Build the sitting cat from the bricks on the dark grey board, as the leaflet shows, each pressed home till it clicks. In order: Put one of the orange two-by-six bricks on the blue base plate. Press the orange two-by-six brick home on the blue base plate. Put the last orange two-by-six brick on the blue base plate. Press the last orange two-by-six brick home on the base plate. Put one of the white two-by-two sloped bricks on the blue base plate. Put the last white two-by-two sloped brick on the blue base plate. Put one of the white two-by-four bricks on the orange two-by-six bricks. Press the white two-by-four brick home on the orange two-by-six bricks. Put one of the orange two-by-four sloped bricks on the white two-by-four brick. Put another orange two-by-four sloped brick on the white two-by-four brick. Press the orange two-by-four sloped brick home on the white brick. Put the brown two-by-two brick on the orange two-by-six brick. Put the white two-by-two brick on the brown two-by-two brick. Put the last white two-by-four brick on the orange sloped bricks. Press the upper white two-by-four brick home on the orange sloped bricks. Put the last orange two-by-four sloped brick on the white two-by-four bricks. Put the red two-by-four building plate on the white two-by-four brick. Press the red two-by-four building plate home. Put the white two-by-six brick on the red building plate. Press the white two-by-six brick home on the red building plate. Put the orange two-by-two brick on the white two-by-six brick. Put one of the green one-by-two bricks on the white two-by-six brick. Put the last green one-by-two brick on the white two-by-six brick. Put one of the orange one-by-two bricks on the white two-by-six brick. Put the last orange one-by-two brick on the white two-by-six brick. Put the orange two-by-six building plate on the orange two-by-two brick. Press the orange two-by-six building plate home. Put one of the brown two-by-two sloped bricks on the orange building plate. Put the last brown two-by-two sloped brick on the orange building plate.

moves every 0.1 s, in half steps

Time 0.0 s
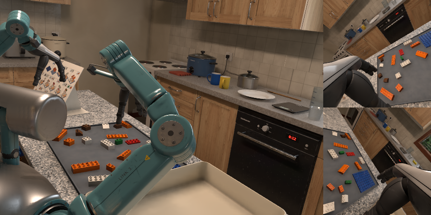C517 R482575467500600500553500585096t515488623i521606624m504606625e512563399 L402564512500600500447500415096t515512623i521394624m504394625e337566494

hold
R499496498 L499496498
R499486498e499494504 L499486498e508496506
R497474497e497486505 L497474497e513490509
R497464497502500499500e494476502 L496466495502500499500e511478503
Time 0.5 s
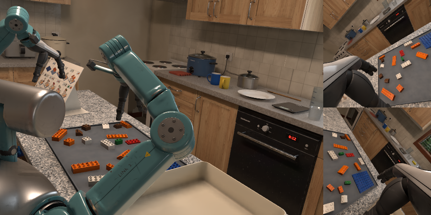C517 R481571466500600500553500585096t515488623i521606624m504606625e511562400 L401560512500600500447500415096t515512623i521394624m504394625e339565495

R497458497e491470498 L497458497e509468495
R499448498e485462500 L499448498e512458491
R499448498e485460498 L499448498e508456490
R498452499e486460495 L499452498e505456488
R500458500e488460493 L500456500e503460489
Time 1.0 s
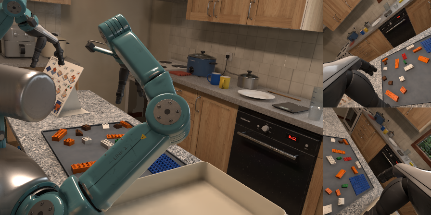C517 R481558466500600501553499585096t515488623i521606624m504606625e508552399 L401547511500600501447501415096t515512623i521394624m504394625e341554493

R501462502e490462492 L500462500e502462491
R500460500e490462492 L500460500e500462492
R500452500e488458493 L500454500e503458489
R500456500e487458491 L500454500e503458489
R500458500e490460492 L501458502e504462491
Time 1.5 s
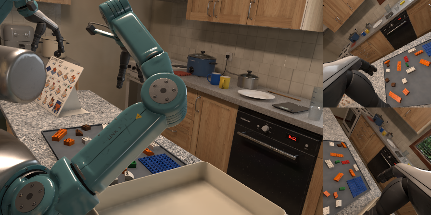C517 R481547466500600501553499585096t515488623i521606624m504606625e505541397 L401535511500600501447501415096t515512623i521394624m504394625e342543490

R501458502e490460492 L501458502e504460491
R500456500e488458493 L500458500e503458489
R502458499e488460493 L500458500e504462491
R501460502e490460492 L501460502e506462490
R501462502e490460492 L502462501e504462491
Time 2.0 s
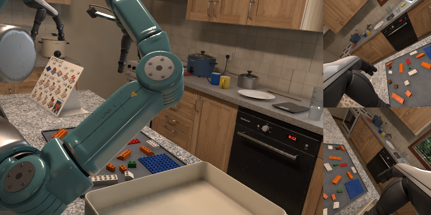C517 R481535466500600501553499585096t515488623i521606624m504606625e501530395 L401524511500600501447500415096t515512623i521394624m504394625e343533487

R501462502e490462494 L502460501e504462491
R502460501e488460495 L501458502e506462492
R502462501e488462495 L501462504e506464492
R501466502e491466496 L502468501e504468493
R501470504e493468498 L502470501e503468495
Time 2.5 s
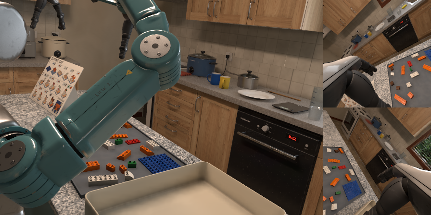C517 R482526466500600501553499585096t515488623i521606624m504606625e499520394 L401515512500600501447500415096t515512623i521394624m504394625e344523485

R501476504500500500500e496468495 L501476504498500501500e497470497
R502486501e499480496 L501486504e498482499
R502498501498500501500 L501498504
hold
hold
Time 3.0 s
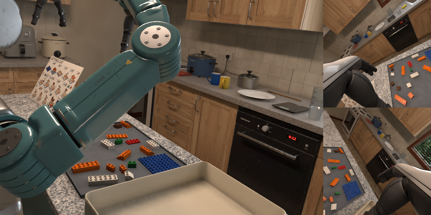C517 R482524467500600500553501585096t515488623i521606624m504606625e498516394 L402512513500600499447499415096t515512623i521394624m504394625e344520485

hold
hold
B500500498
B500502492
B501504481
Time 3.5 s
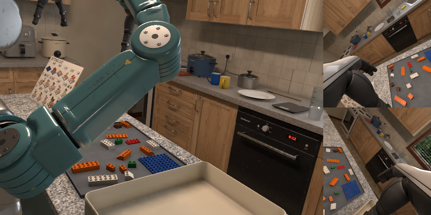C517 R483523466500600500555500584096t515488623i521606624m504606625e498516393 L404512513500600500445500416096t515512623i521394624m504394625e345520485

B502506469
B502509458
B502511449
B503512440
B504513434
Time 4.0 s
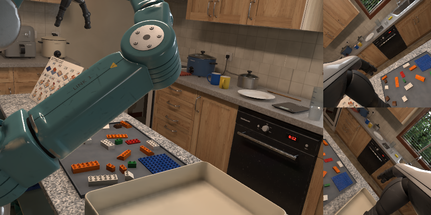C517 R495523450500600500569500572096t515488623i521606624m504606625e497516377 L426512511500600500431500428096t515512623i521394624m504394625e362519494

B504515429
B504515425
B504515423
B504516423
B504516425
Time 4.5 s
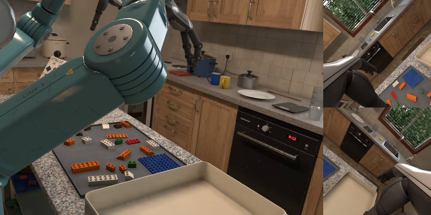C517 R508523422500600500587500549096t515488623i521606624m504606625e488516353 L460512501499600500413499451096t515512623i521394624m504394625e392519503

B504514429
B503513434
B503512440
B503511448
B502509458
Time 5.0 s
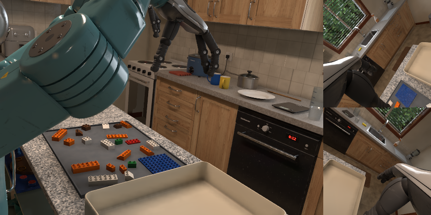C517 R512523399500600500596500528096t515488623i521606624m504606625e476516334 L483512486499600500404499472096t515512623i521394624m504394625e419519504

B501506468
B501504479
B500502491
hold
hold
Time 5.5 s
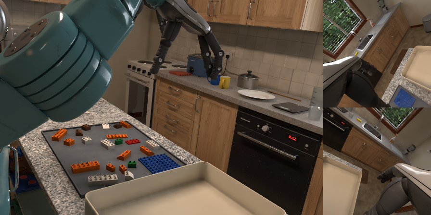C517 R512523394500600500597500523096t515488623i521606624m504606625e472516330 L487512482500600500403500477096t515512623i521394624m504394625e427519503

hold
hold
hold
hold
L492514500500506500500t500499500i500501500m500502500e490508515
L486532502500512500500t500493501i500507501m500507500e476516533
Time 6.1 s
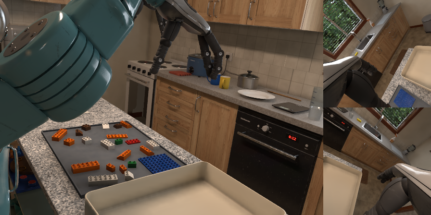C517 R512523393500600500597500523096t515488623i521606624m504606625e472516330 L487513482500600500402500479096t515512623i521395624m504394625e426520504

L474560505500520500500t500488501i500512501m500512500e456534558
L464582506500530500500t500485501i500514501m500512500e438544571
L456600506498536501500t500487500i500512500m500512500e433564574
L452608505498538501500t500488500i500511500m500512500e437576567
L452612505498538501500t500487500i500511500m500512500e437578557
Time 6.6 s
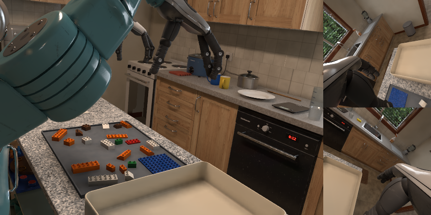C517 R512523393500600500597500523096t515488623i521606624m504606625e472516330 L479532483500600500400500502068t515494624i521413626m504411625e412534521

L452612505498540501500t500494500i500510500m500512500e434578547
L452612505498540501500t500496500i500505500m500505500
L454612506500538500500t500497500i500503500m500504500
L454612506501536502500
L454612506499536502500i500503500
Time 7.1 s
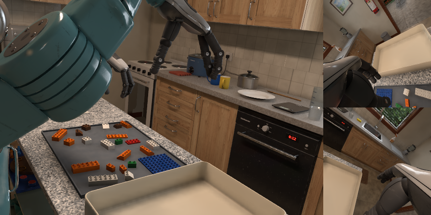C517 R512523393500600500597500523096t515488623i521606624m504606625e472516330 L465565485500600501408500539045t515484624i521424626m504424625e392552530

L456612506498538501500t500490499i500508499m500504499
L456612506500536500500t500499500i500500499m500501500
L456612506500536500500i500497500m500499500
L457614503500536500500
L458612505500534500500
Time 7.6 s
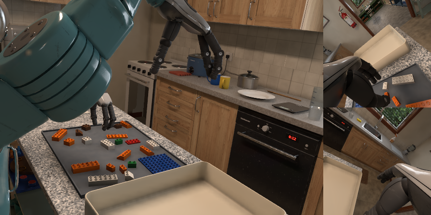C517 R512523393500600500597500523096t515488623i521606624m504606625e472516330 L453595486500600500426500567042t515482624i521424625m504424625e372558530

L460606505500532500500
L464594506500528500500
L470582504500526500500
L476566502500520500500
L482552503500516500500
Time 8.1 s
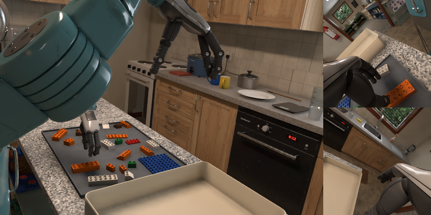C517 R512523393500600500597500523096t515488623i521606624m504606625e472516330 L444618487500600500445501583043t515482624i521424625m504424625e366559529

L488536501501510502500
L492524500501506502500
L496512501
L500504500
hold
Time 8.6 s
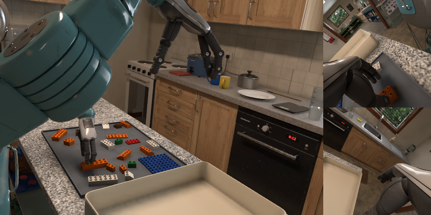C517 R512523393500600500597500523096t515488623i521606624m504606625e472516330 L442624487500600500449500586043t515482624i521424625m504424625e367559529

L500500500
hold
hold
L511496509
L524492520
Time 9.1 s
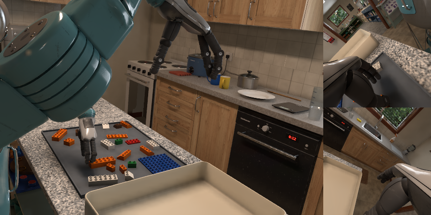C517 R512523393500600500597500523096t515488623i521606624m504606625e472516330 L442624487499600500449500586043t515482624i521424625m504424625e367559529

L536492532
L544494540500498500500
L542498538
L536504532
L524508520502498499500
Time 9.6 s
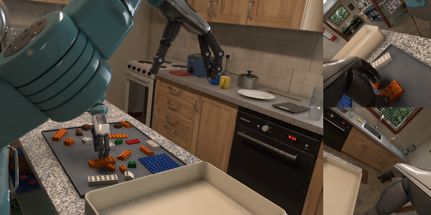C517 R512523393500600500597500523096t515488623i521606624m504606625e472516330 L453623497500600499449500586043t515482624i521424625m504424625e375562531

L514508513
L506506507
hold
hold
hold
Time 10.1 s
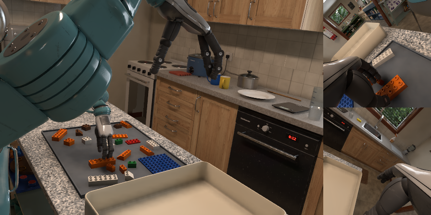C517 R512523393500600500597500523096t515488623i521606624m504606625e472516330 L455624499500600500448500585043t515482624i521424625m504424625e377563531

L500516500
L501532502
L501536502
L500528500t500497500i500503500m500503500
L500518500t500495500i500505500m500505500
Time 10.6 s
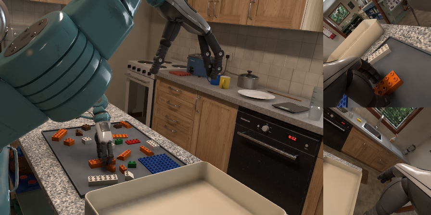C517 R512523393500600500597500523096t515488623i521606624m504606625e472516330 L455631499500600500448500585040t515481624i521426625m504425625e378564531

L500510500t500495500i500505500
L499510502500500500500t500495500i500505500m500505500
Lt500496500i500505500
Lt500496500i500505500m500504500
Lt499500500i500501500m500505500
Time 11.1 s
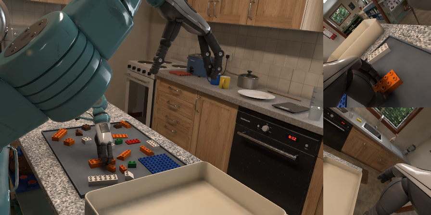C517 R512523393500600500597500523096t515488623i521606624m504606625e472516330 L455632499501600499448501585029t515476625i521432626m504431625e378564531

L499500498t500496499i500503499m500501500
L500494500t501485496i500509497m500503499
L500480500t502475493i499515496m500505498
L506464500500496500500t502474491i499516495m500507497
L529456507500478500500t503474492i499517495m500508497
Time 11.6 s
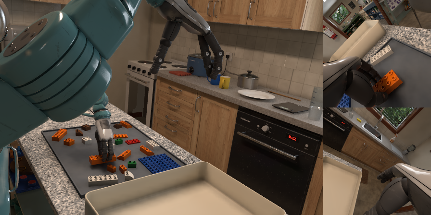C517 R512523393500600500597500523096t515488623i521606624m504606625e472516330 L456627499500600500445500584026t515473624i521433625m504432625e377563531

L558456513500456500500i500518495m500509497
L578466518500440500500
L590476519500430500500e542496503
L595486522500426500500e552498500
L595490522499426498500
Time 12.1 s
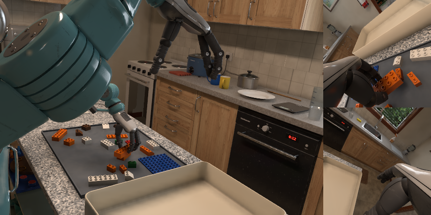C517 R512523393500600500597500523096t515488623i521606624m504606625e472516330 L478620504499600500408499540026t515473624i522433626m504432625e386563531

L593500520499426498500
L595502522501426498500
L593512522502428499500
L588520520502432499500
L577524516502438499500
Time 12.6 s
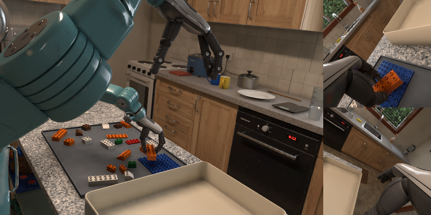C517 R512523393500600500597500523096t515488623i521606624m504606625e472516330 L500622509499600499402499482026t515473624i522433626m504432625e407566527

L566524515502448499500
L551522513502458499500
L540520510502466499500
L524518506502478499500e532504481
L513516503502490499500
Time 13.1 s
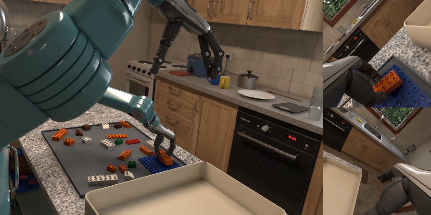C517 R512523393500600500597500523096t515488623i521606624m504606625e472516330 L513627512500600500414500448026t515473624i522433626m504432625e421570520

L505510503502496499500
L502506501500498500500
hold
hold
hold
L496504499501496498500
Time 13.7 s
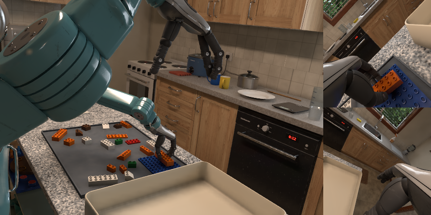C517 R512523393500600500597500523096t515488623i521606624m504606625e472516330 L514628512500600500415500447026t515473624i522433626m504432625e423570520

L496506499501494496500
L496506499
L498506499500498500500
L500508500
L500512500
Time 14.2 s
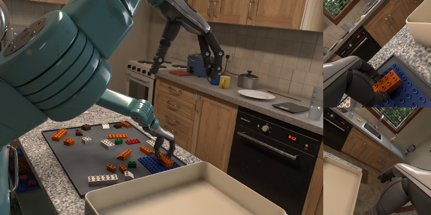C517 R512523393500600500597500523096t515488623i521606624m504606625e472516330 L513630512502600500417502445026t515473624i522433626m504432625e422571520

L500516500
L500520500
hold
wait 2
L498514501t502487497i499509498m500504499
L498510501t501500500i500500501m500501500
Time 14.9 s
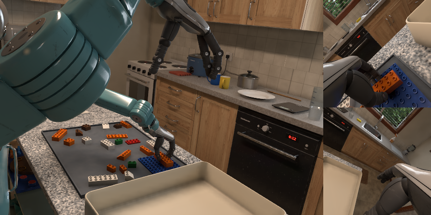C517 R512523393500600500597500523096t515488623i521606624m504606625e472516330 L513630512502600501417502444026t515474624i522433626m504432625e422571520

L500506500t500501500i500499500m500499500
L500502500t500501500i500499500m500498500
L500496500t500501500i500498499m500498500
L500492500t500502500i500498500m500497500
L500478500t500507499i500492499m500493500
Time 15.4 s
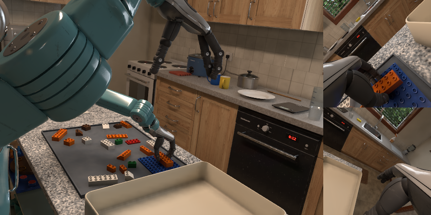C517 R512523393500600500597500523096t515488623i521606624m504606625e472516330 L513630512501600500417501445032t515477625i522430626m504429625e422571520

L502468501499500502500t500506500i500493500m500495500
L505472505i499496500
L513484509
L521496515
L526502520
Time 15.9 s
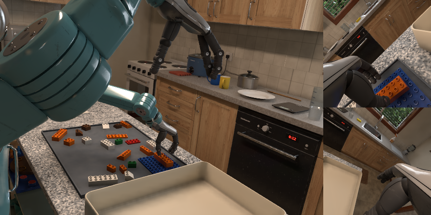C517 R512523393500600500597500523096t515488623i521606624m504606625e472516330 L515624513500600500417500445044t515483624i521424626m504424625e424569519

L524504518
L518506512
L510510506
L502516501
L498522501
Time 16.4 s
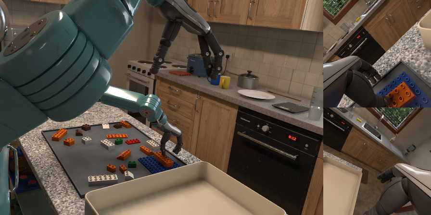C517 R512523393500600500597500523096t515488623i521606624m504606625e472516330 L519626516500600500417500445044t515483625i521424626m504424625e427570517

L498526501e502504499
L498534499t500499500
L496542499t501499500
L494548502
L495550504
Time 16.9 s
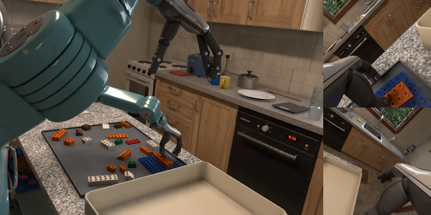C517 R511523393500600500597500523096t515488623i521606624m504606625e472516330 L519628516501600499417500445044t513483624i521424626m504424625e427570517

L495550504t503498501
hold
Lt504499502
L495548504
L495546504t505500502
L497536503
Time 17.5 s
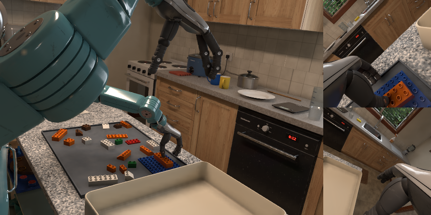C517 R511523393500600500597500523096t515488623i521606624m504606625e472516330 L519628516500600498417499445042t513481624i521424626m504424625e427570516

L497526505
L499516504t505501501
L501508502t505501501
L501498502
L498488501t503503500i500498499m500498500
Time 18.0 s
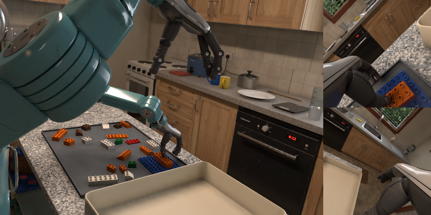C517 R512523393500600500597500523096t515488623i521606624m504606625e472516330 L519627516499600499417499445043t518483625i521424626m504424625e427570517

L488478503501498498500t501509500i500492500m500492500
L473474509502494499500t498513499i500487500m500487500
L441478520500486500500t497516499i500484500m500484500
L410484527500480500500t497517499i500483500m500483500
L387486533500476500500t498517498i500484499m500483500e407482546
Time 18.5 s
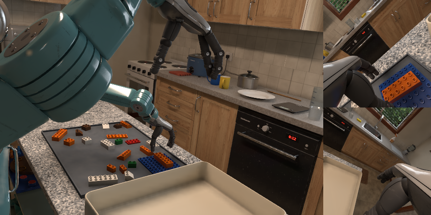C517 R512523393500600500597500523096t515488623i521606624m504606625e472516330 L507622520500600500422500437081t516501625i521405626m504406625e417568523

L378486537500474500500i500490499e399480540
L374490538499472502500i500495499e397482532
L374490538499472502500
L373494536499474502500
L373496536499474502500
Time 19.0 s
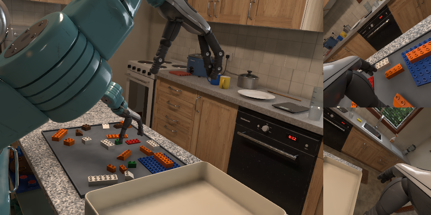C517 R512523393500600500597500523096t515488623i521606624m504606625e472516330 L475619530501600500439501421096t515512623i521394624m504394625e389563531

L372498539499472502500
L372502539499472502500
L374504538501472502500
L374506538500472500500
L374510538498472501500
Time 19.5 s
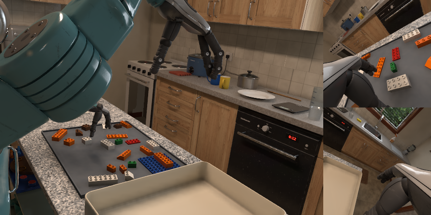C517 R512523393500600500597500523096t515488623i521606624m504606625e472516330 L441619540501600500461501408096t515512623i521394624m504394625e359558527

L375512536499474502500e399476455
L379514535501474502500e410484450
L385514535500474500500
L395514533499478502500
L410512527499482502500
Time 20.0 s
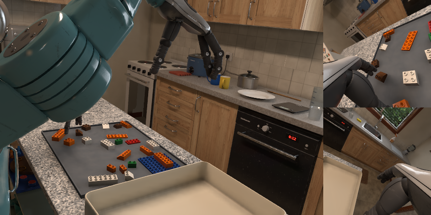C517 R512523393500600500597500523096t515488623i521606624m504606625e472516330 L410622549500600500483500401096t515512623i521394624m504394625e336553514

L427512522500484500500
L443510518500486500500
L462510512
L477510506501496502500
L488508503
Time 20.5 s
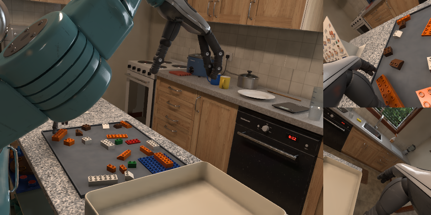C517 R512523393500600500597500523096t515488623i521606624m504606625e472516330 L397625553500600500493500400096t515512623i521394624m504394625e329550507

hold
hold
hold
hold
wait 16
L502516499
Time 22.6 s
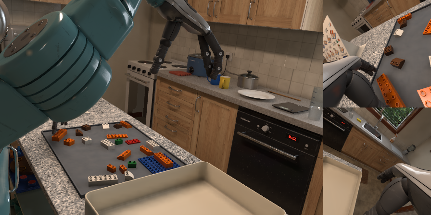C517 R512523393500600500597500523096t515488623i521606624m504606625e472516330 L396626554500600500493500400096t515512623i521394624m504394625e329550508

L504530499e505516509
L504534501
L502528499t500492501i500507501m500503500
L500518500t500489501i500509501m500505500
L498510501i500507501m500505500
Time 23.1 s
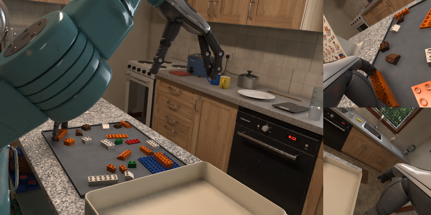C517 R512523393500600500597500523096t515488623i521606624m504606625e472516330 L397633554500600500493500400092t515506624i521399625m504398625e331553510

Lt500497501i500500501m500505500
L500504500t500492501i500507501m500502500
Lt500481502i500515502m500505501
Lt501469501i499521502m500508501
L500500500t501467500i499521502m500509500
L500496500m500509500
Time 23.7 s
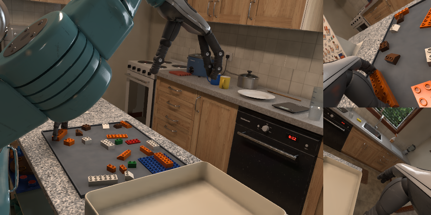C517 R512523393500600500597500523096t515488623i521606624m504606625e472516330 L397633553500600500493500400090t515504624i521400625m504399625e331553510

L506484498500504500500
L517470493500510500500i500522502
L539458483502526499500
L563452473502542499500
L585462462500556500500
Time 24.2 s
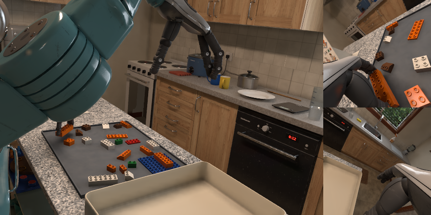C517 R512523393500600500597500523096t515488623i521606624m504606625e472516330 L405625550500600501475500403090t515503624i521399625m504398625e332551510

L600476456498566501500e530500527
L608484454499572498500e538506533
L608486454499572498500e547506537
L606488455500572500500e557508541
L606490455500570500500
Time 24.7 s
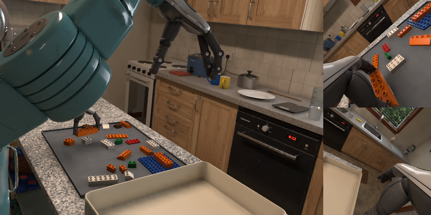C517 R512523393500600500597500523096t515488623i521606624m504606625e472516330 L432620538499600500422500437090t515503624i521399625m504398625e343552519

L608492456499570498500
L608494454499572498500
L606496455499572498500
L606500455500572500500
L608504456502572499500
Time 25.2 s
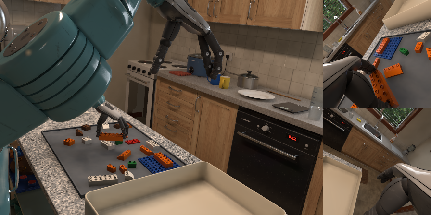C517 R512523393500600500597500523096t515488623i521606624m504606625e472516330 L461619526500600499400500497090t515503624i521399625m504398625e366558529

L608506456502572499500
L606508455501572498500
L606508455499572498500e635534492
L602512456500568500500e639528479
L599512459502564499500
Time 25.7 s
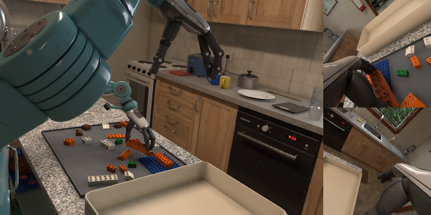C517 R512523393500600500597500523096t515488623i521606624m504606625e472516330 L486620515500600499415500553090t515503624i521399625m504398625e400568529

L587512462501558498500
L572512468501550498500
L548522479502534499500t502470500i499523502m500511501
L528534488502518499500
L512532497
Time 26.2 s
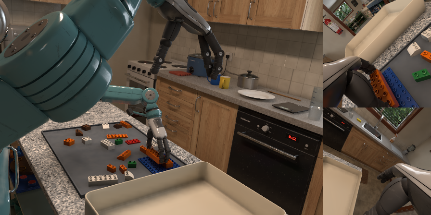C517 R512523393500600500597500523096t515488623i521606624m504606625e472516330 L505626507500600500447500585090t516504624i521399625m504399625e426573517

L502522501
L501512502
hold
hold
hold
L499502504502502499500
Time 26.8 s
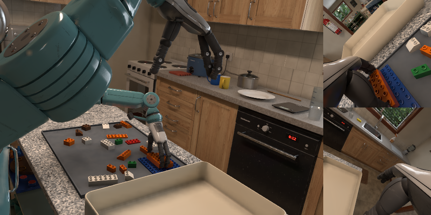C517 R512523393500600500597500523096t515488623i521606624m504606625e472516330 L505629507500600500447500585090t516504624i521399625m504399625e426575516

L500504506504502499500
L501504504503502497500
hold
L501504502500500500500
L501506502t500470500
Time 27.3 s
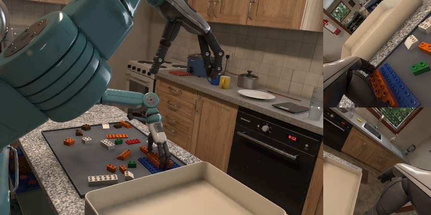C517 R512523393500600500597500523096t515488623i521606624m504606625e472516330 L506630508502600502448499585090t516504624i521399625m504399625e426575516

L500510500
L500514500
L500518500
L498522501
hold
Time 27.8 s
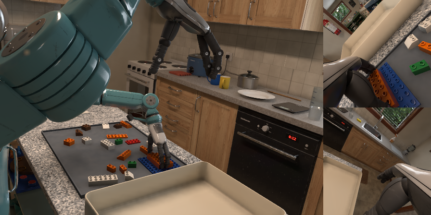C517 R512523393500600500597500523096t515488623i521606624m504606625e472516330 L506631508502600502448500585090t516504624i521399624m504399625e427575516

Lt501468500i499522503m500510501
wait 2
L500516500t500484502i500511502m500505501
L500512500t500501500i500501500m500501500
L500506500i500499500m500499500
L501500502t500501500i500498500m500498500
L501496502i500498500m500497500
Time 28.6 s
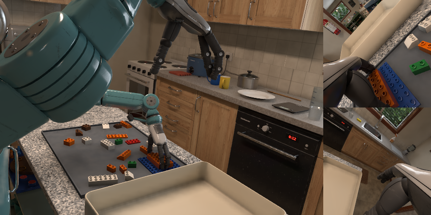C517 R512523393500600500597500523096t515488623i521606624m504606625e472516330 L506631508501600502448499585095t515507624i521396624m504397625e427575516

L500492500t500501500i500498500m500497500
L500476500499500502500t500506499i500496499m500497500
L500462500497500503500t500497501i500507501m500503500
L501468498t500487501i500514502m500510500
L503482497t500485501i500516501m500512500
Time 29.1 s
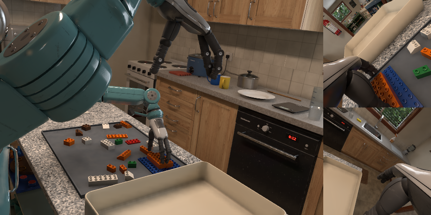C517 R512523393500600500597500523096t515488623i521606624m504606625e472516330 L506625508500600500448500585089t516505625i521402625m504399625e427573516

L505494495t500489500i500512500m500512500
L506500492t500496500i500509500m500512500
L509502487t500495500i500505500m500505500
L510500485m500505500
L512500484t500492500i500504500m500502500
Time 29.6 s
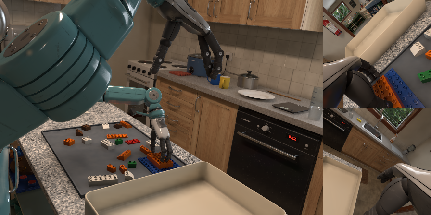C517 R512523393500600500597500523096t515488623i521606624m504606625e472516330 L507624506500600500448500585064t516493625i521416626m504413625e429573515

L512502484t501477498i500515499m500508499e511494493
L510502485t500499500i500501500m500501500
L510502485t499507500i500495500
L509504487
L508504490
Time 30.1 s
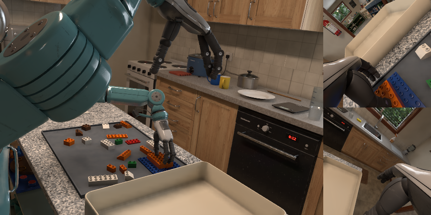C517 R512523393500600500597500523096t515488623i521606624m504606625e472516330 L510625501500600500448500585057t515489625i521417625m504416625e431572513

L504502493
L503502495
hold
L502502499
Lt500497500i500502500m500503500
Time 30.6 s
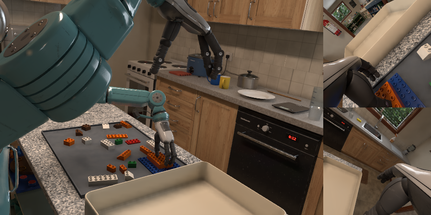C517 R512523393500600500597500523096t515488623i521606624m504606625e472516330 L511625500500600500448500585059t515490625i521416625m504416625e432573512

Lt501493500i500504500m500502500
Lt500498500i500502500
Lt500493500i500504500m500503500
Lt500502500i500499500m500501500
L500506500i500499500
L500514500
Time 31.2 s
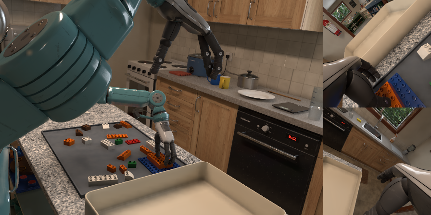C517 R512523393500600500597500523096t515488623i521606624m504606625e472516330 L511626500500600500448500585052t515486625i521419625m504419625e432573512

L500522500
L499526498
L498534499
L496542501
L496548501t500497500
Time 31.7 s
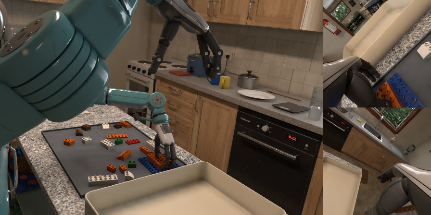C517 R511523393500600500597500523096t515488623i521606624m504606625e472516330 L512627499500600502448499585057t515491624i521419625m504419625e433574511

L495552504
L495548504t500495501
Lt500494501
Lt500493501
Lt500492501
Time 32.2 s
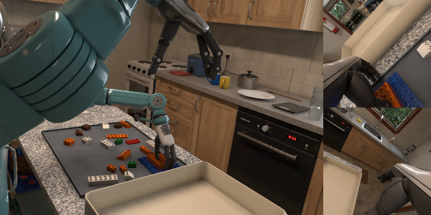C517 R511523393500600500597500523096t515488623i521606624m504606625e472516330 L512628499499600504447496585057t515491624i521419625m504419625e433574511

L495544504
L495534505491502498500t500491501
L495524505
L497514505t500491501
L499504502
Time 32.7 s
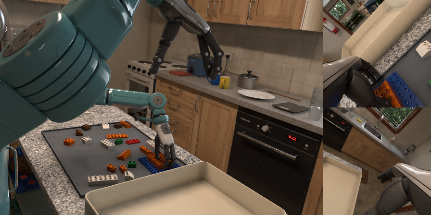C517 R512523393500600500597500523096t515488623i521606624m504606625e472516330 L511628500499600503448497585053t515487625i521419625m504419625e433574511

L499496502
L500486500
L500478500t500498500
L500474500t500504500
L500484500t500506499
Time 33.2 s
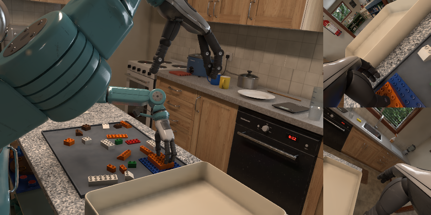C517 R512523393500600500597500523096t515488623i521606624m504606625e472516330 L511623500500600500448500585050t515483625i521419625m504419625e432573512

hold
hold
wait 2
Lt500503501i499496501m500505498
Lt500510501i498488501m500518489
Lt500518500i496482499m501531472
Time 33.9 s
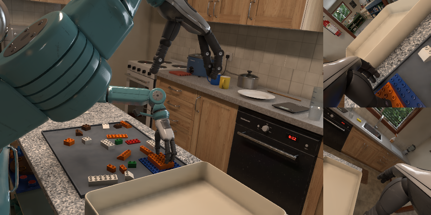C517 R512523393500600500597500523096t515488623i521606624m504606625e472516330 L511623500500600500448500585057t515491625i520413626m504427622e432572512

Lt500520498i495482497m502530458
Lt500515498i496488498m501516465
Li498494499m500504482
Lm501502493
Lm501501496
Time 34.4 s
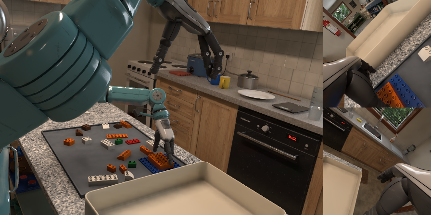C517 R512523393500600500597500523096t515488623i521606624m504606625e472516330 L511623500500600500448500585072t515512623i515394624m505455578e432572512

L499500502t501493502i500502501
L489498513500494500500t501488501i500507501m500500498
L475494532500486500500t500489501i500512501e464492528
L456490558500476500500t500489500i500513501e436488546
L440486578500466500500t500489500i500512500e415486554
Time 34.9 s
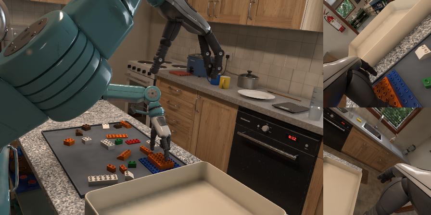C517 R512523393500600500597500523096t515488623i521606624m504606625e472516330 L506622507500600500440500580052t515499625i515408626m506456574e425571518

L428486592498460501500t500489500i500511500
L421486600498456501500t500489500i500511500
L421488604500454500500t499500500i500501500
L421490604500456500500t500490499i500510499m500500499
L420494603500456500500t500501500i500503500m500501500
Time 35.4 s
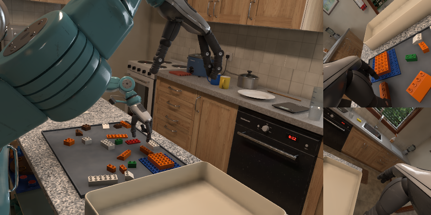C517 R512523393500600500597500523096t515488623i521606624m504606625e472516330 L486618533500600500414500551034t515487625i515420625m506456574e399567529

L420496603500456500500t500497500i500504500
L419500605500454500500t500494499i500507499
L421504604500454500500t501479496i502520495m500500497
L421506604500456500500t500499500i499500500m500499500
L420510603500456500500t500505501i499492502
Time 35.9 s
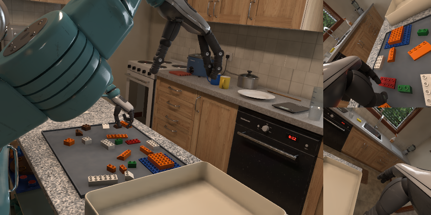C517 R512523393500600500597500523096t515488623i521606624m504606625e472516330 L465619560500600500401501511012t516473623i516436623m506457572e380563531

L422512602501456502500
L427514597501458502500m500500501
L434514586500462500500
L443514573502468499500
L454512560502474501500
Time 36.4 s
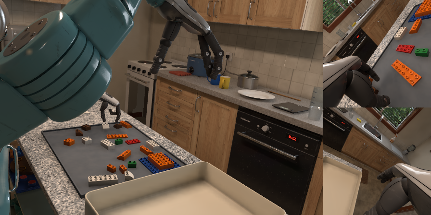C517 R512523393500600500597500523096t515488623i521606624m504606625e472516330 L447622584500600500403500476026t515482624i515425626m506456574e374562531

L463512547501480502500
L475512532500486500500
L484510519500492500500
L494506508502496499500
L499502502
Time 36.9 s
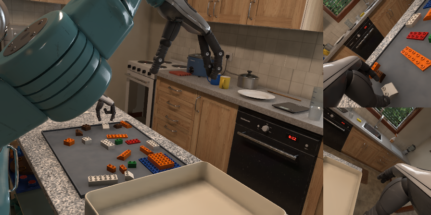C517 R512523393500600500597500523096t515488623i521606624m504606625e472516330 L441625592500600500407500464026t515482624i515425626m506456574e375562531

hold
hold
L503516497
L505532496
L503536497
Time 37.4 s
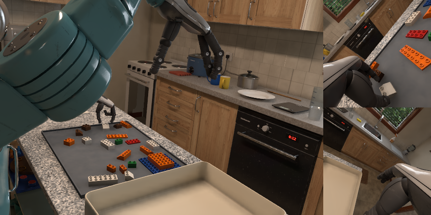C517 R512523393500600500597500523096t515488623i521606624m504606625e472516330 L441628592501600500407501464026t515482624i515425626m506456574e375563531

L500530500499498502500t500496500i500505500
L498518501t500494500i500507500
L500510500500500500500t500494500i500507499
Lt500495500i500507499
L502502499t500496500i500506500
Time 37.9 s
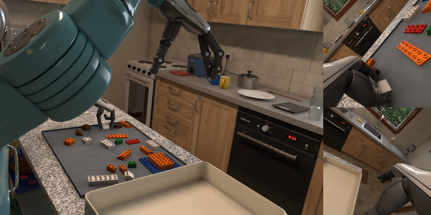C517 R512523393500600500597500523096t515488623i521606624m504606625e472516330 L441632592500600500407500464018t515477624i515431625m506456574e377565531

Lt500497499i500504499
Lt501488497i502512497m500500497
L500500500t502479494i503520493
L499494498t502477493i503521492m500500497
L504482493500504500500t502476493i503523492m500500497
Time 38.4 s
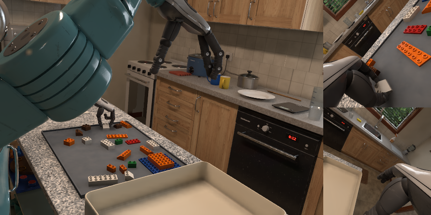C517 R512523393500600500597500523096t515488623i521606624m504606625e472516330 L441631591500600500407500464015t515475624i515434625m506456571e377565531

L512470482500510500500m500500497
L531466452500522500500i504522493m500500497
L551466422500538500500m500500497
L566466401500548500500
L570466392500552500500i503522492m500500497
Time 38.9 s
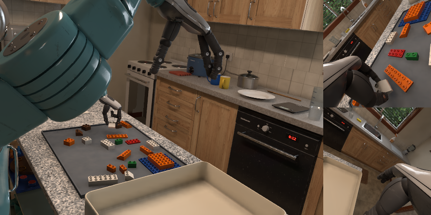C517 R512523393500600500597500523096t515488623i521606624m504606625e472516330 L453623574500600501400500493014t515474624i516434625m506456567e374562531

L572472389498554501500
L573476389498554501500m500500497
L575486386498556501500
L575494386498556499500
L575500386498556499500m500499499e567520496
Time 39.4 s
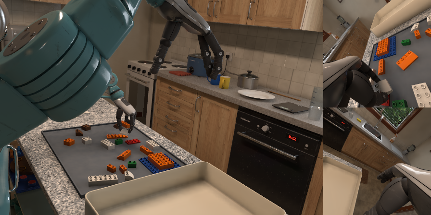C517 R512523393500600500597500523096t515488623i521606624m504606625e472516330 L472618544500600500409500543015t515475624i515434625m506456563e384566531

L573504387500554500500
L573508389500554500500
L570514392500552500500
L563514404498546501500
L552516417498540501500
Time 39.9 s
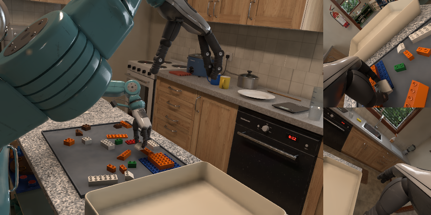C517 R512523393500600500597500523096t515488623i521606624m504606625e472516330 L490621516500600500438500579015t515475624i515434625m506455563e407572527

L536526443500528500500
L522536465500516500500
L510534485499508498500
L503524497e506500498
L500512500e501494502
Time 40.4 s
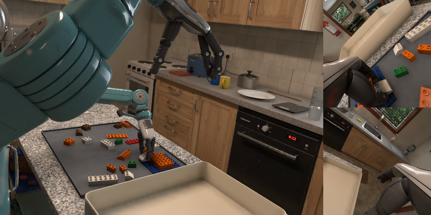C517 R512523393500600500597500523096t515488623i521606624m504606625e472516330 L495628509500600500448500585015t515475624i515434625m506455563e415576522

L501506502
hold
hold
hold
L506500498501498502500
L512500499
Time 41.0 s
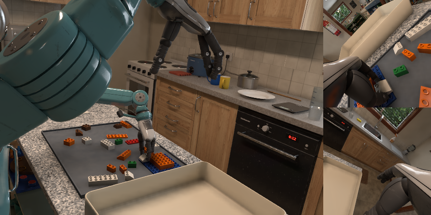C517 R512523393500600500597500523096t515488623i521606624m504606625e472516330 L495629510500600500447500585015t515475624i515434625m506455563e416575522

L510502499501498502500
L506504500
L502504501
L500506500
L499510498
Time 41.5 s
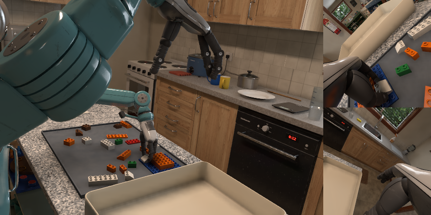C517 R512523393500600500597500523096t515488623i521606624m504606625e472516330 L497630510499600500446500584015t515475624i515434625m506455563e418576521

L498514499
L498518499
L498522501
L498522501
hold
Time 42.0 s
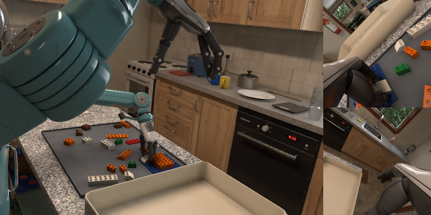C517 R512523393500600500597500523096t515488623i521606624m504606625e472516330 L497631510500600500446500584015t515475624i515435625m506455563e417576521

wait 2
L498512501t502488497i502511497
L498508501t500499500i500500501
L500504500t500501500i500499500
L500500500t500501500i500499500
L500498500t500502500i500498500
L500494500t500502500i500498500
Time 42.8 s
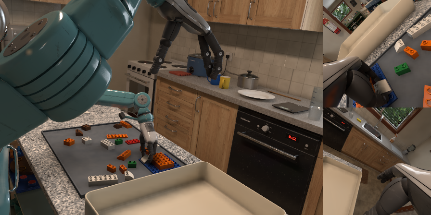C517 R512523393500600500597500523096t515488623i521606624m504606625e472516330 L497631510499600500446500584019t515477624i515432626m506455563e418576521

L500478500t500507500i500492500m500501504
L499464498500496500500t500505500i500493500m500501506
L496462493500476500500t500503500m500500506
L493468483500454500500m500500506
L487480476500438500500m500500505
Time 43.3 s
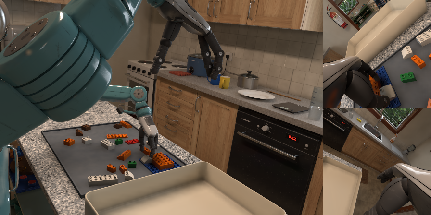C517 R512523393500600500597500523096t515488623i521606624m504606625e472516330 L496623508499600500433499574028t515483624i515424626m506456570e412573524

L486490473500428500500m500501504
L486494471500424500500m500500502
L487494468499424498500m500500501
L487496468498424499500
L487496468498424499500
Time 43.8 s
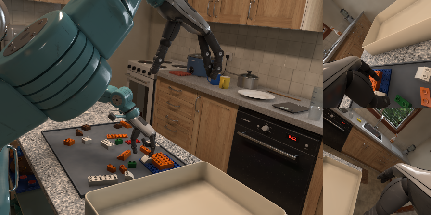C517 R512523393500600500597500523096t515488623i521606624m504606625e472516330 L492622500499600500401499516027t515483624i515424626m506456574e401570529

L488498470500424500500
L490498470500424500500e531506492
L490498472499422498500
L488498472499422498500
L488502470500424500500
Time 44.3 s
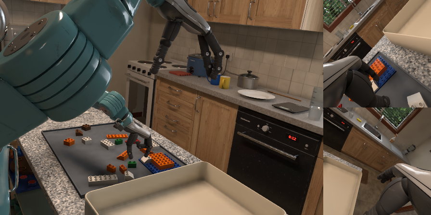C517 R512523393500600500597500523096t515488623i521606624m504606625e472516330 L489621492500600499414500449027t515483624i515424626m506456574e409573526

L488504470501424502500
L488506470501424502500e575522457
L486506471501424502500e574510453
L488506470501424502500e573488455
L488506470501428502500e571454458
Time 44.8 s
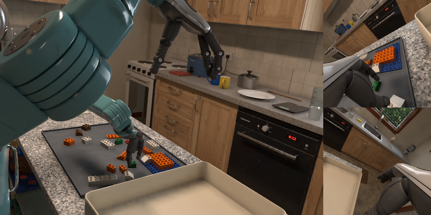C517 R512523393500600500597500523096t515488623i521606624m504606625e472516330 L485622485501600500466500406027t515483624i515424626m506456574e427576515

L489506476501436502500e560438463
L491504482501444502500e547446467
L491504484499454502500e535464470
L494504485500464500500e527476476
L497506490500474500500e518486483
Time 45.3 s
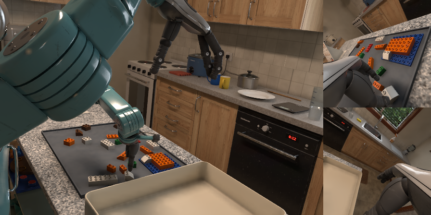C517 R512523393500600500597500523096t515488623i521606624m504606625e472516330 L483623480500600500512500401027t515483624i515424626m506456574e439564507

L498508494500484500500e511494489
hold
hold
hold
L498520501498500501500e501498498
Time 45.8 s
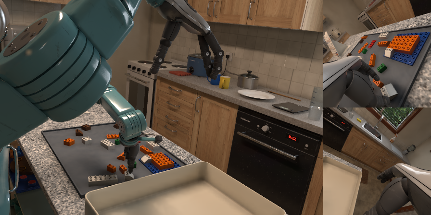C517 R512523393500600500597500523096t515488623i521606624m504606625e472516330 L483624479500600501519500402027t515483624i515424626m506456574e440563505

L496536501e505496495
L499536502e505496495
L501528502t501497500i500503500e505498495
L500518500t501495500i500506500e505496495
L499510498t500495500e505494495
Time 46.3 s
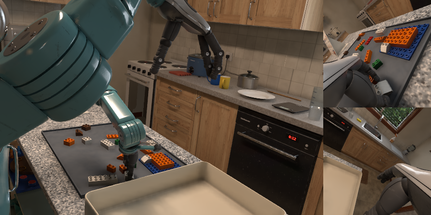C517 R512523393500600500597500523096t515488623i521606624m504606625e472516330 L482632479500600500520500402024t515480624i515427626m506456574e441562504

L500504500t500495500i500506500
Lt500496500i500506500
Lt500496500i500506500
Lt500499500i500502500
L499498498t500491498i501510497m500500499
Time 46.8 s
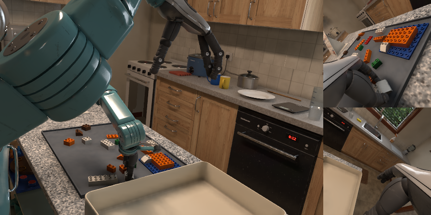C517 R512523393500600500597500523096t515488623i521606624m504606625e472516330 L482632479500600500520500402017t515476625i515433626m506456574e441562504

L499494498t501482495i502518494m500500497e503486497
L500480500t502476493i503523492
L502466501500504500500m500500497
L505462505500520500500t502476493i504523492m500500497e487486514
L510464508500538500500m500500497e479482522
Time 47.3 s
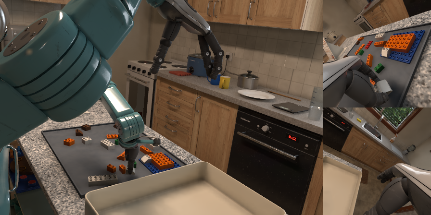C517 R512523393500600500597500523096t515488623i521606624m504606625e472516330 L483626479500600500510500400015t515475624i515435625m507456569e441558505

L514476513501556502500m500500497e472478528
L518488514500568500500e467478532
L519494516500572500500m500500497
L519494516500572500500
L519494516500572500500m500500497
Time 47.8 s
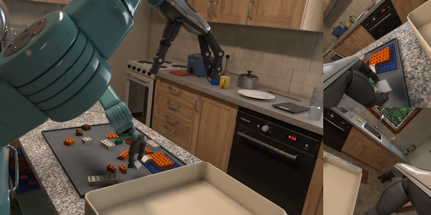C517 R512523393500600500597500523096t515488623i521606624m504606625e472516330 L488622483499600500450500413015t515475624i515435625m507456565e431553514

L518494514500572500500e448492537
L519496516499572498500e443492536
L519496516499572498500m500499499
L519498516498572499500
L519498516498572501500
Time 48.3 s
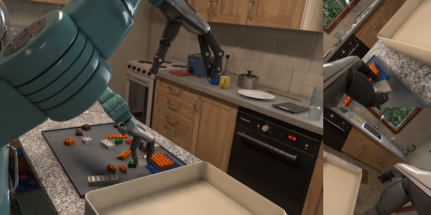C517 R512523393500600500597500523096t515488623i521606624m504606625e472516330 L493622487499600500407499463015t515475624i515435625m507455563e417552523

L519500516500572500500
L519500516500572500500e472494512
L517500516498570501500e483494507
L519500516498568499500e496496501
L518502514499566498500
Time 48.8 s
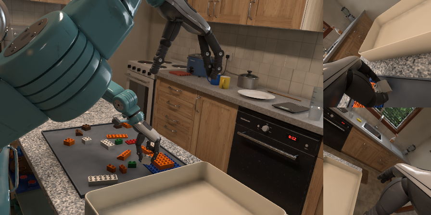C517 R512523393500600500597500523096t515488623i521606624m504606625e472516330 L498622491499600500403499525015t515475624i515435625m507455563e411552525

L518500514501564498500e514522496
L518502514500564500500e521544494
L516504514500566500500
L516504512500564500500
L515504508500558500500
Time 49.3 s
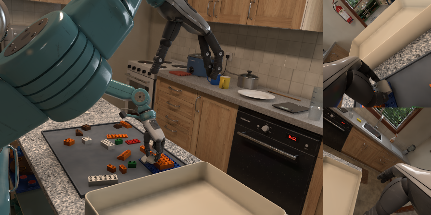C517 R512523393500600500597500523096t515488623i521606624m504606625e472516330 L502622495499600500432500574015t515475624i515435625m507455563e418560523

L512512505499544498500
L507526504499528498500
L503532503500514500500
L501526502
L500516500502502499500
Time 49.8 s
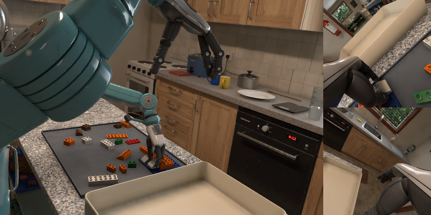C517 R512523393500600500597500523096t515488623i521606624m504606625e472516330 L504628495500600499447500585015t515475624i515435625m507455563e425566519

L500508500
L500504500
L500502500
hold
hold
L502502501501500502500
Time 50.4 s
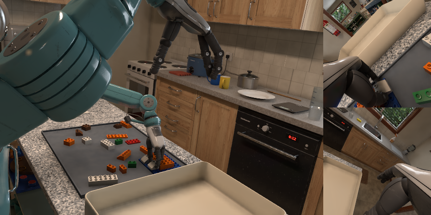C517 R512523393500600500597500523096t515488623i521606624m504606625e472516330 L504629495500600500447500585015t515475624i515435625m507455563e425566519

L504504501501500504500
L506504500
L504504501
L502504501
L501506502
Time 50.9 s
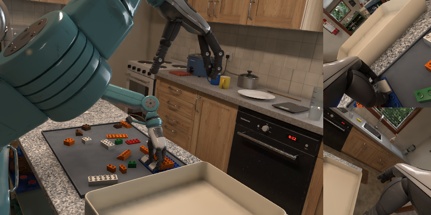C517 R512523393500600500597500523096t515488623i521606624m504606625e472516330 L505630496498600500447499585015t515475624i515435625m507455563e427567517

L500510500
L498514501
L498520501
L498524501
L498522501
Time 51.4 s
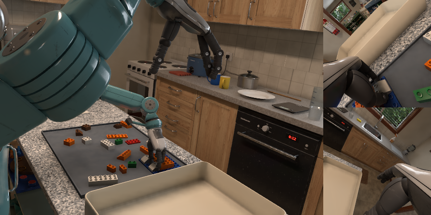C517 R512523393500600500597500523096t515488623i521606624m504606625e472516330 L505631496499600500447499585015t515475624i515435625m507455563e427568517

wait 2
L498514501t501482495i503517495
L498510501t500494499i501506499
L500506500t500501500i500499500
L500502500t500501500i500499500
L501500502t500501500i500498500
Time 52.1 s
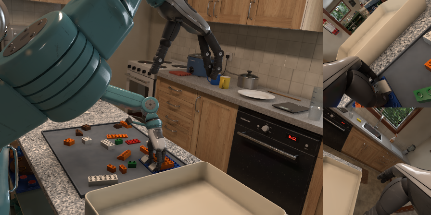C517 R512523393500600500597500523096t515488623i521606624m504606625e472516330 L505631496498600500447499585018t515477625i515433625m507455563e427568517

L501496502t500499500i499500500
L500482500t500503500i500497500e499484502
L498462501t500509500i500489500m500501505
L491436506t500514500i500484500m500500506
L478422518500498500500t500516500i500483500m500500506
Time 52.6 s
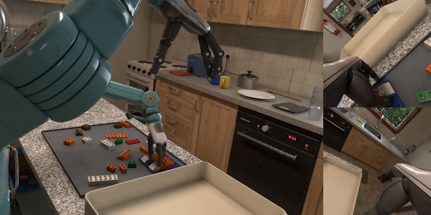C517 R512523393500600500597500523096t515488623i521606624m504606625e472516330 L504624496498600500447499585031t515485625i515422626m507456567e425563519

L449436543500494500500t500513500i500486500m499500506
L421462567500492500500e410478543
L404480580500490500500m500501504
L402488581498490501500
L402498581498490501500m500500501
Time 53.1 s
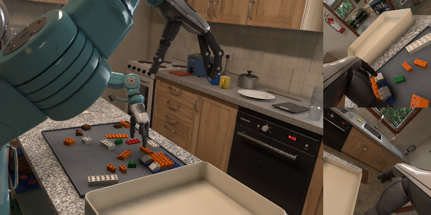C517 R512523393500600500597500523096t515488623i521606624m504606625e472516330 L484613513499600500441499581051t515498625i515408626m506457574e403559529

L404506580500490500500
L406512580500490500500
L410518574500492500500
L420520565500492500500
L434520555500494500500
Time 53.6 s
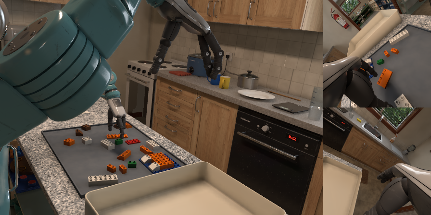C517 R512523393500600500597500523096t515488623i521606624m504606625e472516330 L460616533500600500434500575051t515498625i515408626m506456574e380560531

L451526542501496502500
L469532525499496502500
L485530512
L495524504500500500500
hold
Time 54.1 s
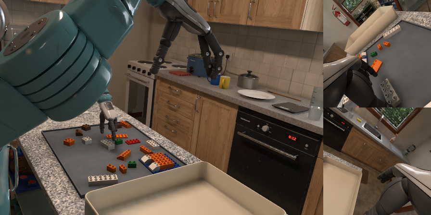C517 R512523393500600500597500523096t515488623i521606624m504606625e472516330 L453623539500600499432500574051t515498625i515408626m506456574e376561531

L500504500
hold
hold
L502518499
L502534501
L502536501
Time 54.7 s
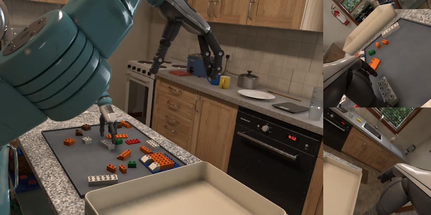C517 R512523393500600500597500523096t515488623i521606624m504606625e472516330 L453627539500600500432500574051t515498625i515408626m506456574e377562531

L502528499t500499500i500501500
L500520500t500496500i500503500
L500512500i500503500
L500504500t500496500i500504500
Lt500497500i500503500
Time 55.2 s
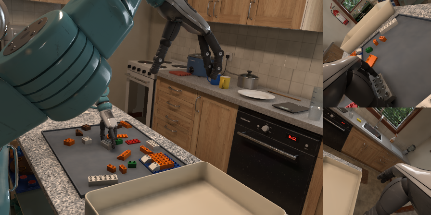C517 R512523393500600500597500523096t515488623i521606624m504606625e472516330 L453632539500600500433500574045t515494625i515412626m506456574e379563531

Lt500497500i500504500
Lt500497500i500504500
L500498500t500497500i500504500
L502494499t500501500i500499500
L509482495500494500500t501492500i501508500m500500499
L520470488500486500500t501481498i501519498m500500497
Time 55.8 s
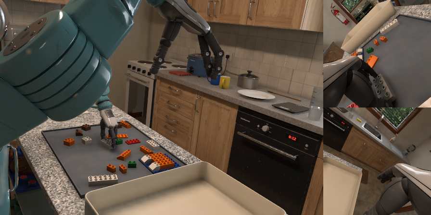C517 R512523393500600500597500523096t515488623i521606624m504606625e472516330 L454630539500600500431500573041t515492625i515416626m506456574e378562531

L544458478500470500500t502473497i503526496
L569450465500454500500i502525496m500500497
L587456456500440500500t501472496i502527495m500500497
L597468451500434500500m500500497
L600480448500430500500t502473495m500500497e551490503
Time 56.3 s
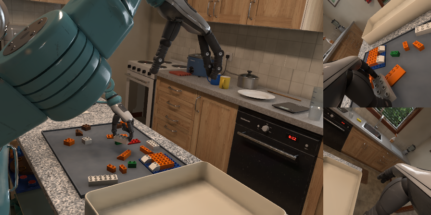C517 R512523393500600500597500523096t515488623i521606624m504606625e472516330 L472620530499600500407499537038t515490625i514418625m506456569e381561531

L600486448499430498500
L600494448501432498500m500500497
L600506448500432500500
L595512452499434498500m500500497
L582516459501440498500
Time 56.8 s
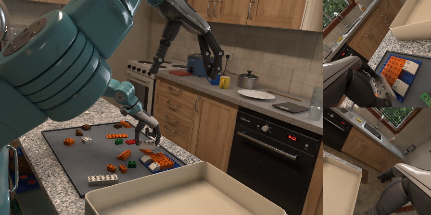C517 R512523393500600500597500523096t515488623i521606624m504606625e472516330 L498619516499600499403499477038t515490624i514418625m506456565e404559528

L568516467502452499500
L553516473502462499500t501473496m500499499
L537516482502474499500
L520514490502484499500
L507512496
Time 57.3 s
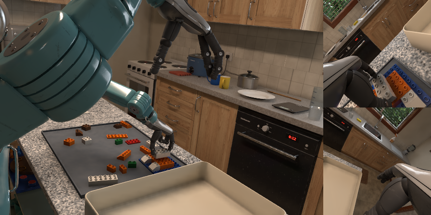C517 R512523393500600500597500523096t515488623i521606624m504606625e472516330 L510623510500600500414500448038t515490624i514418625m506455563e421561521

L502506499500498500500
L502504499
hold
L500500500
hold
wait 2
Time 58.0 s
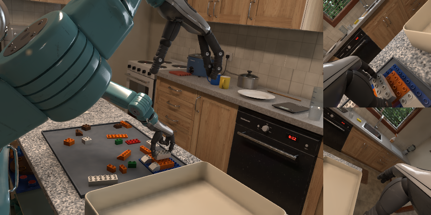C517 R512523393500600500597500523096t515488623i521606624m504606625e472516330 L511624510500600500415500448038t515490624i514418625m506455563e422561521

L498502501498500499500
L494504502495500497500
L496506501495502497500
L498508501e500496500
L500514500
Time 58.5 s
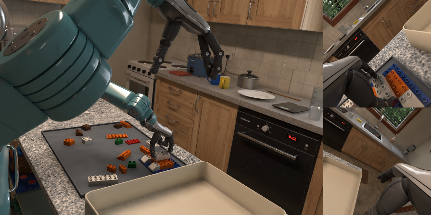C517 R512523393500600500597500523096t515488623i521606624m504606625e472516330 L510625510502600497414500448039t515490624i514418625m506455563e420561522

L498518499
L498526499
L498534499
hold
L496528501
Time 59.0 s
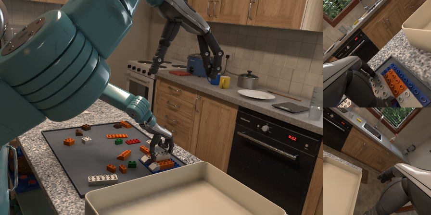C517 R512523393500600500597500523096t515488623i521606624m504606625e472516330 L510627509503600497414501448038t514490624i514418625m506455563e420562521

hold
hold
L496526501t503467494i504533493
L496528501t503465493i505534492
L496530501
hold
L496530499
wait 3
L496522499t501482498i501518498
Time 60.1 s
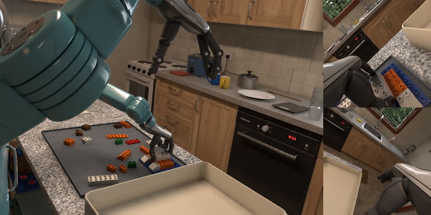C517 R512523393500600500597500523096t515488623i521606624m504606625e472516330 L510627509503600498415501448038t514490624i515418625m506455563e420562521

L498514501t500501500i500501500
L498508501i500499500
L498500501t500502500
L498492501t500501500i500499500
L500488500t500502500i500498500
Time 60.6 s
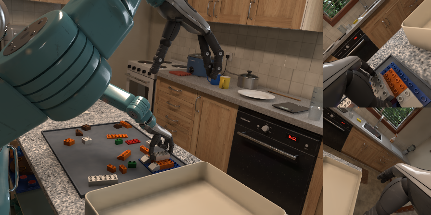C517 R512523393500600500597500523096t515488623i521606624m504606625e472516330 L510627510502600497414500448043t515493624i515415625m506455563e420562522

L502470499502500501500t500507500i500492500m500501504
L502454501505500503500t501497500i501501500m500501511
L507462504505500503500t501491500i501510500
L517480508t500499500i500502500
L528496517t500499500i500502500
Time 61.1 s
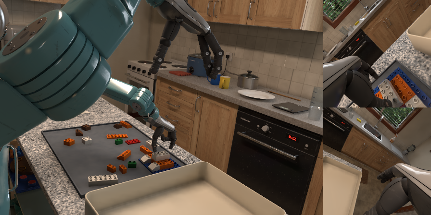C517 R512523393500600500597500523096t515488623i521606624m504606625e472516330 L512619511500600500414500448040t515491625i515417625m506456574e422559521

L533502522i500498500
L528506519
L522506513
L512504507
hold
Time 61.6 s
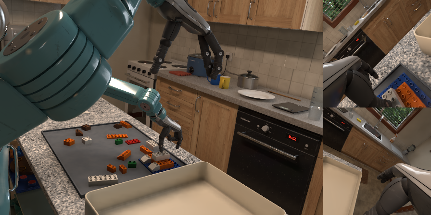C517 R512523393500600500597500523096t515488623i521606624m504606625e472516330 L518620515500600500414500448039t515491624i515416625m506456574e426560518

hold
Lt500498500i500502500
Lt500496500i500504500
Lt501487499i501513499m500500498
Lt500498500i500503500m500500501
L500502500t500502500i500497500m500500501
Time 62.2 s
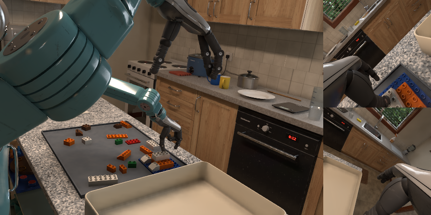C517 R512523393500600500597500523096t515488623i521606624m504606625e472516330 L518620515500600500414500448029t515484624i516424625m506456574e426560518

L500508500e502496499
L500514500
L500518500
L498524501
L498528501
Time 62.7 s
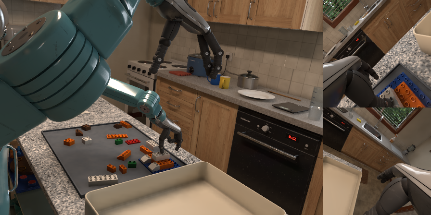C517 R512523393500600500597500523096t515488623i521606624m504606625e472516330 L518622514501600500414500448035t515488624i516419625m506456574e427560518

L499534502
L497540503
L497540503t500501501
hold
Lt501500501
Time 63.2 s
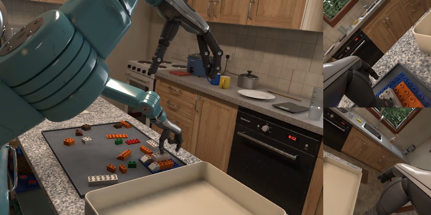C517 R511523393500600500597500523096t515488623i521606624m504606625e472516330 L519623514500600498414499448035t514488624i516419625m506456574e427561517

hold
hold
L495530504
L497520503t502500501
L497512503
L497504503
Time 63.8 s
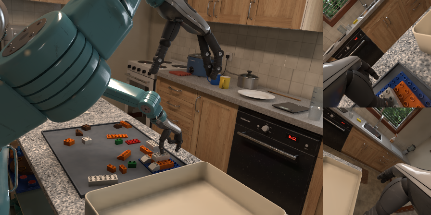C517 R512523393500600500597500523096t515488623i521606624m504606625e472516330 L518623514499600499414498448034t515487624i516419625m506456574e427561517

L499494502t501501501
L501484502
L500470500
L500458500t499500499
L500452500e496474501
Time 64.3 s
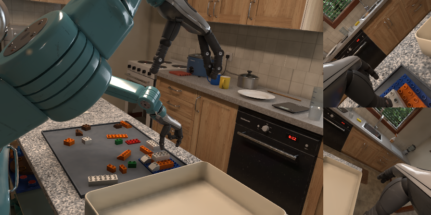C517 R512523393500600500597500523096t515488623i521606624m504606625e472516330 L518617515500600500414500448035t516488625i516419625m506456574e426559518

L500456500
L500472500
hold
hold
hold
hold
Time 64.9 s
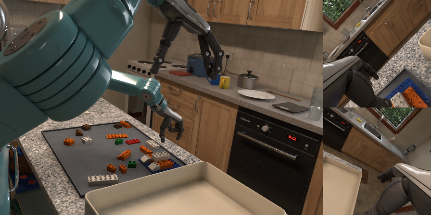C517 R512523393500600500597500523096t515488623i521606624m504606625e472516330 L518611515500600500414500448035t515488624i516419625m506456574e426556518

B497504498
B493512493
B488521488
B483530483
B479537479
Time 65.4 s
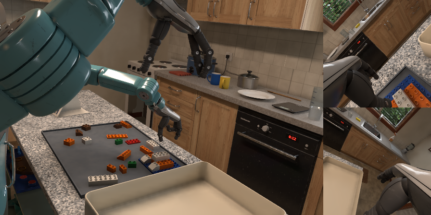C517 R506523396500600500598500519096t515488623i521606624m504606625e463516334 L516611517500600500413500451035t515488624i516419625m506456574e423556524

B475543475
B472549472
B470553470
B469556468
B468558467
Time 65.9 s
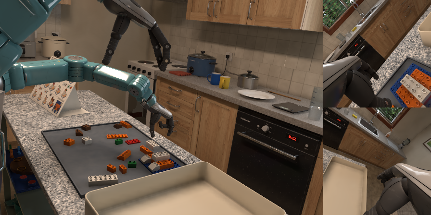C517 R484523406500600500600500508096t515488623i521606624m504606625e435516349 L508611525500600500408500461035t515488624i516419625m506456574e417556542

B468559466
B468558467
B469556468
B471552470
B474547473
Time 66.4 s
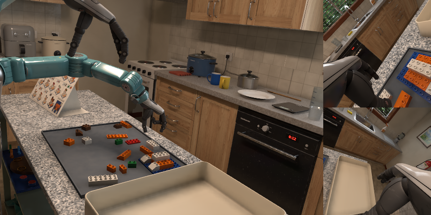C517 R462523420500600500600500496096t515488623i521606624m504606625e406516369 L500611535500600500404500473035t515488624i516419625m506456574e412556563

B477541476
B481534480
B485527485
B489519489
B494510494
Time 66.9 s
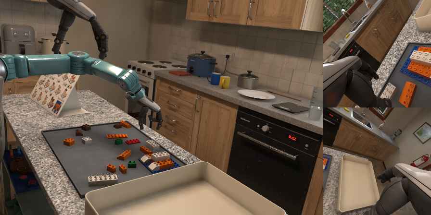C517 R450523429500600500599500489096t515488623i521606624m504606625e391516382 L497611542500600500402500480035t515488624i516419625m506456574e411556575

hold
hold
hold
hold
hold
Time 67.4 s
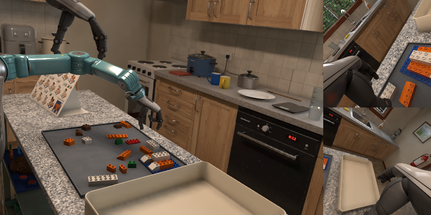C517 R450523429500600500599500489096t515488623i521606624m504606625e391516383 L497611541500600500402500480035t515488624i516419625m506456574e411556576

hold
hold
L492500517500508500500t500505500i500495500
L483498536500516500500t500510500i500489500
L468498565500528500500
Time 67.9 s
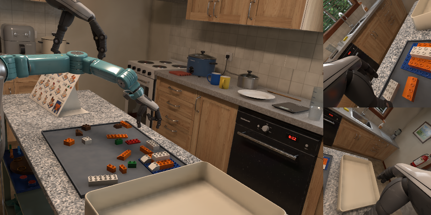C517 R450523429500600500599500489096t515488623i521606624m504606625e391516383 L494611546500600500401500488046t515494624i515412625m506456574e408556579

L458498588500540500500
L448500607500550500500
L444506615498554501500
L445512617500554500500
L445520617500554500500
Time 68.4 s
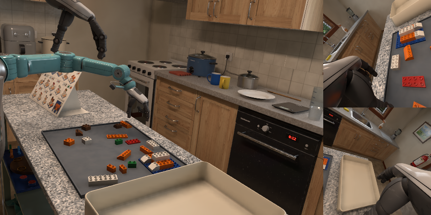C517 R450523429500600500599500489096t515488623i521606624m504606625e391516383 L480612575500600500406500533051t516498624i516408625m506456574e389559596

L445528612501552502500
L450532605501550502500
L457532593500546500500
L461530579500540500500
L469526562502532499500
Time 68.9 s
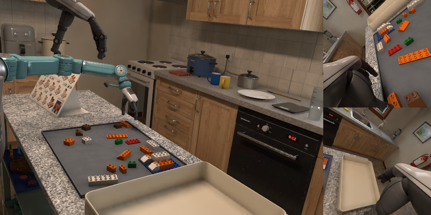C517 R450523429500600500599500489096t515488623i521606624m504606625e391516383 L468620600500600499426501568051t516498624i516408625m506456574e386564597

L476522548502524499500
L484518533502516499500
L491516519501510502500
L496510507
L499504502
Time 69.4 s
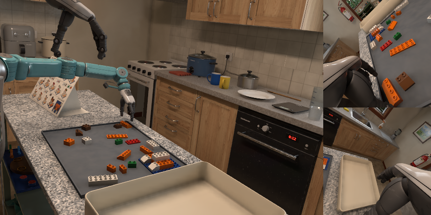C517 R450523429500600500599500489096t515488623i521606624m504606625e391516383 L465624606500600499434500575051t516498624i516408625m506456574e391566594

hold
hold
L499518498
L499534498e501506496
L498536499
L500528500t500496500i500504500
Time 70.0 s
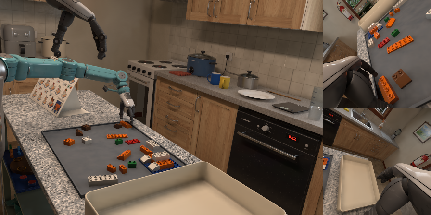C517 R450523429500600500599500489096t515488623i521606624m504606625e391516383 L465629606500600500434500575051t516498624i516408625m506456574e391568594

L500520500t500494500i500506500
L500510500502500499500t500494500i500506500
L500504500t500494500i500506500
Lt500495500i500506500
Lt500499500i500502500
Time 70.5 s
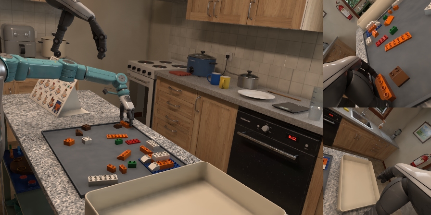C517 R450523429500600500599500489096t515488623i521606624m504606625e391516383 L465632606500600500434500575041t515492624i515416625m506456574e391569593

Lt500490500i500510500m500500498
L500498500t501480498i501520498m500500497
L500494500t501472496i502527496m500500497
L501478498t502473496m500500497
L507462488500494500500t502472496i503528495m500500497
L521452455500480500500m500500497
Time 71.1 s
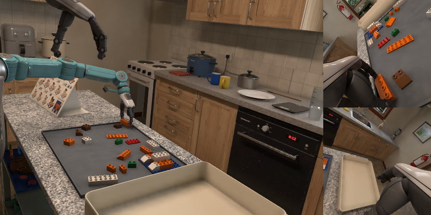C517 R450523429500600500599500489096t515488623i521606624m504606625e391516383 L466628605500600501433500574038t515490624i515418625m506456570e390567595

L535452422500464500500m500500497
L548458394498454499500
L555466381498448499500i502527495m500500497
L556474377498446499500e518478491
L554478378498444499500m500500497
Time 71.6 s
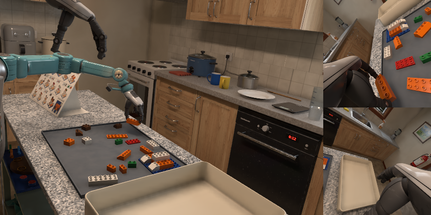C517 R450523429500600500599500489096t515488623i521606624m504606625e391516383 L478618579500600501409499541038t515490624i516418625m506456566e386561597

L554482378499444498500
L557488375500444500500
L559492374498442501500m500499499
L558498377499442498500
L556504379499442498500e592492394
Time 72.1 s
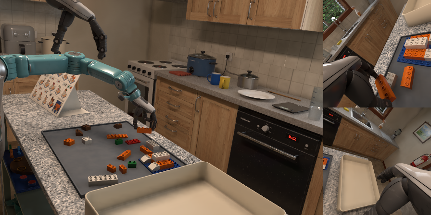C517 R450523429500600500599500489096t515488623i521606624m504606625e391516383 L491615549499600500400499497038t515490624i515418625m506455563e406558582

L557508381499444498500e588494375
L551508391499450498500
L543512406500456500500
L529522432500468500500
L519532455500480500500
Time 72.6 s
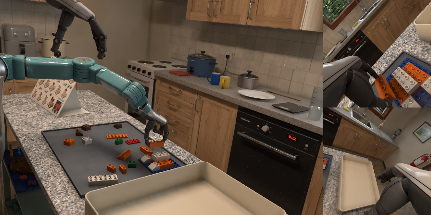C517 R450523429500600500599500489096t515488623i521606624m504606625e391516383 L504618519500600500412500452039t515490624i515418625m506455563e423559550

L509534481500490500500
L503526495
L500516500
L500506500501500498500
L500502500
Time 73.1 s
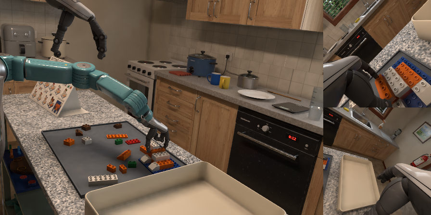C517 R450523429500600500599500489096t515488623i521606624m504606625e391516383 L506624517500600500415500448039t515490624i515418625m506455563e424563545

L501500502500500500500
hold
hold
L501502498
L501502496
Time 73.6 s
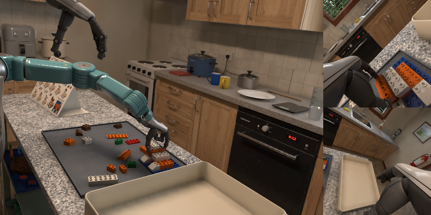C517 R450523429500600500599500489096t515488623i521606624m504606625e391516383 L506624517500600500415500448039t515490624i515418625m506455563e424563545

L502502493
L501502496
L501506498
L500508500
L500514500
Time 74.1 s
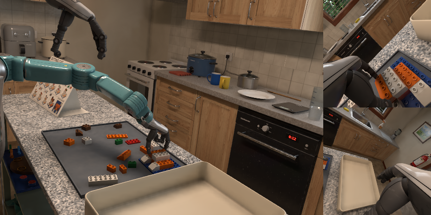C517 R450523429500600500599500489096t515488623i521606624m504606625e391516383 L506625516500600500415500448039t515490624i515418625m506455563e424563543

L498522501
L498530501
L496536501
L496536501
L496528501499500502500
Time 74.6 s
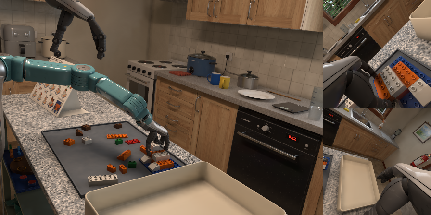C517 R450523429500600500599500489096t515488623i521606624m504606625e391516383 L506627516501600500415501448039t515490624i515418625m506455563e424565543

hold
hold
L498520499t501486499i501514499
L498514501t501500500i500501500
L500508500t500501500i500499500
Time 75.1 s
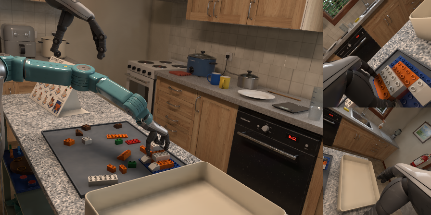C517 R450523429500600500599500489096t515488623i521606624m504606625e391516383 L506627516500600499415500448040t515490624i515417625m506455563e424565544

L500500500t500502500i500499500
L500498500t500502500i500499500
L500494500t500502500i500498500e501488498
L500478500t500507500i500492500m500501504
L497458503t500505500i500493500m500502507
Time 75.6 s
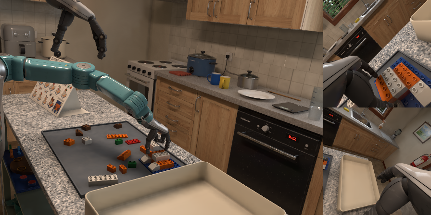C517 R450523429500600500599500489096t515488623i521606624m504606625e391516383 L506624516500600499415500448049t515496624i515410625m506456565e424563543

L481442530m500502507
L466430559m500500506
L454432581m500499504
L449446586m500499503
L457466572e464476574
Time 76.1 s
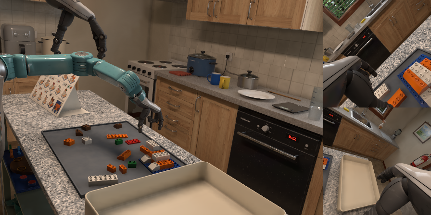C517 R450523429500600500599500489096t515488623i521606624m504606625e391516383 L496608533501600499415500448051t515498624i515408625m506456573e418554564

L472482549
L486492525
L496496507502498501500
hold
L500502500500500500500
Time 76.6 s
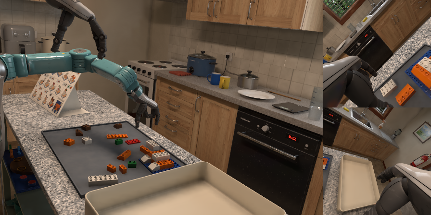C517 R450523429500600500599500489096t515488623i521606624m504606625e391516383 L493606537500600500415500447051t515498624i515408625m506456574e414552570

hold
hold
B501499500
B504495500
B510487500
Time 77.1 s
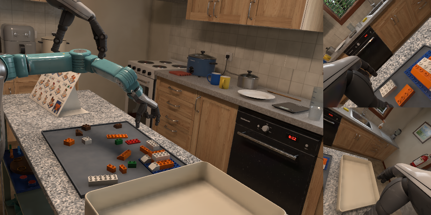C517 R450523429500600500599500489096t515488623i521606624m504606625e391516382 L494606537500600500415500447051t515498624i515408625m506456574e415552569

L501500498 B518478500
B526470499
B532463499
B536457499
B539453499
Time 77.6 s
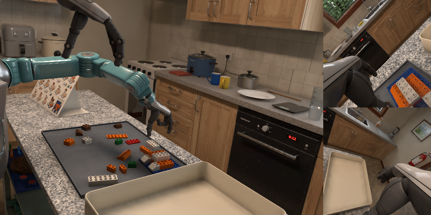C517 R465523406500600500599500488096t515488623i521606624m504606625e404516363 L508606515500600500415500448051t515498624i515408625m506456574e427552550

B540451499
B540451499
B539452499
B537456499
B533461499
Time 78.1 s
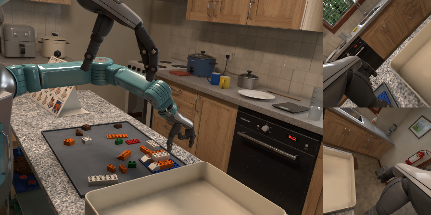C517 R483523377500600500599500488096t515488623i521606624m504606625e422516334 L527606485500600500415500448051t515498624i515408625m506456574e446552521

B528467499
B521474500
B514483500
B507492500
hold
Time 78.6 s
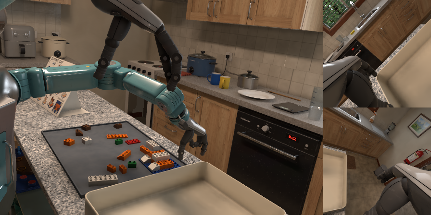C517 R491523365500600500599500488096t515488623i521606624m504606625e431516320 L535606474500600500415500448051t515498624i515408625m506456574e455552507

hold
hold
hold
hold
hold
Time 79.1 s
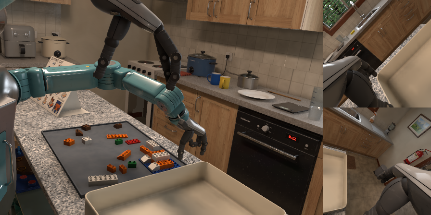C517 R490523366500600500599500488096t515488623i521606624m504606625e430516320 L534606474500600500415500448051t515498624i515408625m506456574e455552507

L491500506500510500500
L481500513500522500500
L466500526500538500500
L454500535500554500500
L445500542500566500500
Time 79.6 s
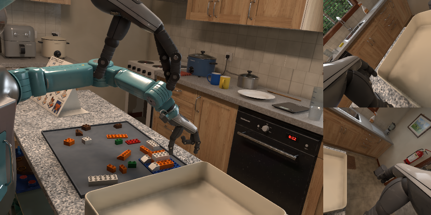C517 R490523366500600500599500488096t515488623i521606624m504606625e431516320 L526606480500600500402500478051t515498624i515408625m506456574e447553519

L440502545500572500500
L438506546498572501500
L438508546498574501500
L438510546501574502500
L438512548501574502500
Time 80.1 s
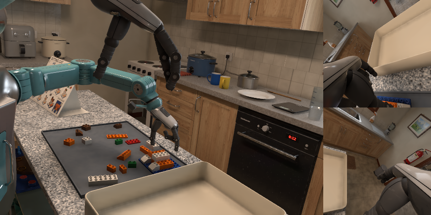C517 R490523366500600500599500488096t515488623i521606624m504606625e431516320 L510608492500600501410500544051t515498624i515408625m506456574e426557535

L438514548499572502500
L438516546499572502500
L440520545498574501500
L440524545498574501500
L440526545501572502500
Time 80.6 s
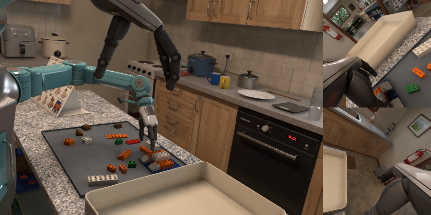C517 R490523366500600500599500488096t515488623i521606624m504606625e431516320 L494613504501600500456501590051t515498624i515408625m506456574e416560540

L439526543501572502500
L441528543501570502500
L443528540501568502500e514498498
L450526536501560504500
L458522530501552502500
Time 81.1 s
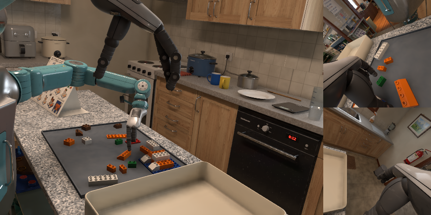C517 R490523366500600500599500488096t515488623i521606624m504606625e431516320 L479620515501600500513500599051t515498624i515408625m506456574e417560539

L466522526501542502500
L472518520501532502500
L481514513501522502500
L489512507501514502500
L495508504
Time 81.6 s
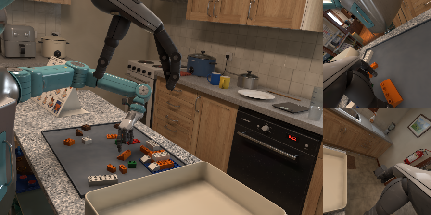C517 R490523366500600500599500488096t515488623i521606624m504606625e431516320 L474624519500600499535500594051t515498624i515408625m506456574e418561539

hold
hold
hold
L500516500
L500530500
L500534500
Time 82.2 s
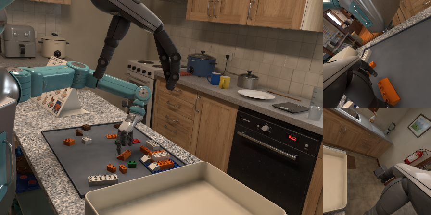C517 R490523366500600500599500488096t515488623i521606624m504606625e431516320 L474627519500600500536500593051t515498624i515408625m506456574e419562539

L500528500t500497500i500504500
L500518500t500495500i500506500
L500510500t500495500i500506500
Lt500495500i500506500
Lt500495500i500506500
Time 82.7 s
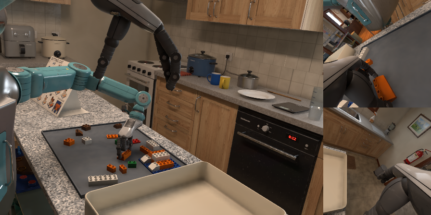C517 R490523366500600500599500488096t515488623i521606624m504606625e431516320 L474632519500600499536500593042t515493624i515415625m506456574e420563538

Lt500496500i500506500
Lt500495500
L500498500t501485499i502515499m500500498
L502494499t502475497i503524497m500500497
L504486499500494500500t502473497i503526496m500500497
L510476497500482500500t502472496i502528495m500500497
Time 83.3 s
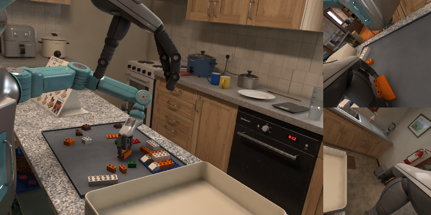C517 R490523366500600500599500488096t515488623i521606624m504606625e431516320 L474630519500600500533500595038t515490624i516418625m506456571e419563538

L521468492500464500500m500500497
L532466487500446500500m500500497
L537462484500434500500i502527495m500500497
L541460483500428500500
L543462482500428500500t502472495m500500497
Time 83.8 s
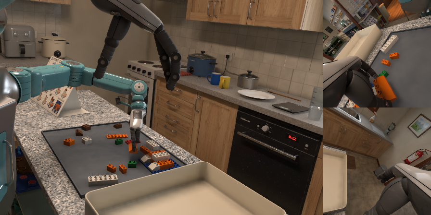C517 R490523366500600500599500488096t515488623i521606624m504606625e431516320 L483620515500600500479500598038t515490624i515418625m506456566e413561541

L543466482500426500500
L541470485499426498500m500500497
L541474483498424499500
L543484482498424499500
L545496482500424500500
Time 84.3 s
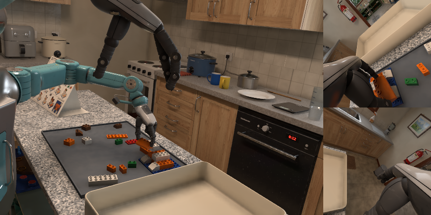C517 R490523366500600500599500488096t515488623i521606624m504606625e431516320 L495614510500600500422500562038t515490624i515418625m506456563e408560542

L545502482500424500500
L542504480499424498500
L542506480499422498500
L545506482500422500500e552492486
L545508482500424500500
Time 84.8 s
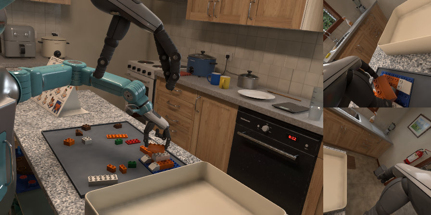C517 R490523366500600500599500488096t515488623i521606624m504606625e431516320 L506615505500600500400500498038t515490624i515418625m506456563e416560540

L543508484502426499500
L536512486500434500500
L532510489500444500500
L523520492502458499500
L513532494502474499500
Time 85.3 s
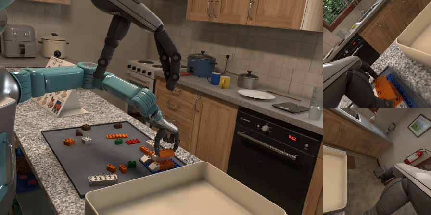C517 R490523366500600500599500488096t515488623i521606624m504606625e431516320 L515619502500600500413500450038t515490624i515418625m506456563e432560532

L505532496500488500500
L502524499
L500514500
hold
L500502500
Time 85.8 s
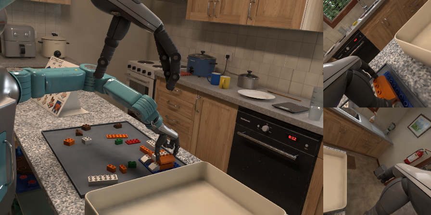C517 R490523366500600500599500488096t515488623i521606624m504606625e431516320 L515623502500600500415500447038t515490624i515418625m506456563e434561530

hold
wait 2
L497500503502502499500
L495502505
L495504505
L497504503502500499500
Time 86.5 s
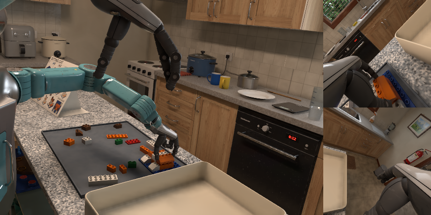C517 R490523366500600500599500488096t515488623i521606624m504606625e431516320 L514624503500600501414501448038t515490624i515418625m506456563e433562531

L498504501
L500506500
L500514500
L498520501
L498528501
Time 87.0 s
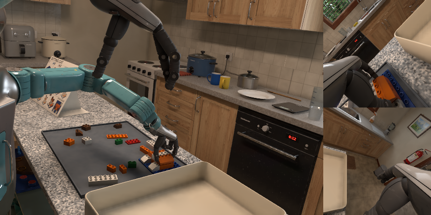C517 R490523366500600500599500488096t515488623i521606624m504606625e431516320 L514625503502600501414502448038t515490624i514418625m506456563e433562531

L496536501
L496534501
L496526501
hold
hold
L496528501t503466494i504533493m500499500
L496530501t503465493i504534492
L496532501i505535492
L496534501
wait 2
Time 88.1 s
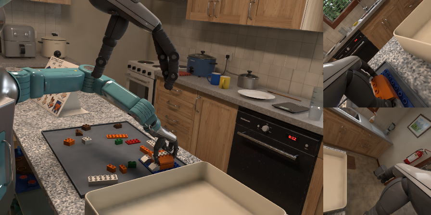C517 R490523366500600500599500488096t515488623i521606624m504606625e431516320 L514627503502600501415502448038t514490624i515418625m506455563e434563531

L496526501t502473496i502527495
L496518501t501491500i501509500
L499508502t500501500i500499500
L499502502t500502500
L501498502t500502500i500499500
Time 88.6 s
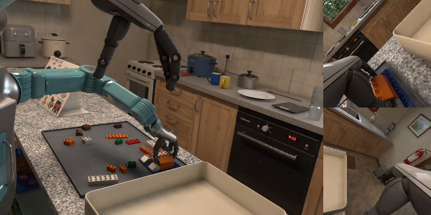C517 R490523366500600500599500488096t515488623i521606624m504606625e431516320 L514627503500600501414501448042t515492624i515416625m506455563e433563531

L500492500t500502500i500499500
L500472500498500501500t500505500i500495500m500500502
L501456502t501498500i501500500m500501511
L508464506t501491500i501507500m500501510
L515482510t501480499i501519499m500500504
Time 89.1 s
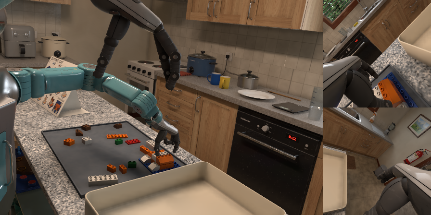C517 R490523366500600500599500488096t515488623i521606624m504606625e431516320 L515620503500600500415500448040t515491624i515416625m506457572e433561531

L525496516t500497500i500502500m500500503e511492493
L531502523t500505500i500494500m500500502
L529504521
L521506515
L512504507
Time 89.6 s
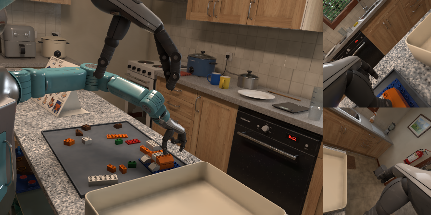C517 R490523366500600500599500488096t515488623i521606624m504606625e431516320 L522620508500600500414500448039t515490624i516416625m506456574e436560529

hold
L500500500
Lt500498500i500502500
Lt500494500i500505500m500500499
Lt500498500i500502500m500501500
L500508500m500500501
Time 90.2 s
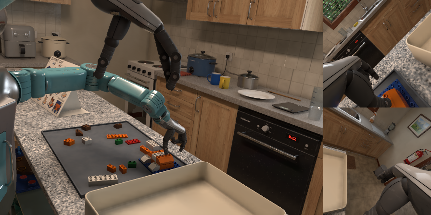C517 R490523366500600500599500488096t515488623i521606624m504606625e431516320 L522620508500600500414500448034t515486624i516420625m506456574e436560529

L500516500m500500501
L500522500
L500524500
L499526502
L499534502t500500501
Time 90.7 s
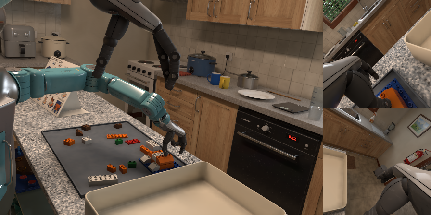C517 R490523366500600500599500488096t515488623i521606624m504606625e431516320 L522622508500600500414500448036t515488624i516419625m506456575e436561529

L499540502
L497540503
L495542504
Lt502499501
hold
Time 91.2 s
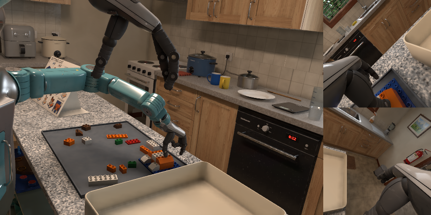C517 R490523366500600500599500488096t515488623i521606624m504606625e431516320 L522623508500600498414499448035t513488624i516419625m506456575e437562528

Lt503499502
L495538505
L495530505
L497520505t504500501
L497512505
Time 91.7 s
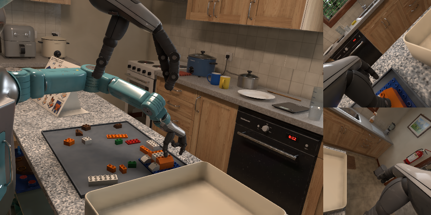C517 R490523366500600500599500488096t515488623i521606624m504606625e431516320 L522623508499600498414498448035t515487625i516419625m506456575e437562529

L499502502
L499492502
L499484502
L489476507t499500500
L476476517499498498500t498500499
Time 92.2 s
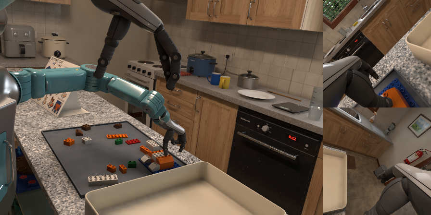C517 R490523366500600500599500488096t515488623i521606624m504606625e431516320 L521620509500600500414500448035t518488625i516419625m506456575e435561530

L450480536500494500500
L424486556500490500500t498499499i499503500
L407488569500488500500t499495500i500505500
L398488573500488500500i500505500
L394492576501488502500t500495500i500505500m500500499
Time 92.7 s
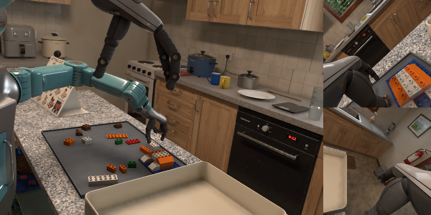C517 R490523366500600500599500488096t515488623i521606624m504606625e431516320 L504616521501600500419501442031t515485624i515422625m506456575e414560540

L394496576501488502500t501484497i502515497m500500497
Re500498500 L394498576499488502500t500497500i500504500m500500499e384506515
L394500576499488502500t499503501i499496501m500500501
L396504576498488501500t499508501
L394506576500488500500
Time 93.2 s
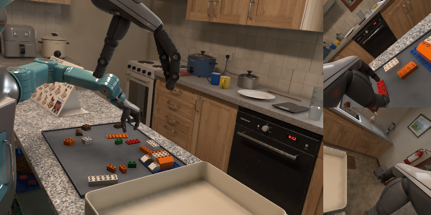C517 R490523366500600500599500488096t515488623i521606624m504606625e430516320 L473615544501600500426500433024t515481625i515426626m506457574e383561544

L394508576501486502500e390508478
L394512576501486502500
L396514576500488500500
L396516576500488500500
L400518573501488502500e428502464
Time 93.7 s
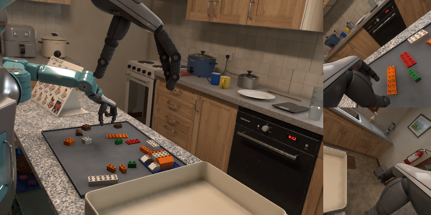C517 R490523366500600500599500488096t515488623i521606624m504606625e431516320 L448617562501600500433500425027t515482624i515425626m506457574e356562536

L405518569501488502500e439504465
L413518563500490500500e452500469
L423518554500492500500e464500475
L439514543500492500500
L453512533500494500500
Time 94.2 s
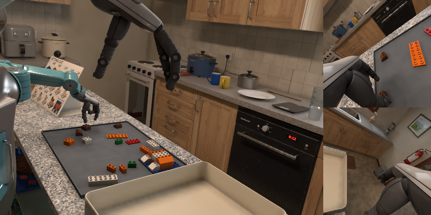C517 R490523366500600500599500488096t515488623i521606624m504606625e430516320 L424622579500600500441500419027t515482624i515425626m506457574e344562528

L469510523501496502500
L481510513
L491506506
hold
hold
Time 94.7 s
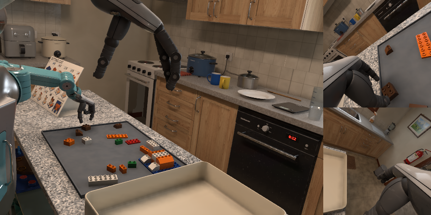C517 R490523366500600500599500488096t515488623i521606624m504606625e430516320 L419624583500600500443500418027t515482624i515425626m506457574e343562527

hold
L502518499
L504536499
L502538499
L502528499t500497500i500504500
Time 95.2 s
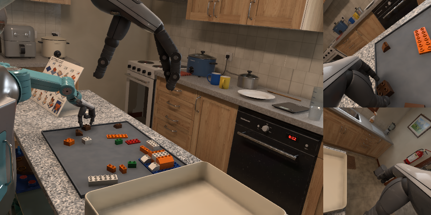C517 R490523366500600500599500488096t515488623i521606624m504606625e430516320 L419630583500600500443500418027t515482624i515425626m506457574e344564528

L500518500t500495500i500507500
L500510500501498498500t500495500
L500506500t500496500i500507499
L500502500500500500500t500496500i500507499
L500500500t500496500i500506500
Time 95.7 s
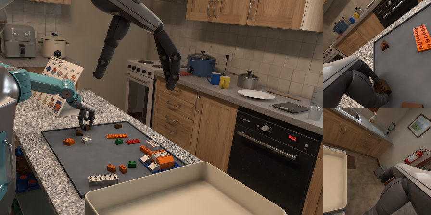C517 R490523366500600500599500488096t515488623i521606624m504606625e430516320 L419632583500600500443500418017t515477624i515433625m506457574e344565528

Li501505499
L500498500t501487497i502513496m500500497
L500494500t502478493i503521492
L505480496500502500500t502476492i503521492m500500497e498496499
L513468488500508500500t502475492i504522492m500500497e500492500
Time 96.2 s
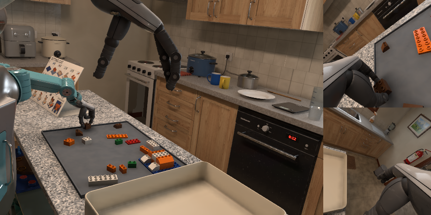C517 R490523366500600500599500488096t515488623i521606624m504606625e430516320 L420630582500600500442500419015t515475624i515435625m506456571e344565528

L544464470500524500500t502476493m500500497e508484508
L575468449500540500500m500500497e524484518
L598470432500550500500m500500497e536484527
L604472426500554500500e548488533
L608474425500556500500m500500497e559492536
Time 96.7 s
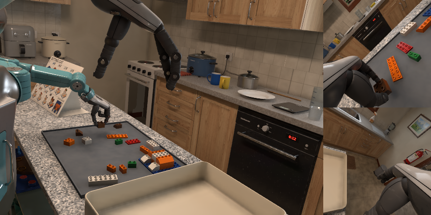C517 R490523366500600500599500488096t515488623i521606624m504606625e430516320 L442621567500600501415500448015t515475624i516435625m506456567e351561533

L608476425500556500500e570496537
L608478425498556501500m500500497e576500535
L608480423498556501500e584502533
L608482425499556498500e597506530
L610484425499556498500t503476493m500499499
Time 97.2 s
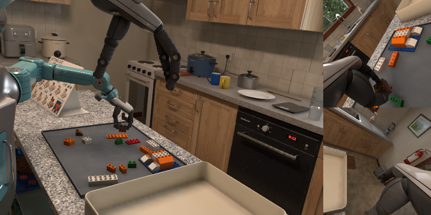C517 R490523366500600500599500488096t515488623i521606624m504606625e430516320 L470616547500600500400500497015t515475624i516435625m506456563e372561542

L610486425500558500500
L608488423500558500500
L608492423499556498500
L610498423499556498500
L610504425500558500500
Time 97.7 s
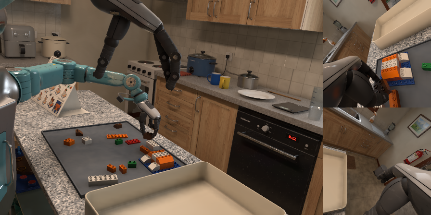C517 R490523366500600500599500488096t515488623i521606624m504606625e431516320 L499614526500600500412500548015t515475624i516435625m506455563e405560543

L608510425502558499500
L606514426501556498500e642498437
L601516429501552498500
L588520441501544498500
L568532453502534499500
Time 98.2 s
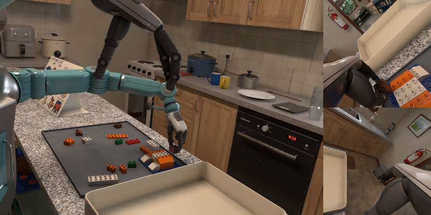C517 R490523366500600500599500488096t515488623i521606624m504606625e430516320 L525619508500600500443500582015t515475624i516435625m506455563e442562524

L538544473500520500500
L514550492
L501542504
L501526504
L501514502
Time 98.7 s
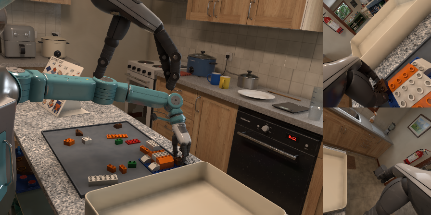C517 R490523366500600500599500488096t515488623i521606624m504606625e431516320 L528628506500600500448500585015t515475624i516435625m506455563e451568513

L500508500
L500502500502500499500
hold
hold
hold
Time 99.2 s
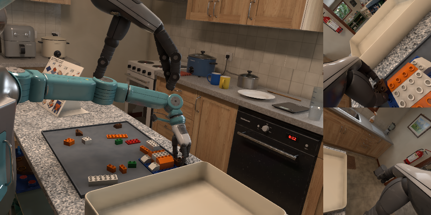C517 R490523366500600500599500488096t515488623i521606624m504606625e431516320 L528629506500600500448500585015t515475624i516435625m506455563e451569514

L497502497500496500500
L492504494499494498500
L491504496
L495504497
L499506496
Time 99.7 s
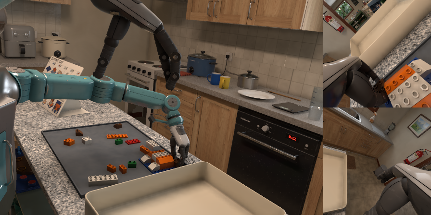C517 R490523366500600500599500488096t515488623i521606624m504606625e431516320 L527630505501600500446500584015t515475624i516435625m506455563e447568518

L499506498
L500510500
L498514501
L498520501
L498524501
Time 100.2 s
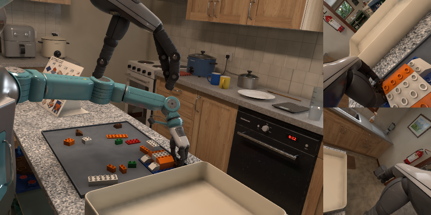C517 R490523366500600500599500488096t515488623i521606624m504606625e431516320 L527631505501600500445501584015t515475624i516435625m506455563e447569517

L498520501t505476493
L498520501
hold
Lt502476493i503523492
Lt501482495i502518494
L498516501t501494499i501506499
L501510502t501500500i501500500
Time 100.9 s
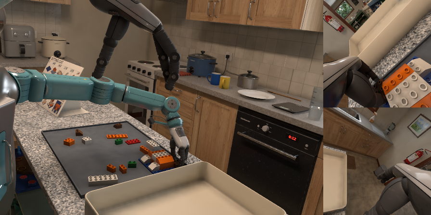C517 R490523366500600500599500488096t515488623i521606624m504606625e431516320 L527631505501600500445500584016t515476624i515435625m506455563e448569517

L501506502t501501500i501499500
L500500500t500502500i500498500
Lt500503500i500498500
L500494500t500506500i500494500m500500502
L500478500i499493500m500501506
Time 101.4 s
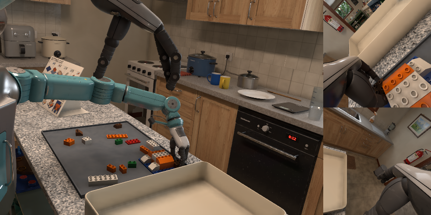C517 R490523366500600500599500488096t515488623i521606624m504606625e431516320 L527631505501600500446500584022t515480624i516430625m506455563e448569517

L498460501t500503500m500502507
L485436506m500501507e481462528
L467422515500498500500i500499500m500500505e459454546
L429438530498496501500i500499500m500499504e422464571
L396466543499494502500
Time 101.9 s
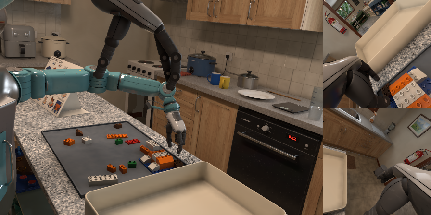C517 R490523366500600500599500488096t515488623i521606624m504606625e430516320 L519616508501600500444500583027t515483624i515425625m506457573e438561528

L377484550499494502500
L375488551500494500500
L374494549500494500500
L374500549499494502500
L373506551499494502500
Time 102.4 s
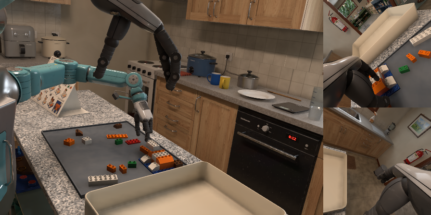C517 R490523366500600500599500488096t515488623i521606624m504606625e431516320 L487613521501600501439500579028t515483624i515424625m506456574e403560543

L373512553499494502500e376506509
L375516552499496502500e379510498
L377520550499496502500
L379524549501494502500
L385526548501494502500
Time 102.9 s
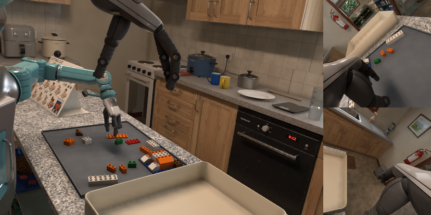C517 R490523366500600500599500488096t515488623i521606624m504606625e430516320 L454617534501600500435500576028t515483624i515424625m506456574e372561542

L397524542500494500500
L410522537
L427520530499498502500
L444518523499498502500e464508481
L462516514501498502500e475510486
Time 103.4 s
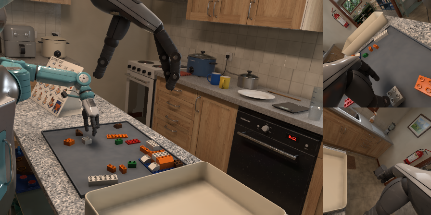C517 R490523366500600500599500488096t515488623i521606624m504606625e430516320 L432623543501600500432501574028t515483624i515424625m506456574e355563535

L479512508
L491506505
hold
hold
hold
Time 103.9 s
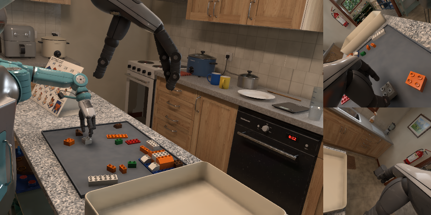C517 R490523366500600500599500488096t515488623i521606624m504606625e430516320 L429624545500600500432500574028t515483624i515424625m506456574e353563534

L500518500
L502534499
L502536499
L502528499t500497501i500503500
L500518500t500495501i500505500
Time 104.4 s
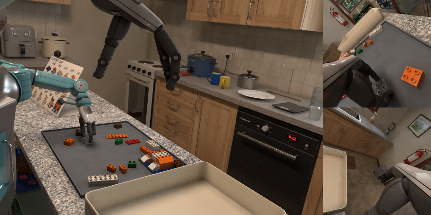C517 R490523366500600500599500488096t515488623i521606624m504606625e430516320 L429631544500600500432500574027t515482624i515425625m506456574e354565535

L500510500t500495500i500505500
Lt500495500i500505500
Lt500495500i500505500
Lt500496500i500505500
Lt500500499i500503500
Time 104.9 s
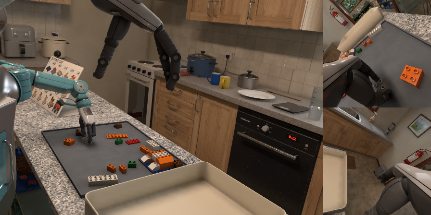C517 R490523366500600500599500488096t515488623i521606624m504606625e430516320 L429632544500600500432500574017t515476625i515432626m506456574e355566535

L500498500t500492498i501509498m500500499
L502496499t501482495i502517495m500500497
L509486495t502475493i503522492
L524476489m500500497
L554470479500502500500i504523492m500500497
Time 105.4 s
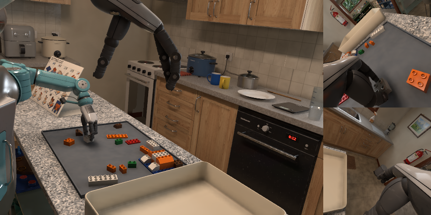C517 R490523366500600500599500488096t515488623i521606624m504606625e430516320 L433629543500600500432500574014t515474624i515434625m507456570e355565535

L585466469500506500500m500500497
L605464461500506500500m500500497
L615462456500506500500
L616464454500506500500i503522492m500500497
L616466454499506498500
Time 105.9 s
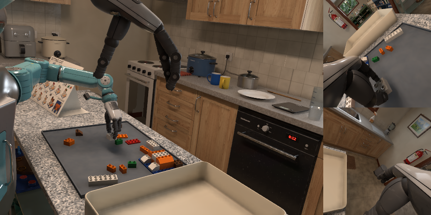C517 R490523366500600500599500488096t515488623i521606624m504606625e430516320 L461619532499600500437499577014t515474624i516434625m507456566e377562543

L618470455499506498500m500500497
L618472455499506498500
L620476453500508500500
L620482453500508500500t503476492m500499499
L620494453499506498500
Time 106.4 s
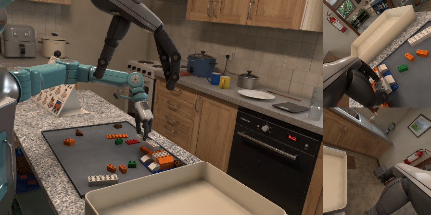C517 R490523366500600500599500488096t515488623i521606624m504606625e430516320 L493613520499600499442500581015t515474624i516434625m507455563e408560542

L618506455501506498500e623494458
L617512456501506498500
L611514459501506498500
L598518463501506498500
L583518469501504498500
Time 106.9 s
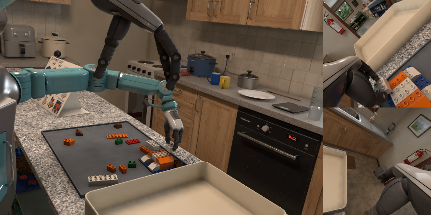C517 R490523366500600500599500488096t515488623i521606624m504606625e431516320 L521617508500600499447500585015t515474624i516433625m507455563e439560526

L557526480502502499500
L532536489502502499500
L514532498
L504522501
L501512502t504477493
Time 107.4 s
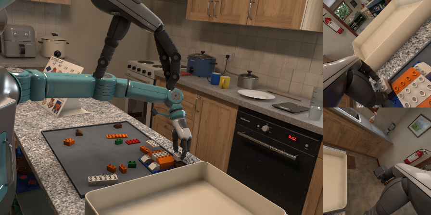C517 R490523366500600500599500488096t515488623i521606624m504606625e431516320 L528624506500600500448500585015t515474624i516433625m507455563e450565515

L500506500
hold
hold
L501500502
hold
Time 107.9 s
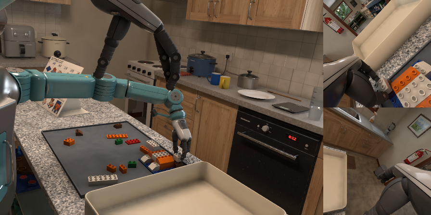C517 R490523366500600500599500488096t515488623i521606624m504606625e431516320 L528624506500600500448500585015t517474624i516433625m507455563e450566515

hold
L497504497499500498500
L496506493
L495504495499502498500
L497504497
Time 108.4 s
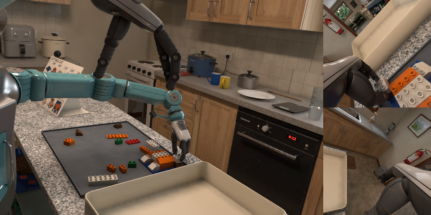C517 R490523366500600500599500488096t515488623i521606624m504606625e431516320 L527625505501600500448501586015t517474624i516433625m507455563e448566517

L498504499
L498506501
L500510500
L500516500
L498522501
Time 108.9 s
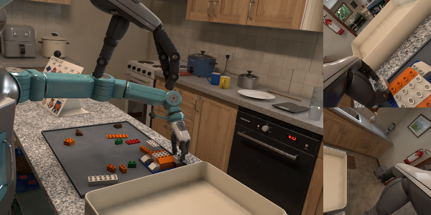C517 R490523366500600500599500488096t515488623i521606624m504606625e431516320 L527626505502600500448501586015t516474624i516434625m507455563e448566517

L498526501
L498526501
L498518501
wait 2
L498514501t501488497i501511497
L498510501t499500500i500501500
L500506500t500501500i500499500
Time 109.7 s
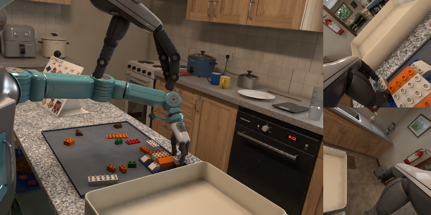C517 R490523366500600500599500488096t515488623i521606624m504606625e431516320 L527627505502600500448501586016t516475624i516433625m507455563e448567517

L501500502t500501500i500499500
L501496502t500501500i500498500
L500492500t500502500i500498500
L500480500t500507500i500493500m500501504e497482503
L499464504500496500500t500506500i500494500m500501506
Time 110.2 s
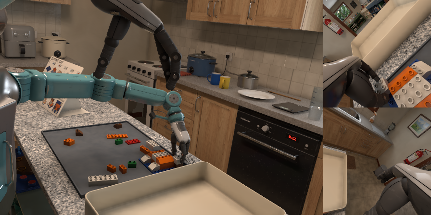C517 R490523366500600500599500488096t515488623i521606624m504606625e431516320 L527625505501600500448501586022t516479624i516429625m507455564e448566517

L489456520500478500500t499504500i499496500m500500506
L476460540500458500500m500500506
L466470557500440500500m500501505
L460480565498430501500
L458490567498428501500m500500502
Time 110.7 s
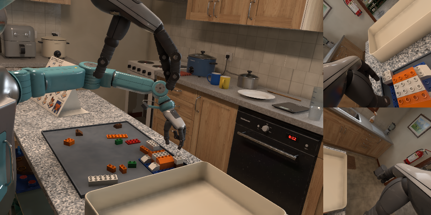C517 R490523366500600500599500488096t515488623i521606624m504606625e431516320 L520616517501600501419500558027t515483624i515425625m507457573e432559532

L458496567498426501500
L460504567498426501500
L461510569498426501500
L460518567498428501500
L461520564500430500500
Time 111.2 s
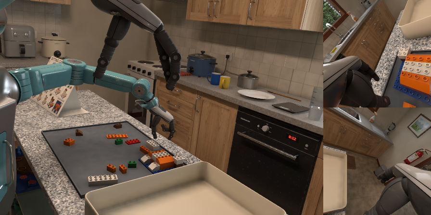C517 R490523366500600500599500488096t515488623i521606624m504606625e431516320 L511617533500600500400500502027t515483624i515425625m507456574e414559540

L466520557500438500500
L472518549500446500500
L477516539500456500500
L482514532500466500500
L487514522500476500500
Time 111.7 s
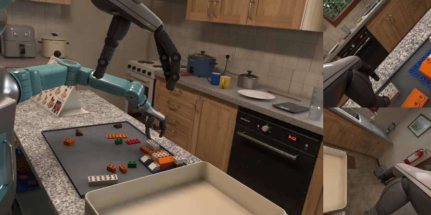C517 R490523366500600500599500488096t515488623i521606624m504606625e431516320 L503622547501600500412501452027t515483624i515425625m507456574e409561542

L493514512501486502500
L497508505501494502500
hold
hold
L500516500
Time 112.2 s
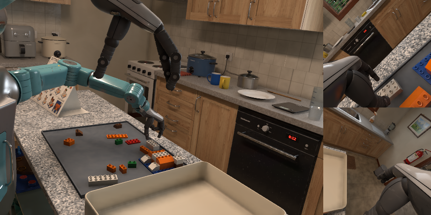C517 R490523366500600500599500488096t515488623i521606624m504606625e431516320 L501624548500600500416500446027t515483624i515425625m507456574e409561542

L498532501
L498536501
L500528500t500497500i500503500
L500518500t500495500i500505500
L501510502t500495500i500505500
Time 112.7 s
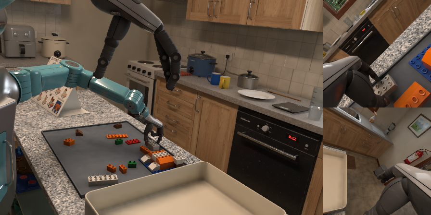C517 R490523366500600500599500488096t515488623i521606624m504606625e431516320 L501631548500600500416500446024t515480624i515427625m507456574e411562541

Lt500495500i500505500
L500502500t500496500i500505500
Lt500496500i500505500
Lt500499500i500501500
L500498500t500491498i501509498m500500499
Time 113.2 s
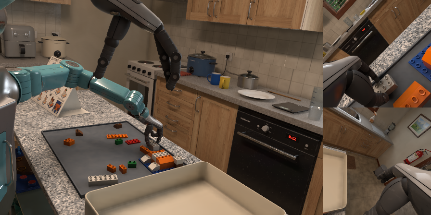C517 R490523366500600500599500488096t515488623i521606624m504606625e431516320 L501632548500600500416500446017t515476625i515432626m507456574e411562541

L500494500t502482495i503518494m500500497
L499478498t502474492i504526491
L502460491m500500497
L507442463t502475492i503525491m500500497
L509434427m500500497
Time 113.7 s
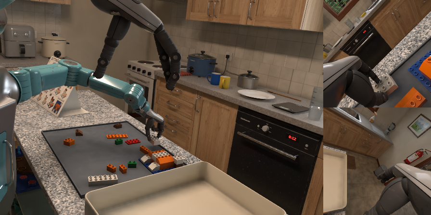C517 R490523366500600500599500488096t515488623i521606624m504606625e431516320 L502622543500600500416500446014t515474624i515434625m507456569e410561542

L514440399500502500500m500500497e524486496
L517456386e539482490
L517480388500502500500m500500497e548482485
L514502399e549486483
L511512418498502501500m500500497
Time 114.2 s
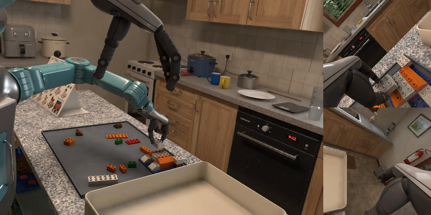C517 R490523366500600500599500488096t515488623i521606624m504606625e431516320 L506616516500600500415501447014t515474624i515434625m507456565e419557538

L509514435
L505514459
L502514479m500499499
L502510491
L501504496
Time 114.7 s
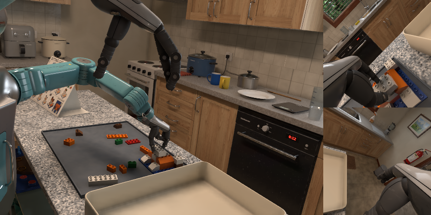C517 R490523366500600500599500488096t515488623i521606624m504606625e431516320 L507619508500600500415500448015t515474624i515434625m507455563e425557536

hold
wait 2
L501504502
L499506502
L498508501
L500508500
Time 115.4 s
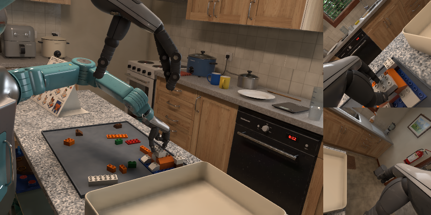C517 R490523366500600500599500488096t515488623i521606624m504606625e431516320 L507620508500600500415500448015t515474624i515434625m507455563e425557536

L500512500
L498520501
L498528501
L498534501
L498534501499502502500
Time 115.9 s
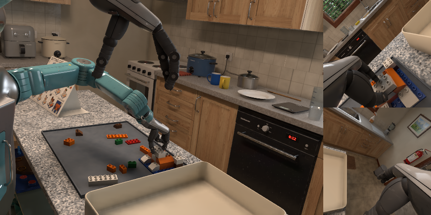C517 R490523366500600500599500488096t515488623i521606624m504606625e431516320 L507622507501600500415501448015t514474624i515434625m507455563e426558535

hold
hold
hold
L496524501t504471490i505528489
L496526501t504468488i506530487
L496528501i505531487
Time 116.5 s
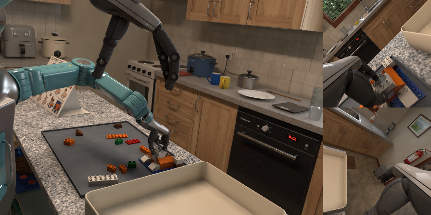C517 R490523366500600500599500488096t515488623i521606624m504606625e431516320 L507622508502600499415501448015t515474624i516434625m507455563e425558536

L498528501
L496528501t504468488
hold
hold
L498522501t503475492i503524491
L498516501t501491498i501509498
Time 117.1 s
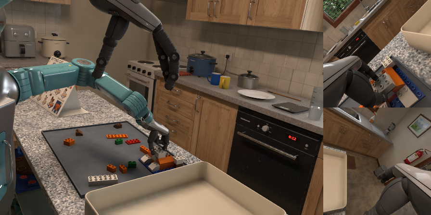C517 R490523366500600500599500488096t515488623i521606624m504606625e431516320 L507622507502600499415501448015t515474624i516434625m507455563e425558536

L501508502t500501500i500499500
L501504502t500501500
L500502500501500502500t500501500i500498500
L500496500t500501500i500497501
L500474500t500505500i500493501m500500502
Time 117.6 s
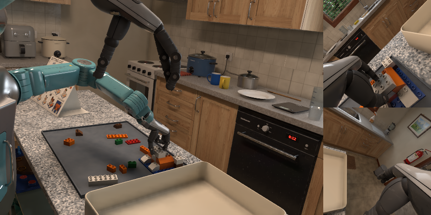C517 R490523366500600500599500488096t515488623i521606624m504606625e431516320 L507621508500600499415500448019t514477624i516431625m507455563e426558535

L501454502t501507500i500491500m500501505
L505462505t501505500i500494500m499500506
L513482509t500502500m499500506
L523496515502500501500m500500506
L528502517m500501505
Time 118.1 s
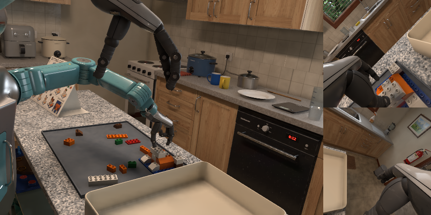C517 R490523366500600500599500488096t515488623i521606624m504606625e431516320 L510615510500600500415500448028t515483624i516424625m506456572e426556535

L523504517500500500500t500499500i499500500
L518506512
L510510508
L502516501
L500520500e500498500
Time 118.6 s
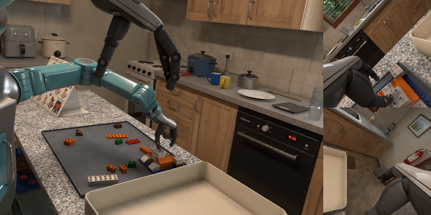C517 R490523366500600500599500488096t515488623i521606624m504606625e431516320 L513617512500600500415500448027t515482624i515424625m506457574e428557534

L498522499e505496496
L498526501e500504500
L496532501e502508499
L497536503t502501501
L497534503
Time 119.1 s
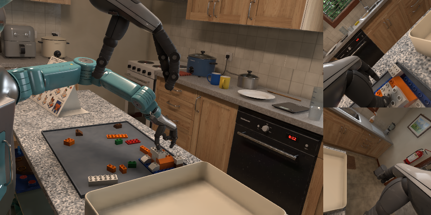C517 R490523366500600500599500488096t515488623i521606624m504606625e431516320 L513618511500600499414500448026t513481623i515424625m506457574e428556534

L495536504
Lt503502502
hold
Lt504503502
L497536505t504504502
L497528505
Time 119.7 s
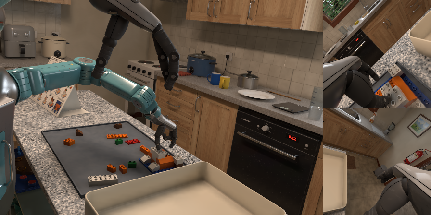C517 R490523366500600500599500488096t515488623i521606624m504606625e431516320 L513618511500600498414499448025t514481624i515424625m506457574e428556534

L499520504t504504501
L499514504t504505501
L499506502t504504501
L498496501
L498488501t502505500i500498500
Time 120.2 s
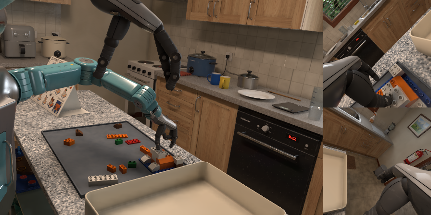C517 R490523366500600500599500488096t515488623i521606624m504606625e431516320 L513618512499600499414499448028t517484625i515424625m506457574e428556534

L497478505501508498500t500511499i500492500
L494476510501518498500t498512499i500487500
L485482521500536500500t497510499i500487500
L477490529500556500500
L471496537500568500500
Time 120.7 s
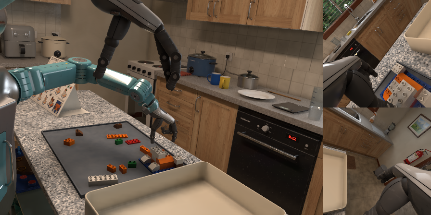C517 R490523366500600500599500488096t515488623i521606624m504606625e430516320 L510613516500600500404500472050t516497624i515409626m506457574e420557538

L467502540500574500500
L469510539500574500500
L471516539500574500500
L471518539500574500500
L471520537500572500500
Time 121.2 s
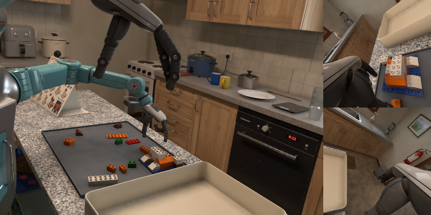C517 R490523366500600500599500488096t515488623i521606624m504606625e431516320 L502616526499600500407500537051t515498624i515408626m506457574e410560542

L472520533500566500500
L476520527500558500500
L483520521500546500500
L488522516500536500500
L492524510500522500500
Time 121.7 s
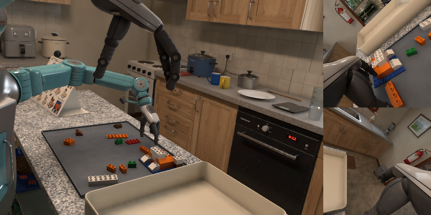C517 R490523366500600500599500488096t515488623i521606624m504606625e431516320 L496621533500600499434500576051t515498624i515408626m506457574e415560540

L495524505
L498516501502502499500
hold
hold
hold
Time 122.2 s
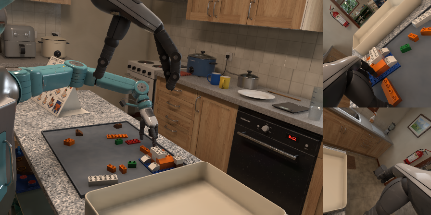C517 R490523366500600500599500488096t515488623i521606624m504606625e430516320 L496624534500600500438500578051t515498624i515408626m506457574e416561540

L500516500e508496500
L499532498
L500534500
L498530501t500496500i500502500
L500520500t500494500i500504500
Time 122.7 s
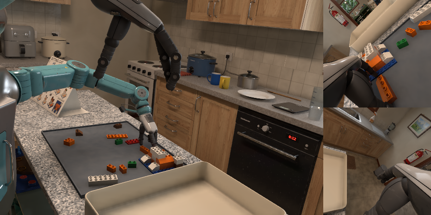C517 R490523366500600500599500488096t515488623i521606624m504606625e431516320 L496630534500600500437500578050t515498624i515409626m506457574e418561539

L500510500i500504500
L500504500t500495500i500504500
Lt500495500i500504500
L500500500t500495500i500504500
Lt500501500i500499500
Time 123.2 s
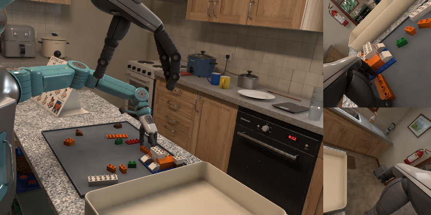C517 R490523366500600500599500488096t515488623i521606624m504606625e431516320 L496632534500600500437500578040t515490624i515414625m506457574e418562539

L500498500t500491500i501509500m500500499
L500494500t501481498i502519498m500500497
L500478500t502473496i503527496
L503460497i502526496m500500497
L514434484500504500500t502472495i502527495m500500497
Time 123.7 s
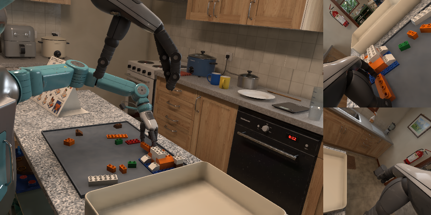C517 R490523366500600500599500488096t515488623i521606624m504606625e431516320 L496627533500600500437500578037t515489624i516416625m506456571e417561539

L527416468501506502500m500500497
L546420446501510502500m500500497
L560442432500512500500
L565474426500512500500m500500497e567480465
L560500432500510500500
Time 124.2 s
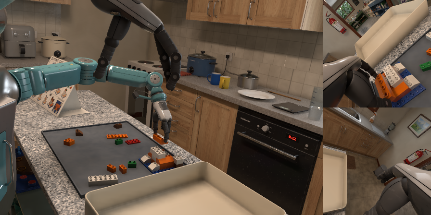C517 R490523366500600500599500488096t515488623i521606624m504606625e431516320 L510611517500600500445500584037t515488624i516416625m506456566e428556534

L543522451500508500500m500500497
L523538471
L509534489499502498500
L503522497m500499499
L500512500
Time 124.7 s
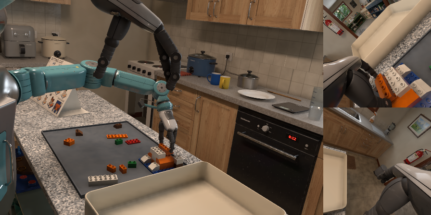C517 R490523366500600500599500488096t515488623i521606624m504606625e431516320 L514618512500600500448500585037t515488624i516416625m506456563e435558529

L500506500
hold
hold
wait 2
L498502499499498502500
L496504499
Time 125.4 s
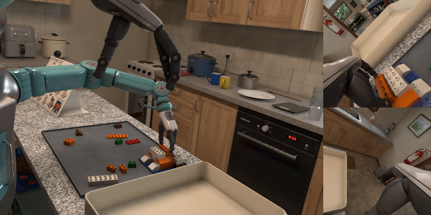C517 R490523366500600500599500488096t515488623i521606624m504606625e430516320 L514619512500600500448500585038t515488624i516416625m506455563e435558529

L496506499499498502500
L496504499
L498504499
L499506498
L499512498t503473495
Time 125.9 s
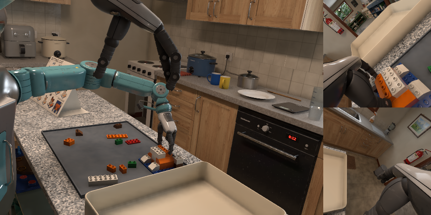C517 R490523366500600500599500488096t515488623i521606624m504606625e431516320 L513620512499600499447500585038t515489624i516416625m506455563e435559530

L499518498
L498526501
L498532501
L498530501i502525496
hold
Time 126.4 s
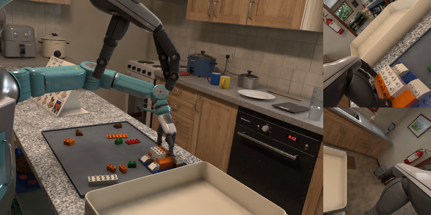C517 R490523366500600500599500488096t515488623i521606624m504606625e431516320 L513622511499600499447501585038t515490624i516418625m506455563e435560530

hold
L498516501t501485499i501513499
L499510502t501500500i500501500
L499506502t500501500i500499500
L501500502t500502500i500499500
L500496500t500502500i500499500
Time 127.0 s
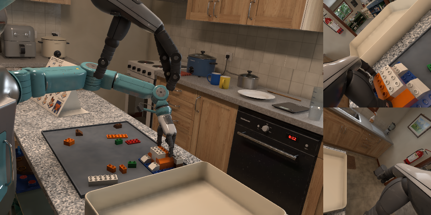C517 R490523366500600500599500488096t515488623i521606624m504606625e431516320 L513622511498600499447500585042t515492624i515415625m506455563e435560530

L500492500t500502500i500498500
L500484500t500507500i500492500m500501504
L500476500t500506500i500493500m500500506
L500482500t500504500i500496500m500500506
L500492500m500500506
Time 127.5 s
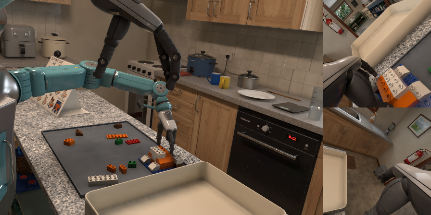C517 R490523366500600500599500488096t515488623i521606624m504606625e430516320 L513618512499600499447500585052t515499624i515408625m506456569e434558530

Lm500501505
hold
Lm500500502
Lt500501500i500498500
Lt500505500i500493500
Lt500510500i500489500
Lt500511499i500489499
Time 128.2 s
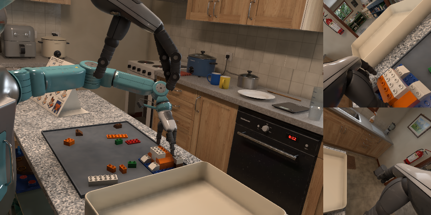C517 R490523366500600500599500488096t515488623i521606624m504606625e431516320 L513618512499600499447500585061t515504625i515400625m506456574e434558530

Lt500508499
hold
hold
hold
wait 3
L495490505t500490501i500506501
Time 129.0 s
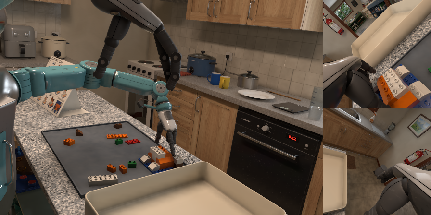C517 R490523366500600500599500488096t515488623i521606624m504606625e430516320 L513618512499600499447500585071t515512623i515396624m506456574e435558530

L490480515t500484501i500512501
L475474532t500485498i500512500
L460474550t500488492i500507498e459488524
L448478568500498500500t500488485i500508490
L440486578t501490485i501511482
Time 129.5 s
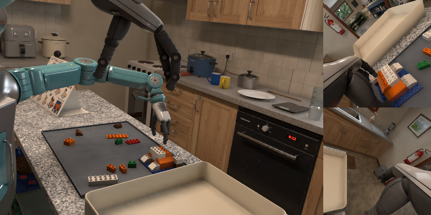C517 R490523366500600500599500488096t515488623i521606624m504606625e430516320 L506612522499600499446500584040t516489616i515413623m506456574e426557535

L435500582500498500500t500496492i501510485
L437516581t500496497i500502497
L438532579502498499500t500488496i500507501m500500498
L443544573t499500500i500500499m500500501
L449546566t500494498i501509493m500500499
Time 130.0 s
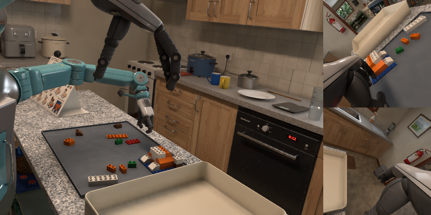C517 R490523366500600500599500488096t515488623i521606624m504606625e431516320 L489618543500600500445500583022t516478606i516425610m506456573e414560540

L454544560t500504500i500496497m500500501
L462540552500498500500i500498500
L468536542
L477534529t500502500
L485532521
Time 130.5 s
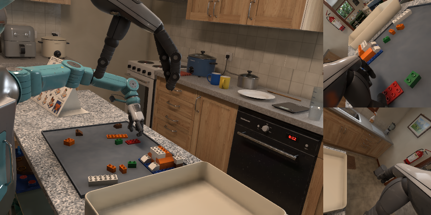C517 R490523366500600500599500488096t515488623i521606624m504606625e430516320 L480628555500600499444501583027t516482606i516424608m506456574e412562541

L492526510
L497518503
L500508500
hold
hold
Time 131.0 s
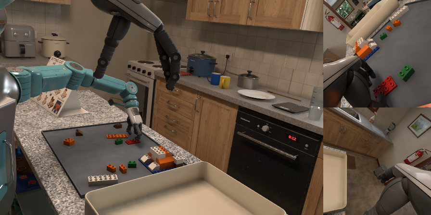C517 R490523366500600500599500488096t515488623i521606624m504606625e430516320 L479632557500600500444500583027t516482606i516424608m506456574e414563540

L500512500
L500522500
L502524499
L502522499
L500516500
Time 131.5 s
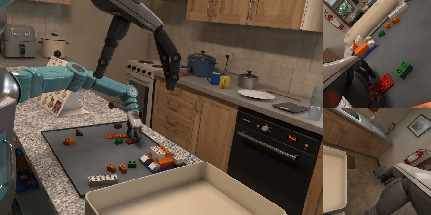C517 R490523366500600500599500488096t515488623i521606624m504606625e430516320 L479637556500600499444500583027t516482606i516424608m506456574e416564540

L500510500
hold
hold
hold
Lt501495500i501505500
hold
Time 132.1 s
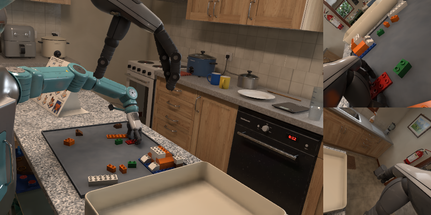C517 R490523366500600500599500488096t515488623i521606624m504606625e430516320 L479638556500600500444500583026t516481606i517425608m506456574e416565539

Li500505500
Lt500498500i500505500
Li500505500
Lt500499500i501505500
Lt501497500i501505500
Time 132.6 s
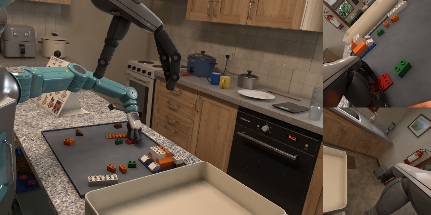C517 R490523366500600500599500488096t515488623i521606624m504606625e430516320 L479638556500600500444500583017t517477606i517433608m506456574e416565539

Lt500496500i500503500
Lt500498499i500502498
Lt500495498i501505497m500500497
L500504500t500493497i501508496
Lm500500497
Lt500494498m500500497
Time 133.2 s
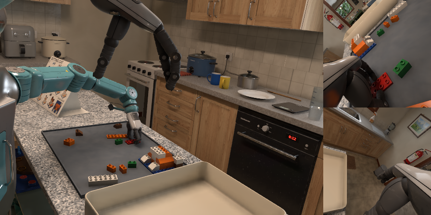C517 R490523366500600500599500488096t515488623i521606624m504606625e430516320 L479638556500600500444500583016t517475607i517433608m506456571e416565539

L500502500m500500497
Lm500500497
hold
Lm500500497
hold
Lm500500497
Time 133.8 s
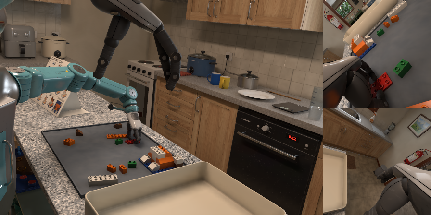C517 R490523366500600500599500488096t515488623i521606624m504606625e430516320 L479638556500600500444500583016t517475607i517433608m506456565e416565539

hold
hold
L500498500m500499498
L500494500502500499500
L500488500
L499484498500498500500
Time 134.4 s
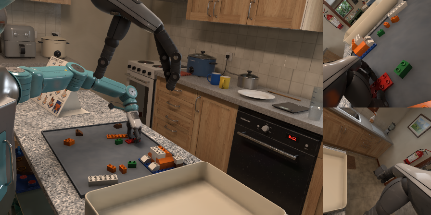C517 R490523366500600500599500488096t515488623i521606624m504606625e431516320 L479636556500600501444500583016t517475607i517434608m506455563e415564540

L506480490500492500500
L513480480500482500500
L521472463500468500500
L528462449500454500500
L535454437500444500500
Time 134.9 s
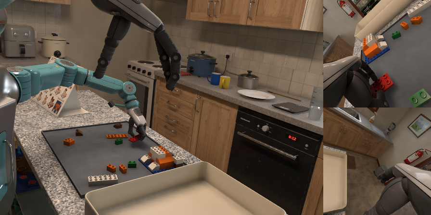C517 R490523366500600500599500488096t515488623i521606624m504606625e431516320 L484628548499600501424499565016t517475607i517434608m506455562e405562543

L541452431499438498500
L541454429498438499500
L539458429498438499500
L539462431498438501500
L539466431500438500500
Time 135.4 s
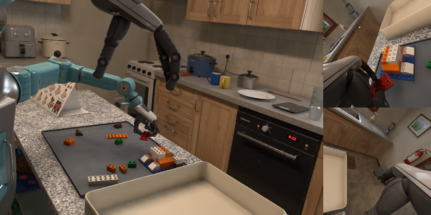C517 R490523366500600500599500488096t515488623i521606624m504606625e431516320 L494617529499600500401499514016t517475607i517434608m506455562e400560543

L541480431499438498500
L541494431499436498500
L539504436499440498500
L535510445499448498500
L527512455499456498500
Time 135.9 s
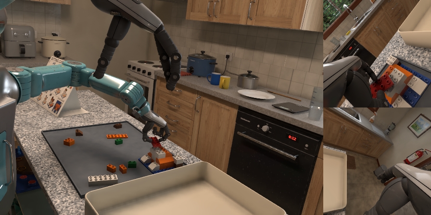C517 R490523366500600500599500488096t515488623i521606624m504606625e431516320 L504617513500600500407500463016t517475607i517434608m506455562e415561540

L521510463500464500500e556498479
L515510473500476500500
L510508485500486500500
L504510493
L501506498500498500500
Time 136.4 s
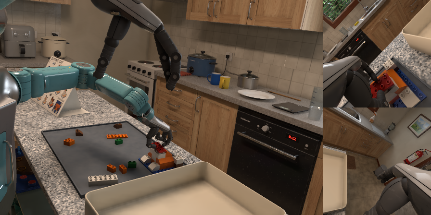C517 R490523366500600500599500488096t515488623i521606624m504606625e431516320 L507619508500600500414500449016t517475607i517434608m506455562e425561536

L499504498500498500500
hold
hold
L501500502498500501500
L499500504486500495500
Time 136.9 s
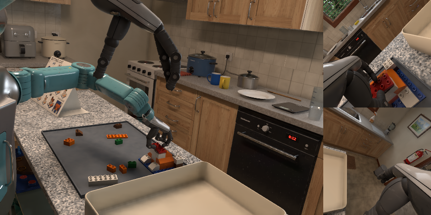C517 R490523366500600500599500488096t515488623i521606624m504606625e431516320 L507619507500600499415499448016t517475607i517434608m506455562e425561536

L496500507475500490500
L496502507481500491500
L499504502
L502506499498500499500
L500506500t500494496i502507497
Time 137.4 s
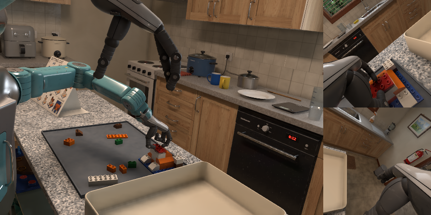C517 R490523366500600500599500488096t515488623i521606624m504606625e431516320 L507620508505599487415498448016t517475607i517434608m506455562e420561538

L498510501500500500500
L498512501
L500512500
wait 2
L500508500t499497498i500504499
L500506500t500500501i500501500
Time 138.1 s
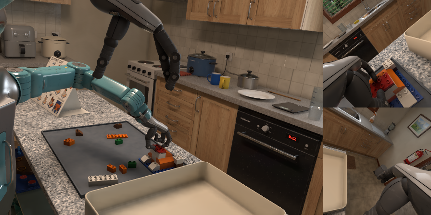C517 R490523366500600500599500488096t515488623i521606624m504606625e431516320 L507621508506599488415498448016t518475606i518433607m506455562e420562538

L500502500t500501500i500499500
L502500499t500502500i500498500
L502498499t500503500i500497500
L500494500502500501500t500504500i500497500
L501480498514500507500t498508501i499491500m500501505
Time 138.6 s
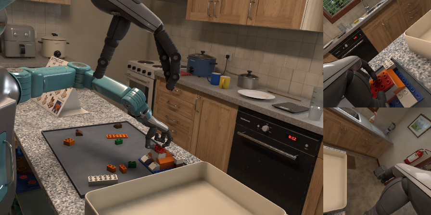C517 R490523366500600500599500488096t515488623i521606624m504606625e431516320 L507620508504599489415498448022t518479607i518429608m506455563e420562538

L503470495525500510500t499501500i499497500m500502507
L510474499521500507500t499505501i498494501m500502507
L517486508t499508508i498491509m500500506
L527494515m500499505
L534500518
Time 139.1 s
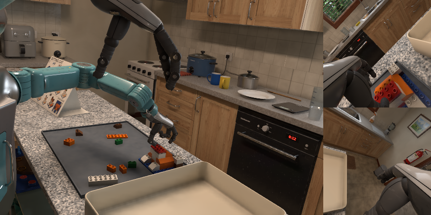C517 R490523366500600500599500488096t515488623i521606624m504606625e431516320 L511615510500600500415500448038t516489614i515416616m506457573e426561535

L531504516t499502502
L522506513
L510512508500500500500
L503516503
L500518500
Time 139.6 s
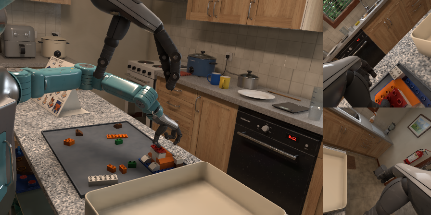C517 R490523366500600500599500488096t515488623i521606624m504606625e431516320 L515618512500600500415500448040t515491615i515416617m506456574e429561534

L498522499
L498528499
L496532501t502501501
L496536501
L496536501t503502502
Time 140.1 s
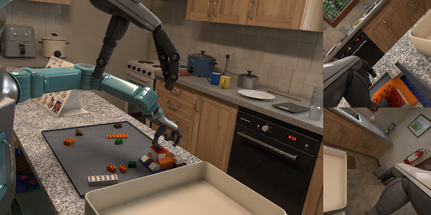C517 R490523366500600500599500488096t515488623i521606624m504606625e431516320 L515619512500600499415499448038t513489614i515416617m506456574e429562534

hold
Lt504503503
hold
Lt505504503
L497534503
L497526503t506504504
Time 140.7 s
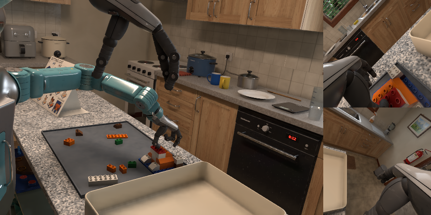C517 R490523366500600500599500488096t515488623i521606624m504606625e431516320 L515619512499600499414498448039t513490614i515416617m506456574e429562533

L499518502
L501512502
L501508502t506504503e498494501
L500500500
L499490498t505503501
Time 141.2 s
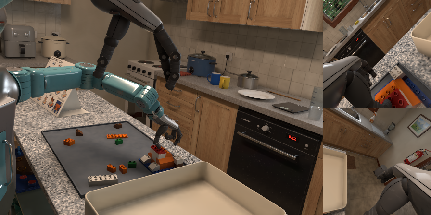C517 R490523366500600500599500488096t515488623i521606624m504606625e430516320 L515618512499600500414499448041t517492618i515416617m506456574e429561533

L499474498
L500458500t499499498
L498452501t496498498
L500456500t496498498
L500474500
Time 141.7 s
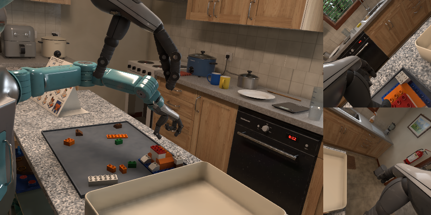C517 R490523366500600500599500488096t515488623i521606624m504606625e430516320 L515607512500600500415500448040t516491616i515416617m506456574e429559534

hold
L500500500
Lt499500500
B500500501
L500500500 B500500507
B500501520
B500501535
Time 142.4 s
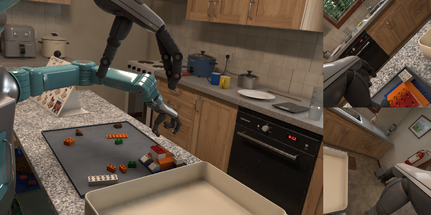C517 R491523369500600500600500491096t515488623i521606624m504606625e433516322 L512607516500600500416500446040t515491616i515416617m506456574e425558536

B500500548
B500500558
B501501565
B501501570
B500500572
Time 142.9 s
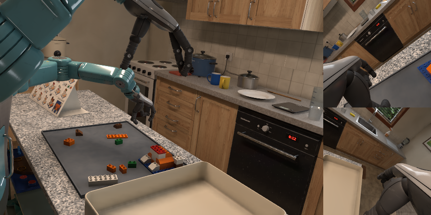C517 R498523400500600500599500513096t515488623i521606624m504606625e452516340 L485607548500600500430500428040t515491616i515416617m506456574e396558547

B500500571
B500501566
B501501559
B501500549
B500500537
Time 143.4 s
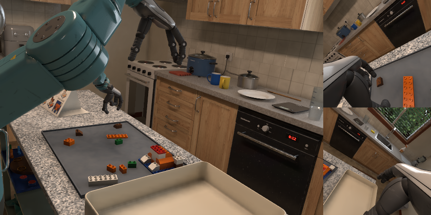C517 R497523433500600500593500536096t515488623i521606624m504606625e466516363 L449607573500600500449500414040t515491615i515416617m506456574e363558551

B500500523
B500500509
hold
hold
hold
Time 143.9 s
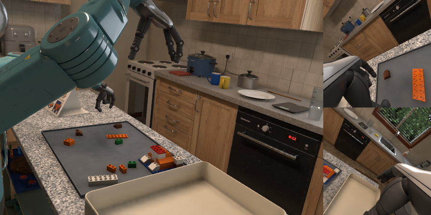C517 R496523438500600500592500540096t515488623i521606624m504606625e468516368 L443607576500600500453500412040t515491615i515416617m506456574e357558551

hold
hold
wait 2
Lt501502502i500497503
Lt501508506i499490507
Lt501514508i500487508
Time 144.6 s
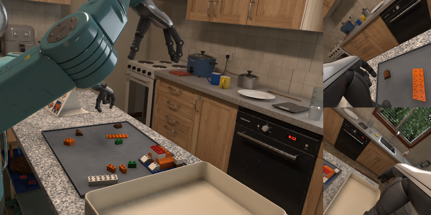C517 R496523438500600500592500540096t515488623i521606624m504606625e468516368 L443607576500600500453500412046t516494618i515411621m506456574e357558551

Lt496517505i501486504
Lt501511502
Lt501506500i500494499
Lt501502499
hold
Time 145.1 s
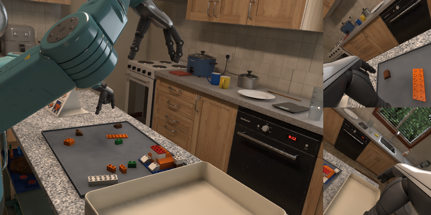C517 R496523438500600500592500540096t515488623i521606624m504606625e468516368 L443607576500600500453500412071t516512623i515395624m506456574e357558551

L499500498500502500500t500496501i500502501
L504500482500510500500t500490502i500508502
L507500463500522500500t500486501i500511501
L513500432500542500500i500512501
L516500407500558500500t500493500i500511500
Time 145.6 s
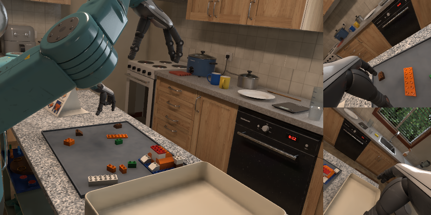C517 R496523438500600500592500540096t515488623i521606624m504606625e468516368 L444607568500600500439500421053t515499626i515406625m506456574e355559551

L520502389500570500500i500512500
L521502380498576501500t500498498i500511500
L522504376498576501500t500492500i500511500
L522508376498576501500t500489500i500505500e521496501
L523512378498578501500t500489500i500504500
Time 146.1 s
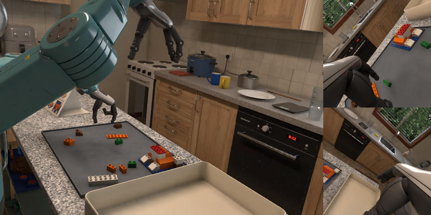C517 R496523438500600500592500540096t515488623i521606624m504606625e468516368 L449608540500600501405500469037t515491625i515422626m506456574e355559551

L523514378498578501500i501510498m500500499
L522518376498576501500t500501500i500501500m500500501
L523520378498576501500t500498500m500500501
L525524377498576499500
L523528380498576499500e587510483
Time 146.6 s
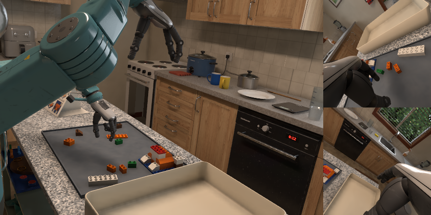C517 R496523438500600500592500540096t515488623i521606624m504606625e468516368 L455613505500600501410499544028t515483625i515425626m506456575e370561550

L522530382498574501500e591512477
L521530387500570500500e597520468
L518530398500562500500e588524464
L516526413498554501500e577522463
L512522430498544501500
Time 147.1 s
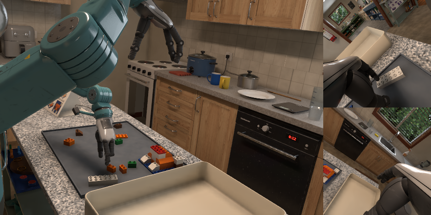C517 R496523438500600500592500540096t515488623i521606624m504606625e468516368 L460620477499600500451499587027t515482625i515424626m506456575e394566541

L510518445499536498500
L507514463499524498500
L502514479500514500500
L501508489
hold
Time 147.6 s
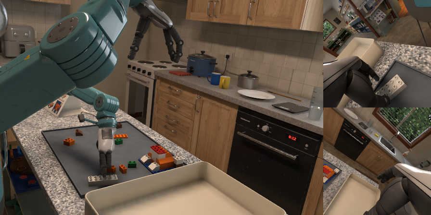C517 R496523438500600500592500540096t515488623i521606624m504606625e468516368 L462624468499600500470500595027t515482625i515424626m506456575e402569536

hold
hold
L501516502
L501532504
L501536502
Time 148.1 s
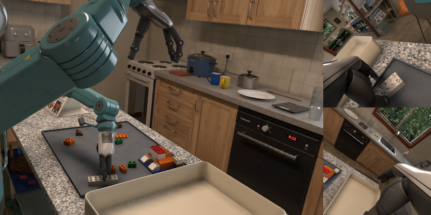C517 R496523438500600500592500540096t515488623i521606624m504606625e468516368 L462629468500600500470500595027t515482625i515424626m506456575e402571535

L500528500t500497500i500503500
L500520500t500495500i500505500
L500512500i500505500
Lt500495500i500506500
Lt500496500i500506500
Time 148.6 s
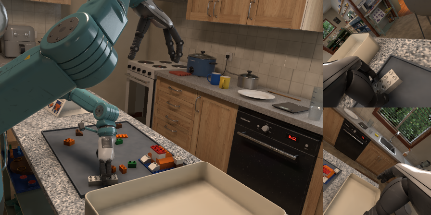C517 R496523438500600500592500540096t515488623i521606624m504606625e468516368 L462632468500600500470500595018t516476625i515431626m506456575e402574535

Lt500496500i500506500
Lt500499499i500502499
L501498502t500490497i501511497m500500498
L501494502500498500500t501480494i502519493m500500497
L505484505500494500500t502473492i504525491m500500497
L511472509500488500500m500500497e497478505
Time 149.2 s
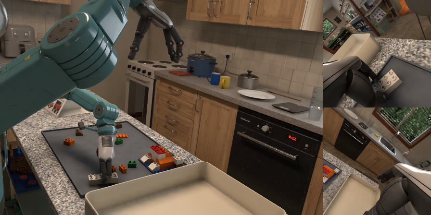C517 R496523438500600500592500540096t515488623i521606624m504606625e468516368 L462631468500600500468500595014t515475624i515434625m506456572e402573535

L525458522500472500500m500500497e494466510
L538450533500456500500m500500497
L549450543500444500500t503475492m500500497
L557454549499436498500
L558460553499432498500m500500497
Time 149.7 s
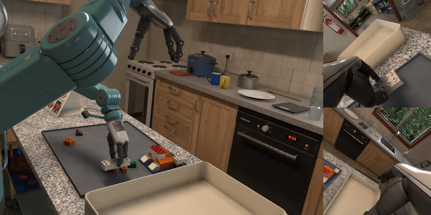C517 R496523438500600500592500540096t515488623i521606624m504606625e468516368 L473619478500600500433500574014t515474624i517434625m506456568e400564538

L558462553500430500500
L560466554500430500500t504475492m500500497e512466492
L560470552500430500500
L560474554500430500500
L560480554502428499500m500499498
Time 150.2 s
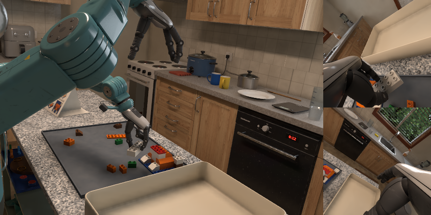C517 R496523438500600500592500540096t515488623i521606624m504606625e468516368 L487611490499600500403500525014t515474624i517434625m506456564e403557535

L560488552502430499500
L557498549502434499500
L549506545502442499500e540496462
L542512538502450499500e536498463
L535512530499458498500
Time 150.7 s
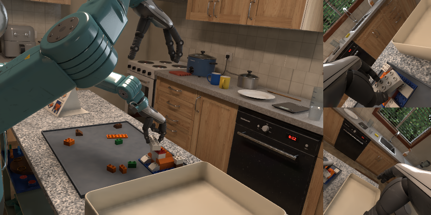C517 R496523438500600500592500540096t515488623i521606624m504606625e468516368 L503609504500600500407500464015t515474624i517434625m506455562e413555527

L527514522500468500500t505475491
L516512514502480499500
L508512508502490499500
L503508503500494500500
L502504501
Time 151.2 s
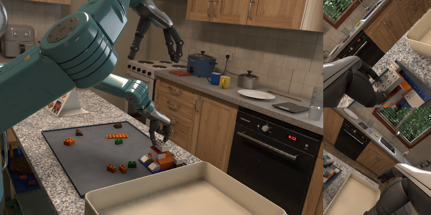C517 R496523438500600500592500540096t515488623i521606624m504606625e468516368 L507612508500600500415500448014t518474624i517433625m506455562e417557522

L502502499
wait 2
Lt502476492
hold
L498502499504502501500
L495504497507504502500
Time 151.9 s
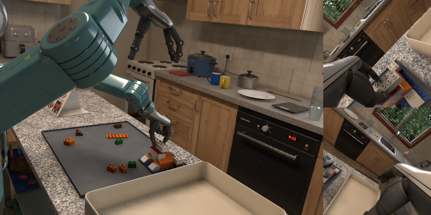C517 R496523438500600500592500540096t515488623i521606624m504606625e468516368 L507613508499600502414500448014t518474624i517433625m506455562e418557522

L495504497
L498504499
L500504500
L500506500
L499512498
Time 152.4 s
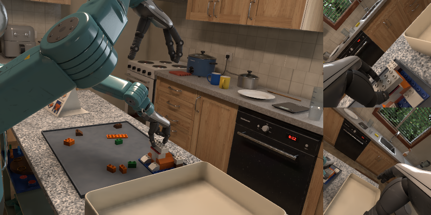C517 R496523438500600500592500540096t515488623i521606624m504606625e468516368 L506614508499600503414501449014t518474624i517433625m506455562e418558522

L498518499
L498526499
L498532499
L498532501
Lt500476492
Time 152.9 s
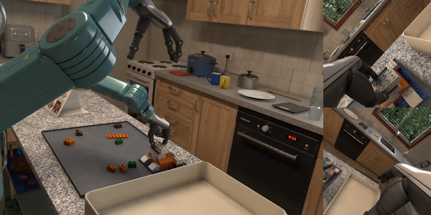C517 R496523438500600500592500540096t515488623i521606624m504606625e468516368 L506615508500600503414502449014t518474624i517434625m506455562e418559522

hold
hold
L496526501t501470489i503530487
L496528501t502469489i504531487
L496530501
L496532501t502469488
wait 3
L495522504t501484495i503516495
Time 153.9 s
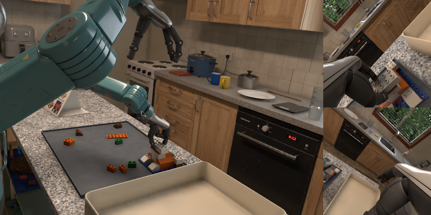C517 R496523437500600500592500540096t515488623i521606624m504606625e468516368 L506616507501600503414502449014t516473624i515434625m506455562e418559522

L497514503t500500501i500501500
L497508503t500501500i500499500
L499500502t500502500i500499500
L500492500i500499500
L500486500t500502500i500498500
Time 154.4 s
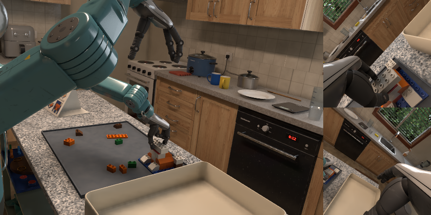C517 R496523438500600500592500540096t515488623i521606624m504606625e468516368 L506616508499600503414500449018t516476624i515431625m506455562e418559522

L500470500498500499500t499506500i500493500m500501504e497480503
L501456502495500497500m500501506e493472506
L505462505m500500507
L515482508498500501500m500500506
L525496514m500500506
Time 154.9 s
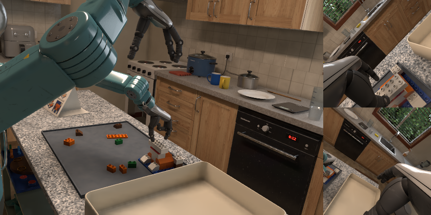C517 R496523438500600500592500540096t515488623i521606624m504606625e468516367 L507608508500600501414500449027t515482624i515424625m506456570e417555521

L529502517
L525506516
L518508512
L510512506
L504516501
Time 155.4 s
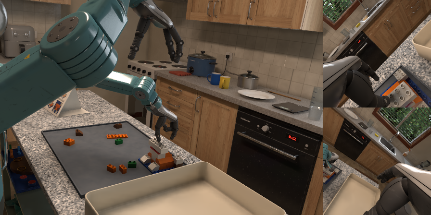C517 R496523438500600500592500540096t515488623i521606624m504606625e468516367 L513610512500600500414500449027t515482624i515424625m506456574e421557517

L500520500
L498522501
L496526501
L498534501t500500501
L498540501
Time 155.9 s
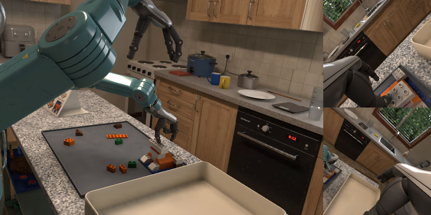C517 R495523437500600500592500540096t515488623i521606624m504606625e468516367 L513612511500600500414500449026t515481623i515424625m506456574e421558517

L497540503
L497540503t501502502
hold
Lt501504502
hold
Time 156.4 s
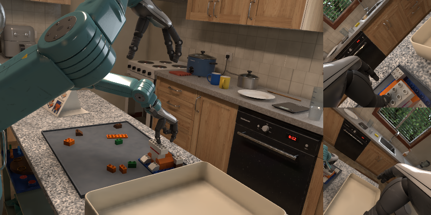C517 R495523437500600500592500540096t515488623i521606624m504606625e468516367 L513612511500600499414499449025t514480624i515424625m506456574e421559517

Lt502505501
L499532504t502506501
L501522504
L501514504t502507501
L501504502
L501496502t501506501
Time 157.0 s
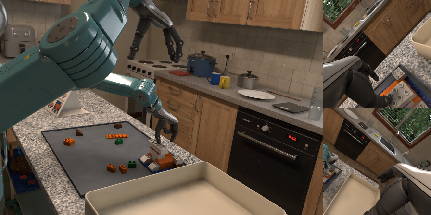C517 R496523438500600500592500540096t515488623i521606624m504606625e468516367 L513612512499600499414499449028t516483625i515424625m506456574e421558517

L499486502501500498500
L488476503501504498500
L471472506499508498500t499498499e473474536
L436478515500518500500t499496499
L402484527500526500500
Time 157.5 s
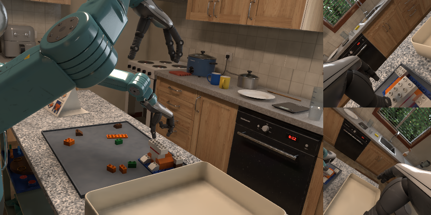C517 R496523438500600500592500540096t515488623i521606624m504606625e468516367 L506606513500600500411500455030t516484625i515424625m506456574e414554525

L378492533500532500500t499498500
L368498534499534502500
L366508532499536502500
L368514532499536502500e362508558
L368522534499536502500e360508542
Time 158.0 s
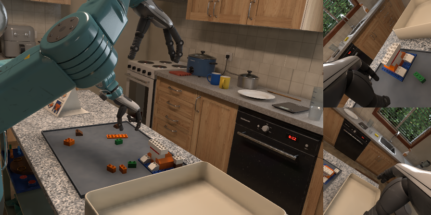C517 R496523438500600500592500540096t515488623i521606624m504606625e468516367 L473607522501600501401501484028t515483625i515424625m506456574e381555547

L368524534499536502500
L368530534499536502500
L370534533499536502500
L374538532501536502500
L378540531501534502500
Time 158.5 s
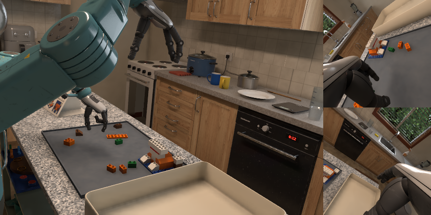C517 R496523438500600500592500540096t515488623i521606624m504606625e468515367 L439614530500600501401500516028t515483625i515424625m506456574e345559549

L390536530499530502500
L405532526498526501500
L423528521500520500500e437506474
L440524516501516502500e455508481
L459520511501512502500e474506488
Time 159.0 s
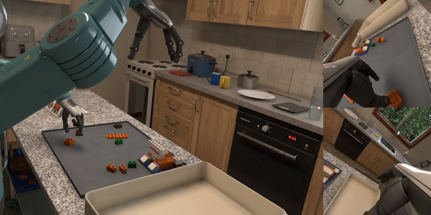C517 R496523438500600500592500540096t515488623i521606624m504606625e468516368 L415622536501600500407500537028t515483625i515424625m506456574e324561542

L477516508e486500493
L488510503e496500499
Le500502500
hold
hold
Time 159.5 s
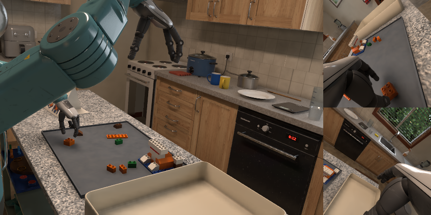C517 R496523438500600500592500540096t515488623i521606624m504606625e468516368 L412624537500600500408500539028t515483625i515424625m506456574e322561541

L500516500500502500500
L500534500
L501538502
L501530502t500497500i500502500
L500518500t500495500i500505500
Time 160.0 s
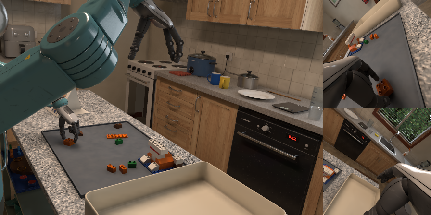C517 R496523438500600500592500540096t515488623i521606624m504606625e468516368 L412631537500600500408500540027t515482625i515424625m506456574e324561542

L499510498t500495500
Lt500495500i500505500
Lt500495500i500504500
Lt500495500i500504500
Lt500495500i500505500
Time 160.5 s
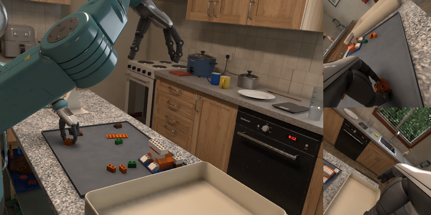C517 R496523438500600500592500540096t515488623i521606624m504606625e468516368 L412632537500600500408500540017t515475625i515430625m506456574e324561543

L500498500t500496499i501504499
L502494499t501488497i502512497m500500498
L512484497498496501500t502479493i503520493m500500497
L527474493498492501500t502477492i503522493m500500497
L557464482500484500500t502477493i503523493m500500497
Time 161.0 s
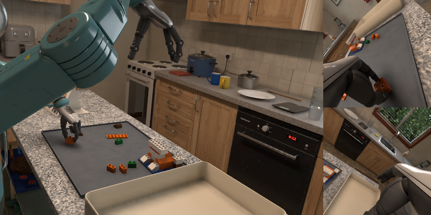C517 R496523438500600500592500540096t515488623i521606624m504606625e468516368 L415629536500600499407500537014t515473624i515432625m507456571e325561543

L588456472502474499500m500500497
L607450467500468500500m500500497
L617448464500466500500m500500497
L620450461500466500500e618486524
L620452461499464498500m500500497e626478514
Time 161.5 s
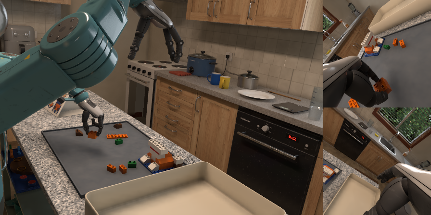C517 R496523438500600500592500540096t515488623i521606624m504606625e468516368 L442617528499600500401499511014t515473624i515432625m507456567e349560550

L620456461499464498500
L622462461499464498500m500500497
L624466460500462500500
L624470460500462500500
L624474460499464498500
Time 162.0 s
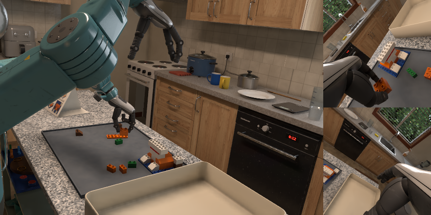C517 R496523438500600500592500540096t515488623i521606624m504606625e468516368 L475607517499600500402499478014t515473624i515432625m507456563e385554545

L619482464501464498500
L605496467502468499500e605494430
L592508471500472500500e592498427
L574514476499478498500
L557514482499482498500
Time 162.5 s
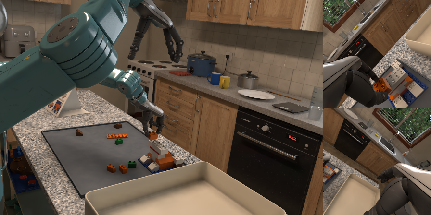C517 R496523438500600500592500540096t515488623i521606624m504606625e468516368 L501605509500600500412500453014t515473624i515432625m507456563e412553527

L537516492500488500500
L520514497500494500500
L508510498
L502506499
hold
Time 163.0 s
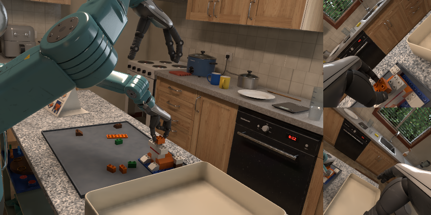C517 R496523438500600500592500540096t515488623i521606624m504606625e468516368 L507608507500600500415500448014t515473624i515432625m507456563e417555522

L500502500502500499500
hold
hold
L498500501500502500500
L496502501
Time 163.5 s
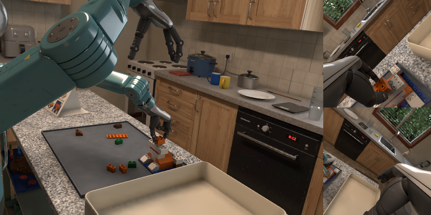C517 R496523438500600500592500540096t515488623i521606624m504606625e468516368 L507608507500600501414500448014t515473624i515432625m507456563e417555522

L496504501500502500500
hold
L498506501
L498508501
L500512500
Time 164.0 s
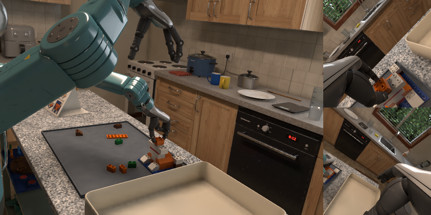C517 R496523438500600500592500540096t515488623i521606624m504606625e468516368 L506609507500600501414500449014t515473624i515432625m507456563e417556523

L500516500
L498520501
L498526501
hold
hold
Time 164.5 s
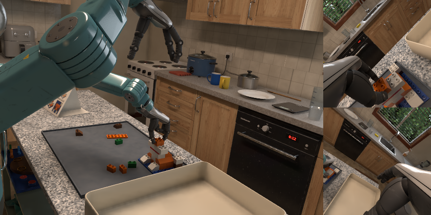C517 R496523437500600500592500540096t515488623i521606624m504606625e468516368 L506610507501600501414501449013t515473624i515432625m507456563e417557523

hold
L500514500t501483495i503517495m500499500
L500510500t500494499i501506499
L500506500t500501500i500499500m500501500
L500500500t500501500i500499500m500501500
L500498500t500502500i500498500
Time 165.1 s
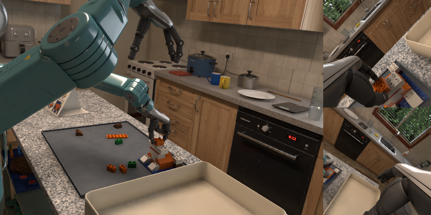C517 R496523438500600500592500540096t515488623i521606624m504606625e468516368 L506611507500600501414500449017t515475624i515430625m507456563e417557523

L500492500t500502500i500498500
L500478500t500506500i500495500m500500502
L497466505t500507500i500494500m500500506
L476464525500496500500i500497500m500500507e474476526
L451472549500494500500m500500506e456476545
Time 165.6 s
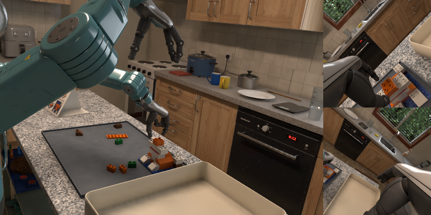C517 R496523438500600500592500540096t515488623i521606624m504606625e468516368 L503604511500600501415501448026t515482624i514424625m507457569e415553525

L428492571500490500500t500501500m500500505e432490564
L417516583500488500500e423502567
L414536588498488501500m499500502
L417540585498488501500
L420546580499488502500m500500501
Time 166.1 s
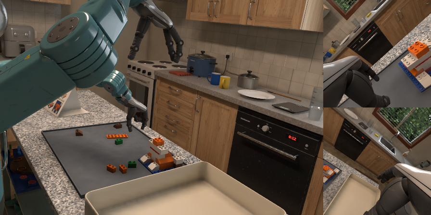C517 R496523438500600500592500540096t515488623i521606624m504606625e468516367 L483609530501600500420501440027t515482624i515425625m506457573e394555541

L425550574501490502500
L435548565501492502500
L444544554500492500500e447512519
L456536543500492500500
L466530534
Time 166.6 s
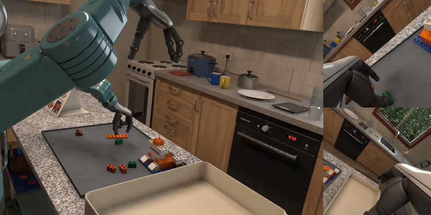C517 R496523438500600500592500540096t515488623i521606624m504606625e468516367 L466621547500600500426500433027t515482624i515425625m506457574e378559548

L479524522
L487516514500498500500
L495508505
hold
hold
L500500500
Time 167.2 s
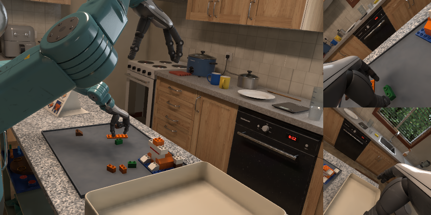C517 R496523438500600500592500540096t515488623i521606624m504606625e468516367 L464624550500600500426500432027t515482624i515425625m506457574e375561549

L500504500
L498518501
L498534501
L498536499
L499528498t500497500i500503500
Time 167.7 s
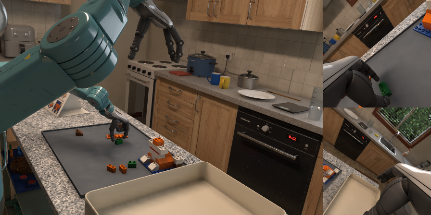C517 R496523438500600500592500540096t515488623i521606624m504606625e468516367 L463630550500600500426500432027t515482624i515425625m506457574e375563548

L500518500t500495500i500505500
L500512500t500495500i500505500
Lt500495500i500505500
Lt500496500i500505500
Lt500496500i500505500
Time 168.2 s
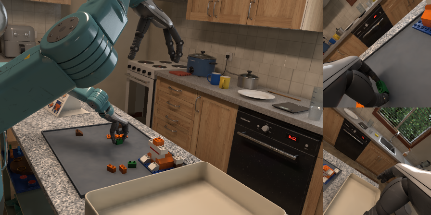C517 R496523438500600500592500540096t515488623i521606624m504606625e468516368 L463633550500600500426500432017t515476625i515431626m507457574e376564548

Lt500500499i500501500
L500498500t501491498i502509498m500500499
L502494499t502483496i503517495m500500497
L507484496498502501500t502476493i504523492
L513472488m500500497
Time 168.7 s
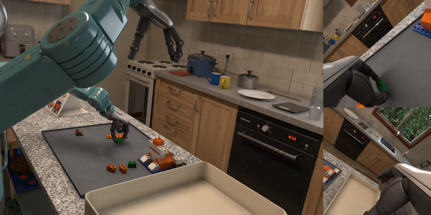C517 R496523438500600500592500540096t515488623i521606624m504606625e468516368 L464630549500600499426500433014t515474624i517433625m507457571e376564548

L531458471500504500500t502477493i503523492m500500497e529480494
L550446453500508500500m500500497e548474487
L565438441501510502500m500500497
L571434435501510502500
L576436430500510500500t503477493m500500497
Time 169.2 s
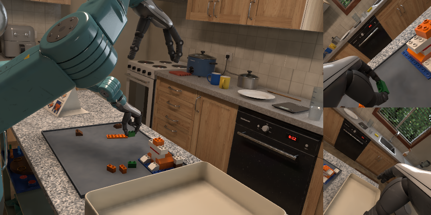C517 R496523438500600500592500540096t515488623i521606624m504606625e468516368 L479615535499600500421499439014t515474624i517434625m507457567e389558544

L578442429500510500500
L576450430500510500500m500500497e576472452
L575456432499510498500
L566466439501508498500
L556478447502508499500m500499499
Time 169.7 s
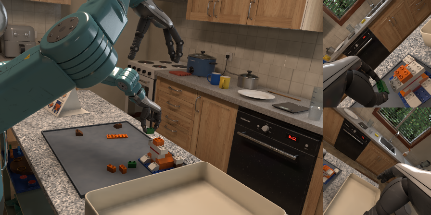C517 R496523438500600500592500540096t515488623i521606624m504606625e468516368 L498604517500600500416500446014t515474624i517434625m507457564e407552532

L538502465500506500500
L521522480
L509526494
L503520497
L500510500
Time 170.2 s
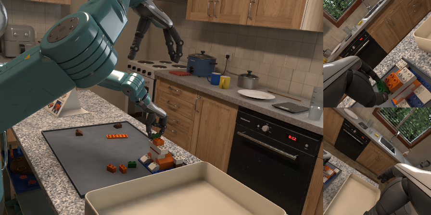C517 R496523438500600500592500540096t515488623i521606624m504606625e468516368 L503608513499600500415499447014t515474624i517434625m507456563e413555527

L500506500
hold
Lt504477493i502522492m500499500
hold
hold
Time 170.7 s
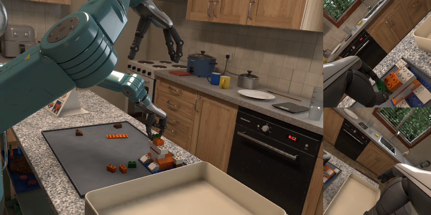C517 R496523438500600500592500540096t515488623i521606624m504606625e468516368 L503608514500600500415500447015t517474624i515434625m507455563e413555527

L499502498502496499500
L501504496504494499500
L502504493
L503504495
L502504499
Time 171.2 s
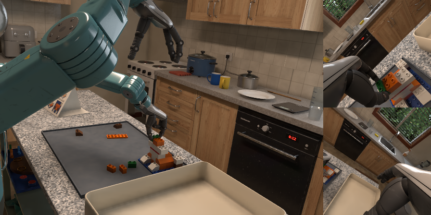C517 R496523438500600500592500540096t515488623i521606624m504606625e468516368 L503609513500600502416501445015t517474624i515434625m507455563e414555526

L500506500
L500510500
L500514500
L498518499
L498522499
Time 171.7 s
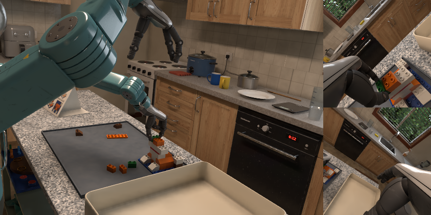C517 R496523438500600500592500540096t515488623i521606624m504606625e468516368 L503610513501600502416502445015t517474624i515434625m507455563e414556526

hold
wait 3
L501510502t501488497i502511497
L501506502t501500500i500501500
L501504502t500501500i500499500
L501500502t500501500i500499500
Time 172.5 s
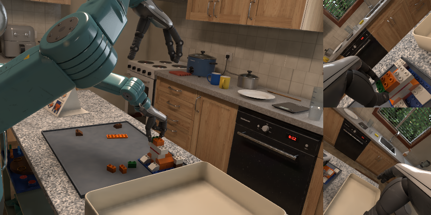C517 R496523438500600500592500540096t515488623i521606624m504606625e468516367 L503611512500600501416501445018t517476624i515432625m507455563e414557526

L500496500500498500500t500501500i500498500
L500492500t500502500i500497500
L500480500t499506500i500493500m500501504
L495466497500504500500m500500506e497476503
L472460481500518500500m500500506e475472523
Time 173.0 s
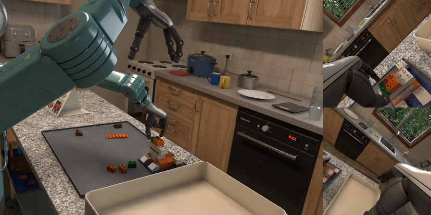C517 R496523438500600500592500540096t515488623i521606624m504606625e468516368 L503607512500600501416501445026t516481624i515426625m507455567e414554526

L444468463498532501500t499501500m500500506e455478541
L428504455498540501500m500501505
L430540455498540501500
L447570465499532502500m500501502
L467576476499520502500
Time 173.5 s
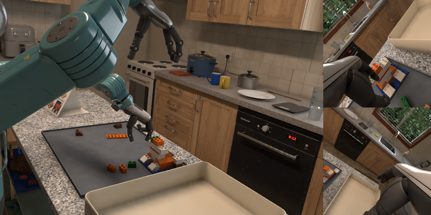C517 R496523438500600500592500540096t515488623i521606624m504606625e468516368 L487610502501600501404501473027t515482624i515424625m507456573e402555536

L477570485499512502500
L484556488498510501500e495522504
L490540494
L493526498500504500500
L498514499
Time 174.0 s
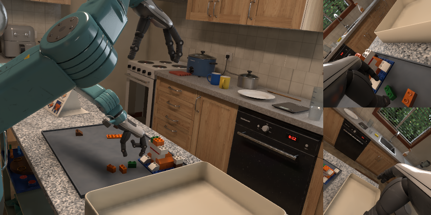C517 R496523438500600500592500540096t515488623i521606624m504606625e468516367 L483624500500600500402500481027t515482624i515424625m507457574e401561537

hold
L500500500
hold
L500502500
L500518500
L500534500
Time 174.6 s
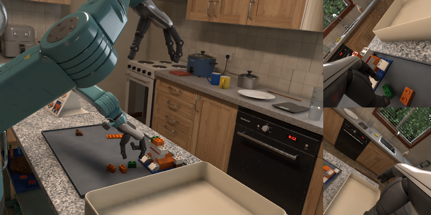C517 R496523438500600500592500540096t515488623i521606624m504606625e468516367 L483627500500600500402500481027t515482624i515424625m507457574e401562537

L498536501
L501528502t500497500i500502500
L501518502t500495500i500504500
L500510500t500495500i500504500
Lt500495500i500504500
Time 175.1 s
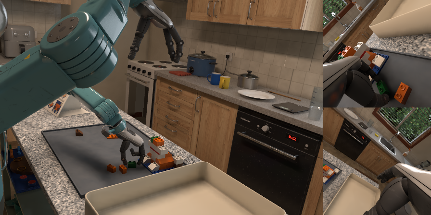C517 R496523438500600500592500540096t515488623i521606624m504606625e468516367 L483632500500600500402500481021t515478624i515428625m507457574e401566537

L500502500t500496500i500504500
Lt500496500i500504500
L500500500t500496500i500504500
L500498500t500496499
L500494500t501488497i502512497m500500498
L500482500t502480494i503520494m500500497
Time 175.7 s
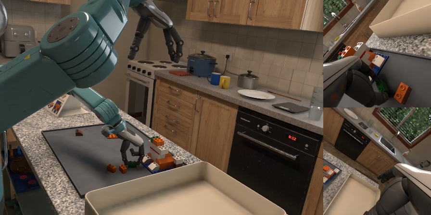C517 R496523438500600500592500540096t515488623i521606624m504606625e468516367 L483632500500600500402500481015t515474624i515431625m507457574e401566537

L504466499500498500500t502478493i503522493m500500497
L513440501500494500500t502477493i503523493m500500497e508464498
L523416502500490500500i503523492m500500497
L536398503500486500500m500500497
L546394500500484500500m500500497
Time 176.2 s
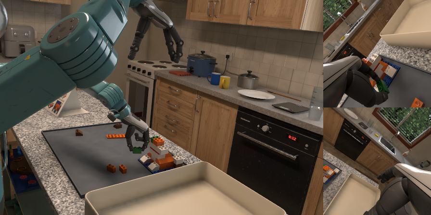C517 R496523438500600500592500540096t515488623i521606624m504606625e468516368 L488614500500600500403500475013t515473624i517432625m507457568e403557535

L561412502500476500500
L576438504500470500500m500500497e562466440
L582472505500468500500e564482431
L576500504500472500500e560500430
L552526502502480499500m500499498
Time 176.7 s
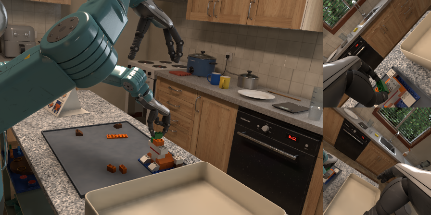C517 R496523438500600500592500540096t515488623i521606624m504606625e468516367 L506601501499600499412499452013t515473624i517433625m507457565e418551520

L528538503502488499500
L511534501
L502522501
L500512500
L500506500
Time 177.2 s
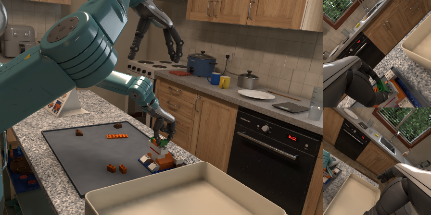C517 R496523438500600500592500540096t515488623i521606624m504606625e468516367 L510608501499600500415499447014t515473624i517433625m507456563e421555516

L500504500
hold
hold
hold
L497500503502496499500t504477493m500499499
L493502506502492499500
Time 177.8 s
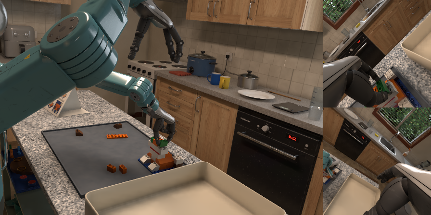C517 R496523438500600500592500540096t515488623i521606624m504606625e468516367 L510608501500600500415500447014t515473624i517433625m507455563e421555516

L493504506502494499500
L497504505
L499504502
L500506500
L500510500
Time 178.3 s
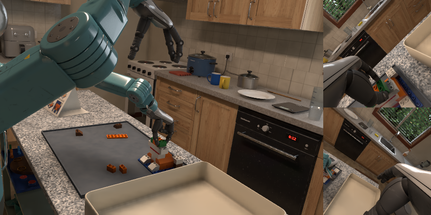C517 R496523438500600500592500540096t515488623i521606624m504606625e468516367 L509609502500600501417501444014t517473624i517433625m507455562e421555517

L500512500
L498516501
L498518501
L500514500
hold
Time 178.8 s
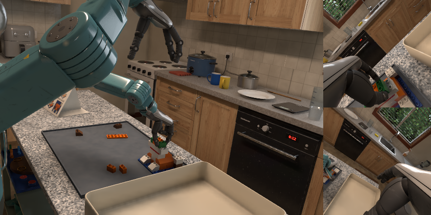C517 R496523438500600500592500540096t515488623i521606624m504606625e468516367 L509610502501600501417501444014t516473624i517433625m507455562e421556517

hold
L500510500t502482495i501517495
L500506500t501494499i500506499
L500504500t500501500i500499500
L500502500i501499500
L500500500t501502500i501499500
L500494500t500502500i500498500
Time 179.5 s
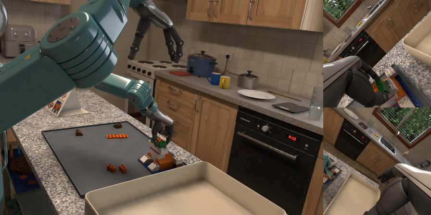C517 R496523438500600500592500540096t515488623i521606624m504606625e468516367 L509610502500600501417501444018t516475624i517430625m507455562e421556517

L500478500t500507500i500494500m500501502
L498462499500504500500i499493500m500502506
L482460495500524500500t499505500i499496500m500502507
L465468487500546500500m500501507e460480550
L454480483498564501500m500500506e450488559
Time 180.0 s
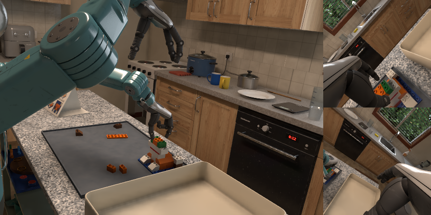C517 R496523438500600500592500540096t515488623i521606624m504606625e468516367 L505603501500600501409501459027t515482625i516424625m507457570e417552522

L447492479498574501500e444502561
L447508479498576501500e444514554
L447524479500576500500
L449536479498574501500m500500501
L449548479499572502500
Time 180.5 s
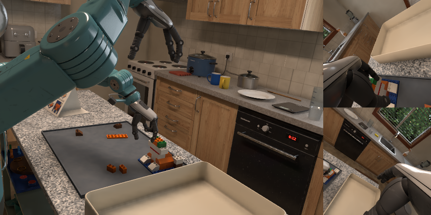C517 R496523438500600500592500540096t515488623i521606624m504606625e468516368 L492606495501600501403501525027t515482625i516424625m507457574e404556535

L451554480499570502500
L454554482498568501500
L458550482498560501500
L463544485500552500500
L472538487500542500500e501522498
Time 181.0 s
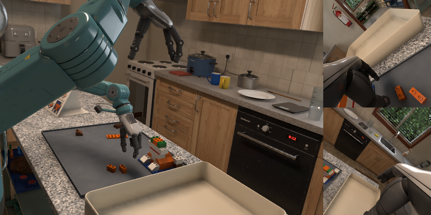C517 R496523438500600500592500540096t515488623i521606624m504606625e468516368 L480619491501600500432501573027t515482625i516424625m507457574e399567538

L479530491501534502500
L486522493501522502500
L491518496500512500500
L495510497500506500500
hold
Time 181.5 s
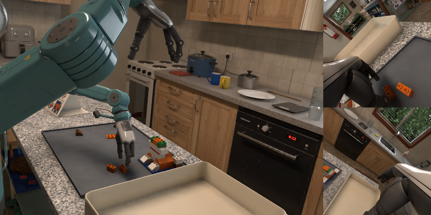C517 R496523438500600500592500540096t515488623i521606624m504606625e468516368 L476624489500600500447500585027t515482625i516424625m507457574e400570537

L500500500
hold
L501504502
L499518502500498500500
L499532502500496500500
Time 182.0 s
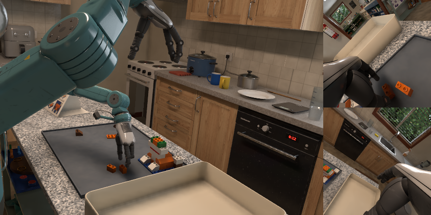C517 R496523438500600500592500540096t515488623i521606624m504606625e468516368 L476627489500600500446500584027t515482625i516424625m507457574e400571537

L497536503500496500500
L498530501t500497500i500502500
L500518500t500495500i500505500
L500510500t500495500
Lt500495500i500505500
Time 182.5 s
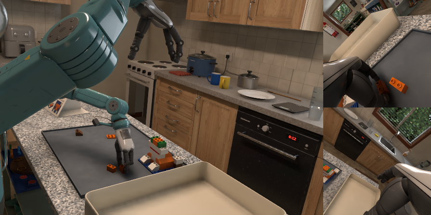C517 R496523438500600500592500540096t515488623i521606624m504606625e468516368 L476632490500600500445500584021t515478625i516428625m507457574e399574537

L500502500t500496500i500504500
Lt500496500i500504500
Lt500495500i500505500
L500498500t500495499i500504499
L500494500500498500500t501487496i501512496m500500497
L504482505500494500500t502479493i503520493
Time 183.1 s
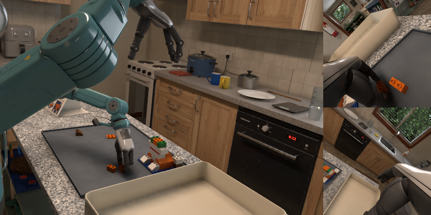C517 R496523438500600500592500540096t515488623i521606624m504606625e468516368 L476632490500600500445500583015t515474624i515432625m507457574e399574537

L509468510500486500500t502477493i503522493m500500497
L518454520500468500500i503522493m500500497e494466510
L526442528500452500500m500500497e494458510
L533434537500440500500m500500497e492452510
L535432538500436500500m500500497e494450508
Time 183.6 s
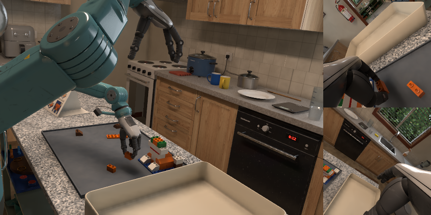C517 R496523438500600500592500540096t515488623i521606624m504606625e468516368 L481619496500600500421500561014t515473624i515433625m507457568e398565539

L536432540498434501500e502452501
L536432542498432501500m500500497
L538436541500430500500
L538442541502430499500
L540464541500430500500m500499498
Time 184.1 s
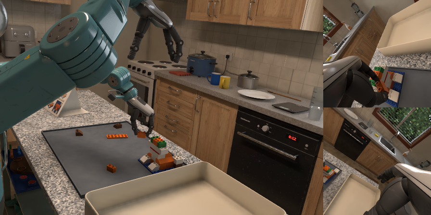C517 R496523438500600500592500540096t515488623i521606624m504606625e468516368 L490604505500600500400500510014t515473624i515433625m507457565e400554537

L539486543500428500500
L536502540500434500500e537486469
L532510533502444499500
L523522523502460499500
L512536515500474500500
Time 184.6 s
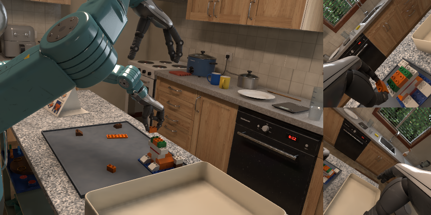C517 R496523438500600500592500540096t515488623i521606624m504606625e468516367 L500602516500600500412500452014t515473624i515433625m507456563e409552530

L506534509500488500500
L501524502502496499500
L499514498
L500508500
hold
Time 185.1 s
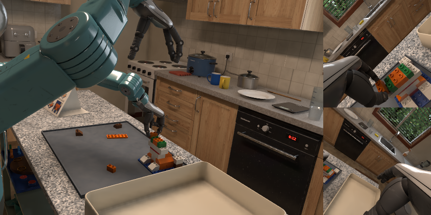C517 R496523438500600500592500540096t515488623i521606624m504606625e468516367 L500608517500600500415500447014t515473624i515433625m507456563e410555529

hold
hold
L501502496
L502504491500502500500
L502504491
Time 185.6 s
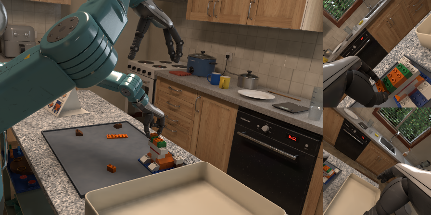C517 R496523438500600500592500540096t515488623i521606624m504606625e468516367 L501609516500600500415500447014t515473624i515433625m507456563e411555529

L503502495
L501504498
L499506498
L499510498
L500512500
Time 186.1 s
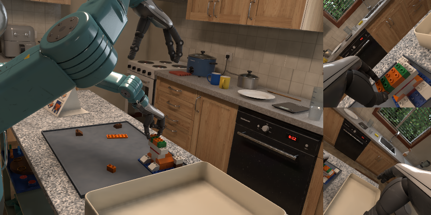C517 R496523438500600500592500540096t515488623i521606624m504606625e468516367 L501610515500600500415500448014t515473624i515433625m507456563e411556529

L498516501
L498520501
hold
L498514501499500502500
hold
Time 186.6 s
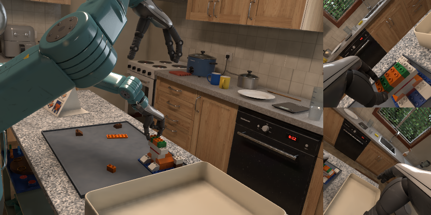C517 R496523438500600500592500540096t515488623i521606624m504606625e468516367 L501611515500600500415500448014t515473624i515433625m507456563e411556529

hold
L500510500t501483495i503517495
L500506500t500494499i501506499
L500504500t500501500i500499500
L500500500t500501500
L500498500t500502500i500498500
L500494500t500502500i500498500
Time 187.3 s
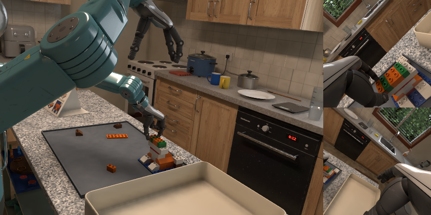C517 R496523438500600500592500540096t515488623i521606624m504606625e468516367 L501610515499600500415499447018t515476624i515430625m507456563e411556529

L500480500t500506500i500495500m500500502
L497466497500504500500t500506500i500495500m500501506e495480504
L479460483500520500500m500502507e478474518
L459464470500538500500m499501507e459478534
L438480457500556500500m499500505
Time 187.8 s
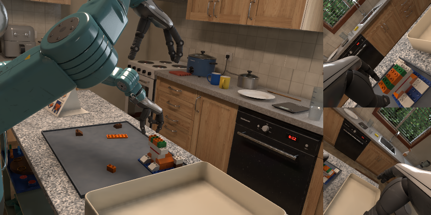C517 R496523438500600500592500540096t515488623i521606624m504606625e468516368 L497603512500600500408500460026t515482624i515425625m507457570e407552532

L430500447500566500500
L429526445500568500500m500499502
L430546447498568501500
L433558450498564501500
L437560453498560501500e469526517
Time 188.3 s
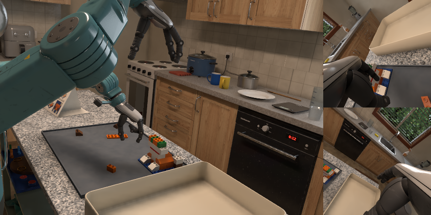C517 R496523438500600500592500540096t515488623i521606624m504606625e468516367 L478610498501600501402500518027t515482624i515425625m506456574e393557542

L447556456499552502500
L455548465499544502500
L464542473498534501500
L471534479498526501500
L479526485500518500500
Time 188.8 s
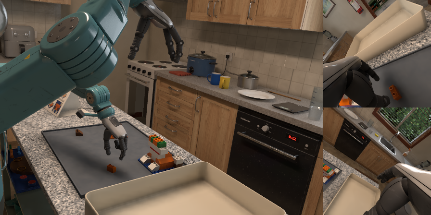C517 R496523438500600500592500540096t515488623i521606624m504606625e468516368 L468621490500600500414500551027t515482624i515425625m506456574e389562544

L487518491500512500500
L495510497
hold
hold
hold
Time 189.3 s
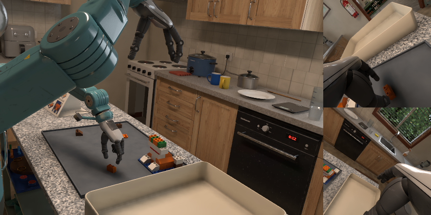C517 R496523438500600500592500540096t515488623i521606624m504606625e468516368 L465624489500600500418500557027t515482624i515425625m506456574e388564544

L500518500
L501534502
L501536502
L501528502t500497500i500502500
L500520500t500495500i500504500
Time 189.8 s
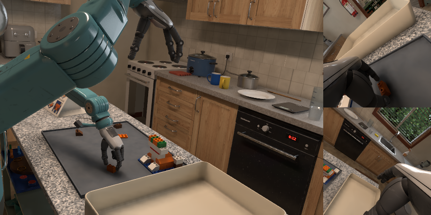C517 R496523438500600500592500540096t515488623i521606624m504606625e468516368 L466631489500600500418500557026t515482624i515425625m506456574e389567544

L500512500t500495500i500504500
Lt500496500i500504500
Lt500496500i500504500
Lt500496500i500504500
Lt500496500i500504500
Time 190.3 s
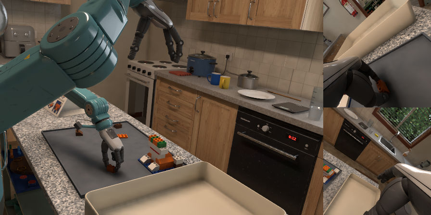C517 R496523438500600500592500540096t515488623i521606624m504606625e468516368 L466632489500600500418500557017t515475624i515431625m506456574e389568543

L500498500t500497499
L500494500t501489497i501511497m500500498
L506482500500494500500t502480494i503520494m500500497
L518468504500486500500t502478493i503522492m500500497e510478497
L539450508500472500500t502478493i503522493m500500497
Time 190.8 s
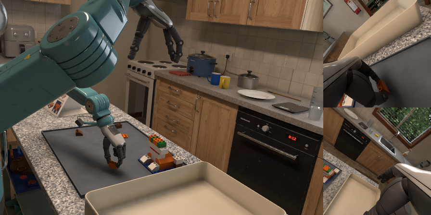C517 R496523438500600500592500540096t515488623i521606624m504606625e468516367 L468627489500600500414500551014t515473624i516433625m506456571e389566543

L561436510500458500500t502478493m500500497
L576426513500448500500m500500497
L583422515500442500500m500500497
L585424516500438500500
L588428518500436500500m500500497e569456448
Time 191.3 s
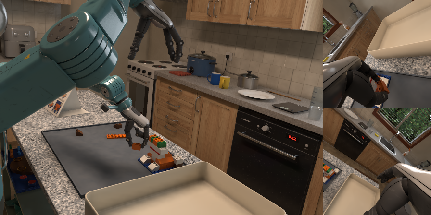C517 R496523438500600500592500540096t515488623i521606624m504606625e468516367 L489608493499600499400499503014t515473624i516432625m506456566e402557536

L590438517502436499500
L590452517502436499500m500500497
L583478515502440499500
L572504514502448499500
L550526509501464498500m500499499
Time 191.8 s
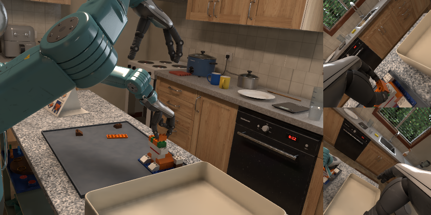C517 R496523438500600500592500540096t515488623i521606624m504606625e468516368 L510601497499600499412499453014t515473624i516432625m506456563e420552518

L531536506501478498500
L514534505502490499500
L504526501
L500516500
hold
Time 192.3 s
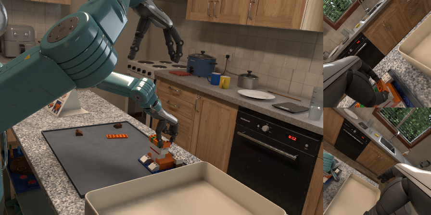C517 R496523438500600500592500540096t515488623i521606624m504606625e468516368 L512608498500600500415500447014t515473624i516432625m506455562e424556512

hold
L500502500
hold
hold
L495500504501498498500
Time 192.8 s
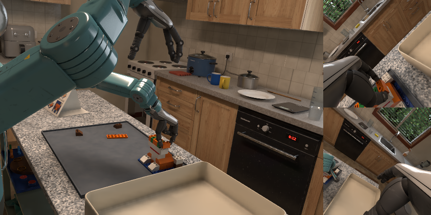C517 R496523438500600500592500540096t515488623i521606624m504606625e468516368 L512608498500600500415500447014t515473624i516432625m506455562e424556513

L491502506501496498500
L493504506
L497504503
L498504501
L500506500
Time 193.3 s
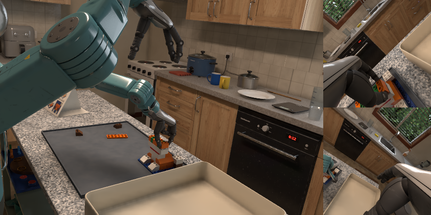C517 R496523438500600500592500540096t515488623i521606624m504606625e468516368 L511609499501600501416501445014t515473624i516432625m506455562e422556514

L500508500
L500512500e503496497
L500516500
L500518500
hold
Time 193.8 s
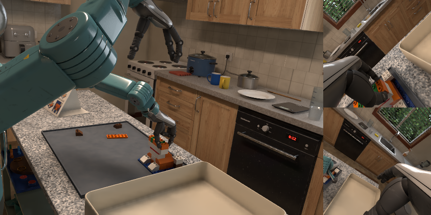C517 R496523438500600500592500540096t515488623i521606624m504606625e468516368 L511610499501600501416502445014t515473624i516432625m506455562e423556514

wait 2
L498510501t501489497i501511497
L501506502t501500500i500500501
L501504502t500501500i500499500
L500500500t500501500i500499500
L500496500t500501500i500498500
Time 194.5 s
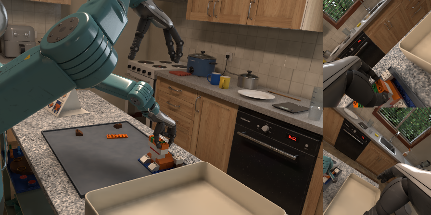C517 R496523438500600500592500540096t515488623i521606624m504606625e468516368 L511610499501600501416501445018t515475624i516430625m506455562e423556514

L500494500t500502500i500498500
L500484500t500507500i500494500m500501504
L500474500i500496500m500501506
L500472500i500497500m500500506
L500476500m500500506
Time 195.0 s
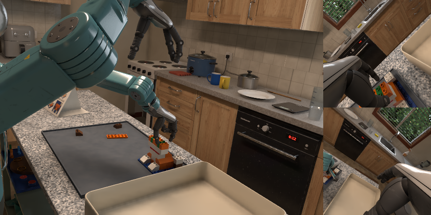C517 R496523438500600500592500540096t515488623i521606624m504606625e468516368 L511605499501600501416501445026t515482624i516425626m506456569e422554514

Lm500500506
L500496500
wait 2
Li499498500
Lt500507501i499491501
Lt500518502i499480501
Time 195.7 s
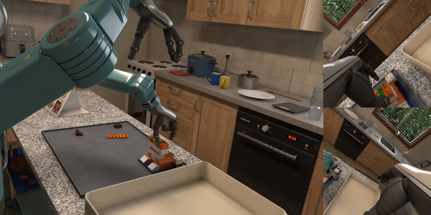C517 R496523438500600500592500540096t515488623i521606624m504606625e468516368 L511604499501600501416501445030t515484624i515421626m506456574e422553514

Lt500525500i500475499
Lt500522498i501481497
hold
hold
hold
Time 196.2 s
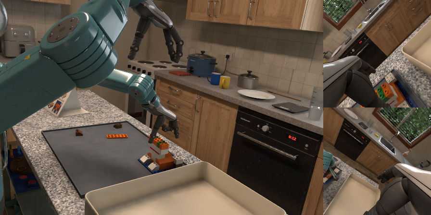C517 R496523438500600500592500540096t515488623i521606624m504606625e468516368 L511604499501600501416501445070t515511623i515395624m506456574e422553514

hold
L490500515500492500500t500491501i500505501
L476500533500482500500t500485501i500511501
L455498562500468500500t500486499i500512501
L437500581500456500500t500489493i500513494
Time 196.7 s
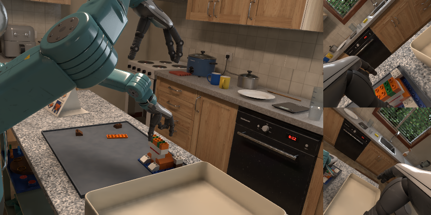C517 R496523438500600500592500540096t515488623i521606624m504606625e468516368 L506604506501600501424501435052t515498624i515406625m506456574e419553519

L425508597500448500500t500489486i500513487e456492553
L421518604499444502500t501490485i501512483e455496549
L421528604499442502500t500495491i500506490e456506545
L422538602499444502500t500495495i500503495e457516541
L424546601501444502500t500497499i500501500e460522536
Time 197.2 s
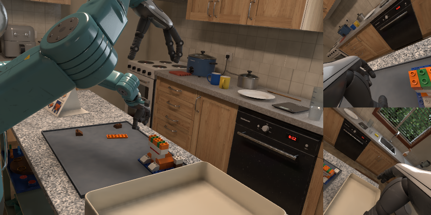C517 R496523438500600500592500540096t515488623i521606624m504606625e468516368 L486610532500600500464500407031t516485608i516422609m506456574e407554532

L424550601501446502500t500491498i501508498m500500498e463522531
L427556597500448500500t500501500i500499500m500500501
L431554591500450500500t500501499i500499499m500500501
L437552581500456500500
L447546570500462500500
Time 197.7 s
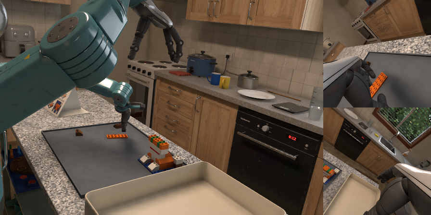C517 R496523438500600500592500540096t515488623i521606624m504606625e468516367 L467623557500600500510500401027t516482607i516424607m506456574e398561539

L457538555500470500500
L466532542501476502500
L479524529501484502500
L488518516500490500500
L496510507
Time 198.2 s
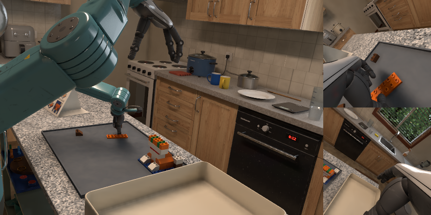C517 R496523438500600500592500540096t515488623i521606624m504606625e468516367 L459631567500600499530500404028t516482607i516424607m506456574e396565540

L499504502
Le502492499
hold
hold
L502512499
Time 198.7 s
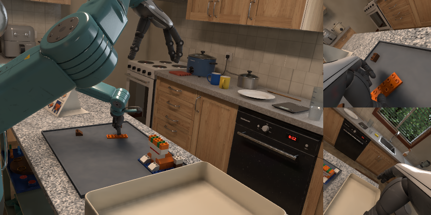C517 R496523438500600500592500540096t515488623i521606624m504606625e468516368 L459632568500600500530500405028t516482607i516424607m506456574e396565540

L502522499
L500526500
L500520500
L500514500
L500510500
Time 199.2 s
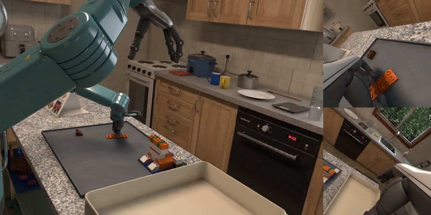C517 R496523438500600500592500540096t515488623i521606624m504606625e468516368 L459637568500600500530500405028t516482607i516424607m506456574e397567539

hold
hold
hold
Lt501495500i501505500
hold
Li501505500
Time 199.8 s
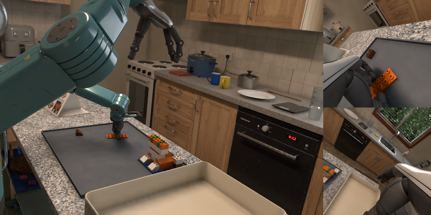C517 R496523438500600500592500540096t515488623i521606624m504606625e468516368 L459638568500600500530500405022t516479607i517428607m506456574e397568539

Li500505501
Lt500499500i500505501
Lt500501500i500505500
Lt500504500i501506500
Li501506500
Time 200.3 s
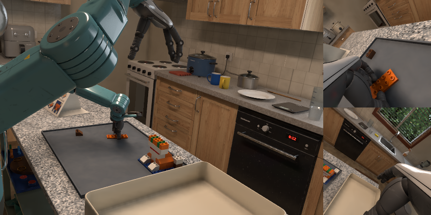C517 R496523438500600500592500540096t515488623i521606624m504606625e468516368 L459638568500600500530500405018t517479607i517435608m506456574e397568539

Li501505500
Li501506500
Lt500499500i500501499
L500502500t500495499i500503498m500500498
L500504500t500494498i500504497m500500497
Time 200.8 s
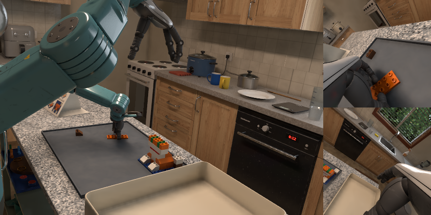C517 R496523438500600500592500540096t515488623i521606624m504606625e468516368 L459638568500600500530500405018t517480607i518438608m506456574e397568539

Lt500494498i501506497m500500497
Li501508496m500500497
Lt500495498i502509496m500500497
Lt500494498m500500497
hold
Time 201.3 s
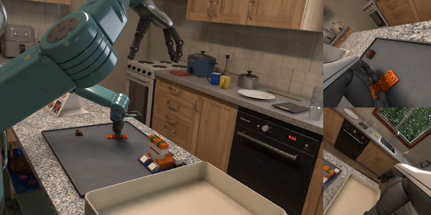C517 R496523438500600500592500540096t515488623i521606624m504606625e468516368 L459637567500600500530499405017t517478608i518436609m506456569e397568539

Lt500495497i502511495m500500497
hold
Li501511495m500500497
hold
Lt499495497m500500497
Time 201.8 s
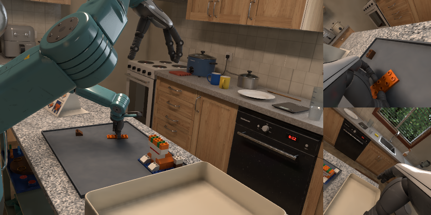C517 R496523438500600500592500540096t515488623i521606624m504606625e468516368 L459637567500600500530499405017t517477608i518436609m506456565e397568539

L499504502
L498500501502500501500
L498494501
L500488500
L505480495500502500500
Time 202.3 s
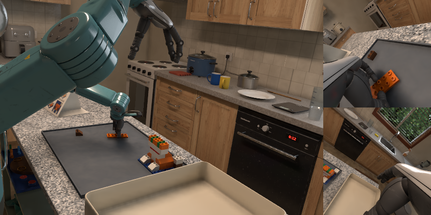C517 R496523438500600500592500540096t515488623i521606624m504606625e468516368 L459636568500600501530501404016t517477608i517436610m506456563e397567540

L512476484500510500500
L526466466500520500500
L542450447500532500500
L556436431498542501500
L562428423498548501500e520458488
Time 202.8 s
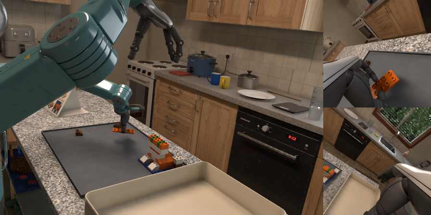C517 R496523438500600500592500540096t515488623i521606624m504606625e468516368 L469623555500600500503500400016t517477608i517436610m506456563e398562539

L565428418500552500500
L566428416500554500500
L570434413500554500500
L572438412500556500500
L571454410498558501500e535476470
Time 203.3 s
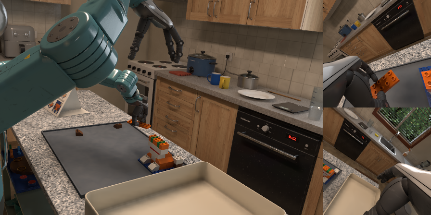C517 R496523438500600500592500540096t515488623i521606624m504606625e468516367 L487605532500600501454500411016t517477608i517436610m506456563e405553534

L570478408498558501500e537486467
L568500413500554500500
L562512423500548500500
L551516436499540498500
L540516450499532498500
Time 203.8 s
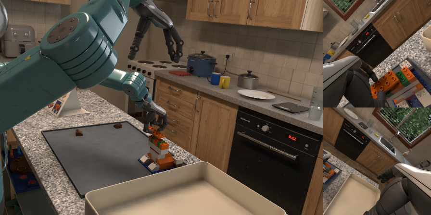C517 R496523438500600500592500540096t515488623i521606624m504606625e468516368 L503606512499600501421500439016t517477608i517436610m506456563e415553524

L528514465499522498500
L517512479498514499500
L508510492t498495496m500499500
L503506497500502500500
L501504498
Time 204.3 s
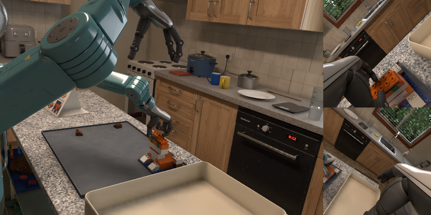C517 R496523438500600500592500540096t515488623i521606624m504606625e468516368 L507609508499600500416500446017t517477608i517436610m506455563e417556522

hold
hold
hold
L502500499498498501500
L503500497496496501500
L501502498
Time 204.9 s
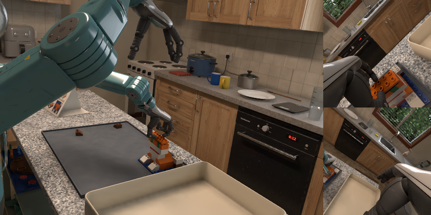C517 R496523438500600500592500540096t515488623i521606624m504606625e468516368 L507609507499600499416499445017t516477608i517436610m506455563e418556521

L500506500
L499512502
L498516501
L498516501500500500500
hold
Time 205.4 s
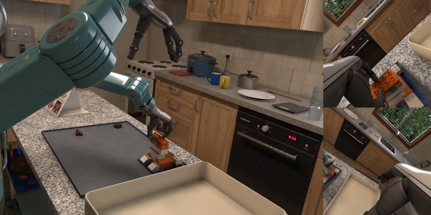C517 R496523438500600500592500540096t515488623i521606624m504606625e468516368 L507609507500600499417499445017t516477608i517435609m506455563e418557521

hold
hold
L501512502t499498499i501506498
L501508502t500501500i500501500e501494498
L501504502i500499500
L501500502t500502500i500498500
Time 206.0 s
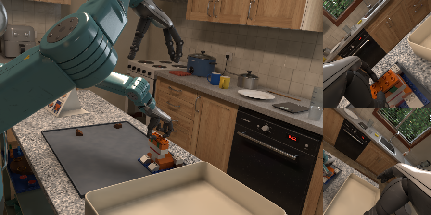C517 R496523438500600500592500540096t515488623i521606624m504606625e468516368 L507610507499600499417499445018t516478607i517435609m506455563e418556521

L500498500t500503500i500497500
L500494500t499503500i499497500
L500482500502500499500t499507501i499489499m500501505
L501470502504500499500t500501499i500495499m500502507
L507474504t499505502i499493499m500502508
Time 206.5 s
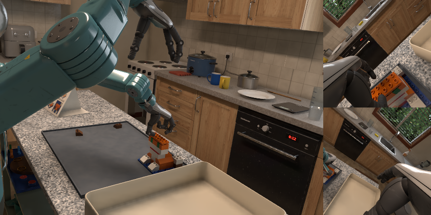C517 R496523438500600500592500540096t515488623i521606624m504606625e468516368 L507606507500600500417500445028t516484608i517426608m506456567e418554521

L515486508t499508509i498491505m500500506
L525498516t500508510i499491507m500499504
L530502519t500503504i500493506
L526504518t499500500
L518506514t500500499m500500501
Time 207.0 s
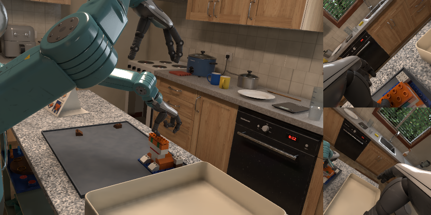C517 R496523438500600500592500540096t515488623i521606624m504606625e468516368 L513605511500600500417500445039t515490616i516415616m506456573e421555516

L510512508i500500501
L504516501
L500522500
L496528499
L496538501
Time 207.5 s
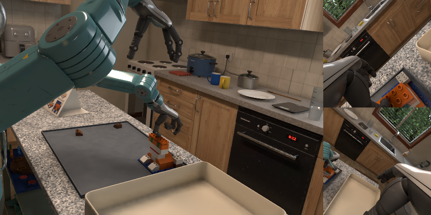C517 R495523437500600500592500540096t515488623i521606624m504606625e468516368 L514607511500600500416500445038t515489614i515415617m506456574e422556515

L496546501
L496550501
L496552501t501503503
L497552503t501505504
Lt501507504
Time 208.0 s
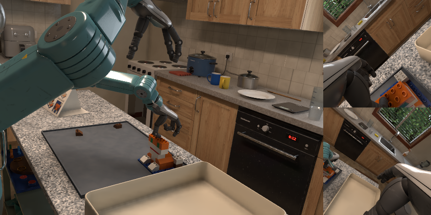C517 R495523437500600500592500540096t515488623i521606624m504606625e468516368 L513608511500600498416499445036t515487613i515415617m506456574e422557515

Lt501508505
hold
L498548501t501509505
L501538502
L501526502t501510505
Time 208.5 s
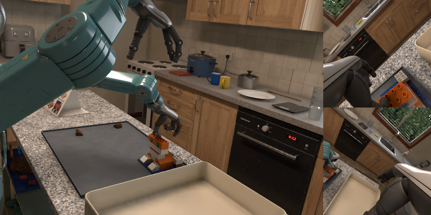C517 R495523437500600500592500540096t515488623i521606624m504606625e468516368 L514608511499600498416498445037t515488614i515415617m506456574e422557515

L503516503t501510504
L503508503e497494503
L501500502t501509502
L500490500
L500480500t501505500
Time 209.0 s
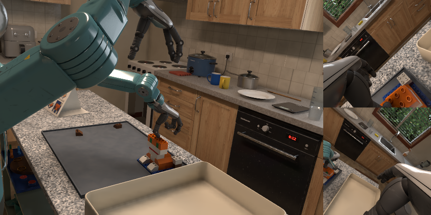C517 R496523438500600500592500540096t515488623i521606624m504606625e468516368 L514606512499600500417499445045t515496618i515415617m506456574e422555515

L500472500t500500499
L500474500t499495498
L501478502t499494498
L501488502
hold
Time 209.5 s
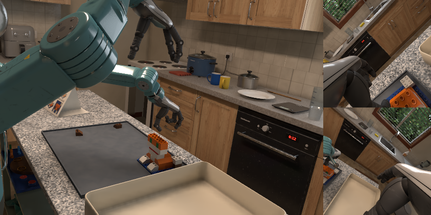C517 R496523438500600500592500540096t515488623i521606624m504606625e468516368 L514600512500600500417500445041t515491616i515415617m506456574e422553515

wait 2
Lt500502502i499497503
Lt501508506i499490507
Lt501515508i500487508
Lt496517505i501487504
Lt500511502
Lt501506500i501494499
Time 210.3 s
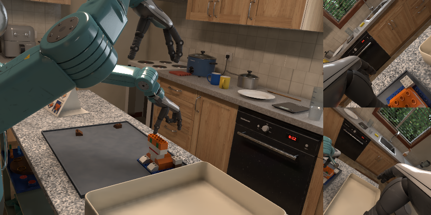C517 R496523438500600500592500540096t515488623i521606624m504606625e468516368 L514600512500600500417500445068t513510624i515398625m506456574e422553515

Lt502502499i500496499
hold
hold
L486498508500494500500t500495502i500503501
L465496518500486500500t500489502i500508502
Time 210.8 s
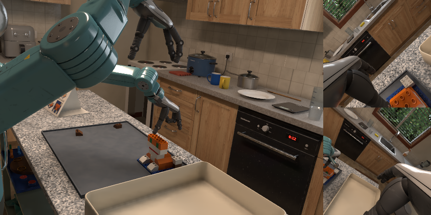C517 R496523438500600500592500540096t515488623i521606624m504606625e468516368 L513600512500600500417500444070t516511623i515395624m506456574e421552516

L437492534500476500500t500486501i500511501
L413490546500468500500i500512501
L395496555500462500500t499491499i499512500e434482570
L386508560499458502500t499489500i499512500e429486565
L384514562499456502500t500486500i500511500
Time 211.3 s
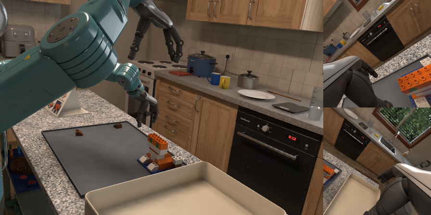C517 R496523438500600500592500540096t515488623i521606624m504606625e468516367 L490599525501600500437501422042t515492624i515414626m506456574e406549533

L384520562499454502500t500495500i500506500
L384524562501456502500t501491499i501509499m500500499
L386528560501456502500t500501500i500502500m500500501
L386532560499456502500t500498500i500503500m500500501e426508534
L386534560499456502500t500489499i501512499m500500499
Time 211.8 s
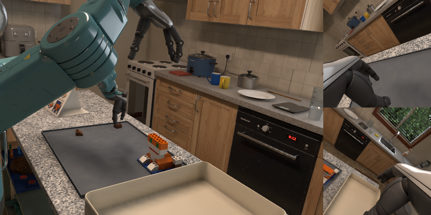C517 R496523438500600500592500540096t515488623i521606624m504606625e468516367 L460606541501600500473500404029t515484624i515423625m506456575e386552545

L388536559501456502500t500499500i500501500m500500499
L390540559501458502500t500501500
L393542558499460502500m500500501
L397542555499460502500
L407538548501464502500
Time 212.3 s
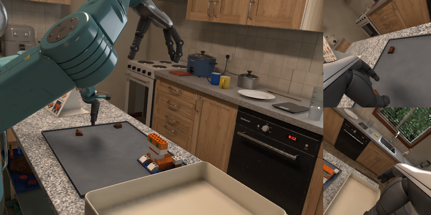C517 R496523438500600500592500540096t515488623i521606624m504606625e468516368 L432616556500600500511500401026t515482624i515424625m506456574e364557550

L422532542501470502500
L439528533500476500500
L451524526500482500500
L467518517500488500500
L480514512501492502500
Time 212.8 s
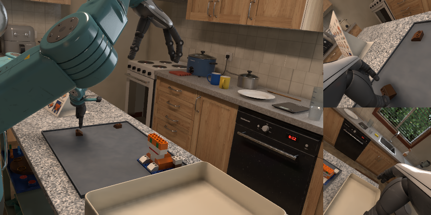C517 R496523438500600500592500540096t515488623i521606624m504606625e468516368 L416623564500600500530500405027t515482624i515424625m506456574e353560550

hold
L498504501
L500500500
hold
L500502500
L502518499
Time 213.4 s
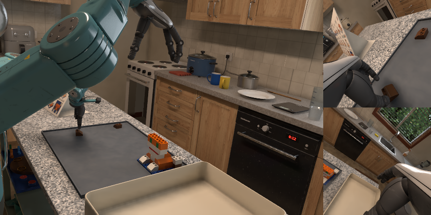C517 R496523438500600500592500540096t515488623i521606624m504606625e468516368 L415624565499600500532500405027t515482624i515424625m506456574e353561550

L501536498499500498500e506504500
L499538498e508502500
L500528500t500497500i500503500
L501518502t500495500i500505500
L500512500
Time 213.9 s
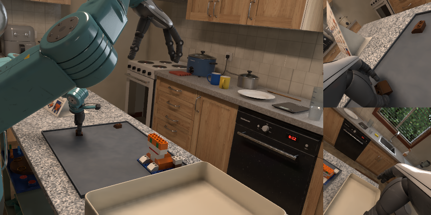C517 R496523438500600500592500540096t515488623i521606624m504606625e468516367 L415632565500600500532500405023t515479624i515427625m506456574e354561550

Lt500496500i500505500
Lt500497500i500505500
Lt500497500i500505500
Lt500496500i500502500
L500498500t500493498i501507498m500500499
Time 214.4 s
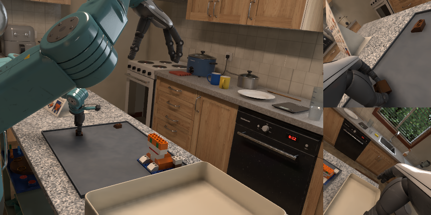C517 R496523438500600500592500540096t515488623i521606624m504606625e468516367 L415632565500600500532500405016t515475624i515431626m506456574e354562550

L502494499t501485496i502516495m500500497
L511484495500506500500t502478493i503523492
L525472485500512500500m500500497
L552460469500522500500m500500497
L579450454500534500500i504522493m500500497
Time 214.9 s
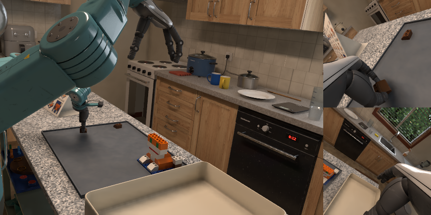C517 R496523438500600500592500540096t515488623i521606624m504606625e468516367 L423625560500600500520500402014t515474624i515433625m507456570e357560551

L596444443500542500500m500500497
L603442437500546500500e575474492
L607444436500548500500m500500497e576470490
L609446435500550500500e578470483
L609452435500548500500t502478493m500500497
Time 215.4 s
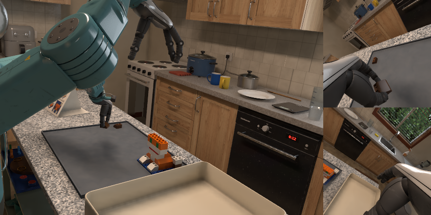C517 R496523438500600500592500540096t515488623i521606624m504606625e468516368 L451611544499600500477500403014t515474624i516433625m507456566e376554548

L611452435499548498500
L610460433499550498500
L613462434499550498500m500499498
L611468435500550500500e574484459
L609472435499548498500e569484456
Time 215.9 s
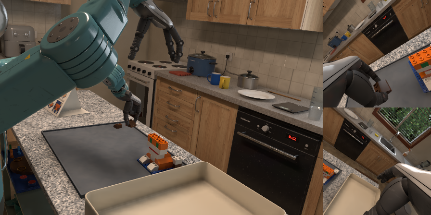C517 R496523438500600500592500540096t515488623i521606624m504606625e468516368 L480601526499600500437499422015t515474624i516433625m507455563e396550539

L598482442499544498500
L586492450499540498500
L570502460499532498500
L554508471499524498500
L535514482499514498500
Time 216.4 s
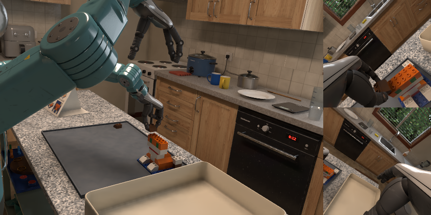C517 R496523438500600500592500540096t515488623i521606624m504606625e468516368 L499600514499600500417499444015t515474624i516433625m507455562e410550529

L518514491501508498500
L509510495
hold
hold
hold
L499504498
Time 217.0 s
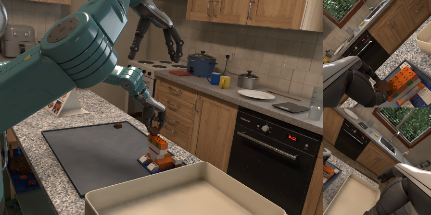C517 R496523438500600500592500540096t515488623i521606624m504606625e468516368 L501602513500600501416501446015t515474624i516433625m507455562e412551528

L499508498
L499510498
L500508500
L500510500
L498516501
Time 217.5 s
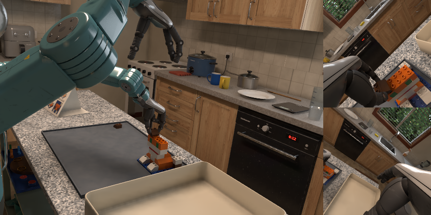C517 R496523438500600500592500540096t515488623i521606624m504606625e468516368 L501603513500600501416501446015t515474624i516433625m507455562e412552528

L498522501
L498526501
L498522501
hold
hold
L498516501t501489497i501511497
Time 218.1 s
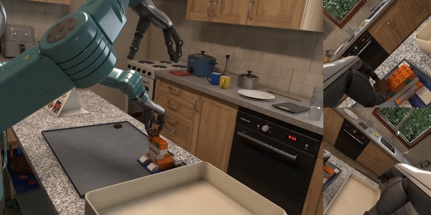C517 R496523438500600500592500540096t515488623i521606624m504606625e468516368 L501604513501600501416502446014t515473624i516433625m507455562e412553528

L500512500t500499500i500500501
L500506500t500501500i500499500
L500500500t500501500i500499500e501490498
L500494500t500502500i500499500
L500490500t500502500i500498500
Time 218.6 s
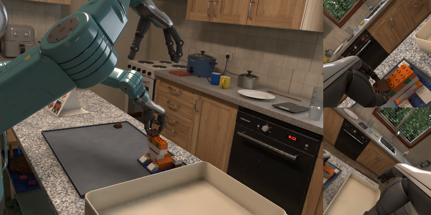C517 R496523438500600500592500540096t515488623i521606624m504606625e468516368 L501604513500600501416501446019t515476624i515430626m507455562e412552528

L500476500t500506500i500494499m500501504
L496462507500498500500i500495500m500501506
L479462539m500500506
L462470573500496500500m500500506
L447492601500494500500t500501501m500500506
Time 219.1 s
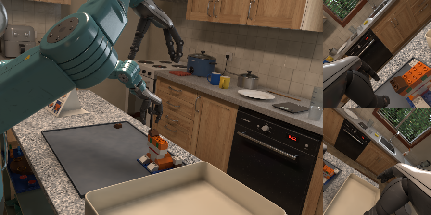C517 R496523438500600500592500540096t515488623i521606624m504606625e468516368 L496596523501600501417501444026t515482624i515425626m507456571e407549532

L438510614500494500500e426508555
L435524619e422508550
L437528619500496500500
L437534619498494501500
L437538619499494502500
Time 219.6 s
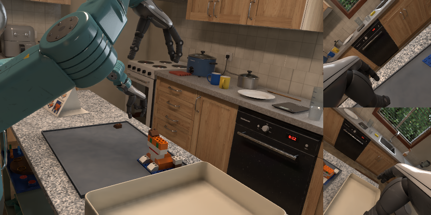C517 R496523438500600500592500540096t515488623i521606624m504606625e468516367 L479603555500600500420500440027t515482625i515425626m507456574e387553544

L438542616500494500500
L440544614502494499500
L441548611500494500500e462518512
L444550606500494500500e469516508
L450546597e479518506
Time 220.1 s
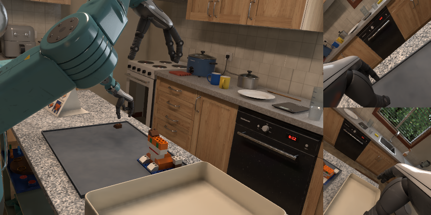C517 R496523438500600500592500540096t515488623i521606624m504606625e468516368 L463616584500600500423500437027t515482625i515425626m507456574e375559549

L454542583500496500500
L464534566500496500500
L472530551
L482524534502498499500
L489518522
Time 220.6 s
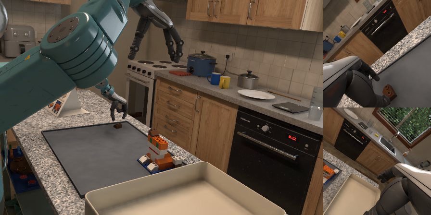C517 R496523438500600500592500540096t515488623i521606624m504606625e468516368 L456624598500600500424500435027t515482625i515425626m507456574e374563549

hold
L499502502
L500500500
hold
L500504500
L499518498
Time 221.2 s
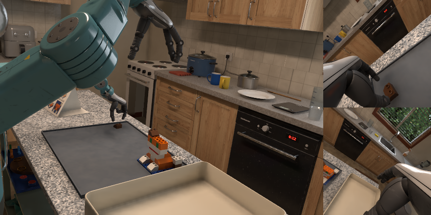C517 R496523438500600500592500540096t515488623i521606624m504606625e468516368 L455625599500600500424500435027t515482625i515425626m507456574e374564549

L501532498
L501534498
L500528500t500496500i500504500
L498518501t500494500i500506500
L500510500t500494500i500506500
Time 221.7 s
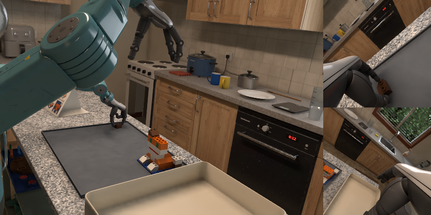C517 R496523438500600500592500540096t515488623i521606624m504606625e468516368 L455632599500600500424500435022t515479625i515428626m507456574e375567548

Lt500494500i500506500
Lt500495500i500506500
Lt500499499i500502499
Lt501491497i501510497m500500499
L500498500t501482494i502518494m500500497
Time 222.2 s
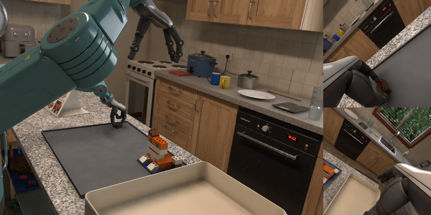C517 R496523438500600500592500540096t515488623i521606624m504606625e468516368 L455632599500600500424500435016t515475624i515433625m507456573e375567548

L501494498t502475492i503523492
L504484491t502477493m500500497
L511474480m500500497
L525462456500502500500m500500497
L539452429m500500497e502470501
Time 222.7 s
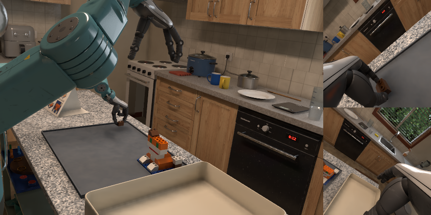C517 R496523438500600500592500540096t515488623i521606624m504606625e468516368 L459626592500600500424500435014t515474624i515433625m507456568e374565549

L551444412498504501500e512466499
L554442402498504501500m500500497
L554444400500504500500
L556444400500506500500m500500497
L556446400
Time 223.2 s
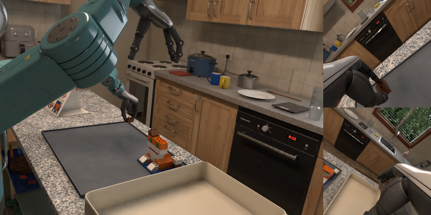C517 R496523438500600500592500540096t515488623i521606624m504606625e468516368 L473611566500600500421500438014t515474624i515433625m507456564e379558547

L559446397498504501500e549470481
L559450397498506501500m500499499e558470476
L557452396500506500500e559470472
L557456396500506500500
L559456395
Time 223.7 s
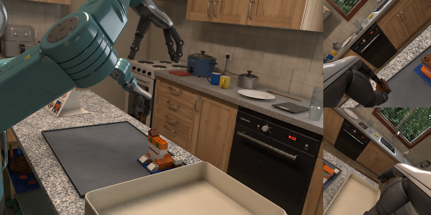C517 R496523438500600500592500540096t515488623i521606624m504606625e468516368 L488598539500600500419500442015t515474624i515433625m507455563e394551541

L560460394498504501500
L560466393500506500500
L559484395500506500500e569484440
L555504398500504500500e566492437
L549516412500504500500e557504441
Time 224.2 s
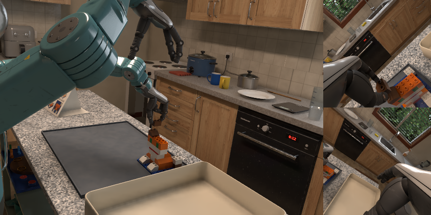C517 R496523438500600500592500540096t515488623i521606624m504606625e468516368 L503594511499600500416499445015t515474624i515433625m507455563e413547526

L542524426e547510446
L530528444499502498500
L520532459
L513528478500502500500
L508520490
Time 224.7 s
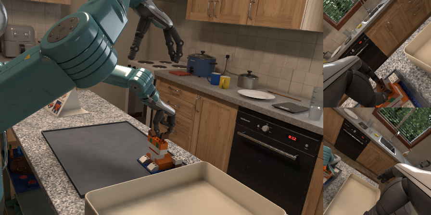C517 R496523438500600500592500540096t515488623i521606624m504606625e468516368 L510601500500600500416500447015t515474624i515433625m507455563e421550516

L503512495
hold
L500502500t501478493
hold
hold
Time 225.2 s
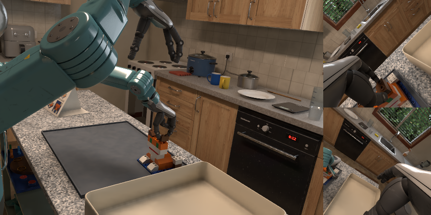C517 R496523438500600500592500540096t515488623i521606624m504606625e468516367 L510602499500600500415500447015t515474624i515433625m507455563e421551515

hold
L500502500501500498500
L498504499501502496500
L498506499
L500508500
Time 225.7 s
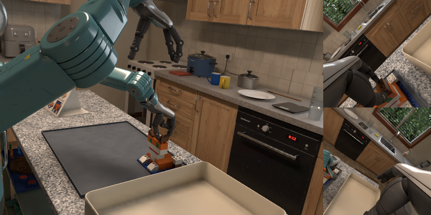C517 R496523438500600500592500540096t515488623i521606624m504606625e468516367 L510603499502600500415502447015t514474624i515433625m507455563e421552516

L500512500
L500516500
L498520501
L498524501
L498522501
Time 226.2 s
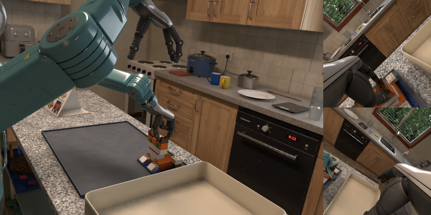C517 R496523438500600500592500540096t515488623i521606624m504606625e468516367 L510604499503600500415502447015t514474624i515433625m507455563e421553517

L498520501
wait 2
L498514501t501489498i502512497
L501510502t500499500i500501500
L501506502t500501500i500499500
L500500500t500501500i500498500
L500494500t500501500i500498500
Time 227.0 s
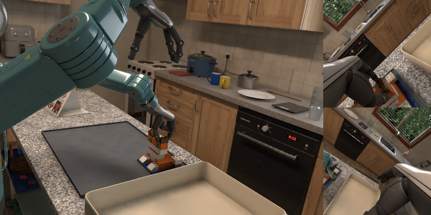C517 R496523438500600500592500540096t515488623i521606624m504606625e468516367 L510605499502600500415501447018t514476624i515431625m507455563e421553517

L500492500t500502500i500498500
L500482500t500506500i500494500m500501504
L501468498t501506500m500501506
L505444488t501504500m499500506
L512426474m499500506e514456469
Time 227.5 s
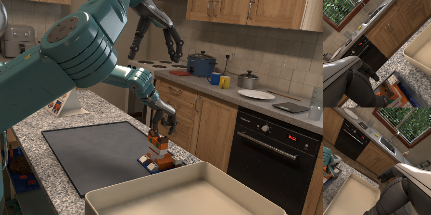C517 R496523438500600500592500540096t515488623i521606624m504606625e468516367 L510597498502600500415501447026t515482624i515425625m507456568e421550516

L520414457501500502500m500501505e521452449
L526410443m500500502
L527416439m500500502
L524430444
L520450457501500502500
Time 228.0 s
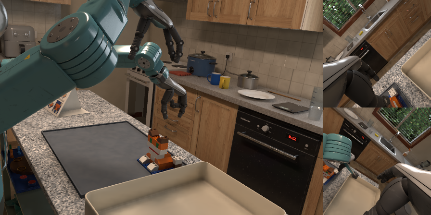C517 R496523438500600500592500540096t515488623i521606624m504606625e468516368 L516576485501600500415500447027t515482624i515424625m506456573e427539498

L513468472m500500501
L507484486
hold
hold
hold
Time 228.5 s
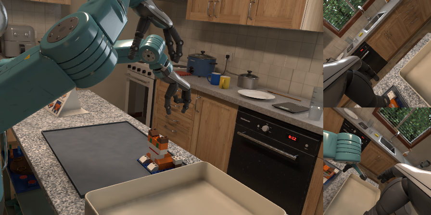C517 R496523438500600500592500540096t515488623i521606624m504606625e468516368 L518571481500600500415500447027t515482624i515424625m506456574e429538491

hold
hold
hold
hold
hold
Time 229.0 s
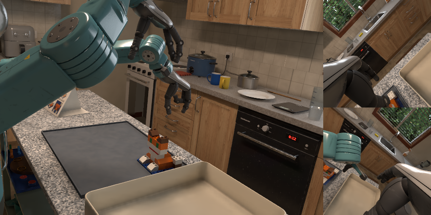C517 R496523438500600500592500540096t515488623i521606624m504606625e468516368 L518571481500600500415500447027t515482624i515424625m506456574e429538491

hold
hold
hold
hold
hold
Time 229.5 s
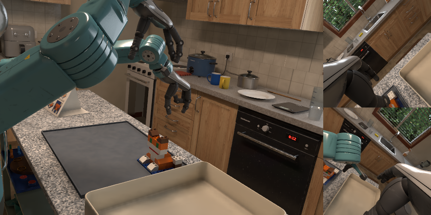C517 R496523438500600500592500540096t515488623i521606624m504606625e468516368 L518571481500600500415500447027t515482624i515424625m506456574e429538491

done
